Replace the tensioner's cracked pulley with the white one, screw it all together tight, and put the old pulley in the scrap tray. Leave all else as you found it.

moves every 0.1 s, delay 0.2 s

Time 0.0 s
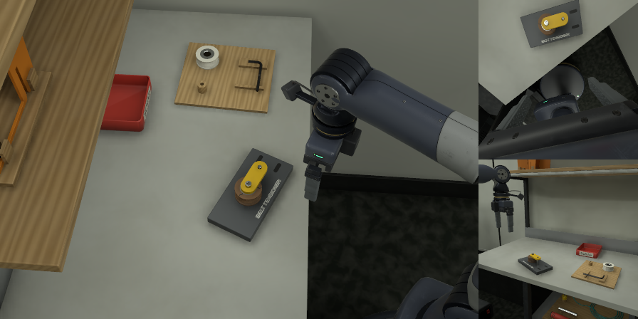C555 R535717395499600501543500590110e602653345

hold
B501497502
B503489507
B506479514
R501500502 B509468520
B512459526
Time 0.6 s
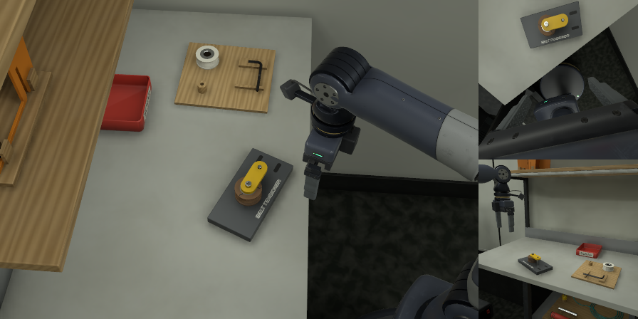C555 R534717398499600501541500591110e603653350

B515451532
B517445536
B518441538
B519438540
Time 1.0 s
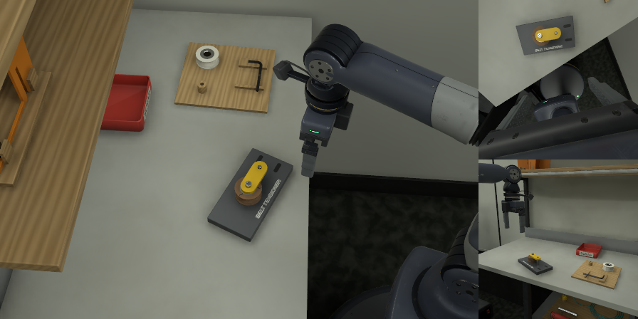C555 R532717412499600501532500595110e605653370

B519439540
B519439540
B519441539
B517446535
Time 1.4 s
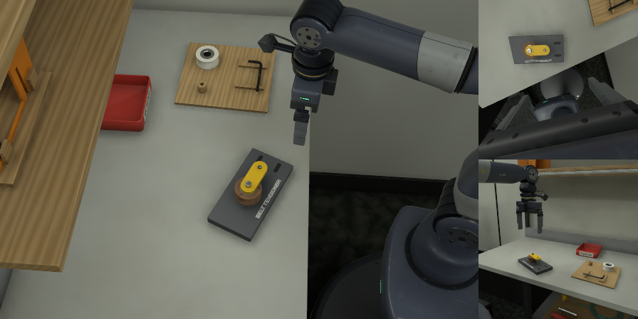C555 R527717429499600500520500598110e604653397

B514454530
B511461525
B508471519
B506480513
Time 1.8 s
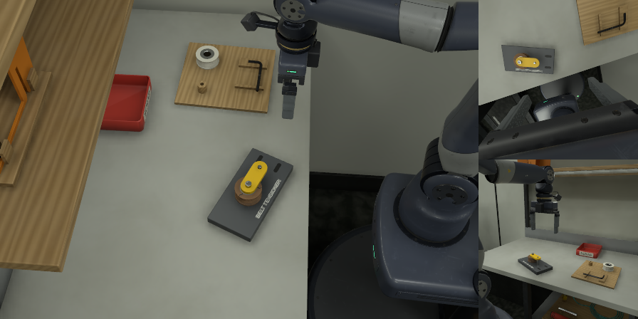C555 R521717443499600500510500599110e602653417

B503491506
hold
hold
hold
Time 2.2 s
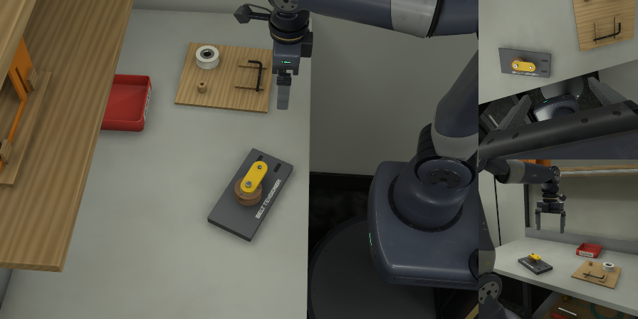C555 R520717445499600500508500600110e601653422

hold
hold
R500501500e500496500
Re499490500
Re499486500
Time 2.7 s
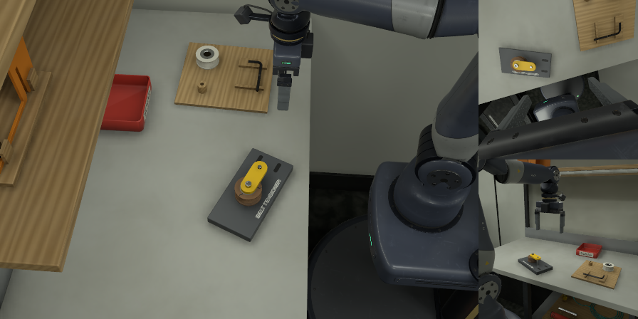C555 R520717445499600500508500600110e601653422

R501500501e499486500
Re499487500
R500499500e499490500
Re499494500
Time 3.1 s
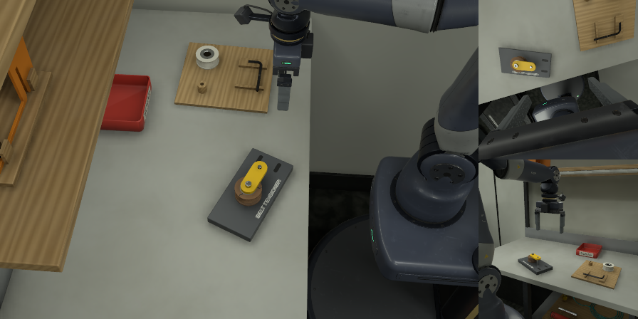C555 R520717445499600500508500600110e600647422

hold
hold
R499503497500509500460
R497506493500519500460
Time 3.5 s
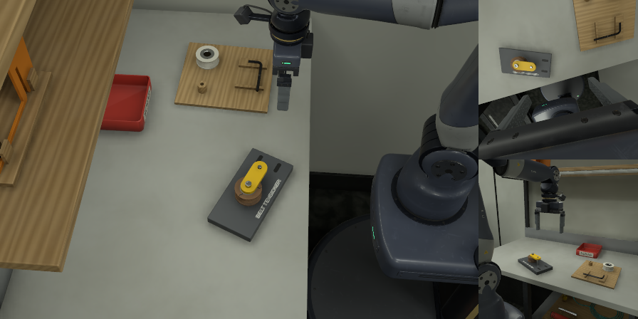C555 R520717445499600500508500600110e600645422

R495510489500529500460
R493513486500538500461
R492515484500543500500
R491517483500546500500
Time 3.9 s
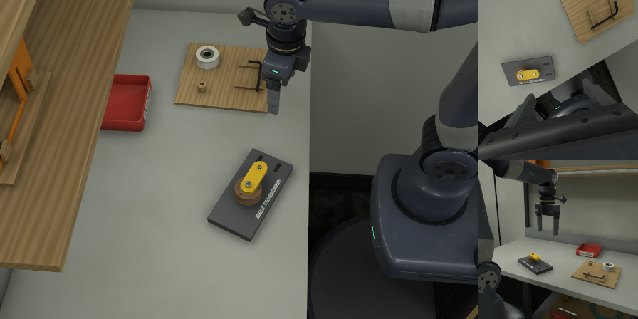C555 R518721440499600500548500588081e598645423

R491517482500547500500
R491516483500546500500
R491516483500547501500
R492516483500547501500
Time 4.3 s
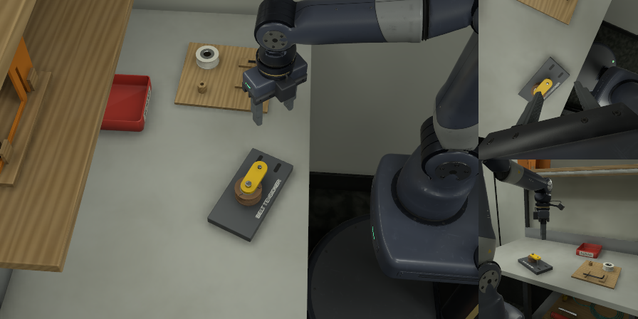C555 R513729432500600501594500535060e593646423

R492516482500547500500
R491516482500547500500
R491515483500546500500
R492516483500546501500
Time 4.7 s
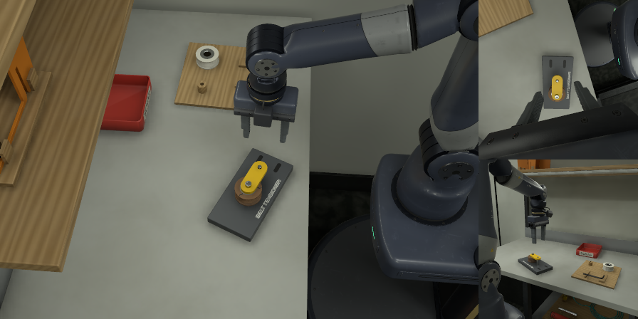C555 R510736425500600500594500466060e587646423

R492515484500544501500
R493514485500541500500
R494510489500532500500
R497507492500522500500
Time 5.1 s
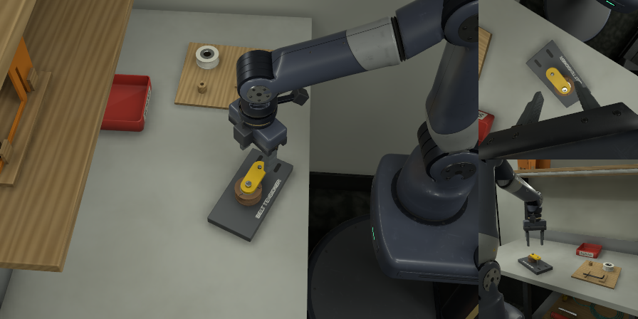C555 R506743417500600500553500415060e581648421

R499503497500511501500
hold
R500499500500500500500
R500500500
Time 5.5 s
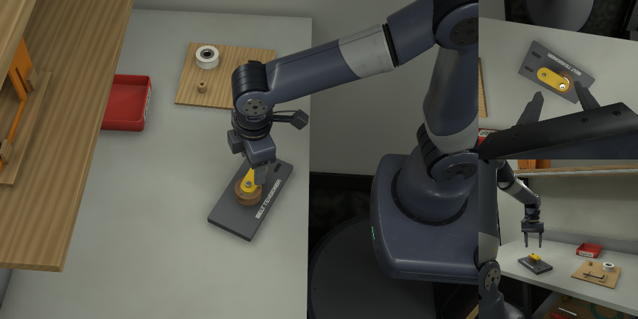C555 R505745415500600500534500406060e579648421

R500501500500500500461
R499508498
R497515496500499500500
R495519495
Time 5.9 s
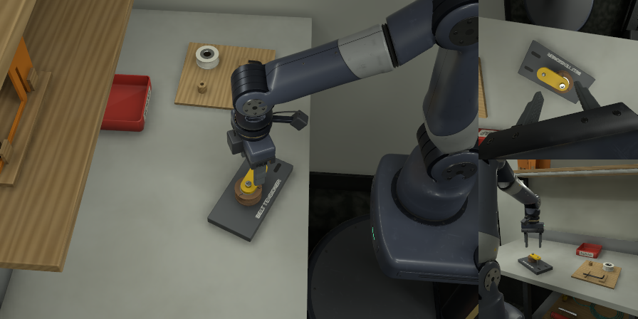C555 R504746415500600500534500406051e578648420

R496520495500499500500
R498517497
R500512499
R500507501
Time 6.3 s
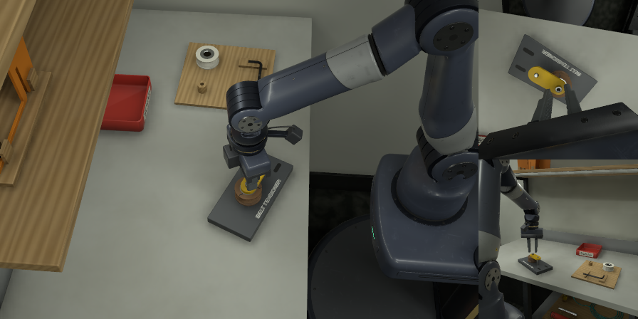C555 R502754413500600500535500406021e572650419

R500502501
hold
R501499500500500500479
hold
hold
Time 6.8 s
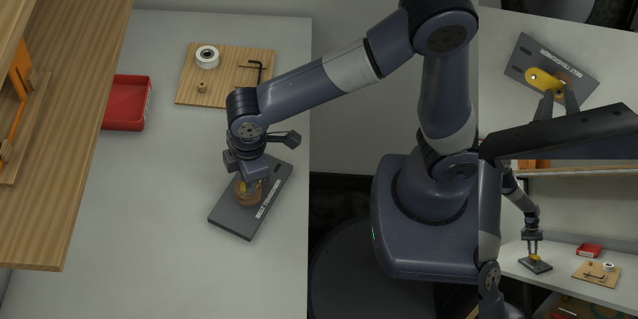C555 R502756413500600500535500406021e571651419

hold
hold
hold
R501499500499476500500
R501499500499451500500
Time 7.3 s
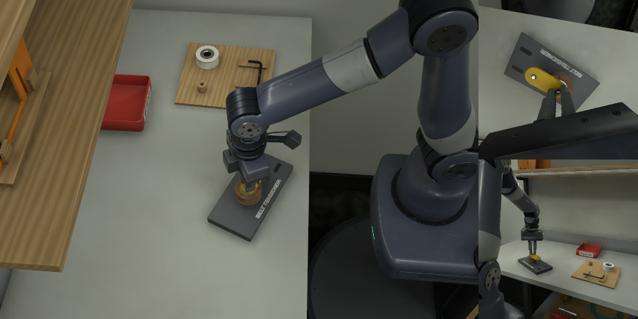C555 R502756413500600501535500406012e571651419

R501499500499443500500
R501499500499442499500
R501499500499442499500
R500499500499442499500
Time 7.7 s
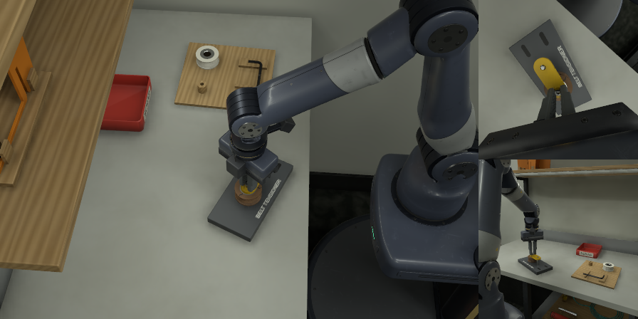C555 R502756413500600501587501451012e571650419

R500499500499442499500
R500499501499442499500
R500499500499442500500
R500499500499441500500
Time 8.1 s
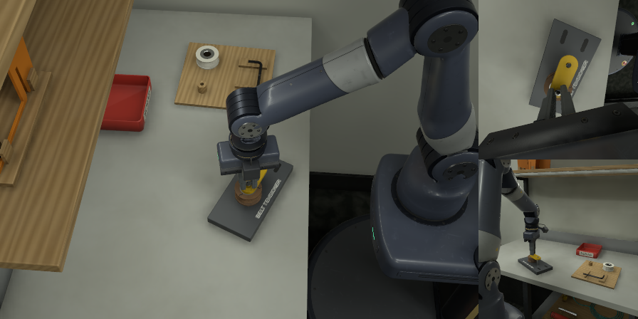C555 R502756413500600501593500536012e571650419

R500499500499442500500
R500499500499443499500
R500499500499442499500
R500499500499442500500
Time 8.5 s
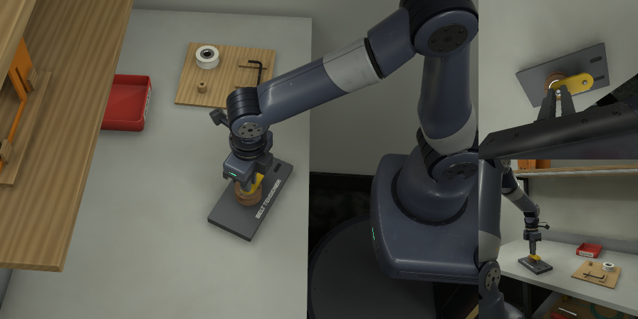C555 R503756413500600501531499595012e571651419

R500499500499441500500
R500499500499443500500
R500499500498443500500
R500499500498442499500
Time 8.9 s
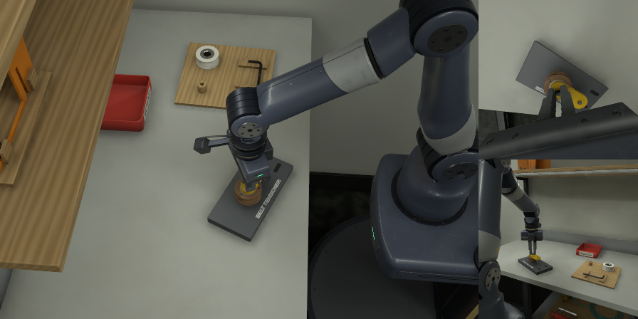C555 R503756413500600501445499584012e571650419

R500499500499442500500
R500499500499442500500
R500499500499441500500
R500499500499442500500
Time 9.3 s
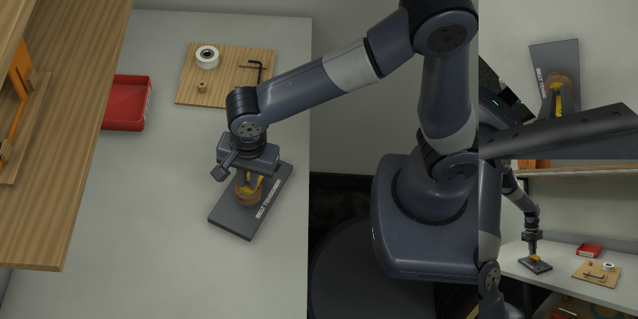C555 R502756413500600500401500511012e571650419

R500499500499442500500
R500499500499442500500
R501499500499443500500
R501499500499447500510
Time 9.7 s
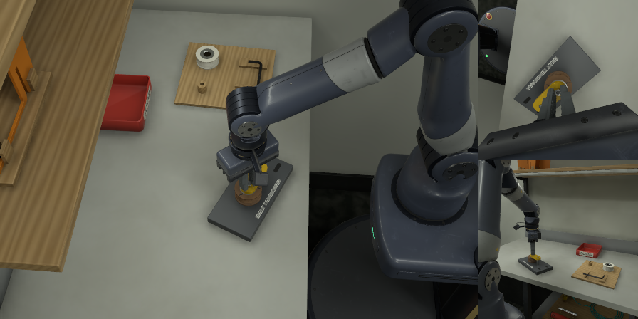C555 R502756413500600500429500429012e571650419

R501499500499466500507
R501499500500489500500
hold
R500500501500504500500
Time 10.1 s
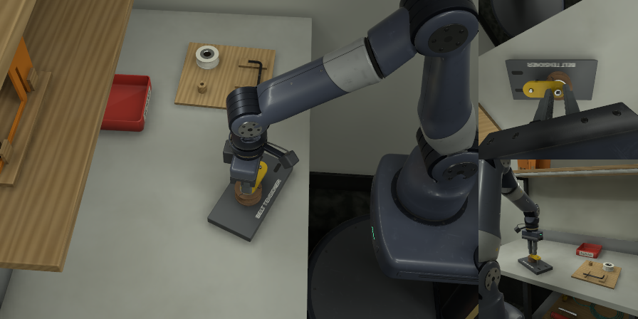C555 R502756412500600500484500401019e572650419

R500500501500525500500
R501500501500547500500
R501500500500556500500
R500500500501558500500
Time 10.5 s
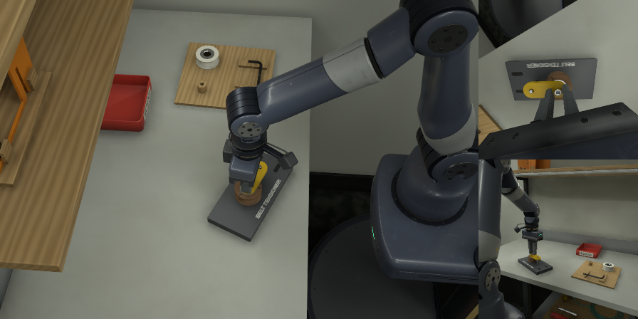C555 R502756413500600500450500414019e571650419

R500500501501557500500
R501499501501557501500
R501499500501558501500
R501500500500559500500
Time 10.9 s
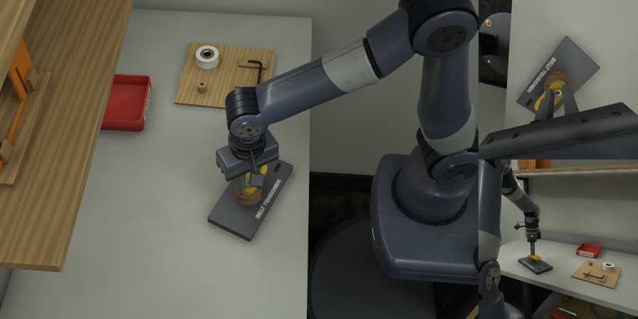C555 R502756413500600500404501473019e571650419

R500500501500558500500
R500499501501558500500
R501499500501559500500
R501500500501558500500
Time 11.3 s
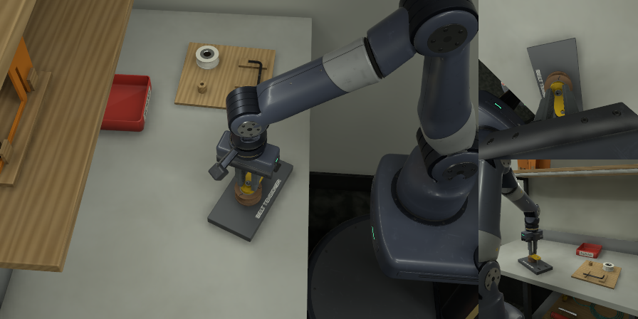C555 R502756413500600500418500558019e571650419

R500500500501557501500
R500500500501559501500
R501499501500558500500
R501499501500558500500
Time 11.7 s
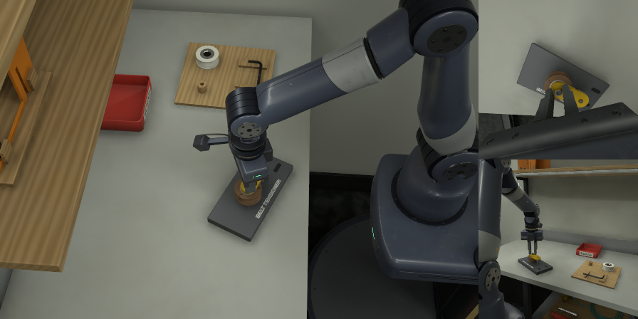C555 R502756412500600501493499600019e571650419

R500500501501558501500
R500500500501557501500
R501499500500557500500
R501499500500559500500
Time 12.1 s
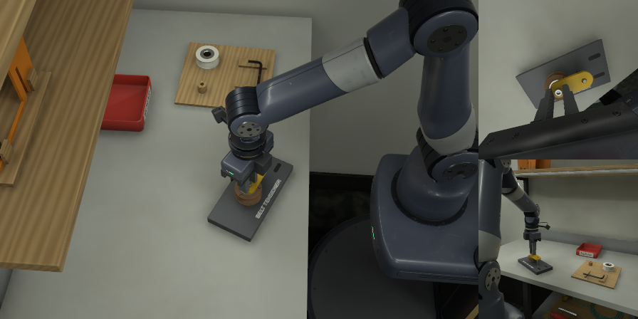C555 R502756413500600501580500560019e571650419

R501500501501559501500
R500500501501558501500
R500499500500557500500
R501499500500558500500
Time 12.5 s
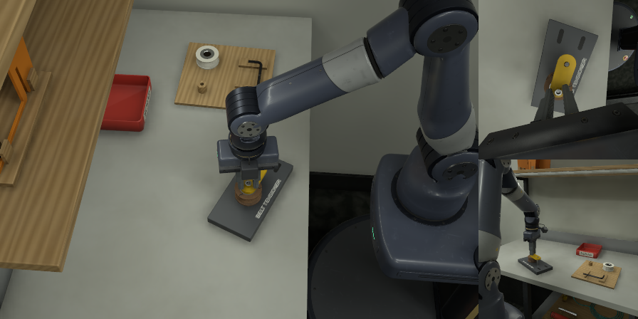C555 R502756413500600500599500486019e571650419

R501500501501559500500
R501500501501554500500
R500500500501534500500
hold
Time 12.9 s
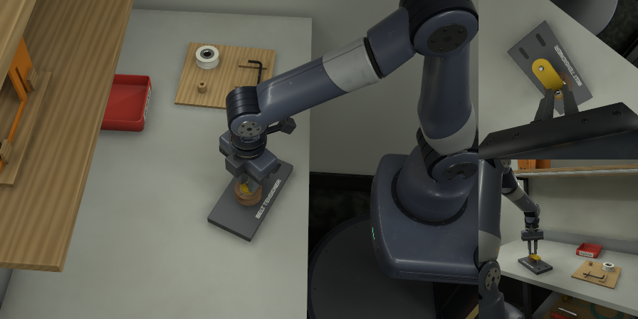C555 R502756413501600500553500416019e571651419

hold
R501499501500500501500
hold
hold
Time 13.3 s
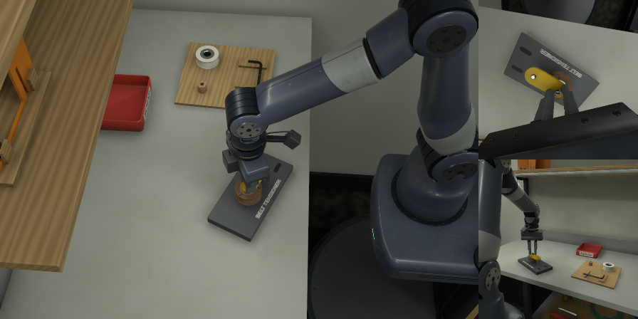C555 R502756412501600500536500407019e571650419

hold
hold
hold
R501499501
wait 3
R501500500500500500481
hold
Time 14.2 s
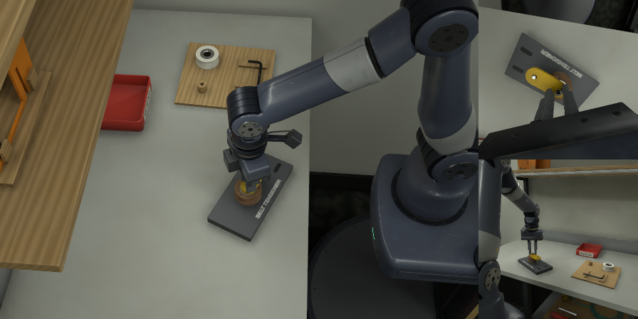C555 R503756413500600500535500406019e572650419

hold
hold
R500499500499487500500
R500499500499464499500
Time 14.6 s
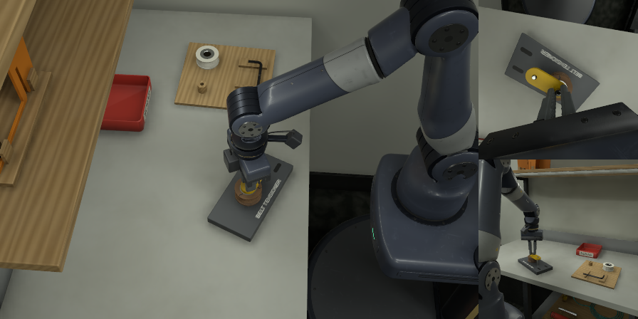C555 R503756413500600501535501406012e572650419

R500499500499448499500
R500499500499445500500
R500499500499444500500
R501499500499443500500
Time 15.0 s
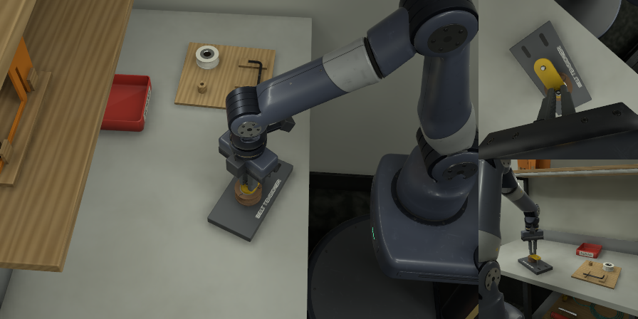C555 R503756413500600501586500449012e571650419

R501499500499443499500
R501499500499444499500
R501499500499444499500
R501499500499443499500
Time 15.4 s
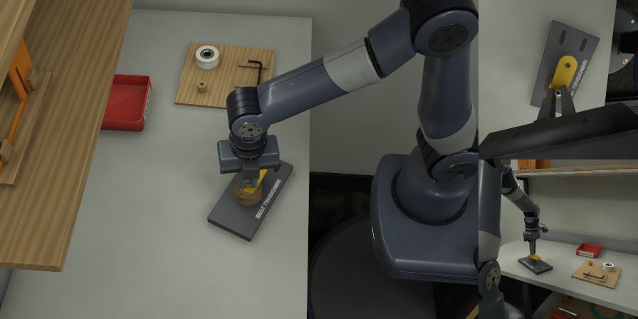C555 R502756413500600501595500532012e572650419

R501499500499444499500
R501499500499444499500
R501499500499444499500
R501499500499444499500
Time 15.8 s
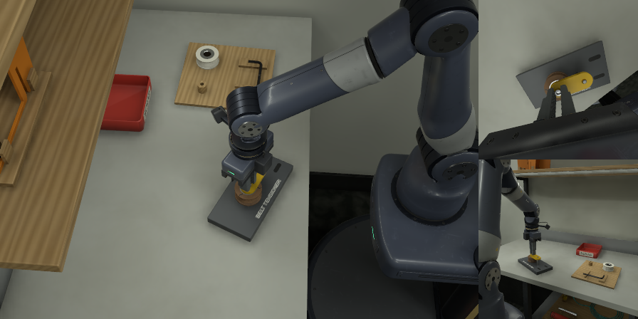C555 R502756413500600501526499597012e572650419

R502499500499444499500
R502499501499443499500
R502499501499444499500
R501499501499444499500
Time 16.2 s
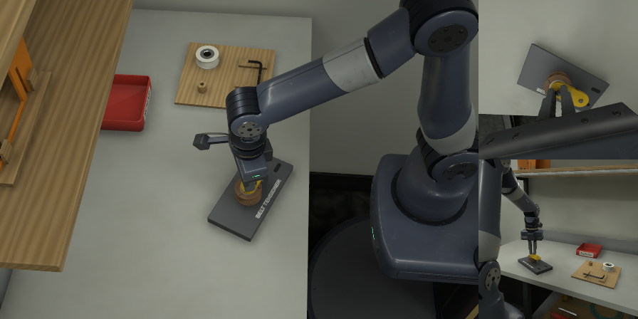C555 R502756413500600501444500583012e572650419

R501499501499442499500
R501499501499443500500
R501499501499443500500
R501499501499444500500
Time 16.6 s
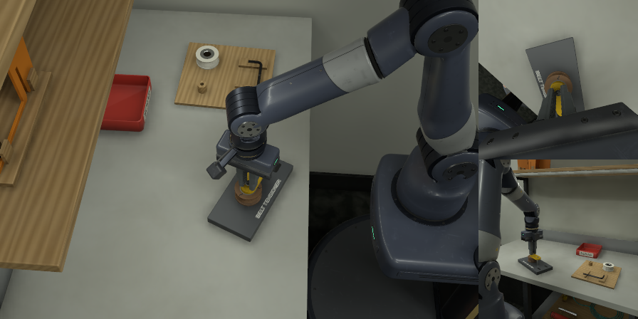C555 R502756412500600500402500521012e572650419

R501499501499443500500
R501499501499443500500
R501499501500444500500
R501499501500443500500
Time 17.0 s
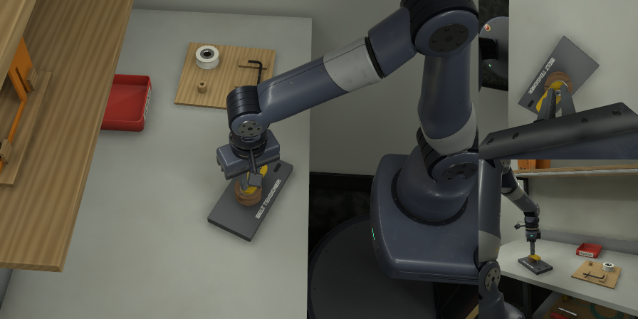C555 R503756412500600500420500440012e572650419

R500499501500457500510
R500499501500478500507
hold
hold
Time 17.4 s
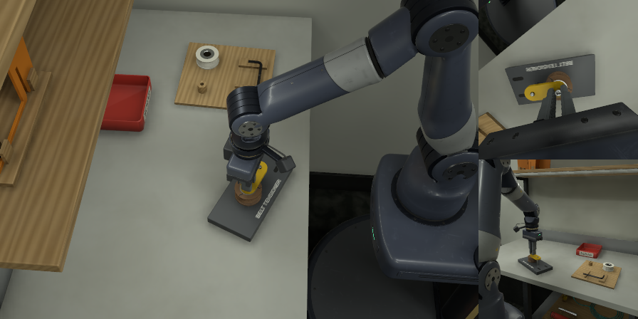C555 R502756413500600501469500405020e572650419

R501500500500514500500
R501500500500536500500
R501500501500551500500
R500500501500556500500
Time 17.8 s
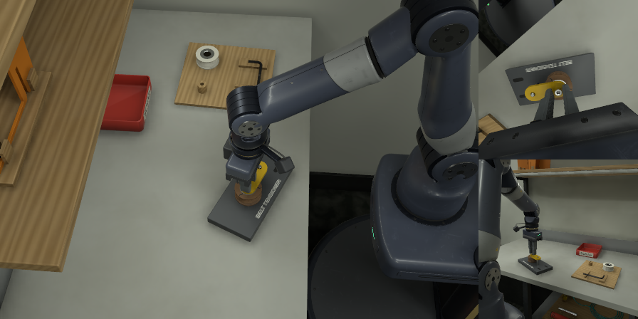C555 R503756413500600500447500415019e572650419

R500500500501557500500
R501499500501557500500
R501499500501557500500
R501500501501557500500
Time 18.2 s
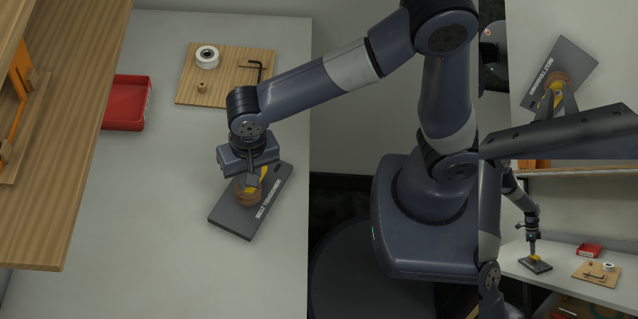C555 R503756413500600500401500485019e572650419

R500500501501557501500
R500499501501557501500
R501499500500556500500
R501500500500557500500
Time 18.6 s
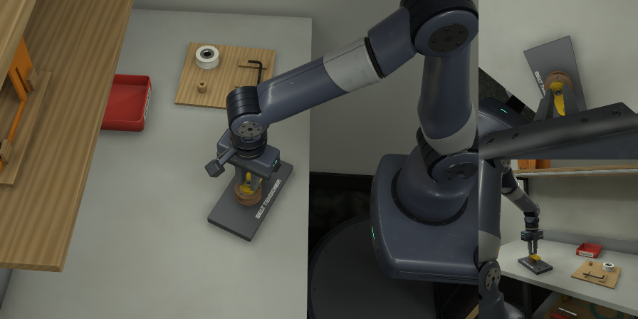C555 R503756413500600501424500565019e572650419

R500500501501556500500
R500499501501557500500
R501499500500557501500
R501500500500556501500
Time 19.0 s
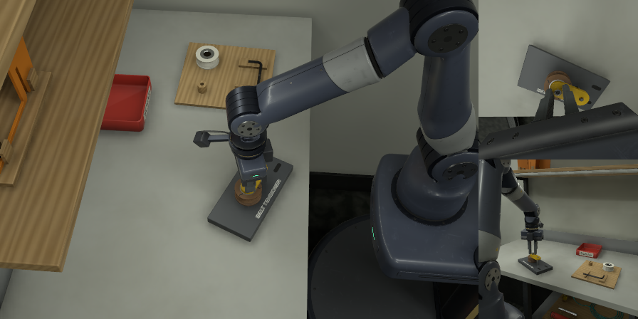C555 R502756413501600501501499600019e571650419

R501500501501556500500
R500500501501557500500
R500499500501557501500
R500499500500557501500
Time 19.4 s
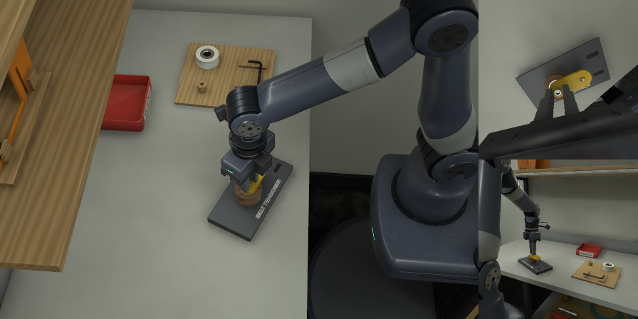C555 R503756413500600500576499565019e571650419

R501499500500557500500
R501500501501556500500
R500500501501556500500
R501500500500556501500
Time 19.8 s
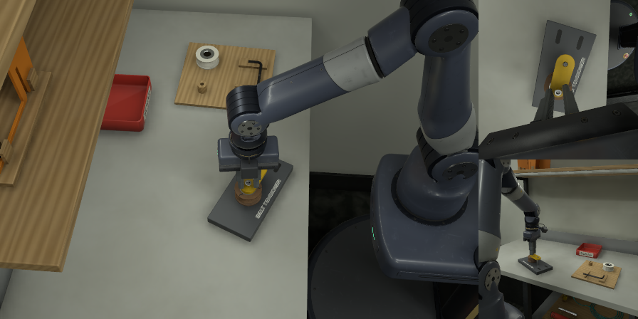C555 R503756413500600500599500483019e572650419

R501499500501556501500
R501499500501555500500
R500500501500544500500
R500500501500522500500
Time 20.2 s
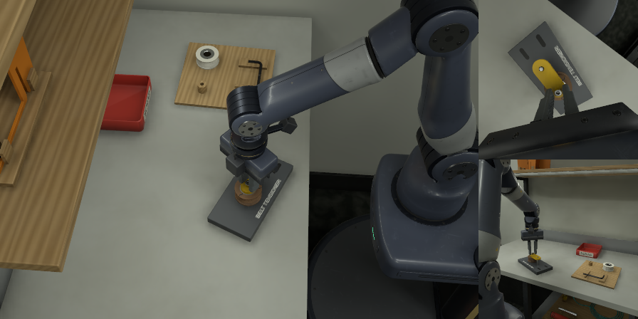C555 R503756413500600500553500415019e572650419

hold
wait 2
R501499500500500500481
hold
hold
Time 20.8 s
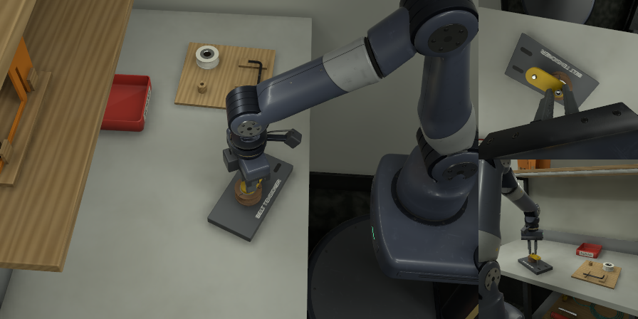C555 R503756413500600500535500406019e572650419

hold
hold
hold
R500500501500487500500
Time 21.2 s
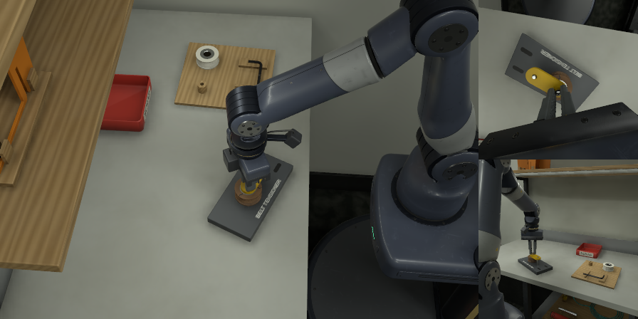C555 R503756413500600500535500406012e572650419

R500500501499464500500
R500500500499449500500
R501500500499444500500
R501500500499442500500
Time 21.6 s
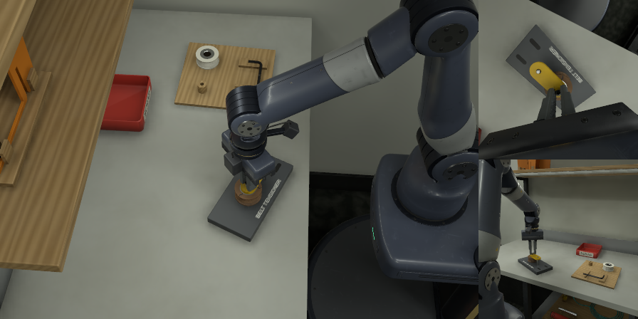C555 R503756413500600501573500432012e572650419

R501500500499444499500
R501500500499443499500
R501500500499443499500
R501500500499444499500
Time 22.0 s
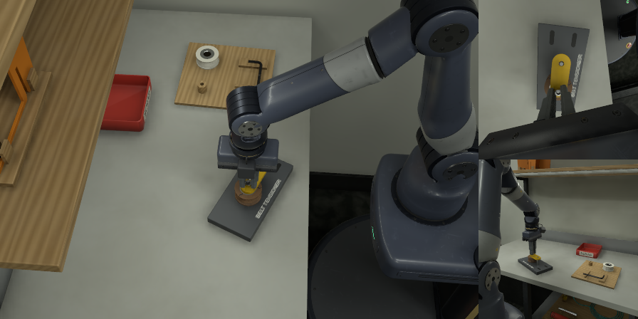C555 R502755413500600501599500512012e572650419

R501500500499444499500
R501500500499442499500
R501500500499444499500
R501500500499444499500
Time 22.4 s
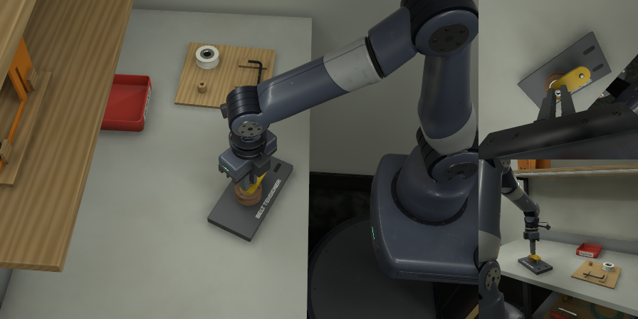C555 R502755413500600501556500583012e572650419

R501500500499444499500
R501500501499444500500
R501500501499444500500
R501499501499444499500
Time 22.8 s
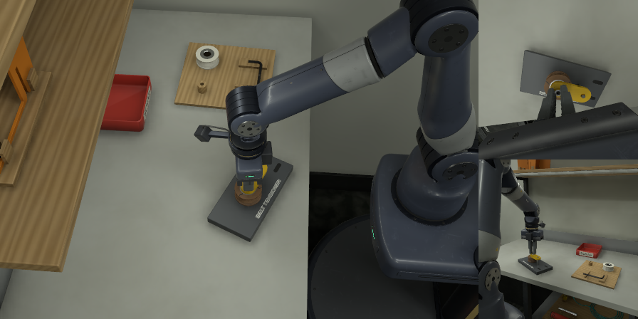C555 R502755413500600500473500596012e572650419

R501499501499443499500
R501499501499443500500
R501499501499444500500
R501499501500444500500
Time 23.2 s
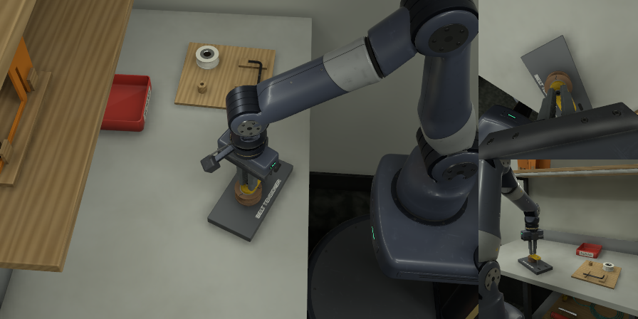C555 R502755412500600500409500542012e572650419

R501499501500444500500
R501499501500443499500
R501499501499444499500
R501499501499443500500
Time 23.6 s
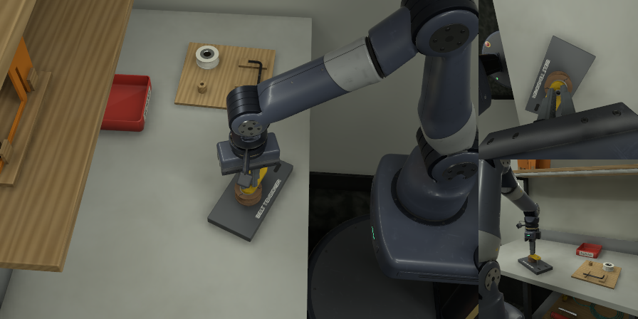C555 R502755412500600500409500459012e572650419

R501499501499444500500
R501499501500457500510
R500500501500480500507
hold
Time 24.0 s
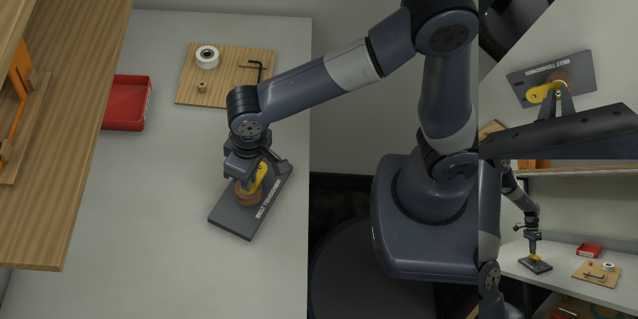C555 R503755413500600500465501406013e572650419

R500499500500499500500
R501499500500513500500
R501500500500536500500
R501500501500551500500
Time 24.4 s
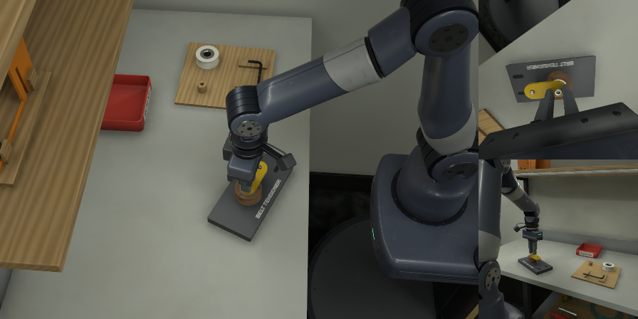C555 R503755413500600500462501407019e572650419

R500500501501556501500
R500499501501557501500
R501499500501556500500
R501500500500557500500
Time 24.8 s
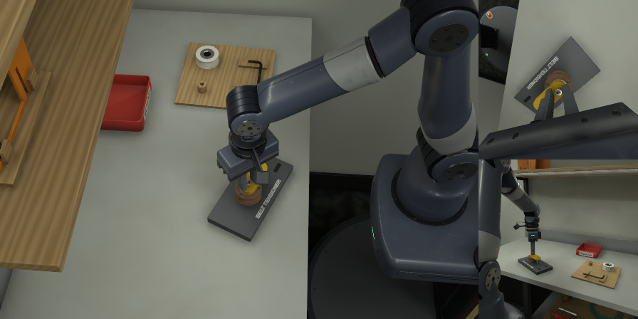C555 R502755413500600500403500474019e572650419

R500500500500558500500
R501499501501556500500
R501500501501556500500
R501500500501556500500
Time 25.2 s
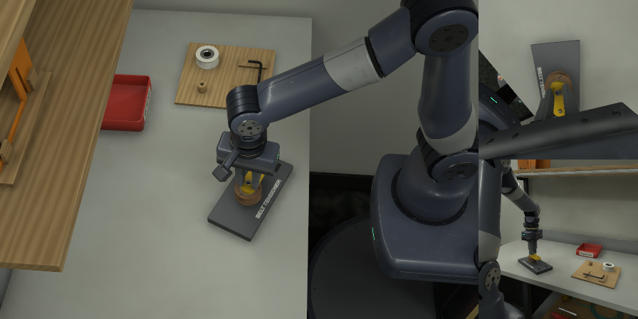C555 R503755413500600500412500548019e572650419

R500500500501557500500
R500499500501557501500
R501499501500556501500
R501499501500556501500
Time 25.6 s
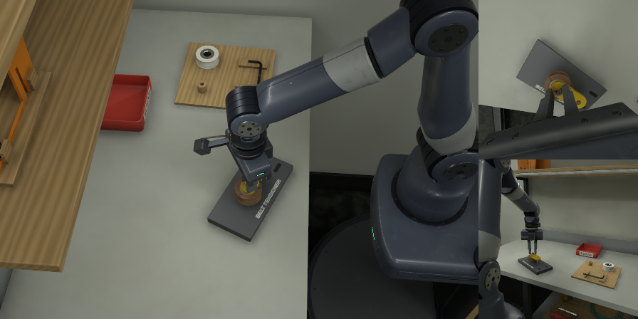C555 R502755413500600501480499598019e572650419

R500500501501556500500
R500500500501557500500
R501500500500556500500
R501499500500556501500
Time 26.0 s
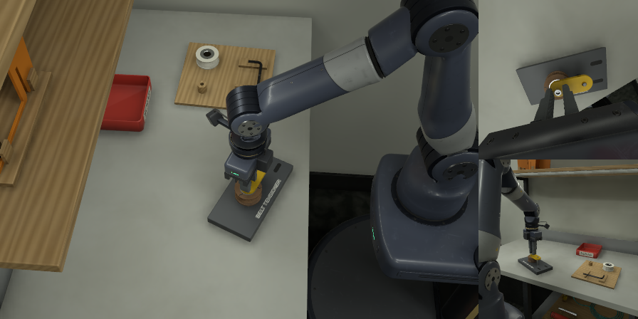C555 R502755413500600501561499579019e572650419

R500499501501556501500
R500500501501556500500
R501500500500556500500
R501499500500557501500
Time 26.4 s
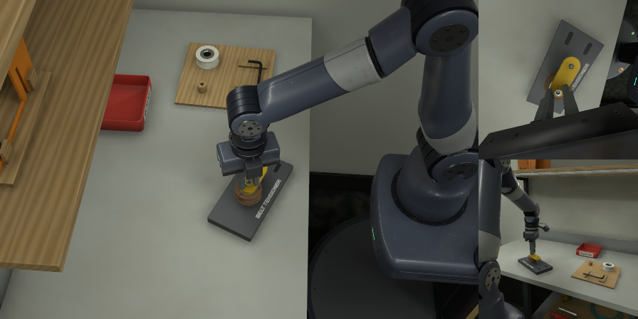C555 R502755413500600500600500506019e572650419

R501499501501557501500
R500500501501556500500
R500500500501557500500
R501499500500545500500
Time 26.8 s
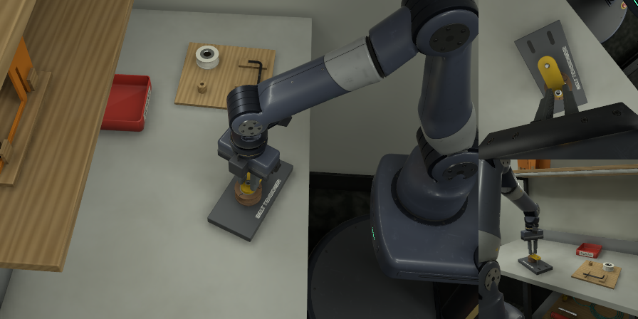C555 R503755413500600500570500428019e572650419

R501499501500520500500
R501500501500505500500
R500500500
hold
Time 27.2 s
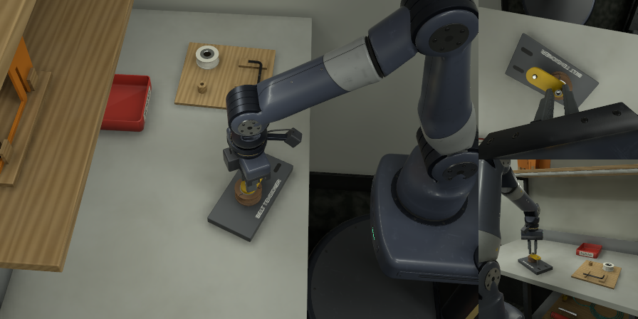C555 R503755413500600500535500406019e572650419

R500499501500500500481
hold
R501500500
R501500500
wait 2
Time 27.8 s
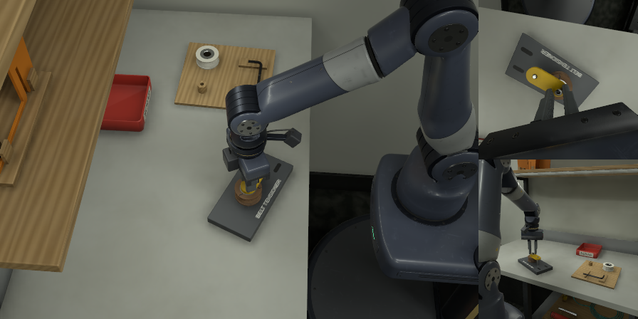C555 R503755413501600500535500406013e572650419

hold
hold
R501499501500487500500
R501499501499464500500
R501499501499449500500
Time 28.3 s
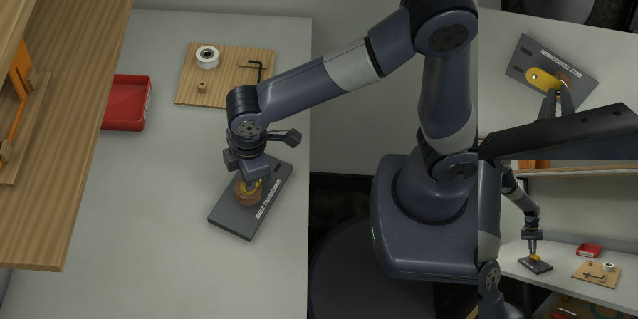C555 R503755413500600500543500410011e572650419

R501499500499443500500
R501499500499444500500
R501499500499444499500
R501499500499443499500
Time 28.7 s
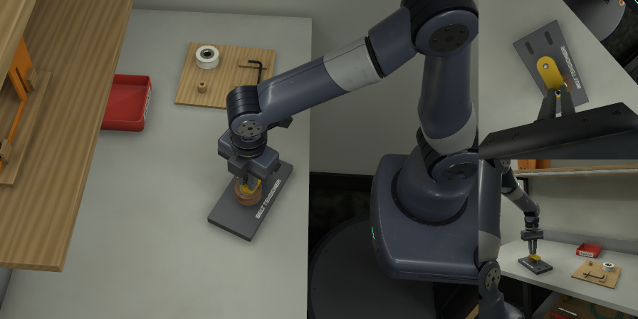C555 R503755413500600501591500459011e572650419

R501499500499444499500
R501499500499443499500
R501499500499444499500
R501499500499442499500
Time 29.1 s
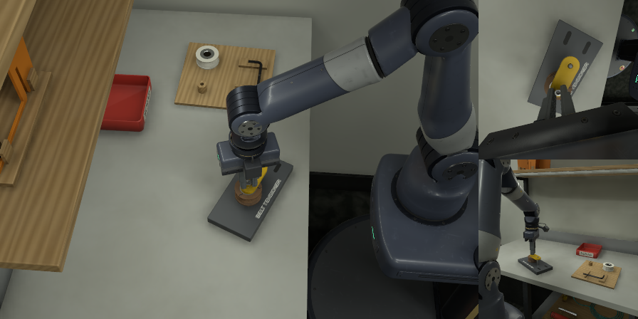C555 R502755413500600501591500542011e572650419

R501499500499442499500
R501499500499443500500
R501499500499444500500
R501499501499444499500
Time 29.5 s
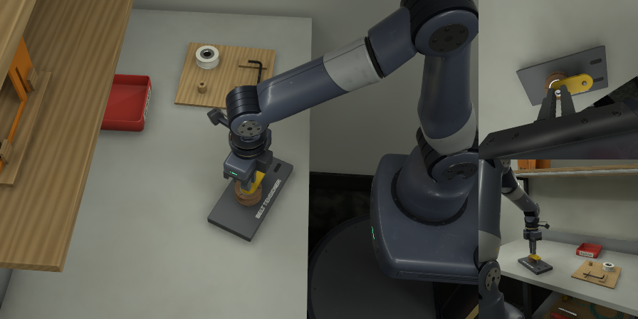C555 R502755413500600501526499597011e572650419

R501499501499443499500
R501499501499443499500
R501499501499444500500
R501499501499444500500
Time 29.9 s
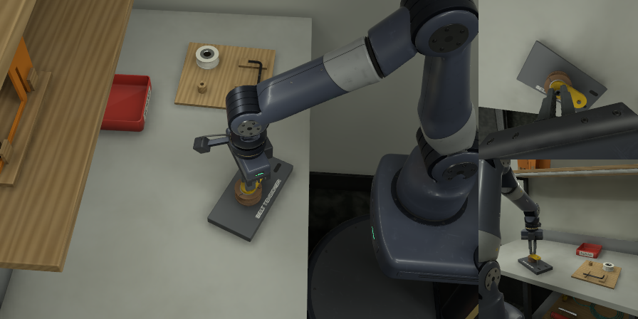C555 R502755413500600500443500583011e572650419

R501499501499443500500
R501499501499443499500
R501499501500444499500
R501499501500444500500
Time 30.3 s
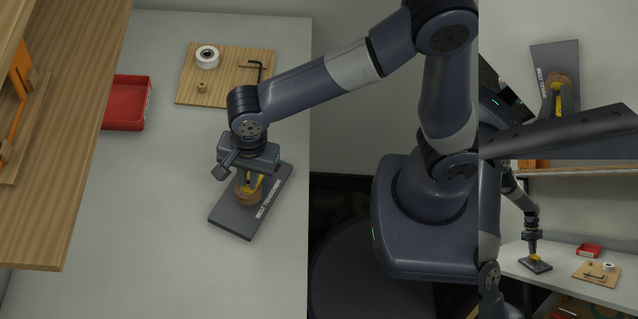C555 R502755413500600500401500511011e572650419

R501499501499444500500
R501499501499444500500
R501499501499443500500
R501499501500455500510
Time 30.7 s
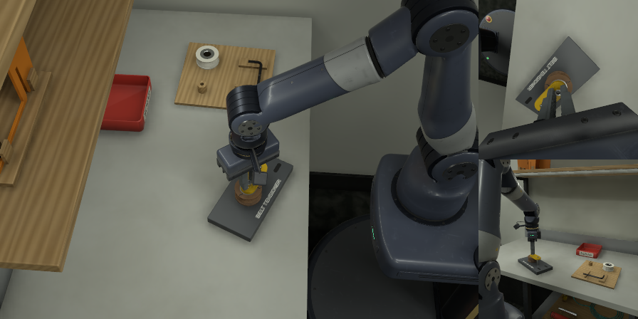C555 R503755413500600500434500425011e572650419

R501499501500478500508
hold
hold
R500500500500513500500
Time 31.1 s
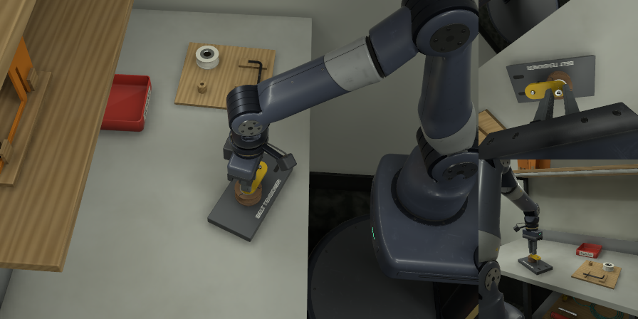C555 R503755413500600501470501405019e572650419

R500500500500536500500
R500500500500552500500
R501500501501556500500
R501499501501556500500
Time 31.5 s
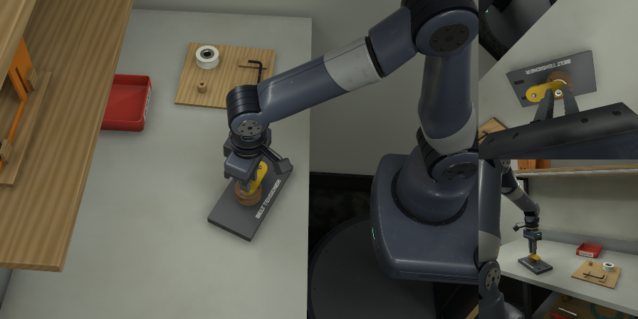C555 R503755413500600500438500422019e572650419

R501499500501557501500
R500499500501557501500
R500500500500557500500
R500500501500557500500
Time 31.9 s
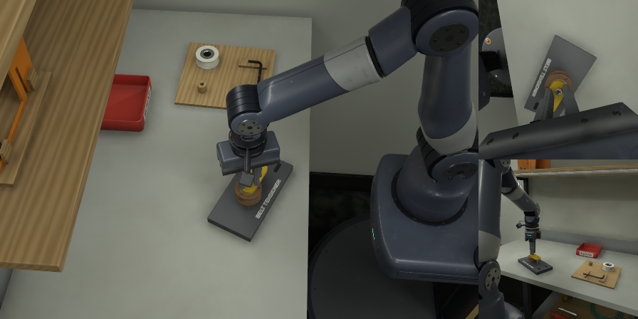C555 R503755413500600500400500495019e572650419

R501500501501556500500
R501499500501556500500
R501499500501557500500
R500500501501556501500
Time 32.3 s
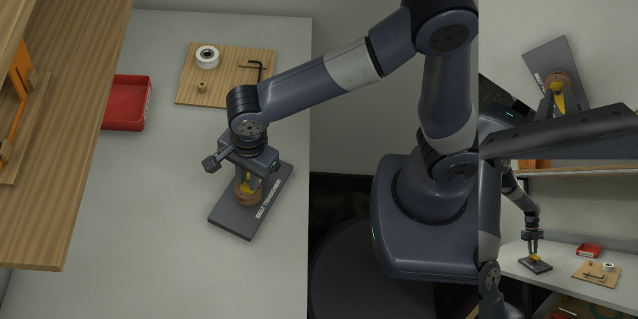C555 R503755413500600500432500573019e572650419

R500500501500557501500
R501499500500556500500
R501499500500557500500
R500500500501557500500
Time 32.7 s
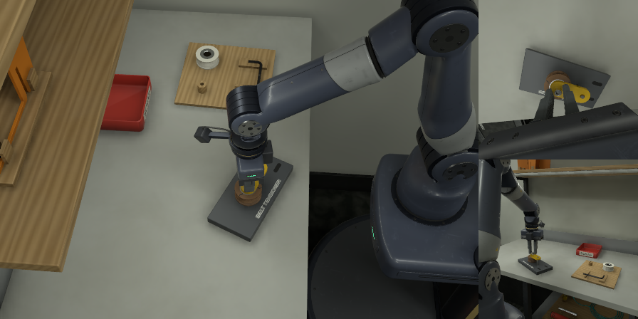C555 R503755413500600500511500599019e572650419

R500500501501556500500
R501500501501555501500
R501499501501556501500
R501499500500556500500
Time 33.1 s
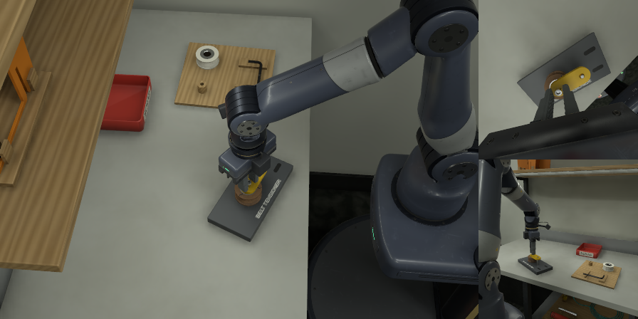C555 R502755413501600500583499556019e572650419

R500500500500557500500
R500500501501557501500
R501499501501556501500
R501499500501557500500
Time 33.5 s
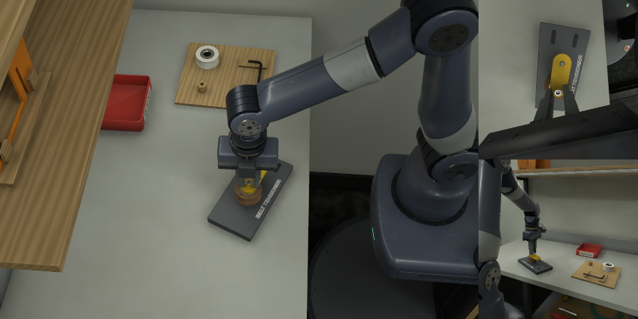C555 R502755413501600500596500473019e572650419

R500500500501556500500
R500500500500543501500
R501499501500521501500
R501499501
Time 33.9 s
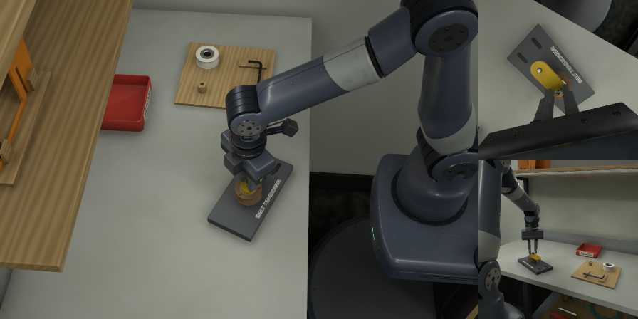C555 R502755413500600500539500408019e572650419

hold
hold
R501500500500500500481
hold
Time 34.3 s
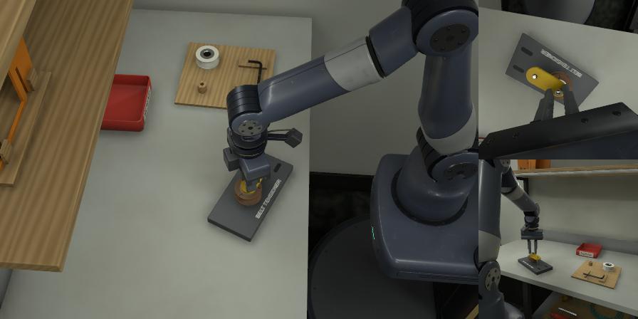C555 R503755413500600500535500406019e572650419

hold
hold
R500499500500488500500
R500499500499466499500
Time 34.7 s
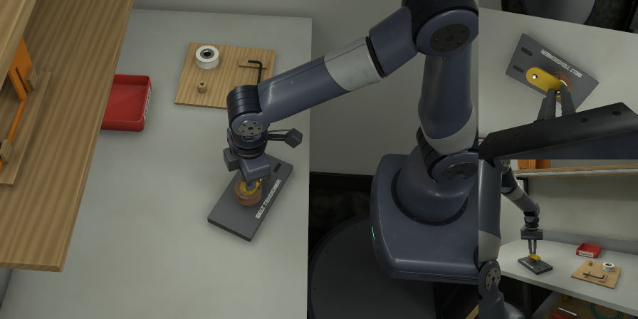C555 R503755413500600500535500406012e572650419

R500499500499452499500
R500499500499448500500
R500499500499447500500
R501498500499447500500
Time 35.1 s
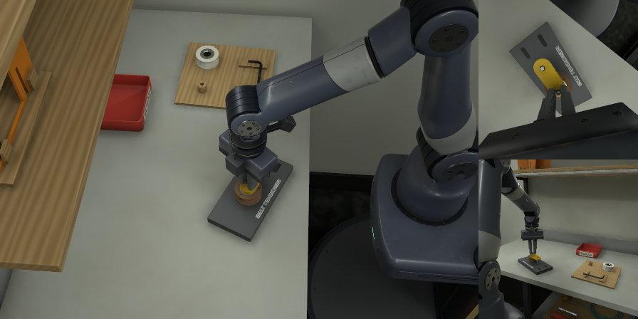C555 R503755413500600501589500454012e572650419

R501498500499447500500
R501498500499447499500
R501498500499447499500
R501498500499447499500
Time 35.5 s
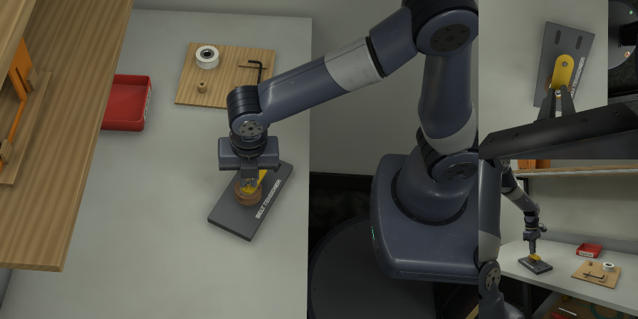C555 R502755413500600501597500522012e572650419

R501498500499448499500
R501498500499447499500
R501498500499447499500
R501498500499447499500
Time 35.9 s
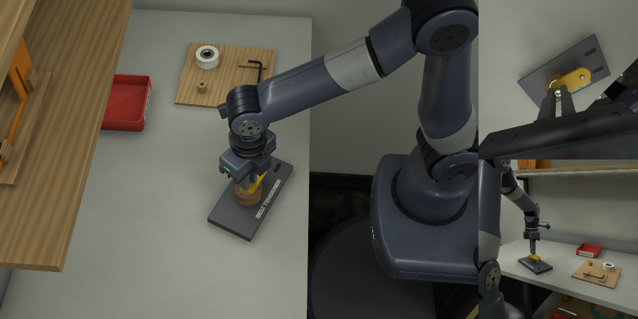C555 R502755413500600500543500590012e572650419

R501498500499447500500
R501498500499447500500
R501498501499447500500
R501498501499448500500
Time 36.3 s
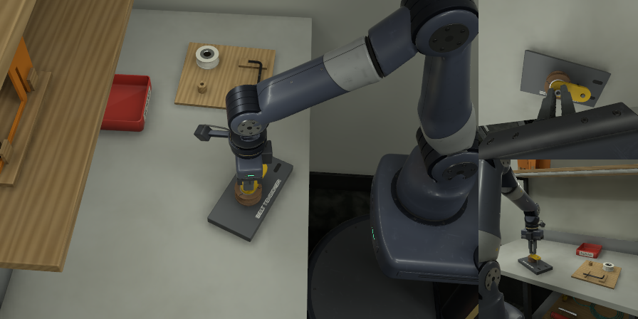C555 R502755413500600500473500596012e572650419

R501499501500459500500
R501499501500480500500
hold
hold
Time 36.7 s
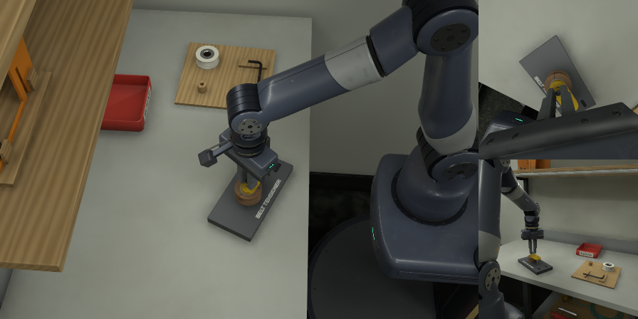C555 R503754413500600500425500567012e572650419

hold
R501501500
R501501500500500500532
R501501501
hold
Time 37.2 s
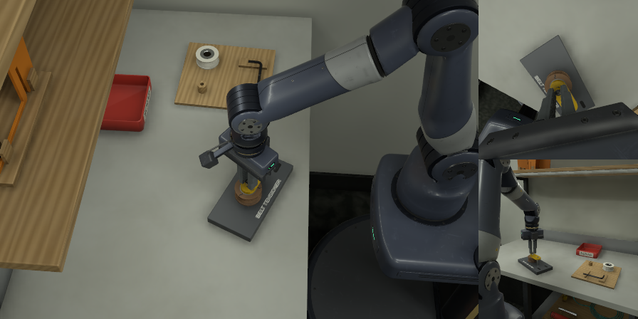C555 R503755413500600500426500567015e572650419

hold
hold
hold
R501500501500499500500
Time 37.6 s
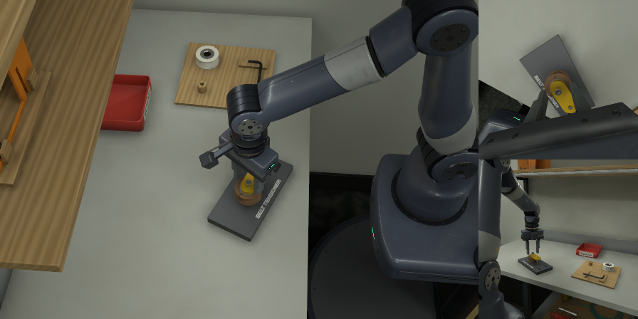C555 R503755413500600500426500567044e572650419

R503503505500493500500
R506506511500487500500
R507507513500485500500
R507506512500485500500
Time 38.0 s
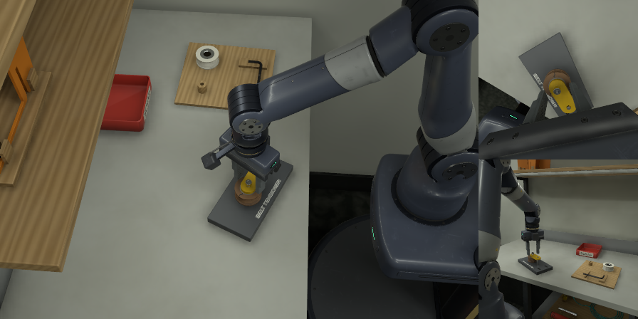C555 R504756415500600500419500559044e572650420

R505504507500491500500
R502501503
hold
R500499500500500500460
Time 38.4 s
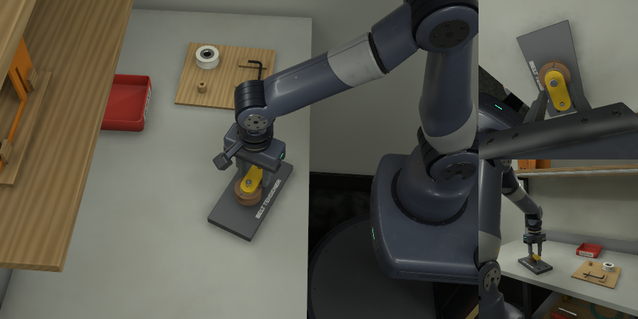C555 R506758418500600500412500547044e573650421

R500500500500500500460
R501500500500500500461
hold
R501499501
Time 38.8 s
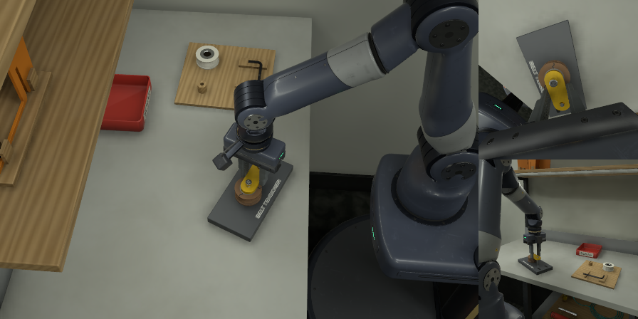C555 R505758418500600500412500547031e573650421

R500496501
R500493500
R500494500
hold
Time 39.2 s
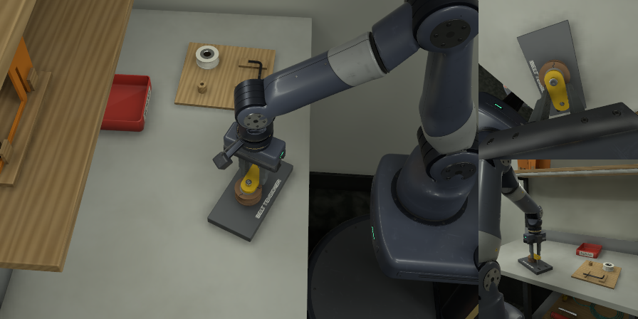C555 R506757418500600500412500547031e574650421

hold
hold
R501493501
R500486501
R497481502
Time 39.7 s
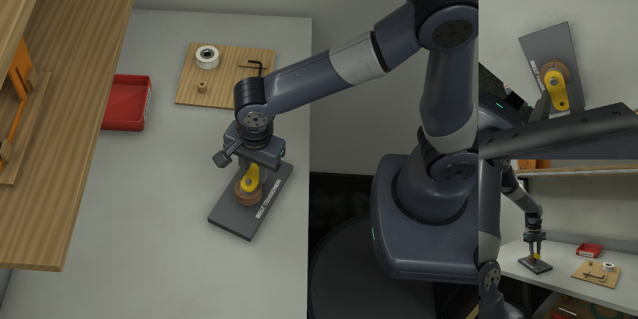C555 R505756418500600500412500547031e574649421

R492481505
R478488512
R465498519
R461505522
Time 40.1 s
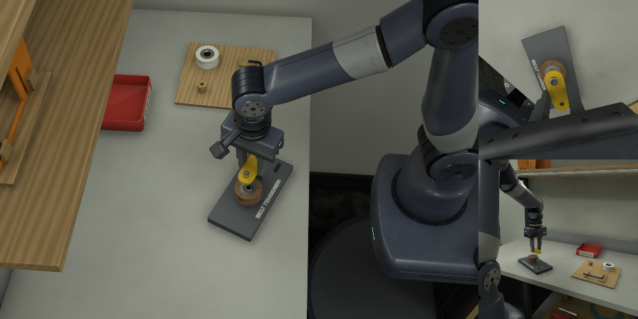C555 R502748420500600500412500547031e574650422

R462508522
R472514516
R482521511
R492528505
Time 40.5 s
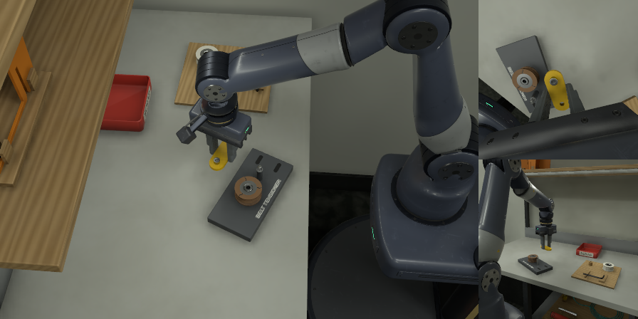C555 R486751429501600500412501547031e559656425

R498532502
R500529501
R501523501
R502515500
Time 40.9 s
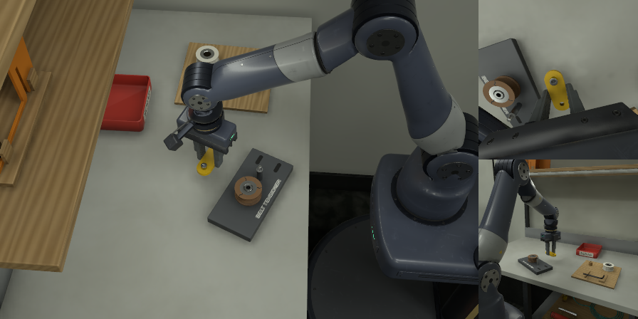C555 R482763430500600500412500547031e552660426

R501510500
R501509500
R501508500
hold
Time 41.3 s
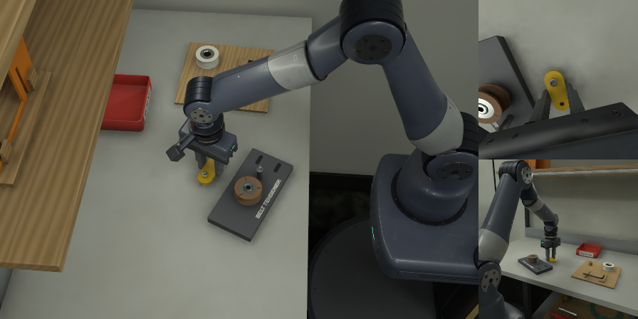C555 R482770431500600500412500547031e549662426

hold
R501499500
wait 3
R500500501500500500513
hold
hold
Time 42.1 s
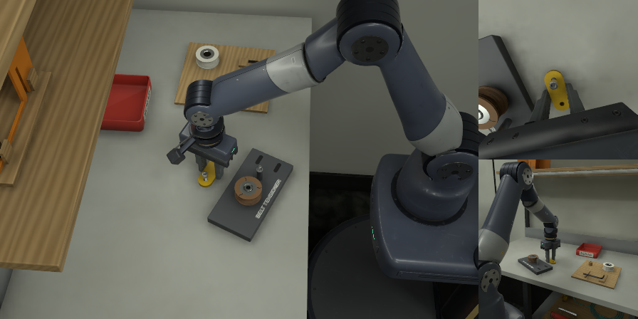C555 R482772431500600500412500547031e549662426

hold
hold
hold
R501498500500500500507
R501491500
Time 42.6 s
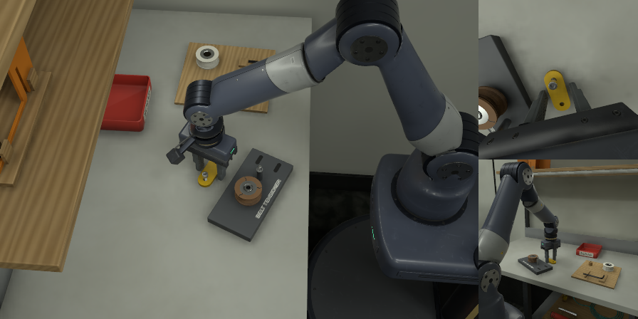C555 R482772431500600500412500547044e548662426

R501482500500500500520
R501472500
R501465500
R503460498499503501500
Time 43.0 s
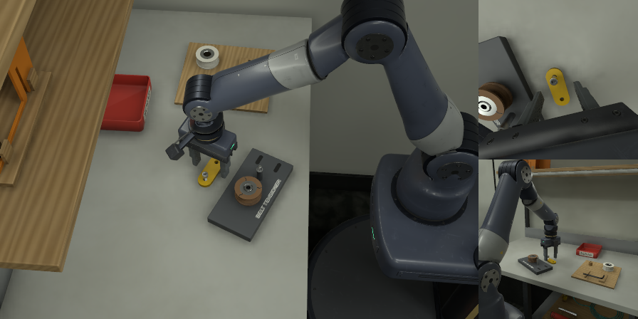C555 R482765430500600501412500547068e552660426

R506459495499507502500
R516472486498518504500
R527489476497530507500
R533501471495536508500
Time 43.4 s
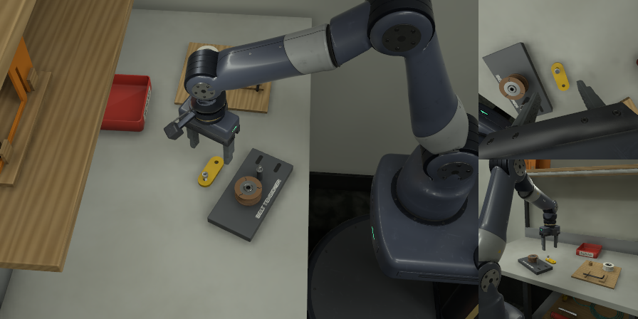C555 R486749427497600499419498559070e563654424

R534505470493537508500
R529506474493532507500
R520504483495523505500
R511502491496513502500
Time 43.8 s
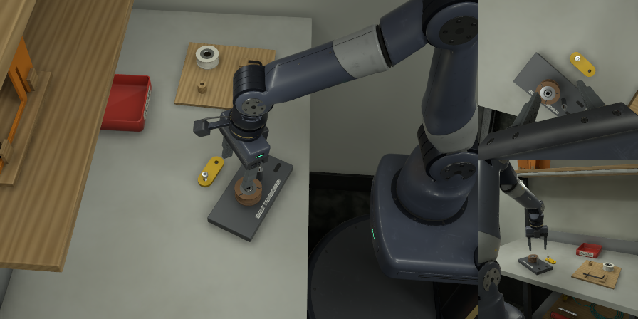C555 R499751415483598495460497591070e580648421

R504501497
hold
R501500501500500500500
hold
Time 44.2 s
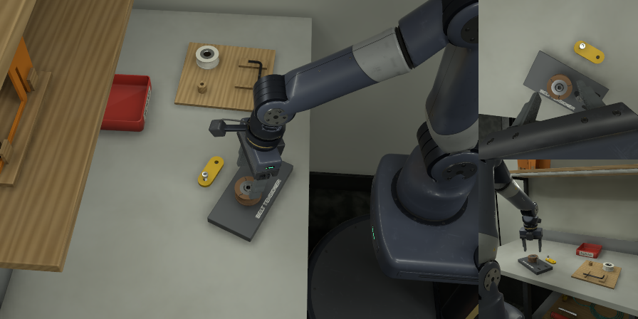C555 R502752412480598494471500596070e583647421

R500500500500500500497
R500506500
R500514501
R500519501500501500500
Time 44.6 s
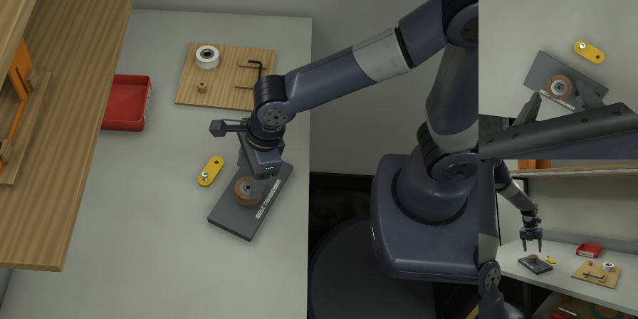C555 R502753412480598494471500596067e582647421

R500520500
R501519500
R501517501
R500509501
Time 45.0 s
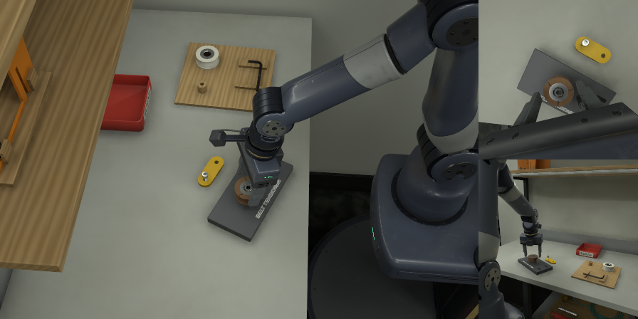C555 R502761412481598494472500596067e576649420

hold
R501500500
R501500500500500501460
R501500500500500501460
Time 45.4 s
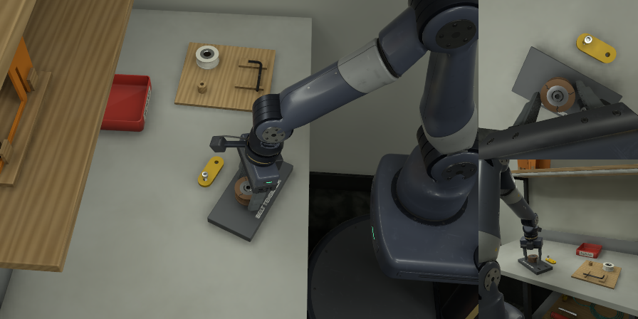C555 R502764413480598494472500596067e575649420

R501499501500500500460
R500499501500500500460
R500499500500500500490
R500499500500500500490
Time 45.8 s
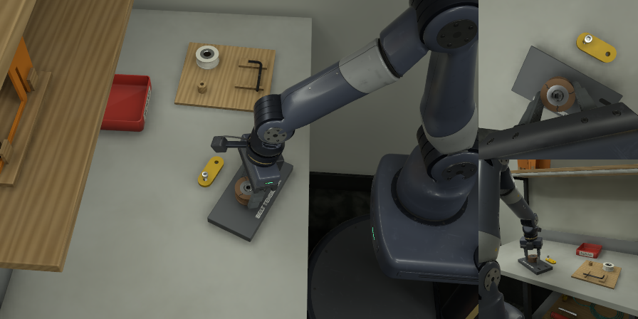C555 R502764413480598494472500596054e575649420

R500499501500500500490
hold
hold
R500500500
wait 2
R500492500
R500484500
R500479500
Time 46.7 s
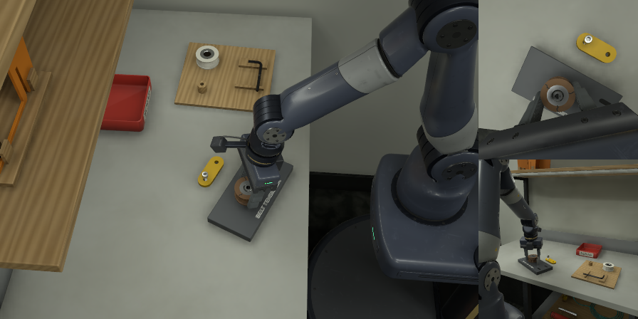C555 R502764413480598494472500596054e575649420

R500477501
R498472502
R495470505500501500500
R484478515500503500500
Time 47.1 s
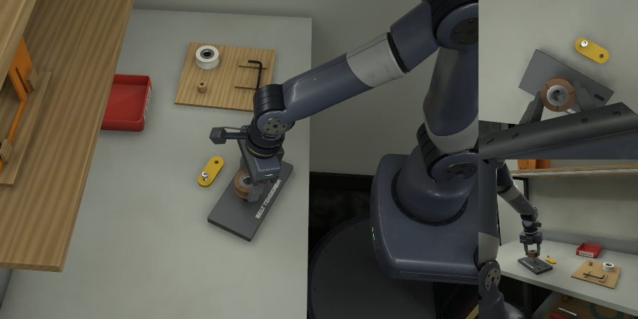C555 R502755413480598494472500596054e582647421

R473491525500504500500
R466500531500505500500
R464503533500505500500
R462504534500505500500
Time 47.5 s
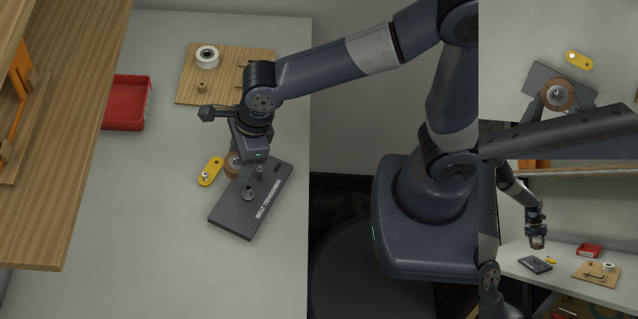C555 R493747420480598495476500597054e576649423

R464505534501505500500
R464505534501506501500
R464504533500506501500
R462504534500506501500
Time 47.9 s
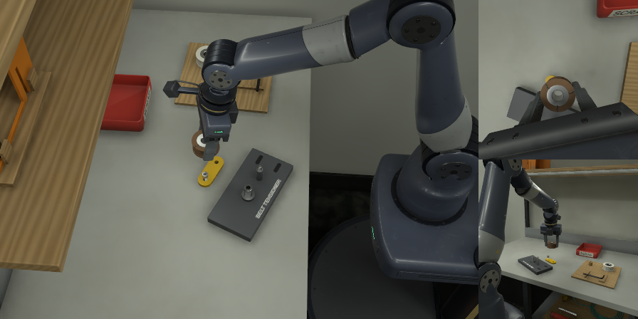C555 R477749435480598497484500599054e561655428

R463504534500505500500
R463504534501505501500
R464504533501506501500
R463504534500506501500
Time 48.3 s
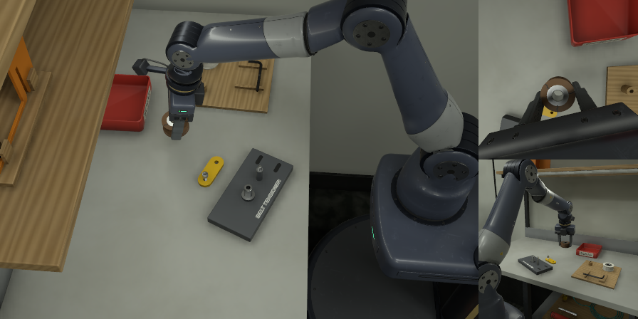C555 R460751450480598498492500600054e546665435

R464504533500505501500
R466503532500505501500
R468503529500505501500
R475502523501504501500
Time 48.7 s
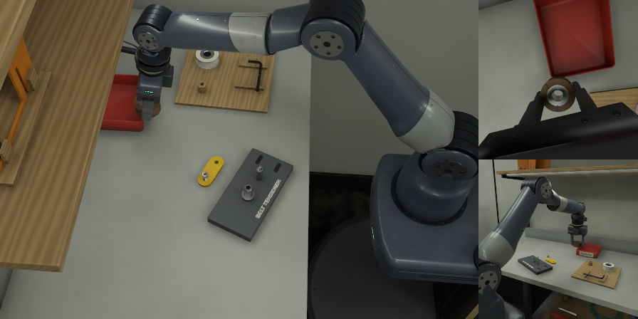C555 R443753464480598500501500600054e533680443

R483501516501503501500
R493499507
hold
hold
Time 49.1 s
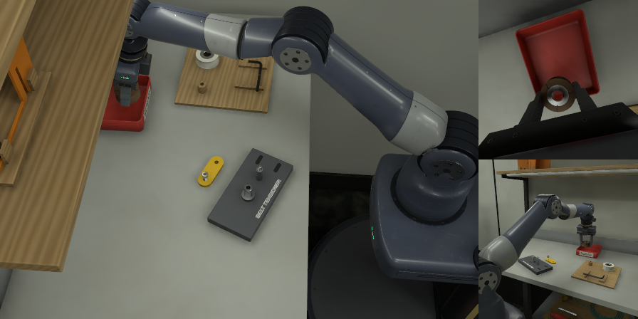C555 R433754473479598502506500600054e526691447

hold
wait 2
R500498500
hold
hold
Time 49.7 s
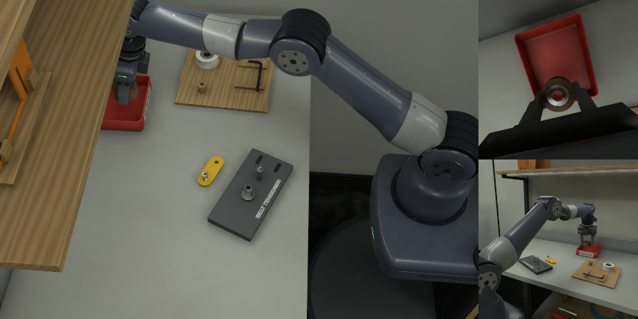C555 R433754473479598502506499600054e526691447

hold
R500508500
R500518499
R500525499499500499500
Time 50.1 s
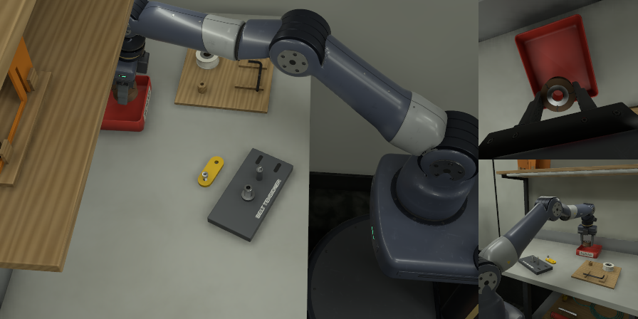C555 R433757473479598502506499600054e525692447

R500526500
R501522501500501500500
R501515500
R501509499
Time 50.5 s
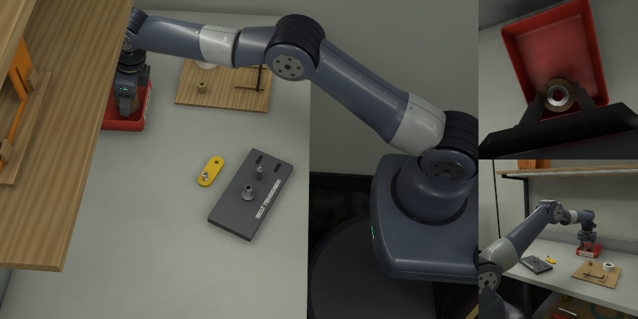C555 R433767473480598501507500600054e524695447

R501507500
R501503500
hold
hold
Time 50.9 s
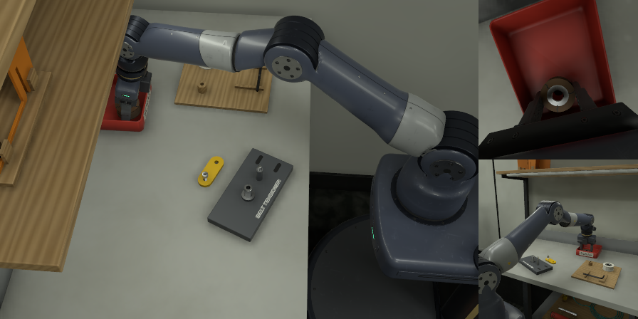C555 R433769473479598502507500600054e524696447

R501499500500500500500
hold
hold
R501499500
R501499500500500500512
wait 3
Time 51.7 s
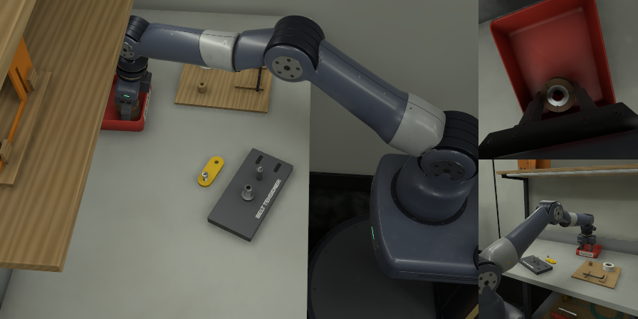C555 R432769473479598502507500600066e524696447

R501497500
R501490500
R502479500500500500506
R504467499
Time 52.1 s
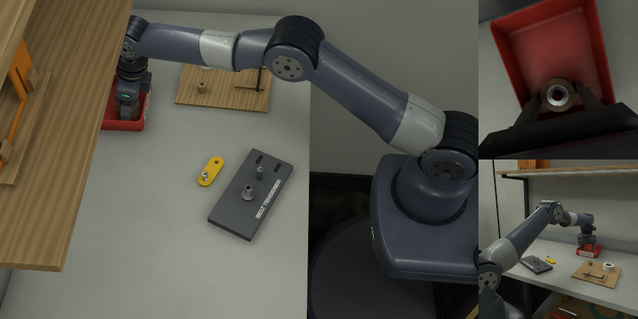C555 R433768473479598502507500600066e524695447

R508460499
R514459500500500499500
R520466505499500498500
R527482516499501497500
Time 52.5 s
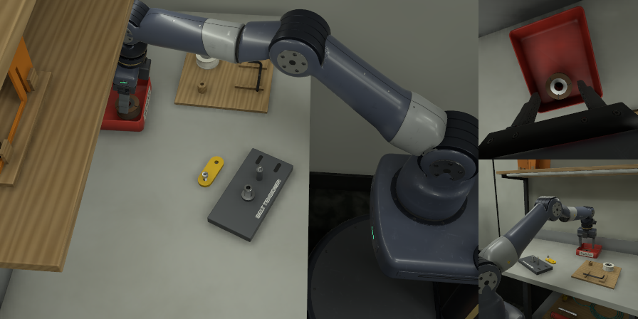C555 R435754473479598502507500600072e528688446

R532497526499501496500
R535504531499501495500
R537506533500501495500
R537507534500502495500
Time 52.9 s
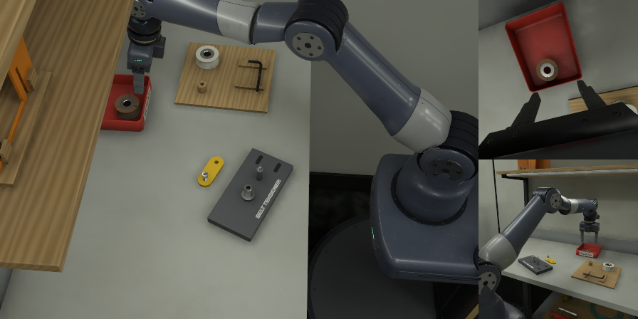C555 R447748481484599501508501600072e535681450

R536507534499502495500
R536507534499501494500
R536507533500501494500
R534506530500502495500
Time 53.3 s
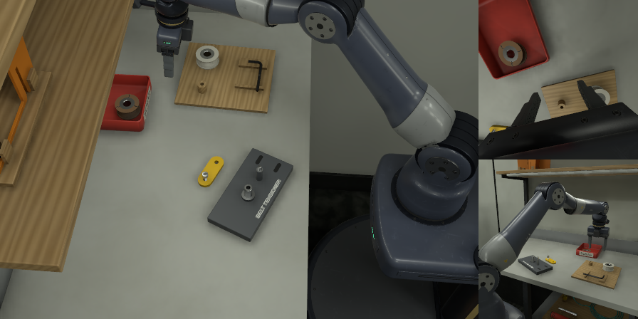C555 R465752498493600500510501599072e540678457

R530506527500502496500
R522504520500501497500
R514502512
R507500505500500499500
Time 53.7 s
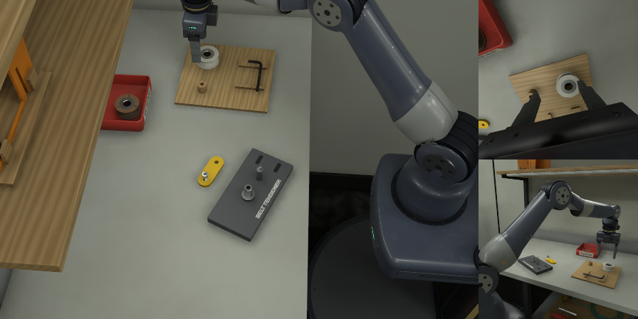C555 R476755509499600500513500599072e544678463

R502499501
hold
hold
R500508499500500500496
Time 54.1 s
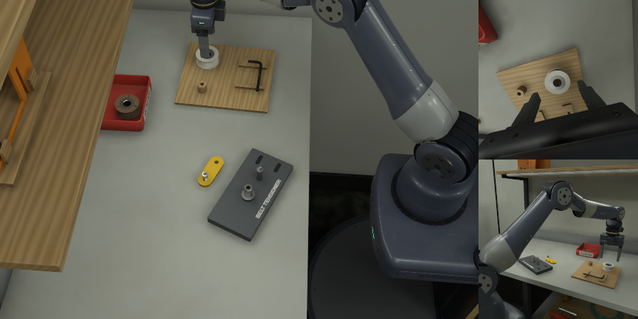C555 R478755511500600500513500599072e545678463

R499517499
R499522499501500500500
R499522499
R500520499
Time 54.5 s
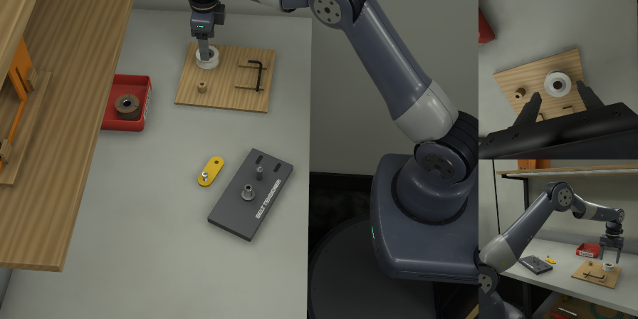C555 R478760511500600500513500599068e543680464

R501516500
R501509500
hold
hold
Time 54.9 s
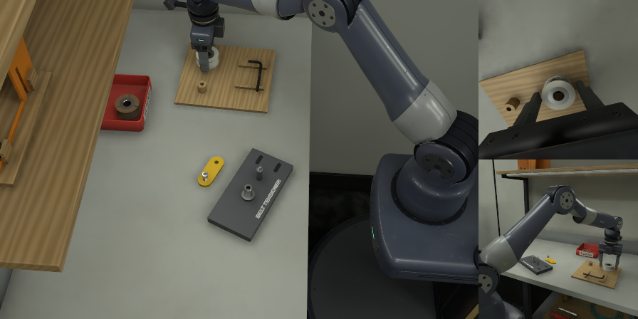C555 R478769511500600501513499599068e542682465

R501499499500500500460
R501499499500500500460
R501499500500500500460
R501499500500500500460
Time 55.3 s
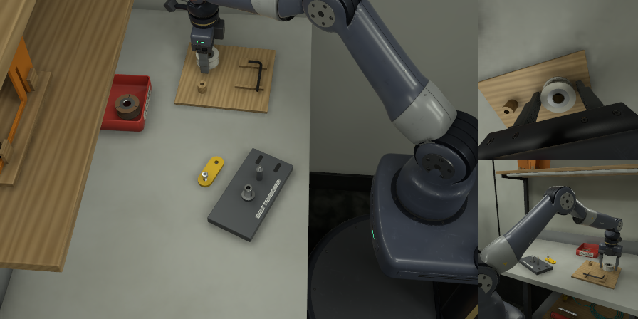C555 R478769511500600501513499599058e542682465

R501499500500500500490
R501499499500500500490
R501499499500500500490
hold
R501499500
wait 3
R501489500
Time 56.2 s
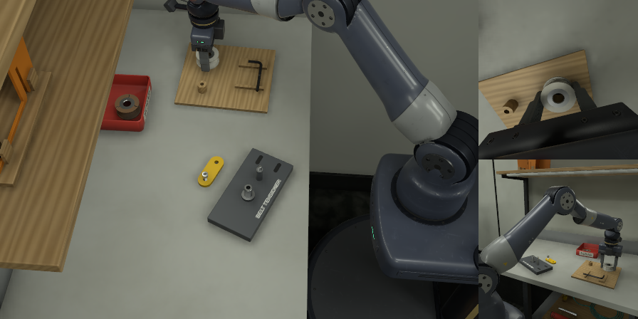C555 R478769511500600500513500599054e542682465

R501478499
R501467498
R501462494500498500500
R504466483500494500500
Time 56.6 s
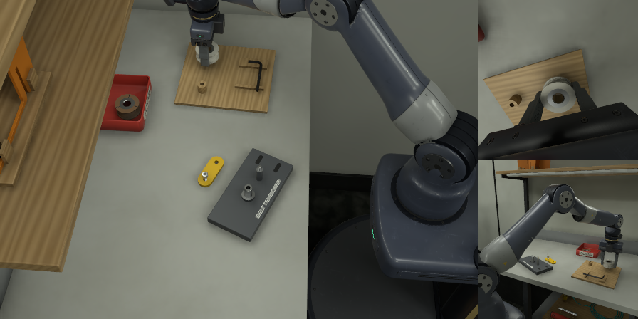C555 R478761511500600501513499599054e543679464

R508477471500490500500
R511487460500487500500
R513494453500484500500
R513497450499483500500
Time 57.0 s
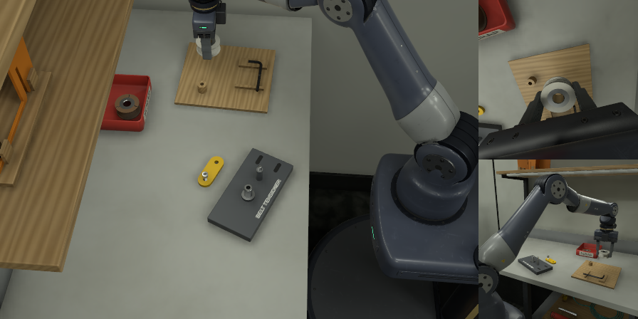C555 R480750499500600501499499600054e549670456

R513498450499483500500
R513498450500483499500
R513498451500483499500
R513498450499482500500
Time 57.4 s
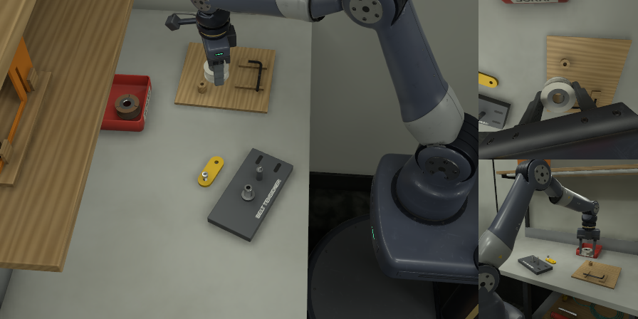C555 R486750477500600501473499596054e556660444

R513498452499483500500
R513498450499483500500
R513498450499483500500
R513498451500483500500
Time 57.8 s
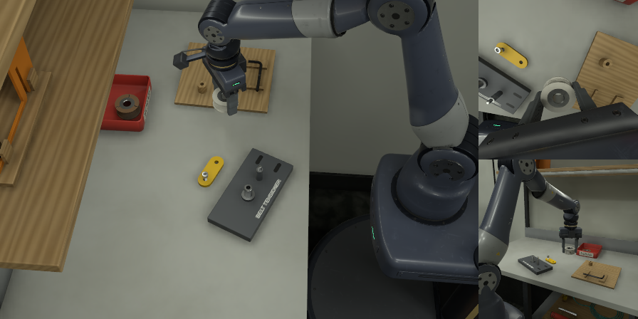C555 R492750456500600501449499586054e564654434

R513498451500483500500
R513498450499482499500
R512498452499483499500
R512498453499484500500
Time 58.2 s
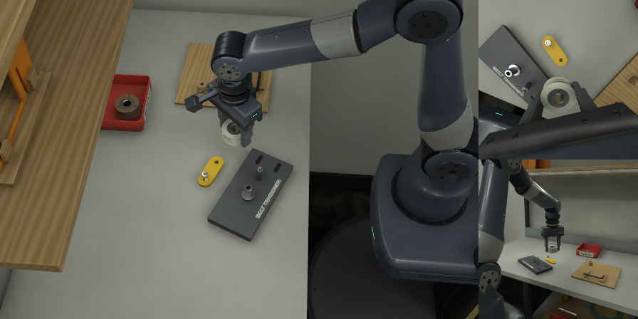C555 R497749433500600501428500569054e570651425

R512499455499484500500
R509505466499488500500
R505511480499493500500
R502516491
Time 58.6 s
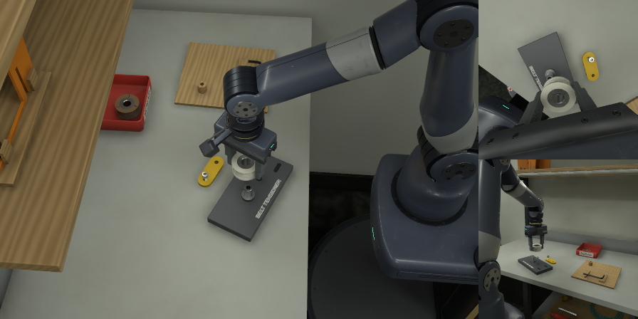C555 R502750415500600501414500551054e574649420

R501517498
R501510501500500500500
R501502501
hold
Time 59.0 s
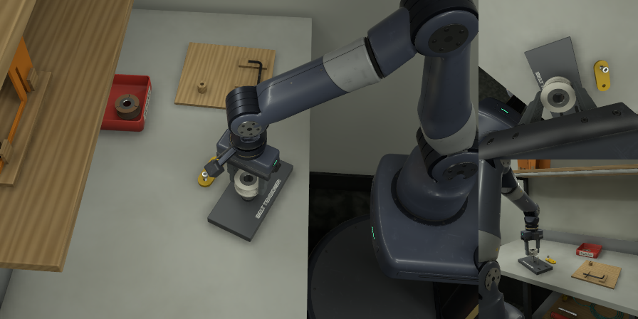C555 R502756412501600500413500548054e571650419

hold
R500501501
R500503501
R500504501500499500500
R501504501
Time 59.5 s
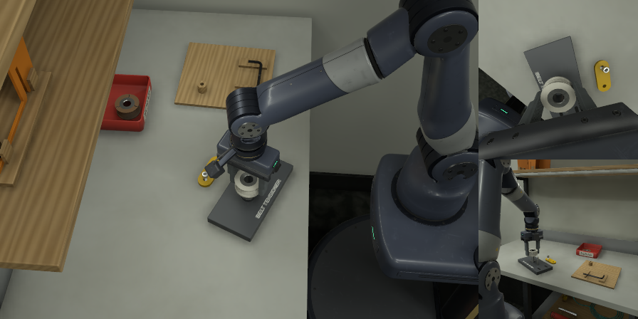C555 R502757412500600500413500548054e571651419

R501504501
R501504501
R500504500
R500504500
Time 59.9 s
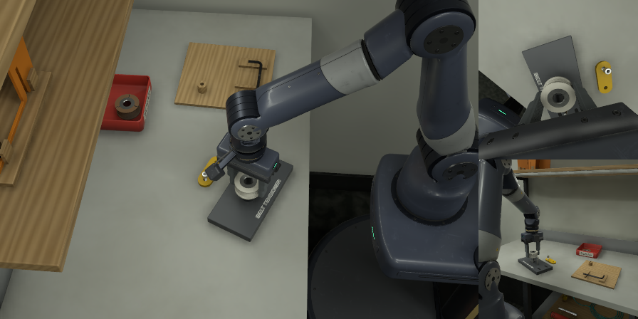C555 R502759413500600500412500548054e570651419

R501504501
R501504501
R500504500
R500505500
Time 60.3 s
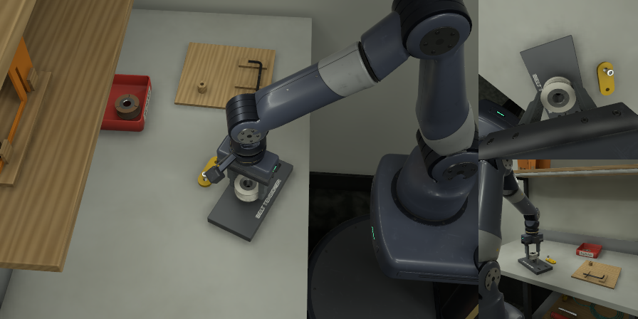C555 R502761413500600500412500548054e568652419

R501505501
R501504501
R501504500
R501504500
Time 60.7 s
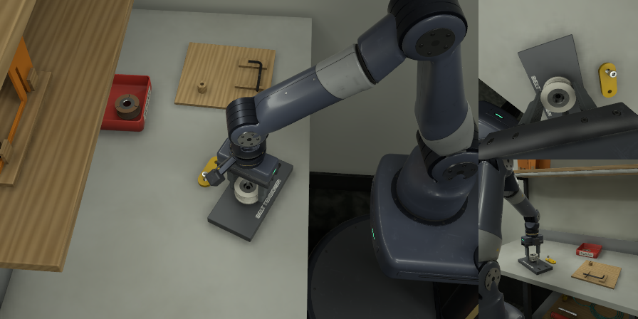C555 R502763413500600500412500548054e567652419

R501503501
hold
hold
R500501500500500500512
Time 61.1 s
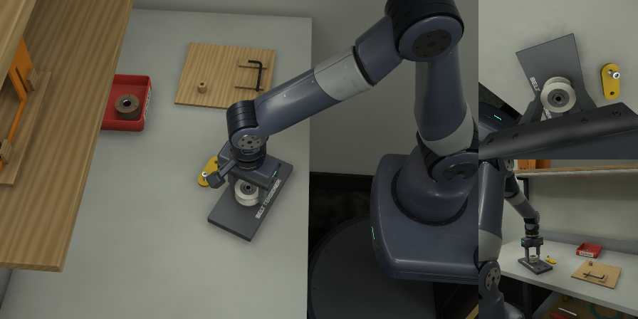C555 R502765413500600500412500548054e566652419

hold
hold
hold
R501497501
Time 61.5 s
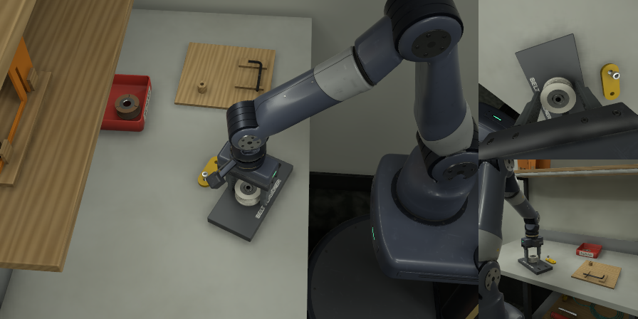C555 R502765412500600500412500548066e566653419

R501489501
R500479501
R499469501
R496465504500500500482
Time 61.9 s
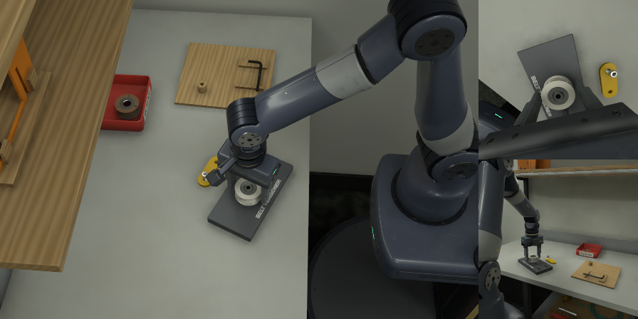C555 R502761413500600500412500548066e569651419

R485475515
R472489526
R464498533
R463503534
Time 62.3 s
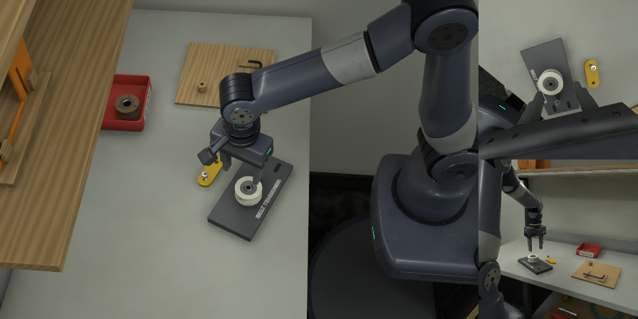C555 R496750419500600500412500548048e569651421

R473514525500499501500
R483524516
R493526508500500501500
R498522503
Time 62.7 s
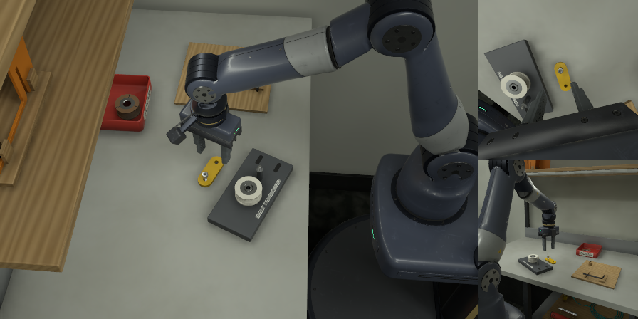C555 R483755430500600500412500547048e557657425

R501512500
R501503500
hold
hold
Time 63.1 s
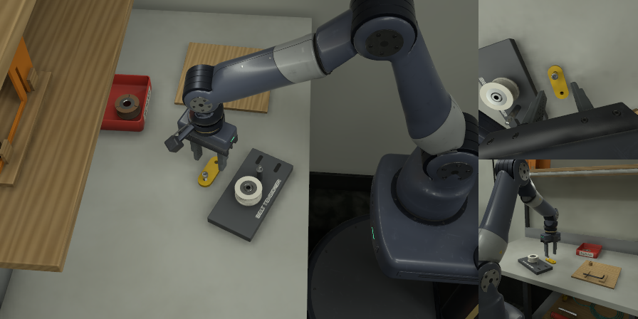C555 R482762430500600500412500547048e554659426

R501506500500500500496
R500513500
R500516500
R500517501
R501514501
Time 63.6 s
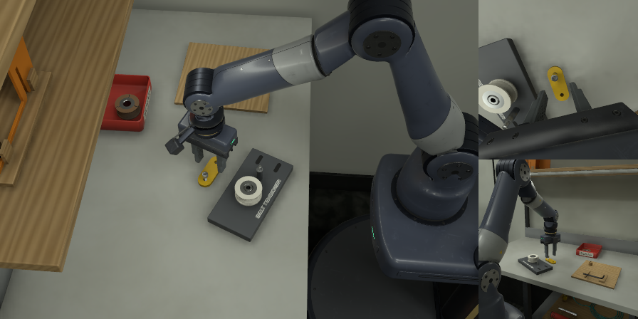C555 R482766430500600500412500547044e551660426

R501511500
R501506500
hold
hold
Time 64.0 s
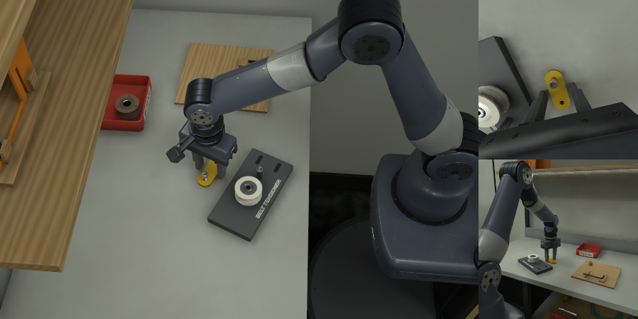C555 R482771430500600500412500547044e549662426

R501499500500500500460
R501500500500500500460
R500500500500500500460
R501499501500500500467
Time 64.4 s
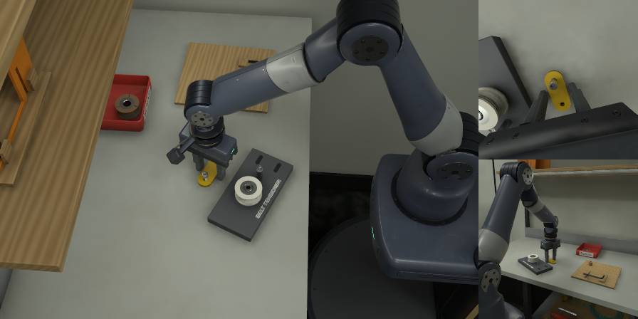C555 R482772430500600500412500547033e549662426

R501499501
hold
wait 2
R500493500
R500486500
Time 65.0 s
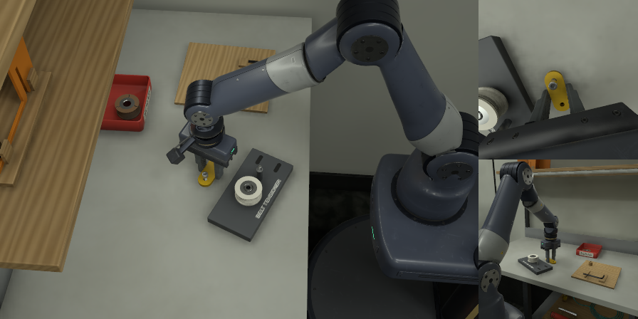C555 R482772430500600500412500547031e549662426

R501479500
R501474500
R501467500
R502464500
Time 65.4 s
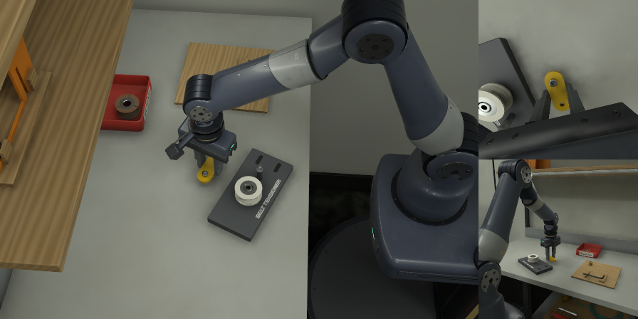C555 R482763430500600500412499547031e553659426

R507466497
R514473493
R526484487
R537492482
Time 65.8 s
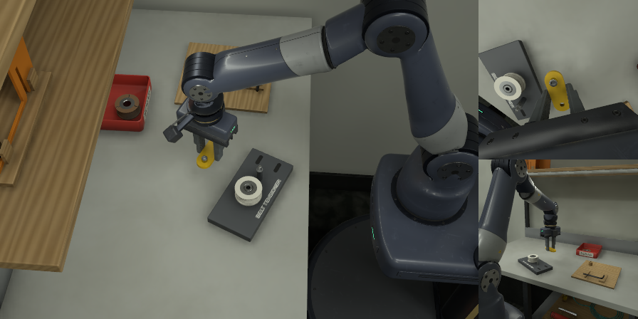C555 R484751429500600500412499547031e561655425

R540496479
R537499481
R528504486500501499500
R517509492
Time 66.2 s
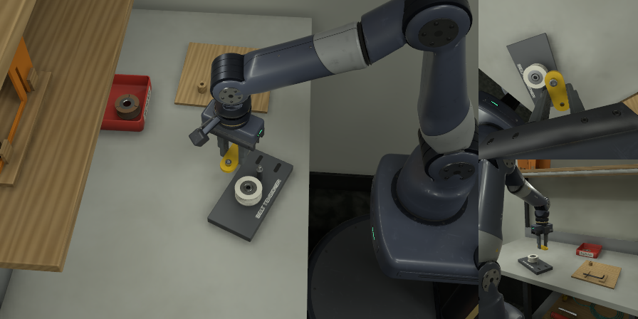C555 R501747420499600501412499547031e575649422

R507513497
R502514499
R501509500
hold
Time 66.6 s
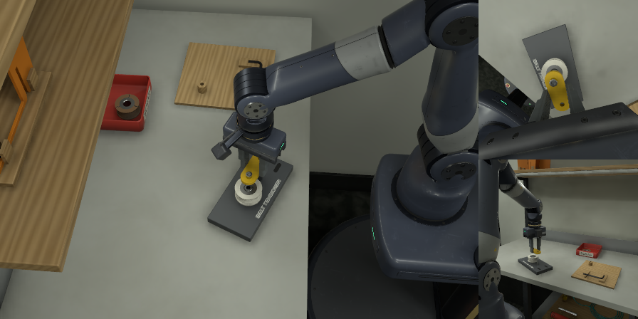C555 R506752418500600501412500548031e576649421

hold
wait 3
R500500501
hold
hold
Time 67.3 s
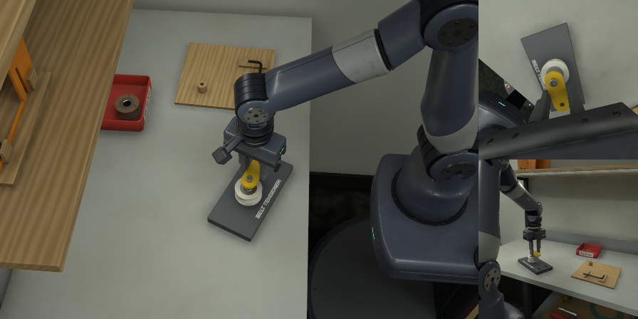C555 R506754418500600501412500548031e575649421

hold
R501501501
R500503500500501500500
R500504500
R500505500500501500500
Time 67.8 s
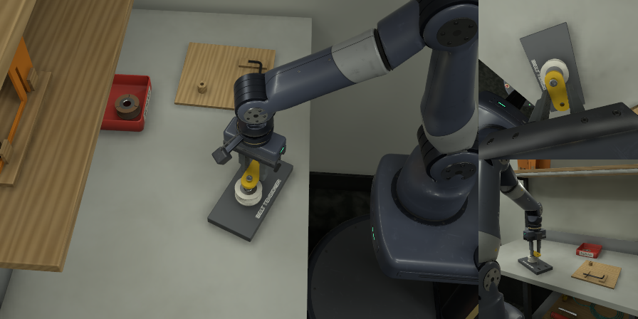C555 R505754418500600501412500548031e575649421

R500505500
R500505500
R501505501
R501505501
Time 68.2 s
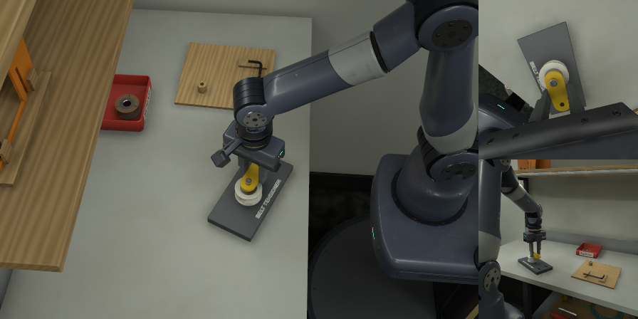C555 R505757418500600501413500549031e573650421

R500503501
hold
R501500500
hold
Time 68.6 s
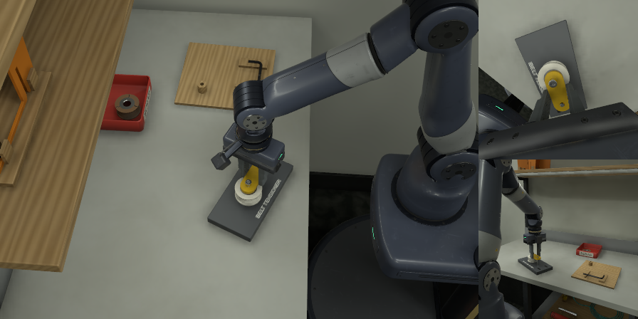C555 R505758418500600500413500549031e572650421

hold
R500500501500500500513
hold
hold
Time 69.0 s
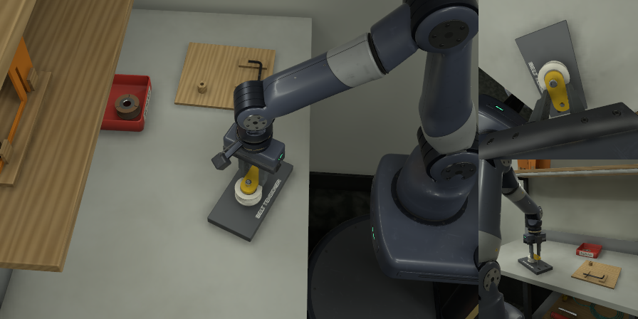C555 R505758418500600500413500549035e572650421

hold
R500497498500499500500
R498493494499497500500
R495491491499488500500
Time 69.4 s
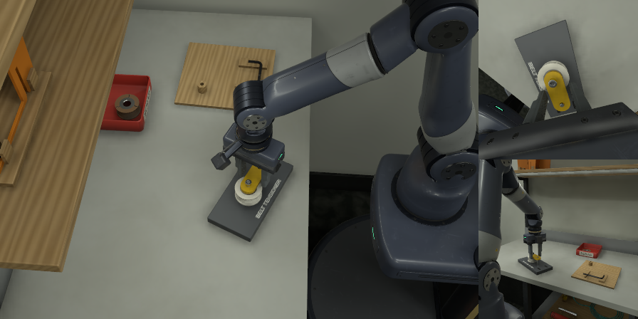C555 R505758418500600501413500549044e572650421

R495493489500473501500
R496496491500463501477
R497498494499458500500
R498500497499457500500
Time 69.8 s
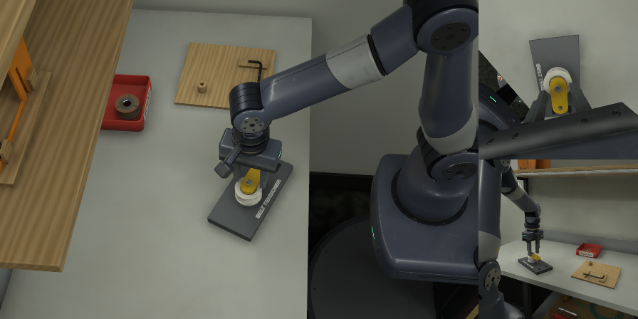C555 R503755413500600500400499507038e573650420

R500500499500456500500
R501499500500457500500
R500499501499457500500
R500499501499456500500
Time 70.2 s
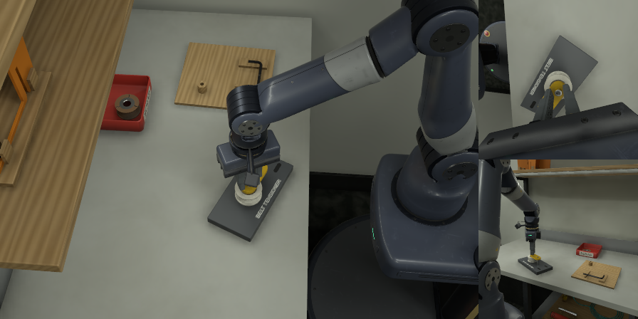C555 R503755412500600500413500451021e572650419

R501500501500457500500
R501500500500458500500
R501499500499462500500
R500499501499472500479
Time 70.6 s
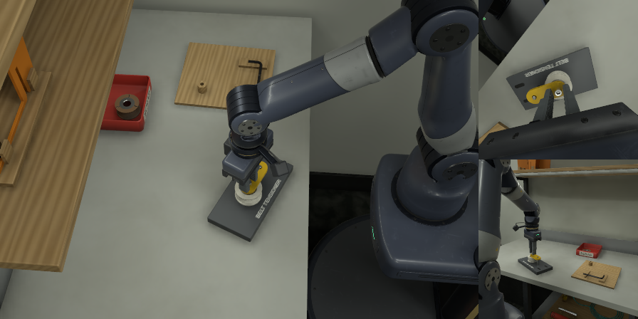C555 R503755413500600500461500408021e572650419

R500500501500488500500
hold
hold
hold
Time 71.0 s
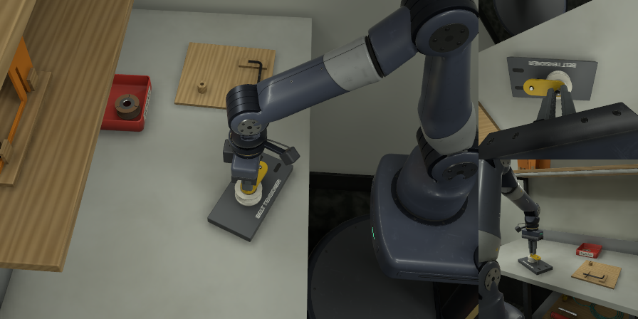C555 R502755413500600500485500401012e572650419

hold
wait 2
R501500500500524500500
R501501500500549501500
R501501500501558500500
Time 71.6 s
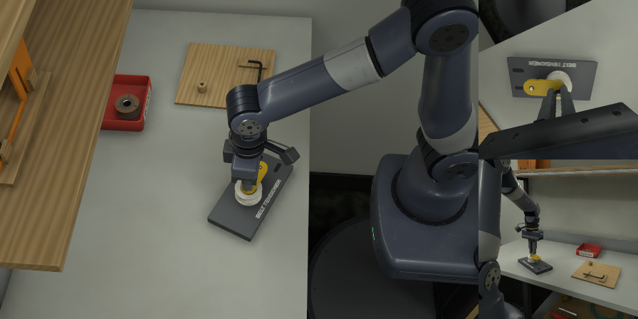C555 R502755413500600500471500404012e572650419

R501501500501558500500
R501501500500560500500
R501501500500559500500
R501501500500558500500
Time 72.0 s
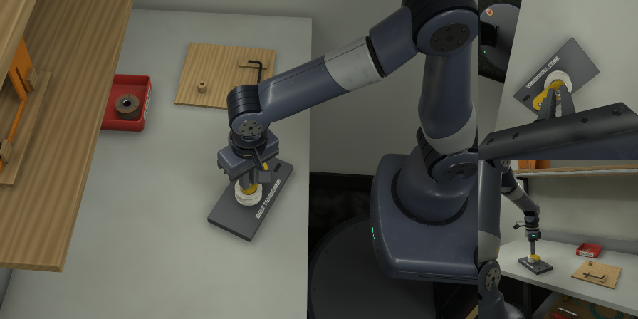C555 R502755413500600500407500462012e572650419

R501501500500559500500
R501501500500559500500
R501501500500558500500
R500501500501560500500
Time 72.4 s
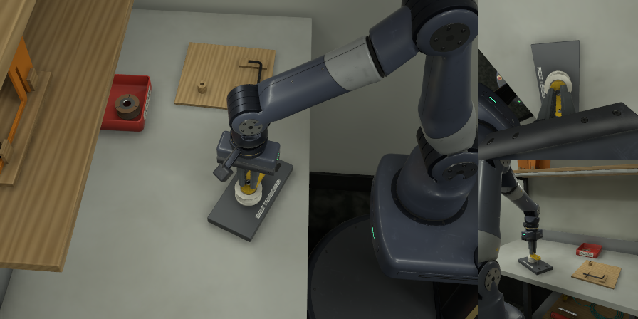C555 R502755413500600500412500547012e572650420

R500501500501559500500
R500501500500558500500
R500501500500558500500
R500501500500559500500
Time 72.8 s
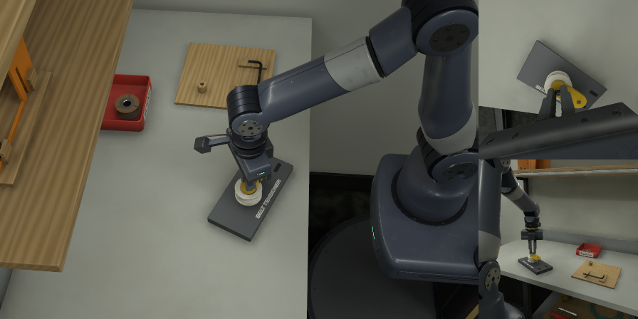C555 R503755413500600500494500600012e572650419

R500501500500558500500
R500501500501559500500
R500501500501560500500
R500501500501559500500
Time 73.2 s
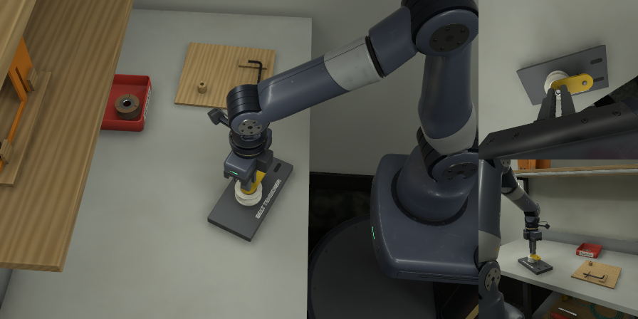C555 R503755413500600500565500576012e572650419

R500501500500559500500
R501501501500559500500
R501501501501558500500
R501501501501558500500
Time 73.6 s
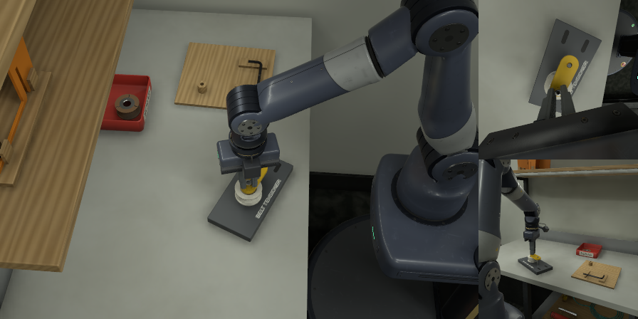C555 R502755413500600499600500496012e572650419

R501501500501559500500
R501501500501558500500
R501501500501553500510
R501501500500534500507
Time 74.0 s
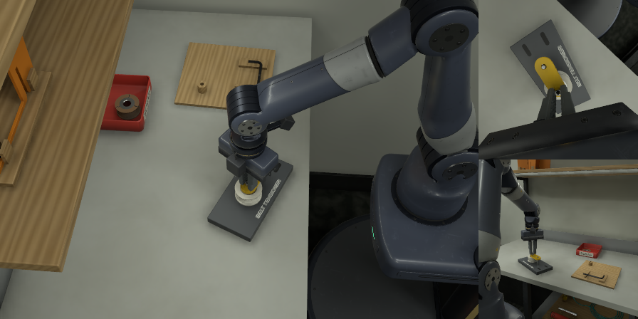C555 R502755413500600500552500414012e572650419

R501501500500512500500
hold
R500499501500496500500
R500499501500475500500
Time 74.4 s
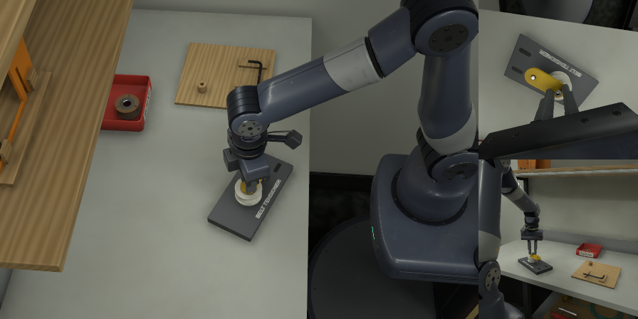C555 R503756412500600500533500406019e572650419

R501499501500453500500
R501499500499442500500
R500499500499441500500
R500499501499442500500
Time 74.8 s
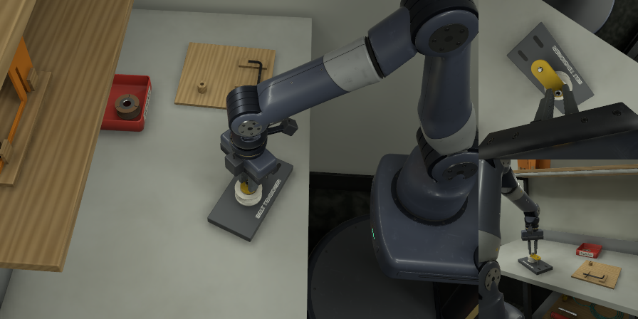C555 R503755412500600500581500441019e572650419

R501499501499441500500
R501500501500442500500
R500500500500441501500
R500500500499441500500
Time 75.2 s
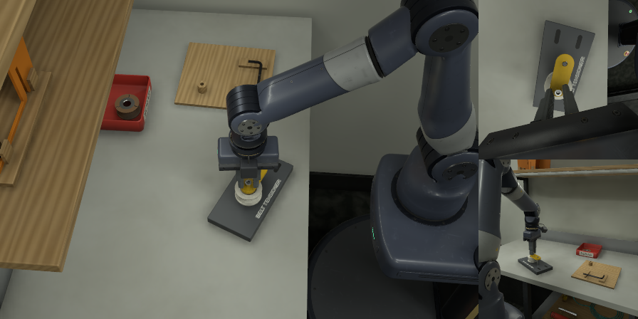C555 R503755413500600500594500535019e572650419

R501499501499441500500
R501499501499441500500
R501499500500441500500
R500500500500441500500
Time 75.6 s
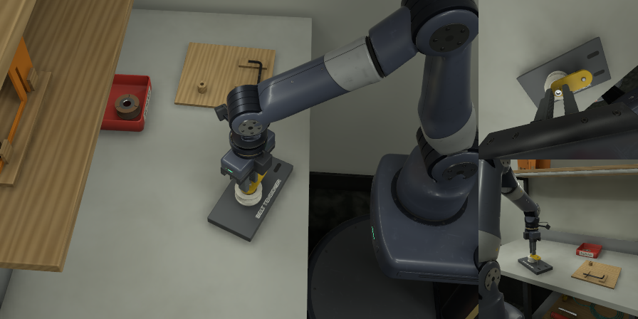C555 R503755413500600499542501591019e572650420

R500500500500441500500
R501500501500442500500
R501500501500441500500
R501499501499441500500
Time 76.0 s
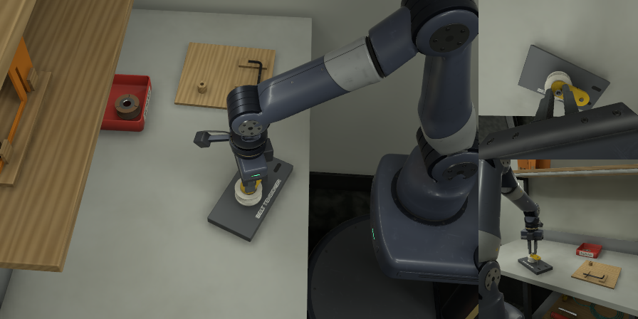C555 R502755413499600500456500590019e572650419

R500499500499442500500
R500500500500441500500
R501500501500442500500
R501499501500442500500
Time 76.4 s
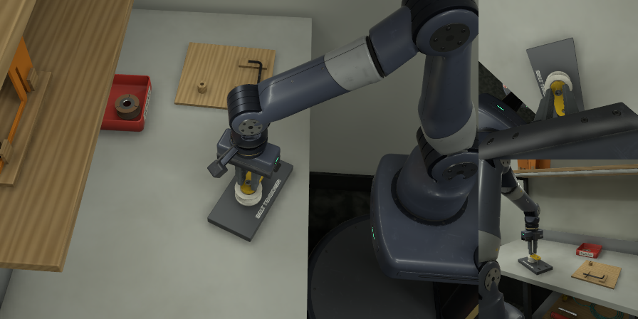C555 R502755412500600500402500521019e572650419

R501499501500441500500
R500500500499441500500
R500500500499441500500
R500500500500441500500
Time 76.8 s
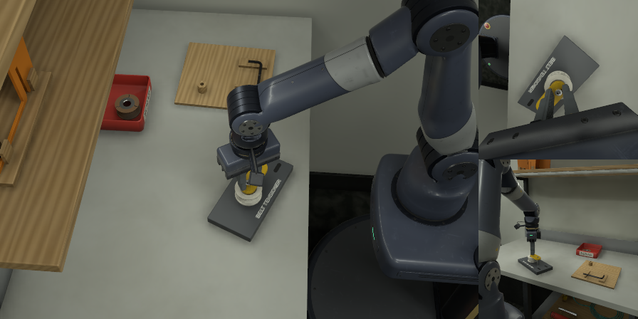C555 R502755413500600500429500430019e572650419

R501499501500445500500
R501499501500466500500
R501499501499488500500
R500500500
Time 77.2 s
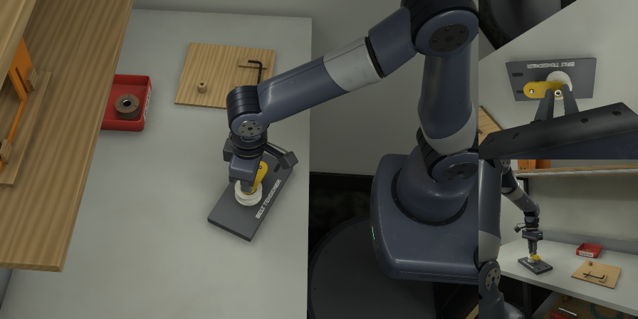C555 R503755413500600500485500401019e572650419

hold
R500500500500500500481
hold
hold
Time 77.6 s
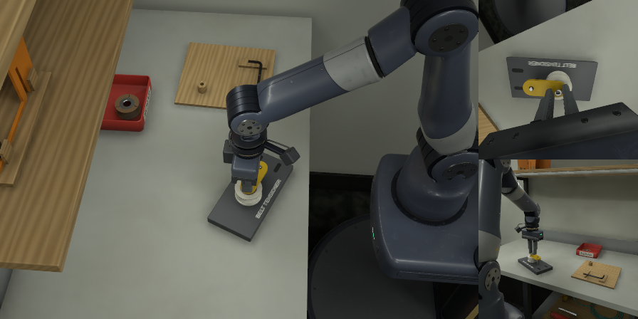C555 R502755413500600500486500401016e572650419

hold
R501499500500504501500
R501499500500525501500
R501500500500547500500
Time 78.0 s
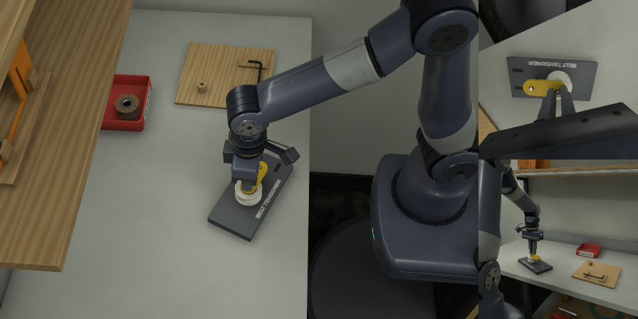C555 R502755413500600500483500401012e572650419

R501500500500556499500
R501500500501559500500
R501500500501559500500
R501500500500558500500
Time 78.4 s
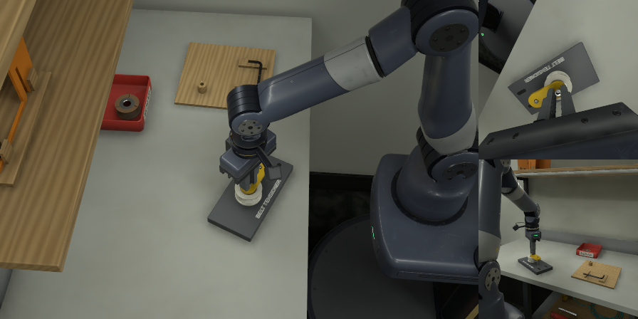C555 R502755413499600500418499443012e572650419

R501500500500557500500
R501500500500558500500
R501500500500559500500
R501500500500559500500
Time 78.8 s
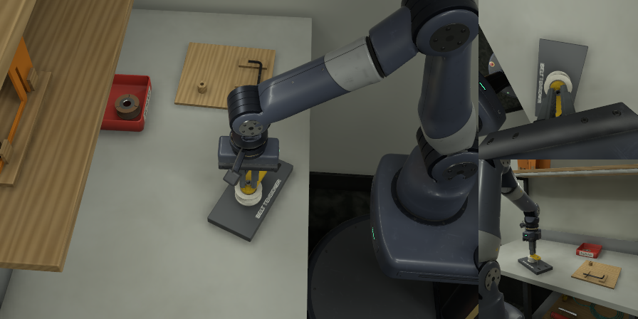C555 R502755413499600500404499528012e572650419

R500500500500558500500
R500500500500557500500
R500500500500559500500
R500500500500558500500
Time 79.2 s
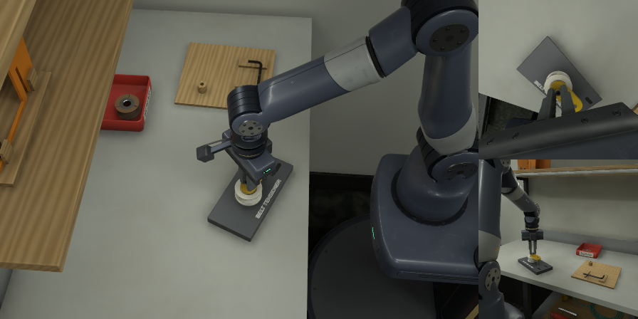C555 R503756413500600500461500592012e572650419

R500500500501559500500
R500500500501558500500
R500500500500558500500
R500500500500558500500
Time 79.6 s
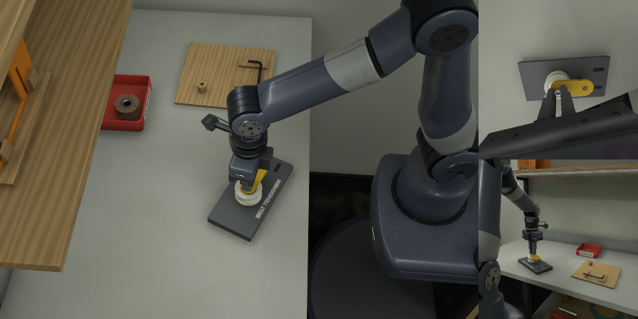C555 R503756413500600500547500588012e572650419

R500500500501558500500
R500500501501559500500
R501500501501558500500
R501500501501559500500
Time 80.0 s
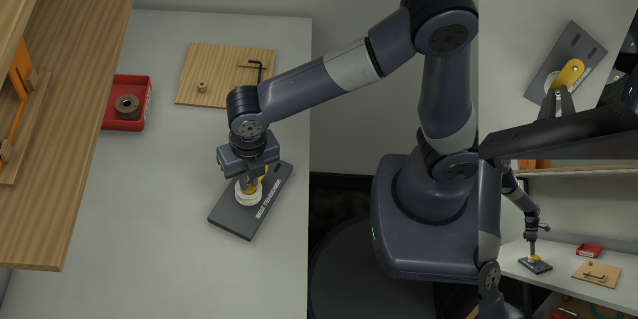C555 R502756413500600500598500519012e572650419

R501500501501559500500
R501500500501559500500
R501500500501558500500
R501500500500553500510
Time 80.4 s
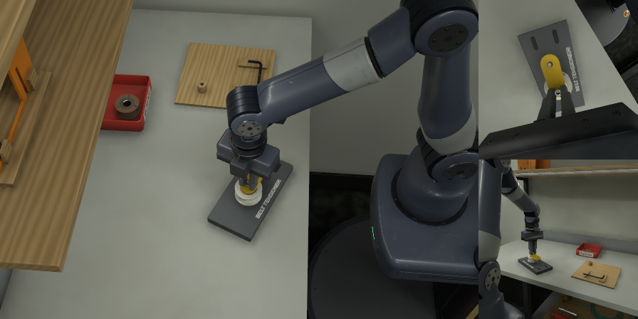C555 R502756413500600500576500435012e572650419

R501500500500534501507
R500499501
hold
R501499501500496500500
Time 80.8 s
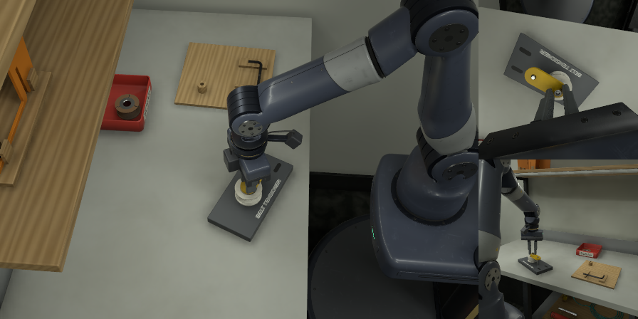C555 R502756412499600500533500406019e572650419

R501500500500475500500
R501500500500453500500
R500499501500443500500
R500499501500442500500
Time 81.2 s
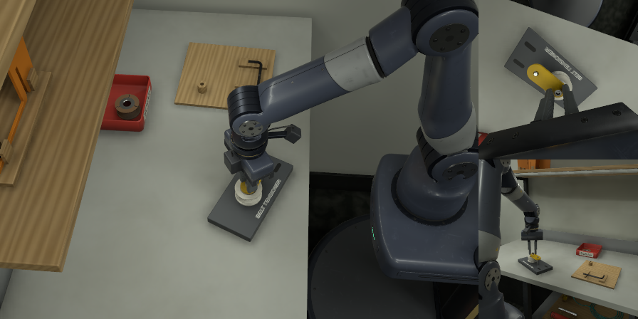C555 R503756412499600500565500424019e572650419

R501500500499441500500
R501500500499440499500
R500499501500441500500
R500499501500443500500
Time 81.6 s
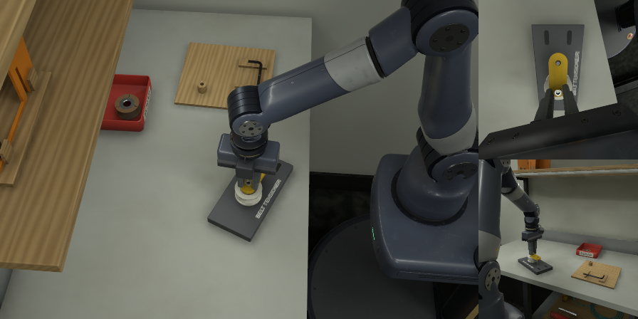C555 R502756413500600500599500514019e572650419

R501500500499442500500
R501500500499440500500
R501500501500441500500
R500499501500442500500
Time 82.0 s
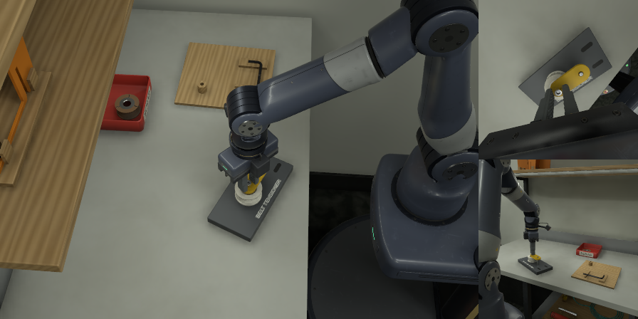C555 R503756412500600500560501580019e572650419

R500499500500441500500
R501500500499441500500
R501500501499441500500
R500500501500442500500
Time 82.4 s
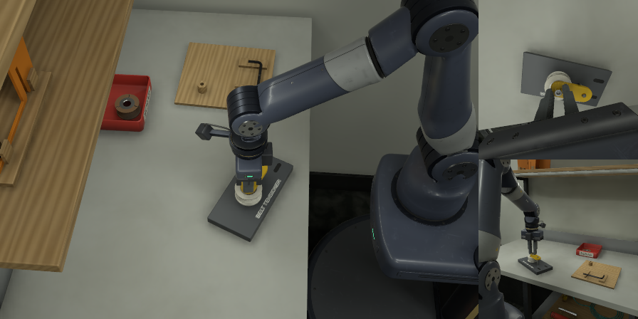C555 R503756412500600500476500597019e572650419

R500499500500442500500
R501499500500442500500
R501500501500442500500
R501500501500442500500
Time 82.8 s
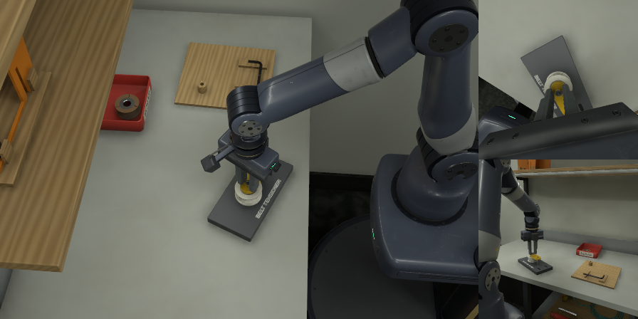C555 R502756412500600500409500542019e572650419

R500499500499442500500
R500499500499443500500
R501500501500442500500
R501500501500441500500
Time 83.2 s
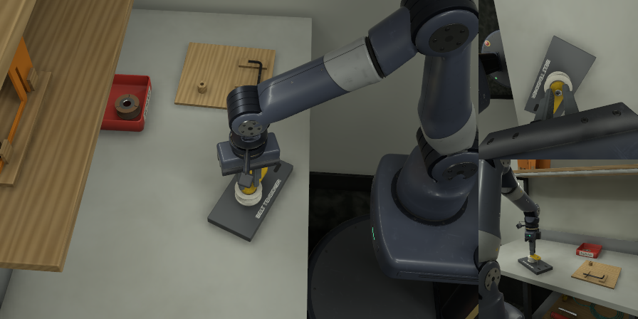C555 R502756412500600500415500447019e572650419

R500499500499441500500
R500499500499445500500
R501500501500465500500
R501500501500488500500
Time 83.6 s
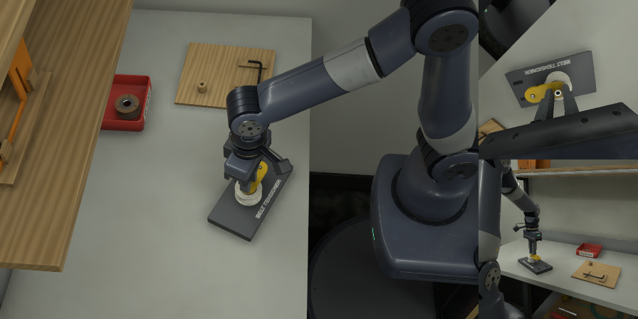C555 R502756412500600500475500403019e572650419

hold
hold
R500499500500501500481
hold
R501500501
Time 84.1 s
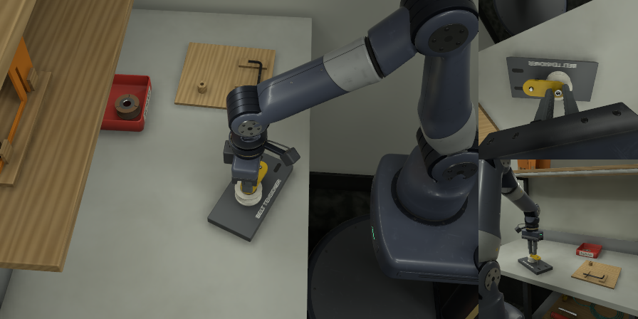C555 R503756413500600500486500401019e572650419

hold
R501500500500504500500
R501500500500524500500
R501500500500547501500
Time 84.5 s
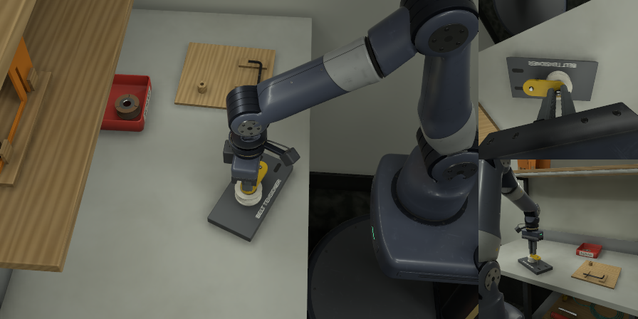C555 R502756413500600500483500402012e572650419

R501500500500557500500
R501500500500558500500
R501500500501559500500
R501500500501558500500
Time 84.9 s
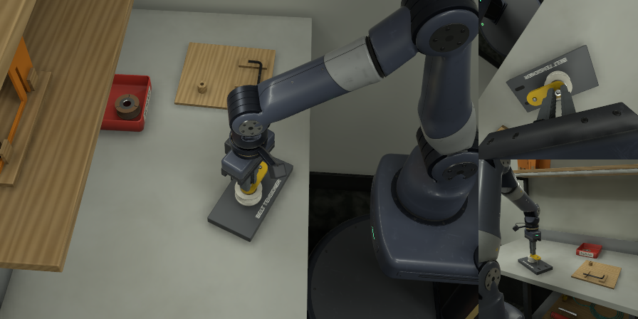C555 R502756413499600500418499443012e572650420

R501500500500559500500
R501500500500559500500
R501500500500558500500
R501500500500557500500
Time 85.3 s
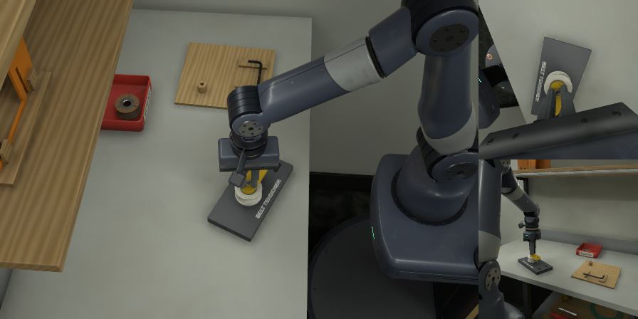C555 R502756413500600500402500518012e572650419

R500500500500558500500
R500500500500558500500
R500500500501559500500
R500500500501558500500
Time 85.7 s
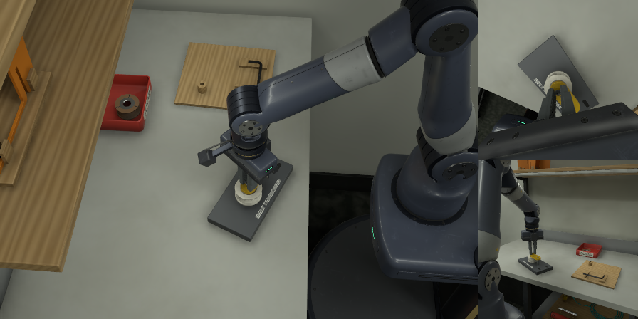C555 R502756413500600500452500588012e572650419

R500500500500558500500
R500500500500558501500
R500500500501559501500
R501500500500558500500
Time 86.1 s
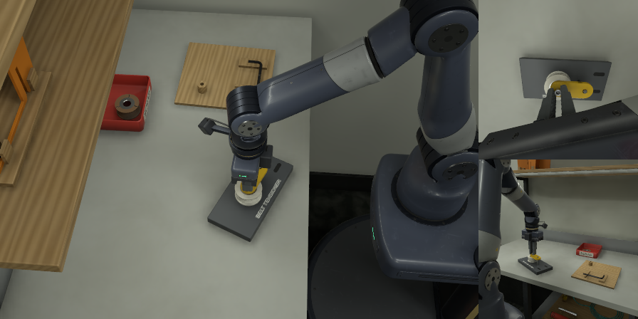C555 R502756413500600500538500593012e572650419

R501500500500558500500
R501500500500559500500
R501500500500558500500
R501500500501559500500
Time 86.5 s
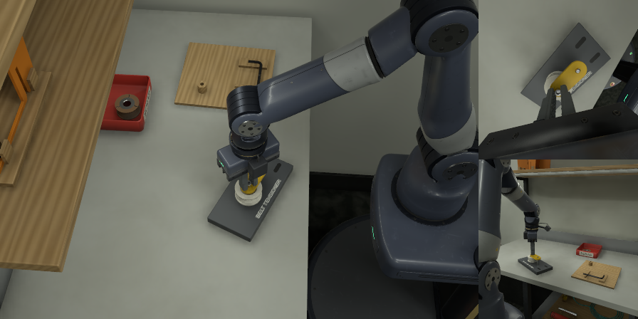C555 R502756413500600500596500530012e572650419

R501500500501560500500
R501500500500559500500
R501500500500558500500
R501500500500554500510
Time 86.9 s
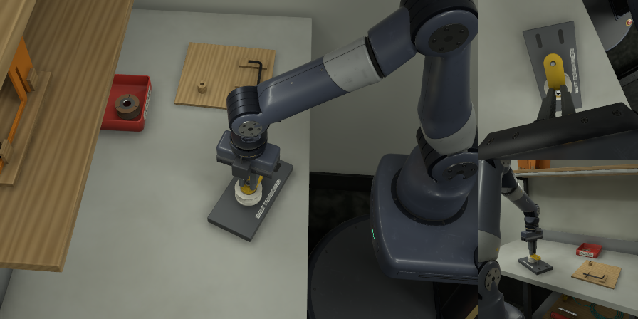C555 R502756413500600500582500443012e572650419

R501500500500534500507
hold
R500500501501502500500
R500500501500496500500
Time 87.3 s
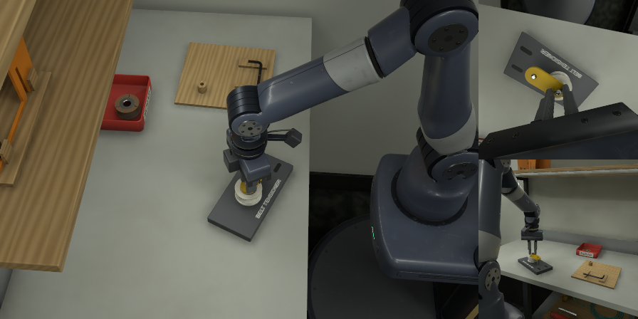C555 R503756412500600499534499406019e572650419

R500499501500475500500
R501499501500453500500
R501499500499444500500
R500500500499442500500
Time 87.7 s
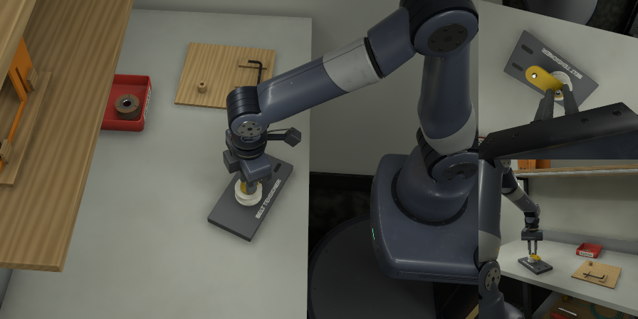C555 R502756413500600500556500417019e572650419

R500500501499442500500
R501500501499441500500
R501499501500442500500
R501499500500441500500
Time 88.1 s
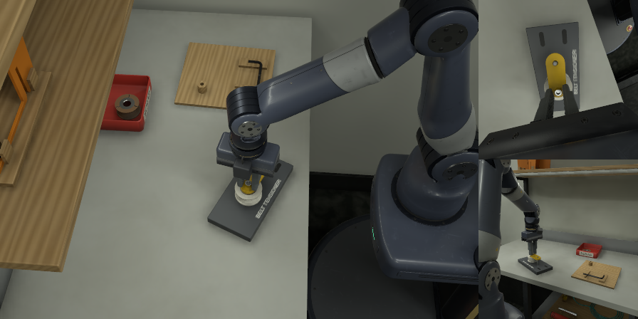C555 R502756413500600500600500492019e571650419

R500500500499441500500
R500500500499442500500
R501499501499442500500
R501499501500442500500
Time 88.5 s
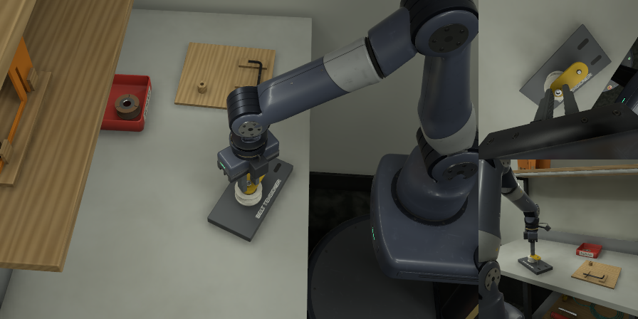C555 R502756413500600500560500580019e571650419

R501500501500441500500
R500500500500442500500
R500500500499441500500
R501499500499441500500
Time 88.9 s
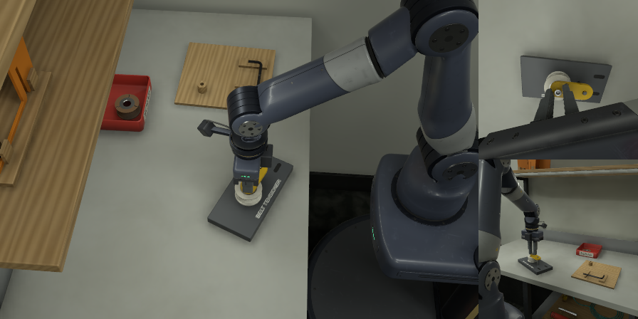C555 R503756413500600500488500599019e572650419

R501499501500441500500
R501500501500441500500
R500500500500441500500
R500499500499441500500
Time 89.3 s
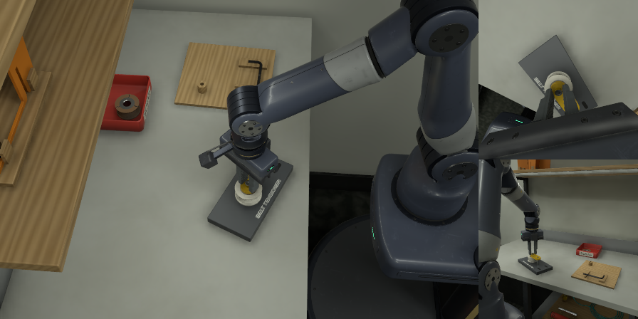C555 R503756413500600500415500553019e572650419

R501499501499442500500
R501500501500441500500
R500500501500441500500
R500500500499440500500
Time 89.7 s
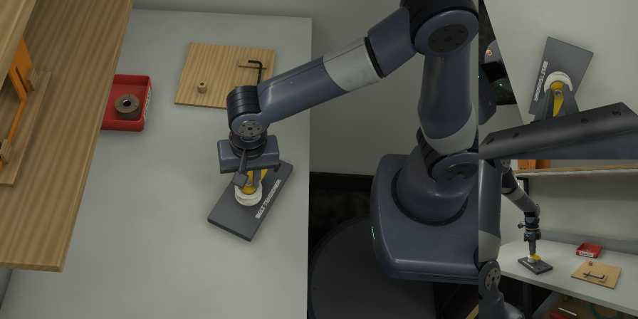C555 R503756413500600500405500467019e572650419

R501499500499442500500
R501499501500446500500
R500500501500466500500
R500500500
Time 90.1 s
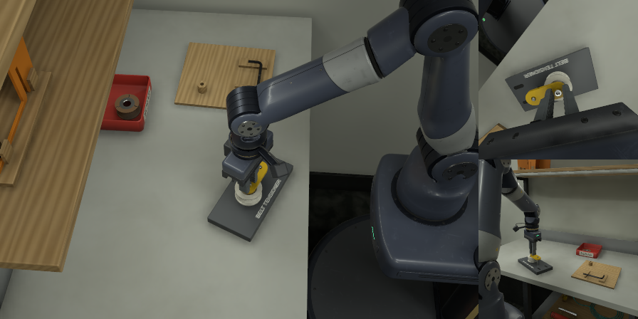C555 R503756413500600500466500406019e572650419

R501499500500499501500
hold
R501500501500500500500
R500500501
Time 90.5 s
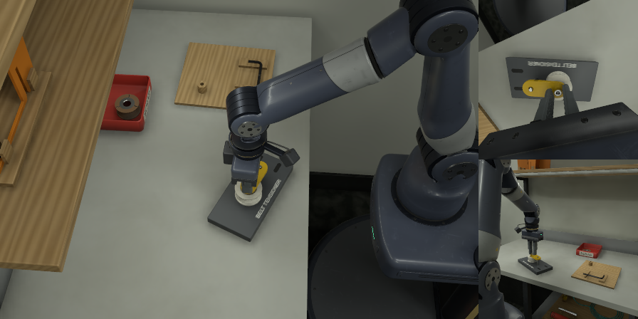C555 R503756412499600500485500401019e572650419

R500499500500500500481
hold
hold
R501500500
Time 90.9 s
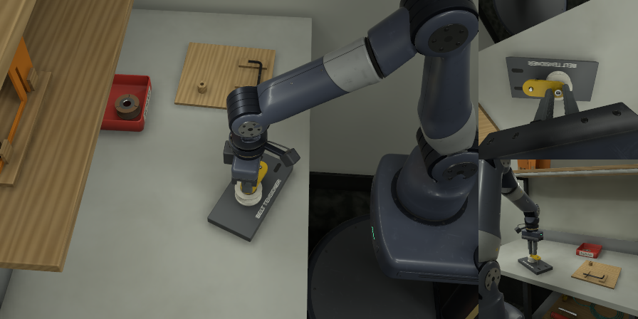C555 R502756413500600500485500401012e572650419

R501500500499504500500
R501500500499525500500
R501500500500547500500
R501500500500557500500
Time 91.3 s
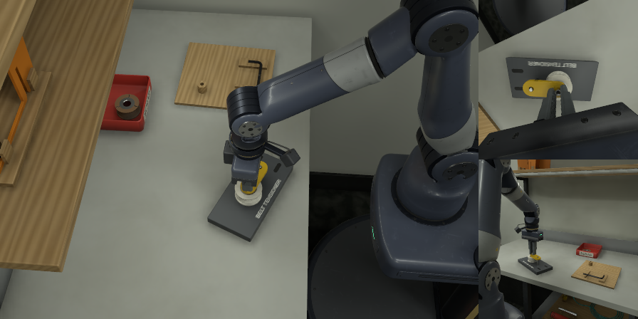C555 R502756413500600500478500402011e572650419

R501500500500559500500
R501500500501557500500
R501500500501558500500
R501500500500558500500
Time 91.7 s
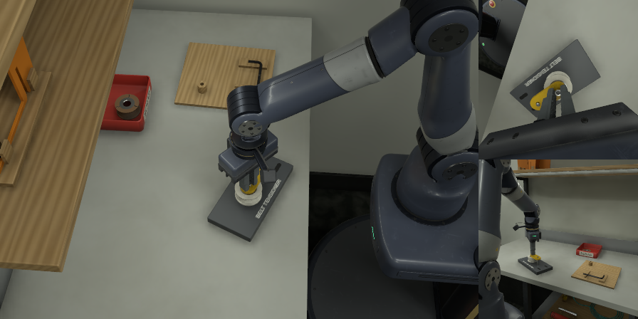C555 R502756413500600500412499453011e572650419

R501500500500559500500
R501500500500559500500
R500500500500559500500
R500500500500558500500
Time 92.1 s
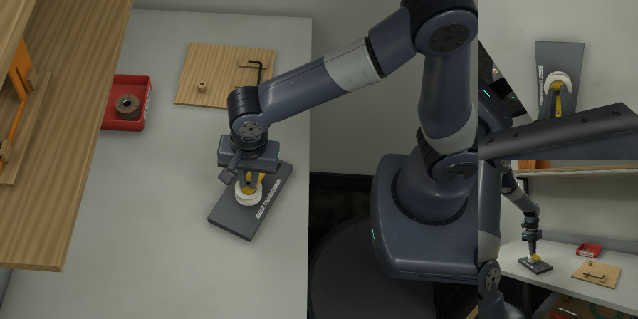C555 R502756413500600500408500538011e572650419

R501500500500559500500
R501500500500559500500
R501500500501559500500
R501500500501559500500
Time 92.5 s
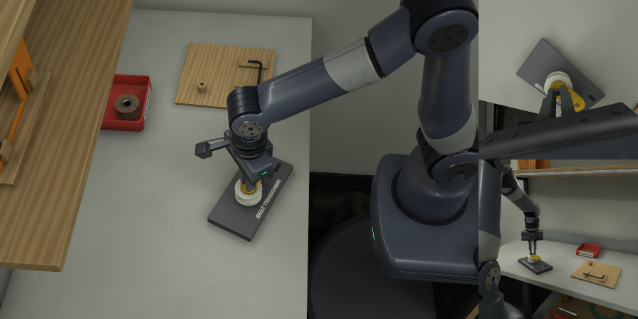C555 R502756413500600500471500596011e572650419

R501500500500557500500
R501500500500558500500
R501500500500558500500
R501500500500560500500
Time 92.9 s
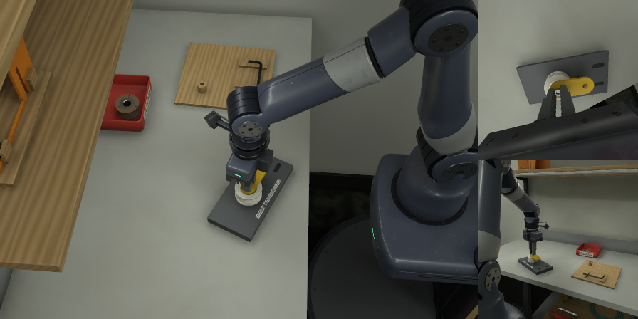C555 R502756413500600500565500576011e572650419

R501500500501558500500
R501500500501558500500
R501500500500559500500
R501500500500559500500
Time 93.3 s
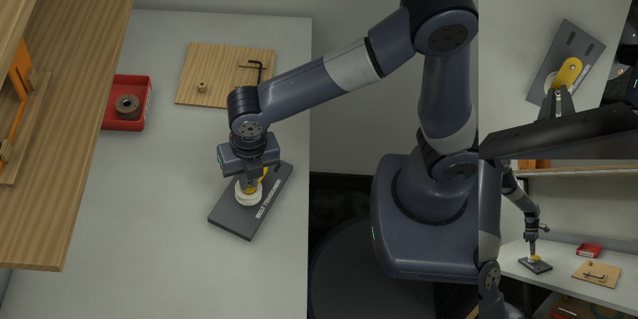C555 R502756413500600500600500508011e572650419

R501500500500559500500
R501500500500558500500
R501500500501554500510
R501500500501533500508
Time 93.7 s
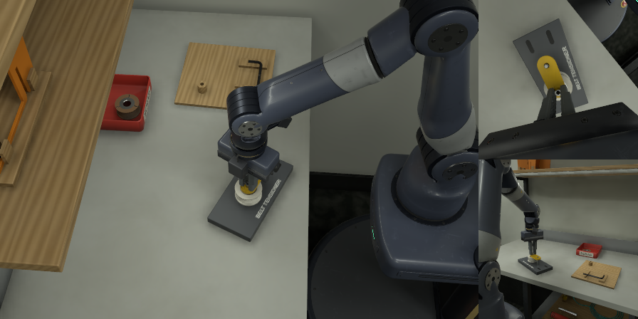C555 R502756413500600500568500427011e571650419

R501500500500512500500
hold
R500499501500495500500
R500499501500475500500
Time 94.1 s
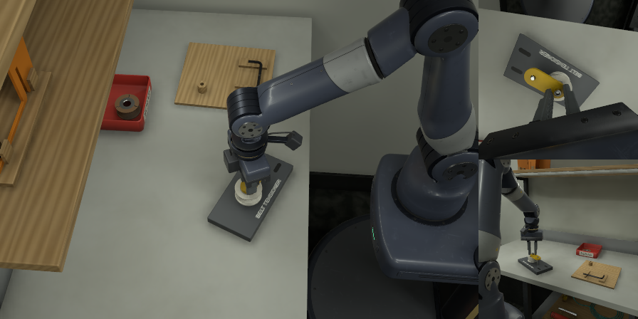C555 R503756412500600500533500406020e571650419

R500500501499453500500
R500500501499444500500
R501499501500443500500
R501499500500442500500
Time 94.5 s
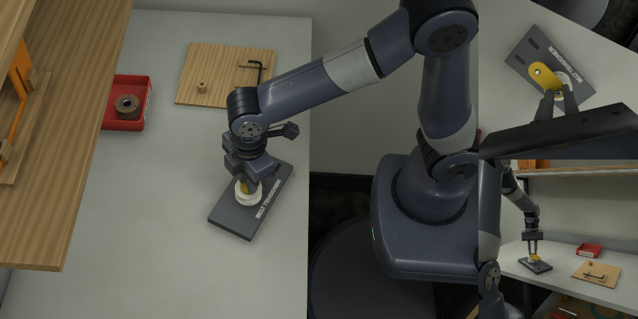C555 R502756413500600500573500432019e571650419

R501500500499442500500
R500500500499441500500
R500499501499441500500
R500499501499441500500
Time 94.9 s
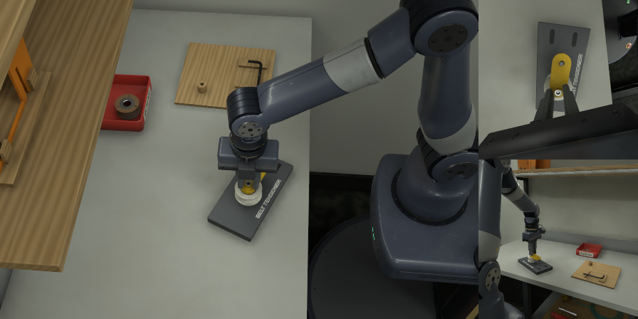C555 R502756413500600500597500524019e571650419

R501500501500442500500
R501500500500442500500
R501500500499442500500
R500499500499441500500
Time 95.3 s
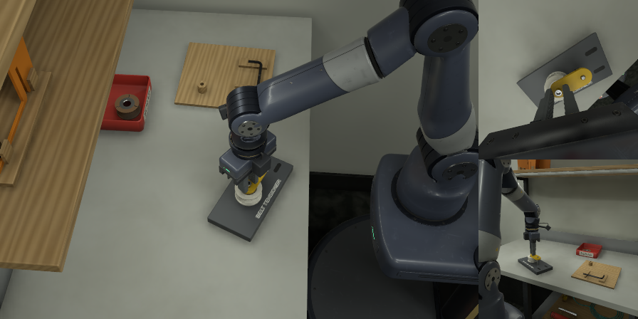C555 R502756413500600500552500586019e571650419

R500499501500441500500
R501500501500441500500
R501500500500442500500
R501499500499442500500
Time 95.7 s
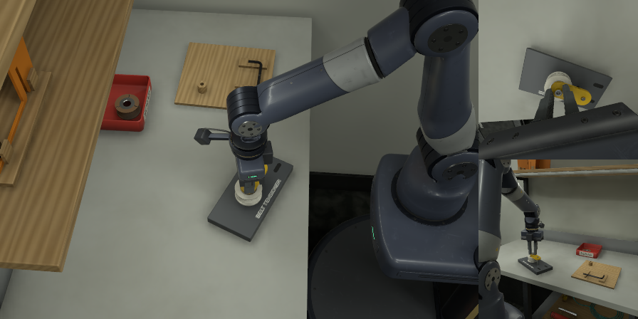C555 R502756413500600500465500594019e571650419

R500499501499442500500
R500500501500441500500
R501500500500442500500
R501500500500442500500
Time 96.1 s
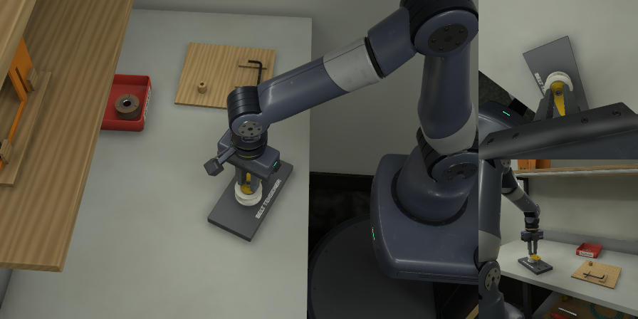C555 R502756413500600500405500532019e571650419

R501499501499442500500
R500499501499442500500
R500500501500442500500
R501500500500442500500
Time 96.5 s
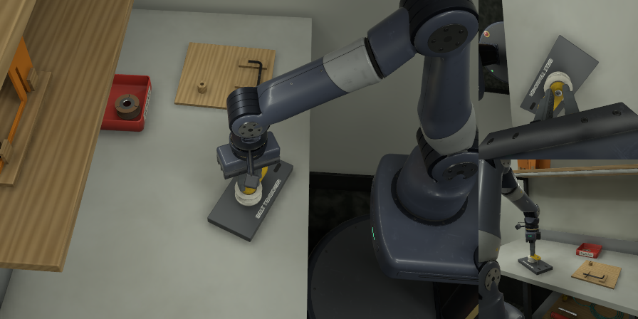C555 R503756413500600500416500446019e571650419

R501499500499445500500
R501499501499466500500
R500500501500489500500
hold
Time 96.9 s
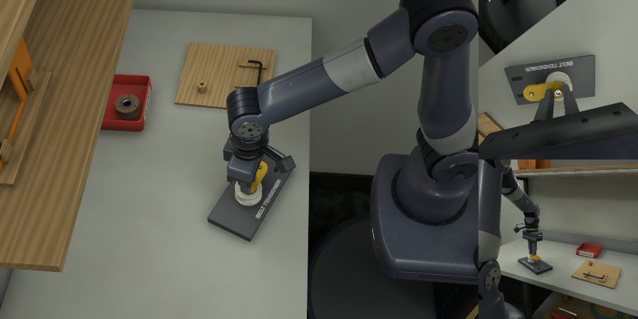C555 R503756413500600500482500402019e571650419

hold
R501499500500500500481
hold
hold
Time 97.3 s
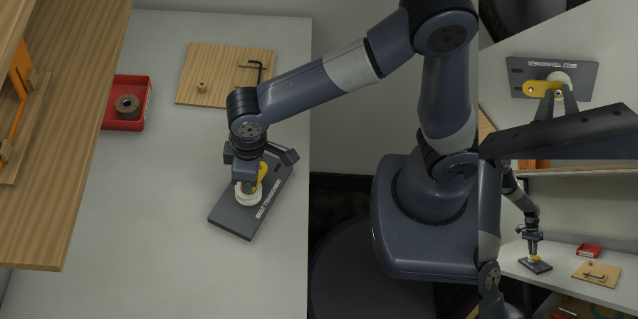C555 R502756413500600500486500401019e571650419

hold
R500500500500505501500
R500500500500525501500
R500500500500545500500
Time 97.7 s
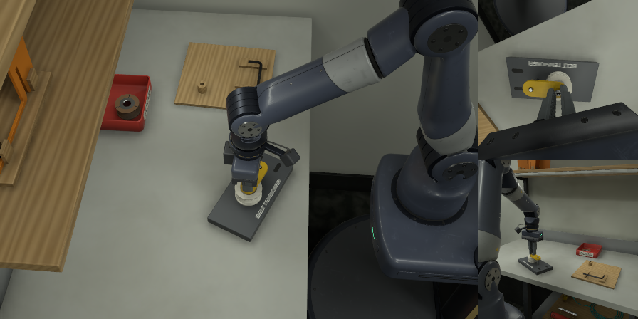C555 R503756413500600500483500401012e571650419

R500500500500556500500
R500500500500558500500
R500500501500558500500
R500500501501557500500
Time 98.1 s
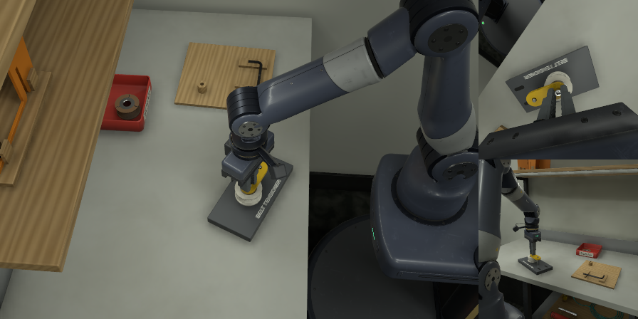C555 R503756413500600500426500433012e571650419

R501500501501558500500
R501500501501556500500
R501500500500557500500
R501500500500558500500
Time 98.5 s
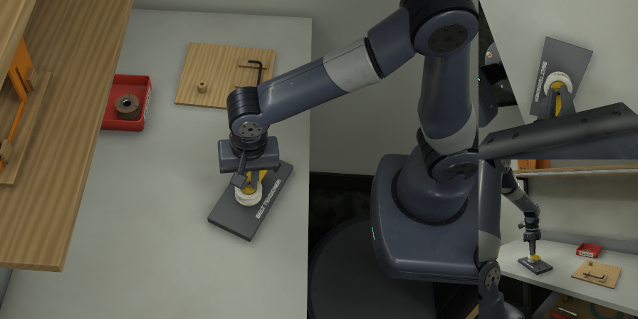C555 R502756413500600500401500513012e571650419

R501500501500557500500
R501500501500558500500
R501500501501558500500
R500500500501558500500
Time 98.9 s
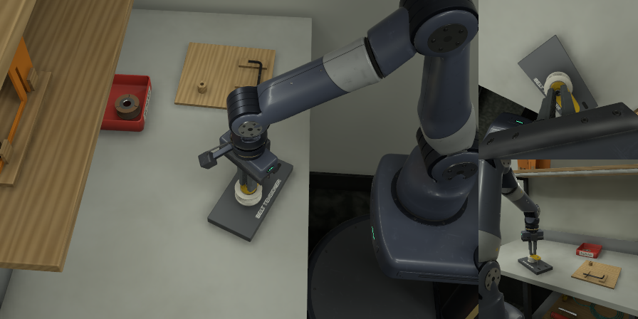C555 R502756413500600500455500589012e571650419

R500500500500558500500
R501500500500554500510
R501500500500534500507
R500500500500512500500
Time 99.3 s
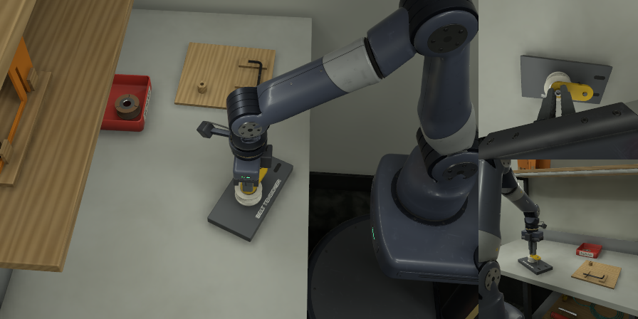C555 R503756413500600500538500593016e571650419

hold
hold
hold
R501489501500500500511
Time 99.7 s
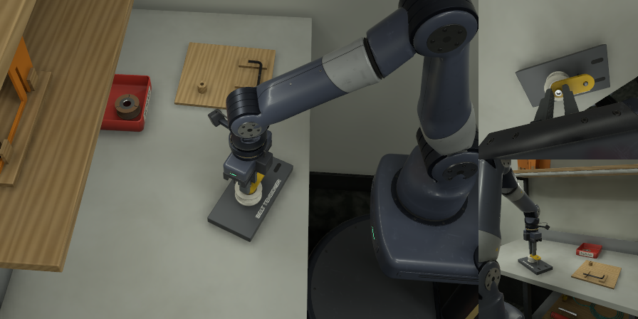C555 R502757412500600500548500588019e571651419

R501479502500499501517
R501474508499495502500
R503476516497489502500
R505486528496481503500
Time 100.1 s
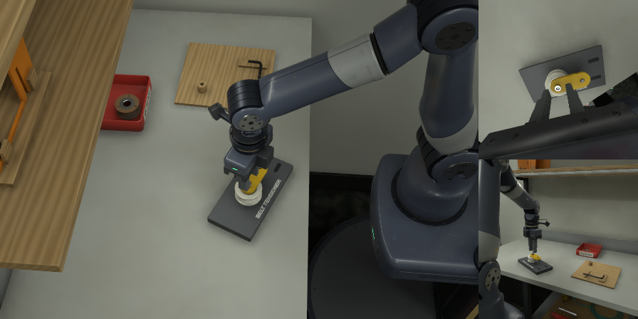C555 R503749414499600499545501590036e576649420

R506496537496474506500
R506502541496472508500
R507502541498472509500
R506502541500473509500
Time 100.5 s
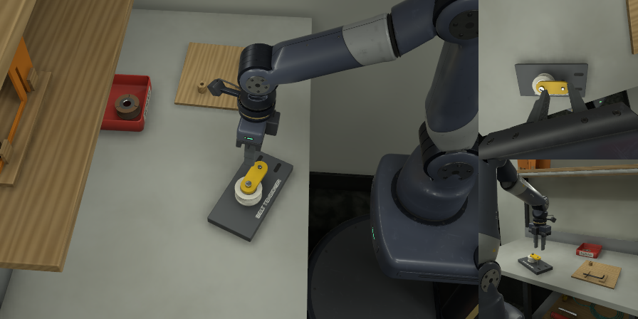C555 R505746429492599492511509599036e582647425

R506502541502473510500
R506502542504473512500
R506502542506473512500
R506502542508473511500
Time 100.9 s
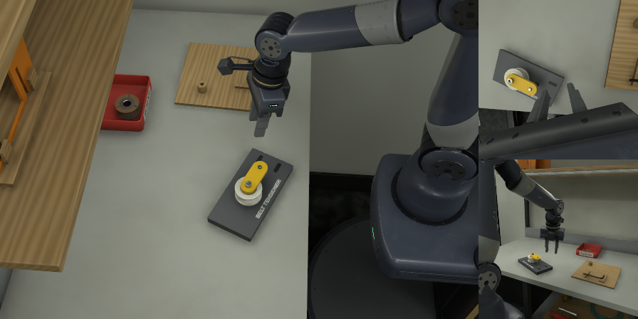C555 R507747447480597488469505595036e586647428

R506502543510473511500
R506502543512474511500
R506502543513474510500
R506502543515473509500
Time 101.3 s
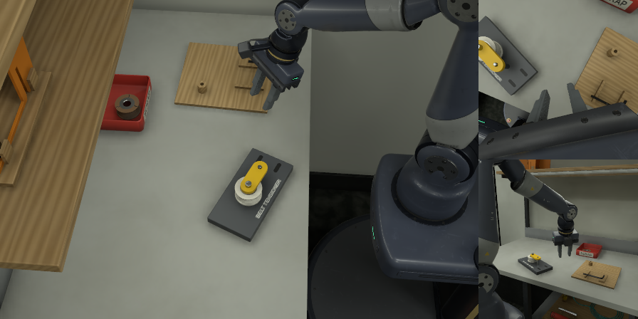C555 R510748465468594492435485575036e587647432

R506502544517473509500
R506502543519474508500
R506504541519475506500
R504513532516481504500
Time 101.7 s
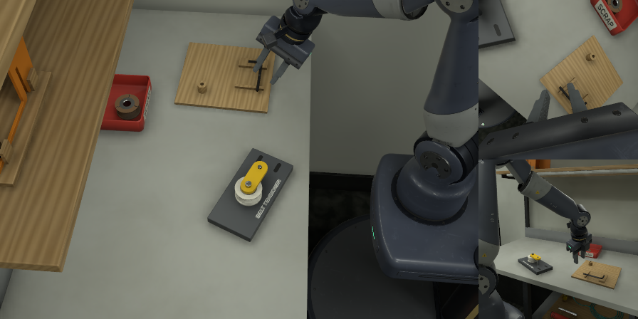C555 R513749487456590501415458531036e586648437

R502523519510488503500
R502526509506494501500
R501522503
R500512499
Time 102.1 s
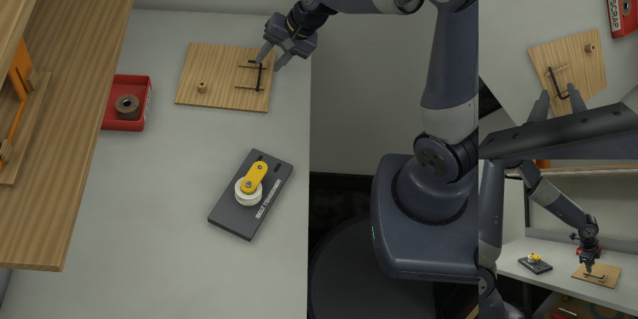C555 R513757495453588506413453512036e582650444

R500503499
hold
hold
R497504500500500500475
R494509500
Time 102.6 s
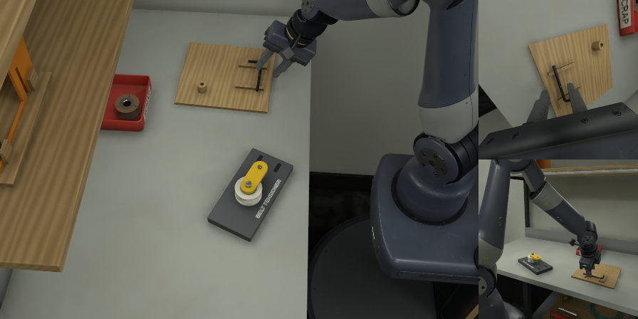C555 R513760495453588506413453512036e581651446

R493511500
R493510499
R494509500
R496507500
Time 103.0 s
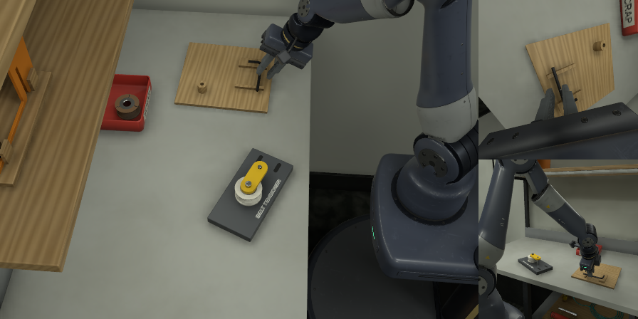C555 R511764495454588506412453512011e577653448

R497506500
R497505500
hold
R500501500
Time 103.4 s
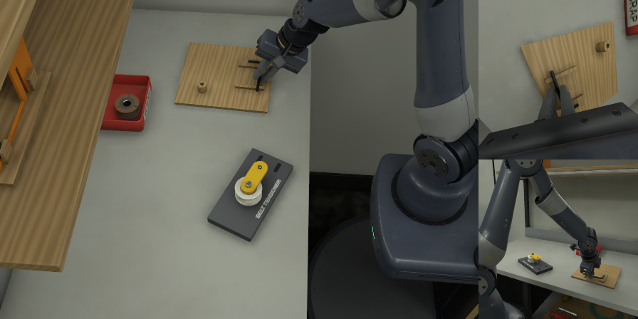C555 R509768495453588506412453512011e575654450

hold
R500501500500500500490
hold
hold
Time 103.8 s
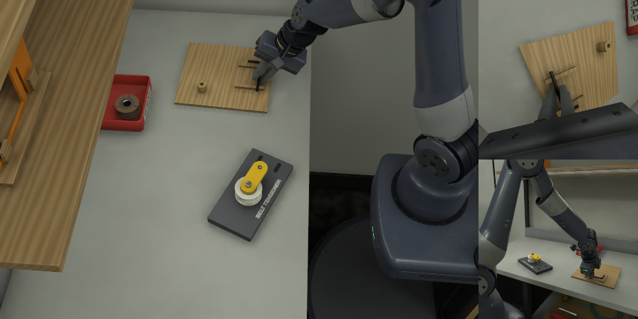C555 R508768495453588506413453512006e574654451

hold
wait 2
R501493499
R501485500
R500473500
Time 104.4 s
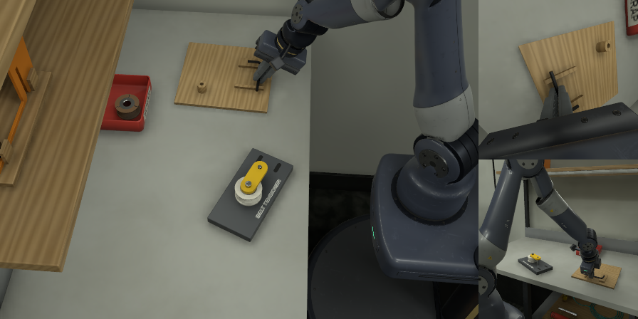C555 R509767495453588506413453512005e575654450

R500465499500499500500
R501462494502495498500
R502465487506490494500
R503474475513481489500
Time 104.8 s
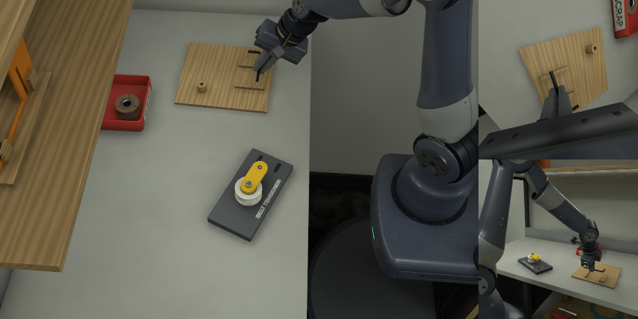C555 R509753494454589506412454508005e581650443

R505486464518472485500
R505492458521466482500
R505494456524463481500
R505494456526461481500
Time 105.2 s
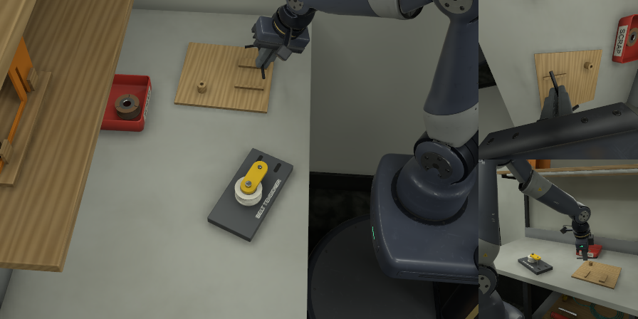C555 R510746482468594513408472471005e588647431

R504493456527460483500
R502492457528459484500
R500492457529458486500
R499491457530457488500
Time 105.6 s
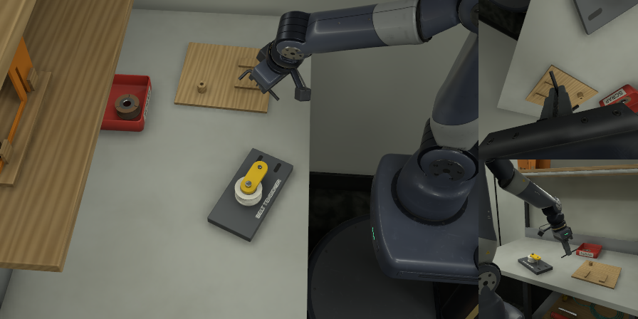C555 R512743462479591537441518422005e594646423

R498491456531457490500
R497490455532457492500
R496490454533457494500
R496492457529461497500
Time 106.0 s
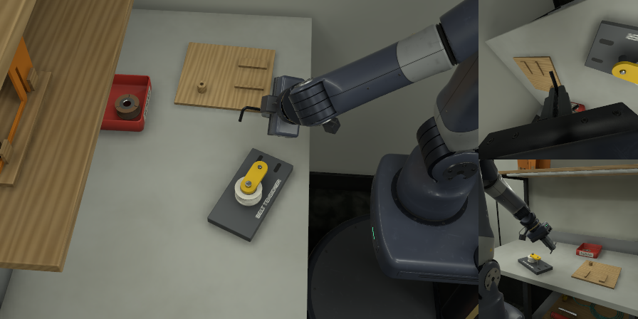C555 R512739440458568559509568428005e599645422

R496496463524467499500
R497504476516479500500
R499512489508490500500
R499517497503496500500
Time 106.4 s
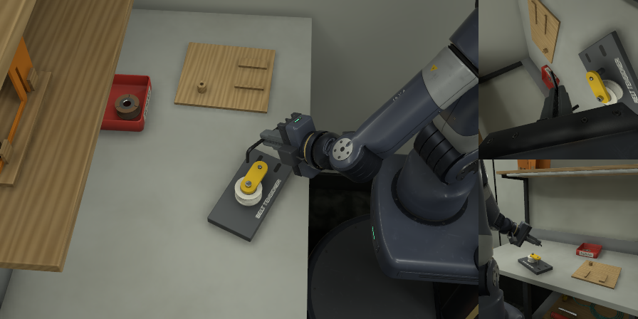C555 R510737424431548555536588468005e598646420

R500516500
R500510501
hold
hold
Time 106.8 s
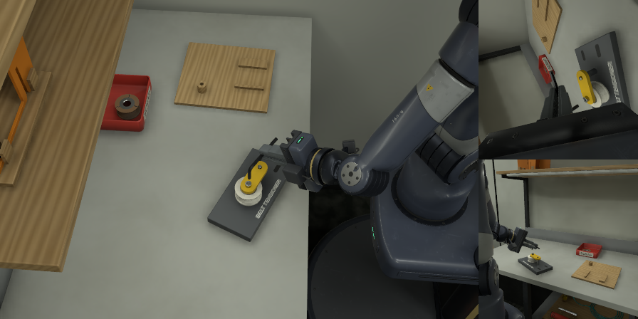C555 R510743423429546553537589472005e591646416

hold
R501501501
R500503501
R500505501
R500505501500501499500
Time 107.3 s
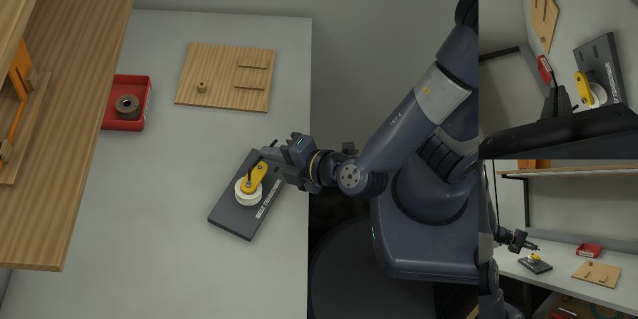C555 R510744423429547553537589472005e590646416

R500505501
R500505501
R500505501
R500504501499500500500
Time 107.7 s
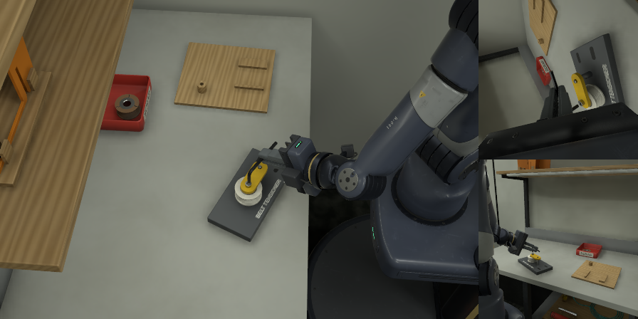C555 R510746423430547554538588472005e588647414

R499502502
R499501502
R500501502
R501501502
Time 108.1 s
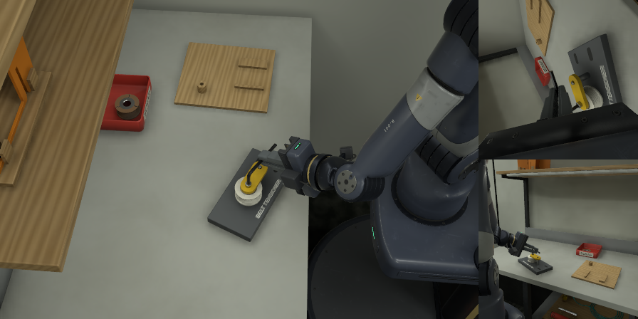C555 R510747423430548554538588471005e587647414

hold
R502500501
R501500500
R499501500
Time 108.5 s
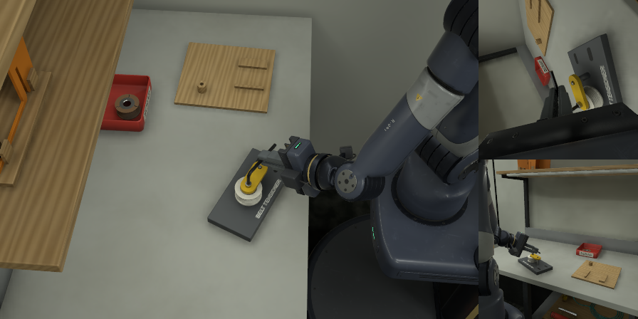C555 R510747423430547553537588471005e587647414

hold
R500501501
R500501501
R500502501
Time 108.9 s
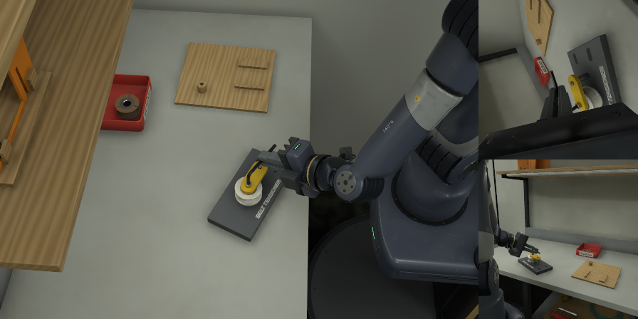C555 R510748423430548554538588471005e586647413

hold
hold
R503500499500508500500
R505500497501515500500
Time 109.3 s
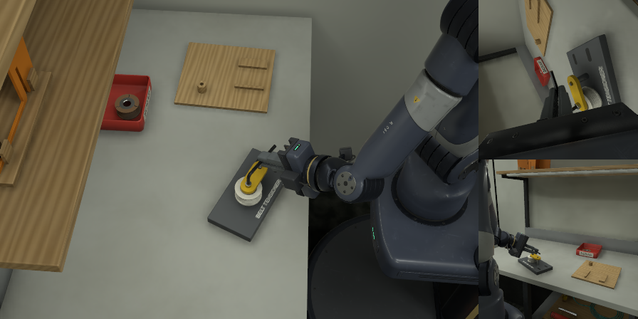C555 R510748423430548554538588471005e585647413

R505500496501517500500
R505501496500516500500
R506501495499516501500
R506500493499517501500
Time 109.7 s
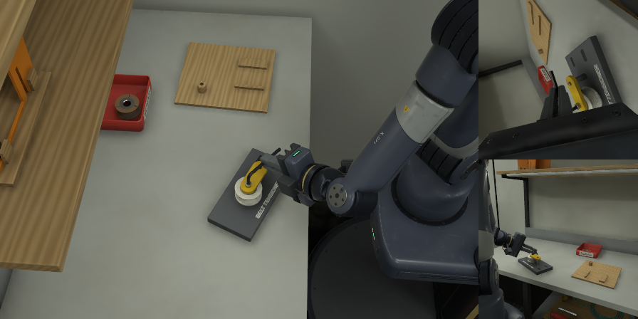C555 R512748422445547569530588464005e580649407

R505500493500518500500
R505500492500517500500
R505500491499517501500
R504501491499517501500
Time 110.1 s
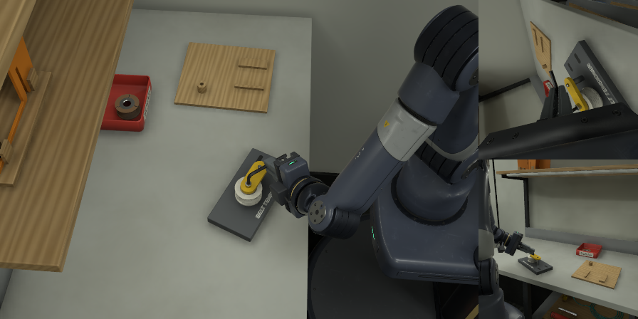C555 R513749420462547580521588459005e573653401

R504501490499517501500
R503501490499517502500
R502501490498517502500
R502501489498518502500
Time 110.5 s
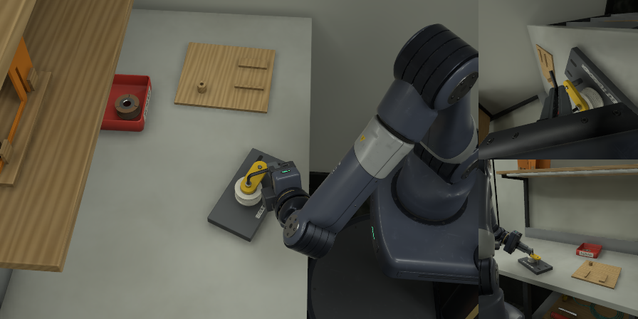C555 R515749417483546587510589455005e566657396

R501501489499518502500
R500501489499517502500
R500501491498511502500
hold
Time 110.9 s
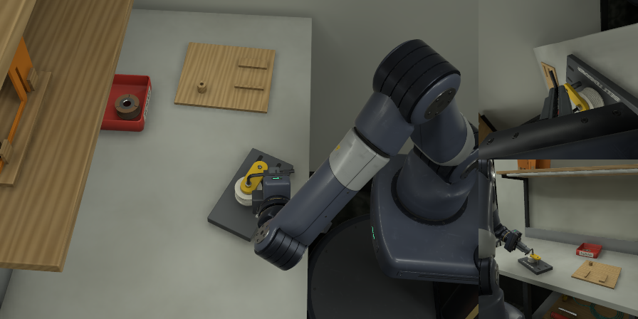C555 R515748414505545589499589455005e559661394

hold
R499501497499495502500
R499501500498489502500
R499500502498486502500
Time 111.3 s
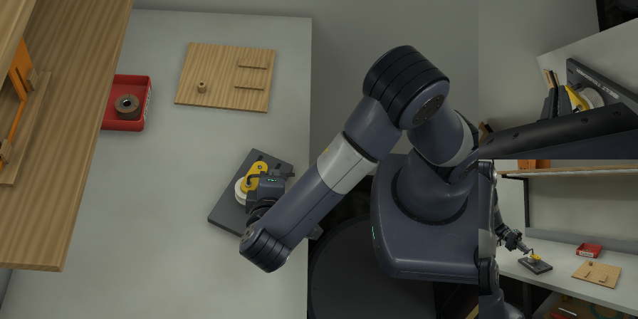C555 R516748414510546588497589454005e559661394

R499500504499486501500
R499500502499491501500
hold
hold
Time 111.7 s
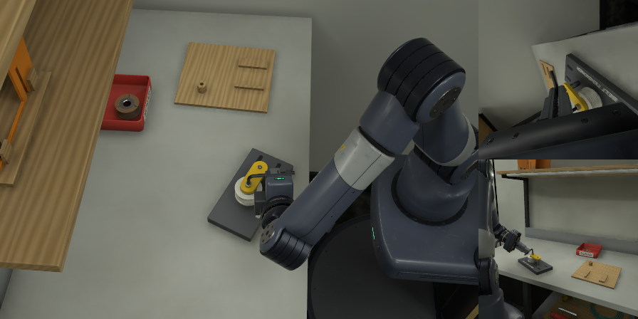C555 R515749415492547588504588454005e564658395

R499499500500499500500
R499497500
R499495500
R499494500
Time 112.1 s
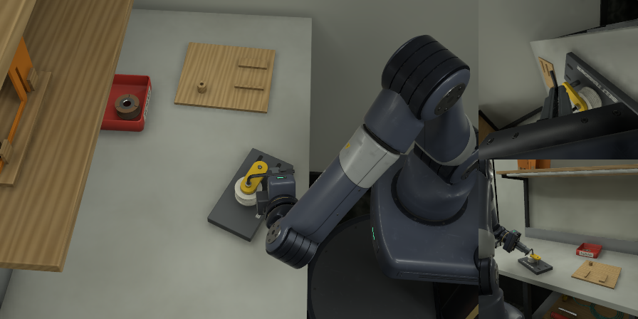C555 R515749415492547588505588453005e564658396

R499494501
hold
hold
hold
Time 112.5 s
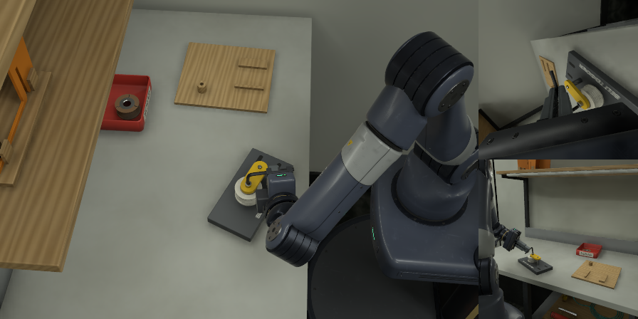C555 R515746415491547588504588453005e565657396

R501490501
R501480502499501500500
R501477509493506500500
R502482520486512501500
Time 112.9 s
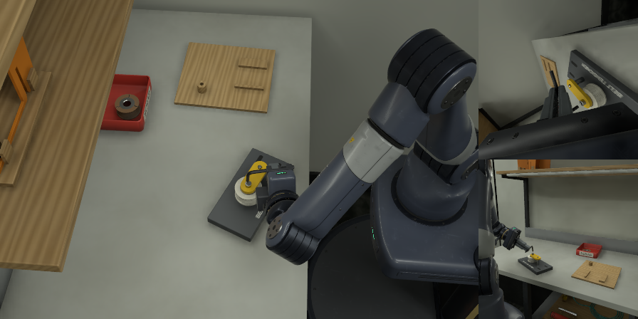C555 R515742415491548588504588453005e568655398

R503495533477520504500
R503506542471527507500
R502510545470530510500
R500510544471530512500
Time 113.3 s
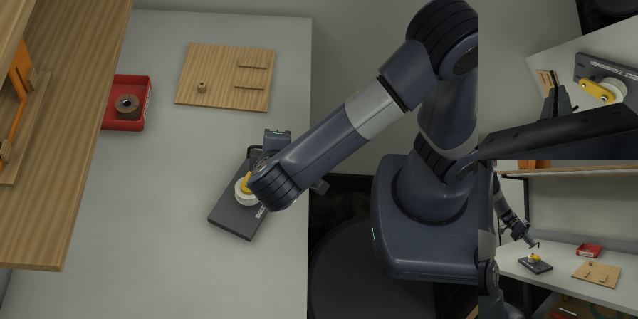C555 R516740428511573567482568429005e575650413

R499509544474530515500
R497508545476531517500
R496507545479530518500
R495506546481530520500
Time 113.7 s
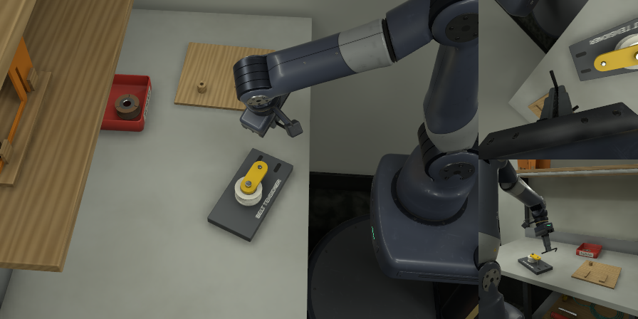C555 R515744447514596524437527427005e580648425

R495505546484529520500
R494505548487529520500
R493505550489530521500
R493505550490528520500
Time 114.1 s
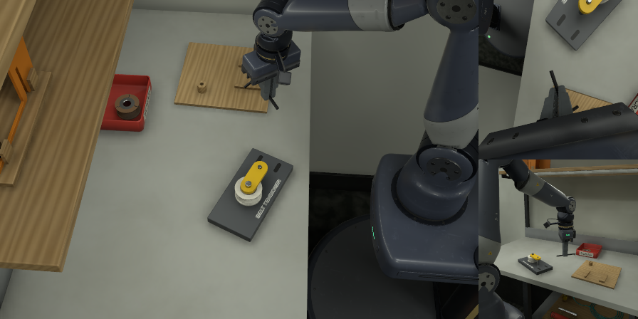C555 R512746468488599497409488461005e583648433

R494506547493525518500
R495507545495524517500
R497512532497517512500
R498517519498510507500
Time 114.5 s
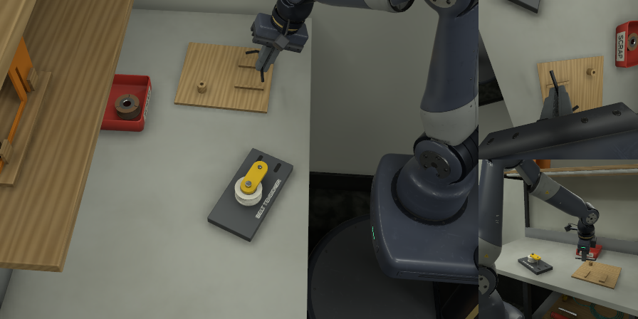C555 R509749490458591496409458502005e582650442

R498523508499505503500
R500526502500502501500
R501525500
R501520500
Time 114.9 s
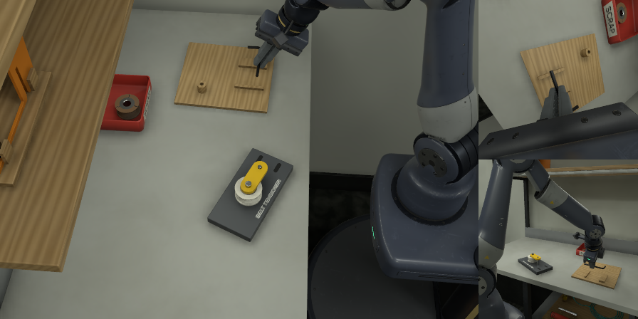C555 R508760495452588498413452512005e578652448

R500512499
R500503499
hold
hold
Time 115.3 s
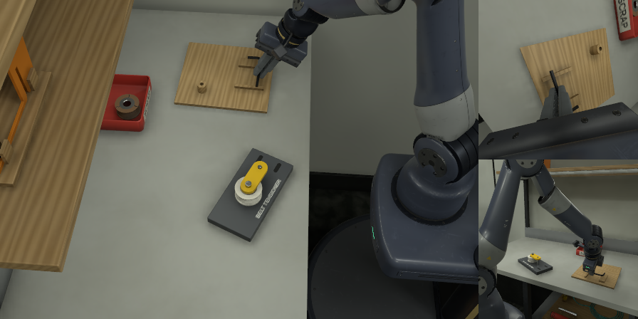C555 R508764495452588498413453512005e576654451

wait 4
R500503499
R500505499501500501500
R501506500
R501505500
R501505500
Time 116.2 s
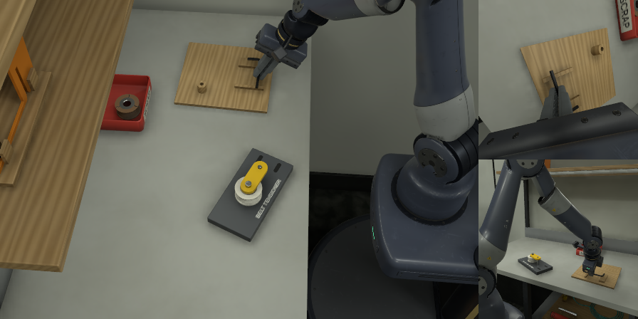C555 R508765495451587499413452512005e575654452

R500503499500500501500
R500501499
hold
hold
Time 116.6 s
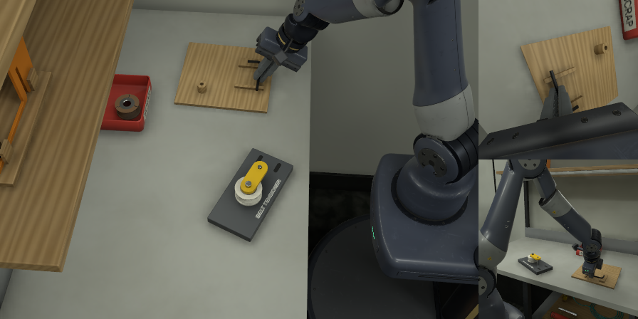C555 R508767495451587499414451511005e575655453

R501500500500500500510
R501500500500500500508
hold
hold
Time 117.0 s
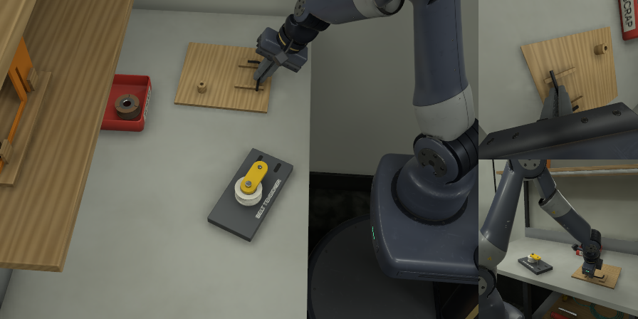C555 R509767495451587499414451511013e575655453

R502496500
R505490500
R506482500500500500540
R504474500500500500540
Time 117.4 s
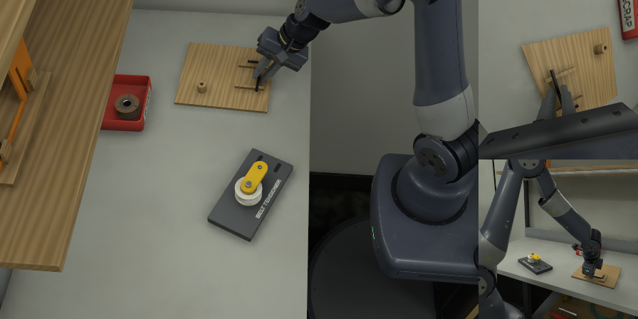C555 R510765495450587499414451511013e576654451

R502465500500500500540
R501458499500500499540
R500455500500500499539
R500455500500500500500
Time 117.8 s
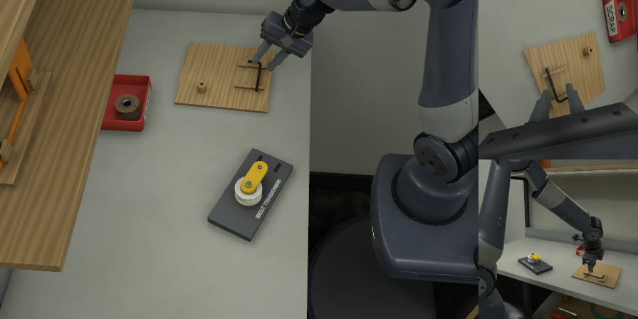C555 R511751495451587499413451511040e583650444

R501464500
R501473500
R500484500
hold
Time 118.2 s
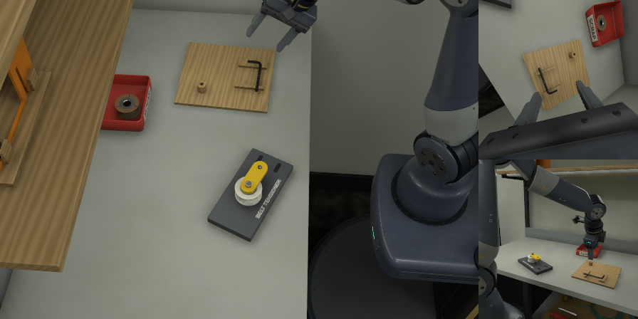C555 R511735495451587500413451512070e588648437

hold
R500500500
hold
hold
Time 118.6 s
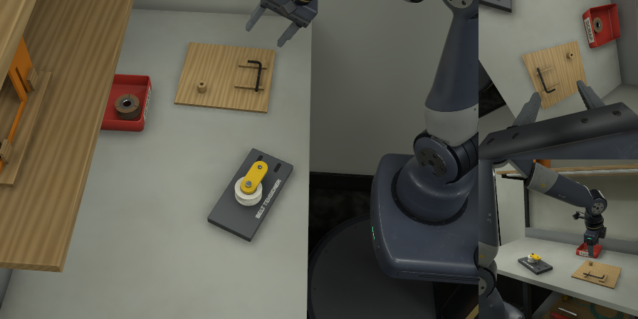C555 R511733495451587499413451511070e589647437

hold
hold
hold
hold
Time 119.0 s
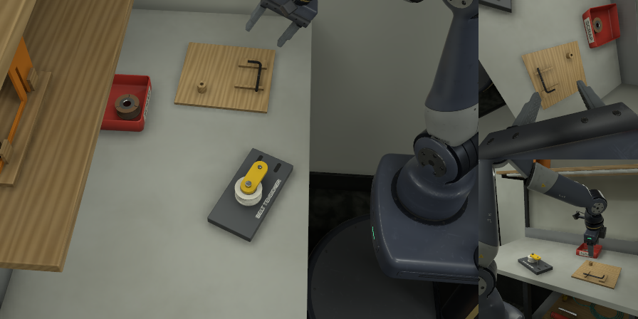C555 R511733495451587499413451511070e589647437

hold
hold
hold
hold
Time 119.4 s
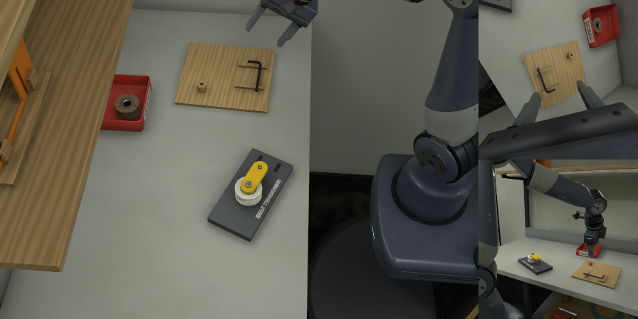C555 R511733495451587499413451511070e589647437

done
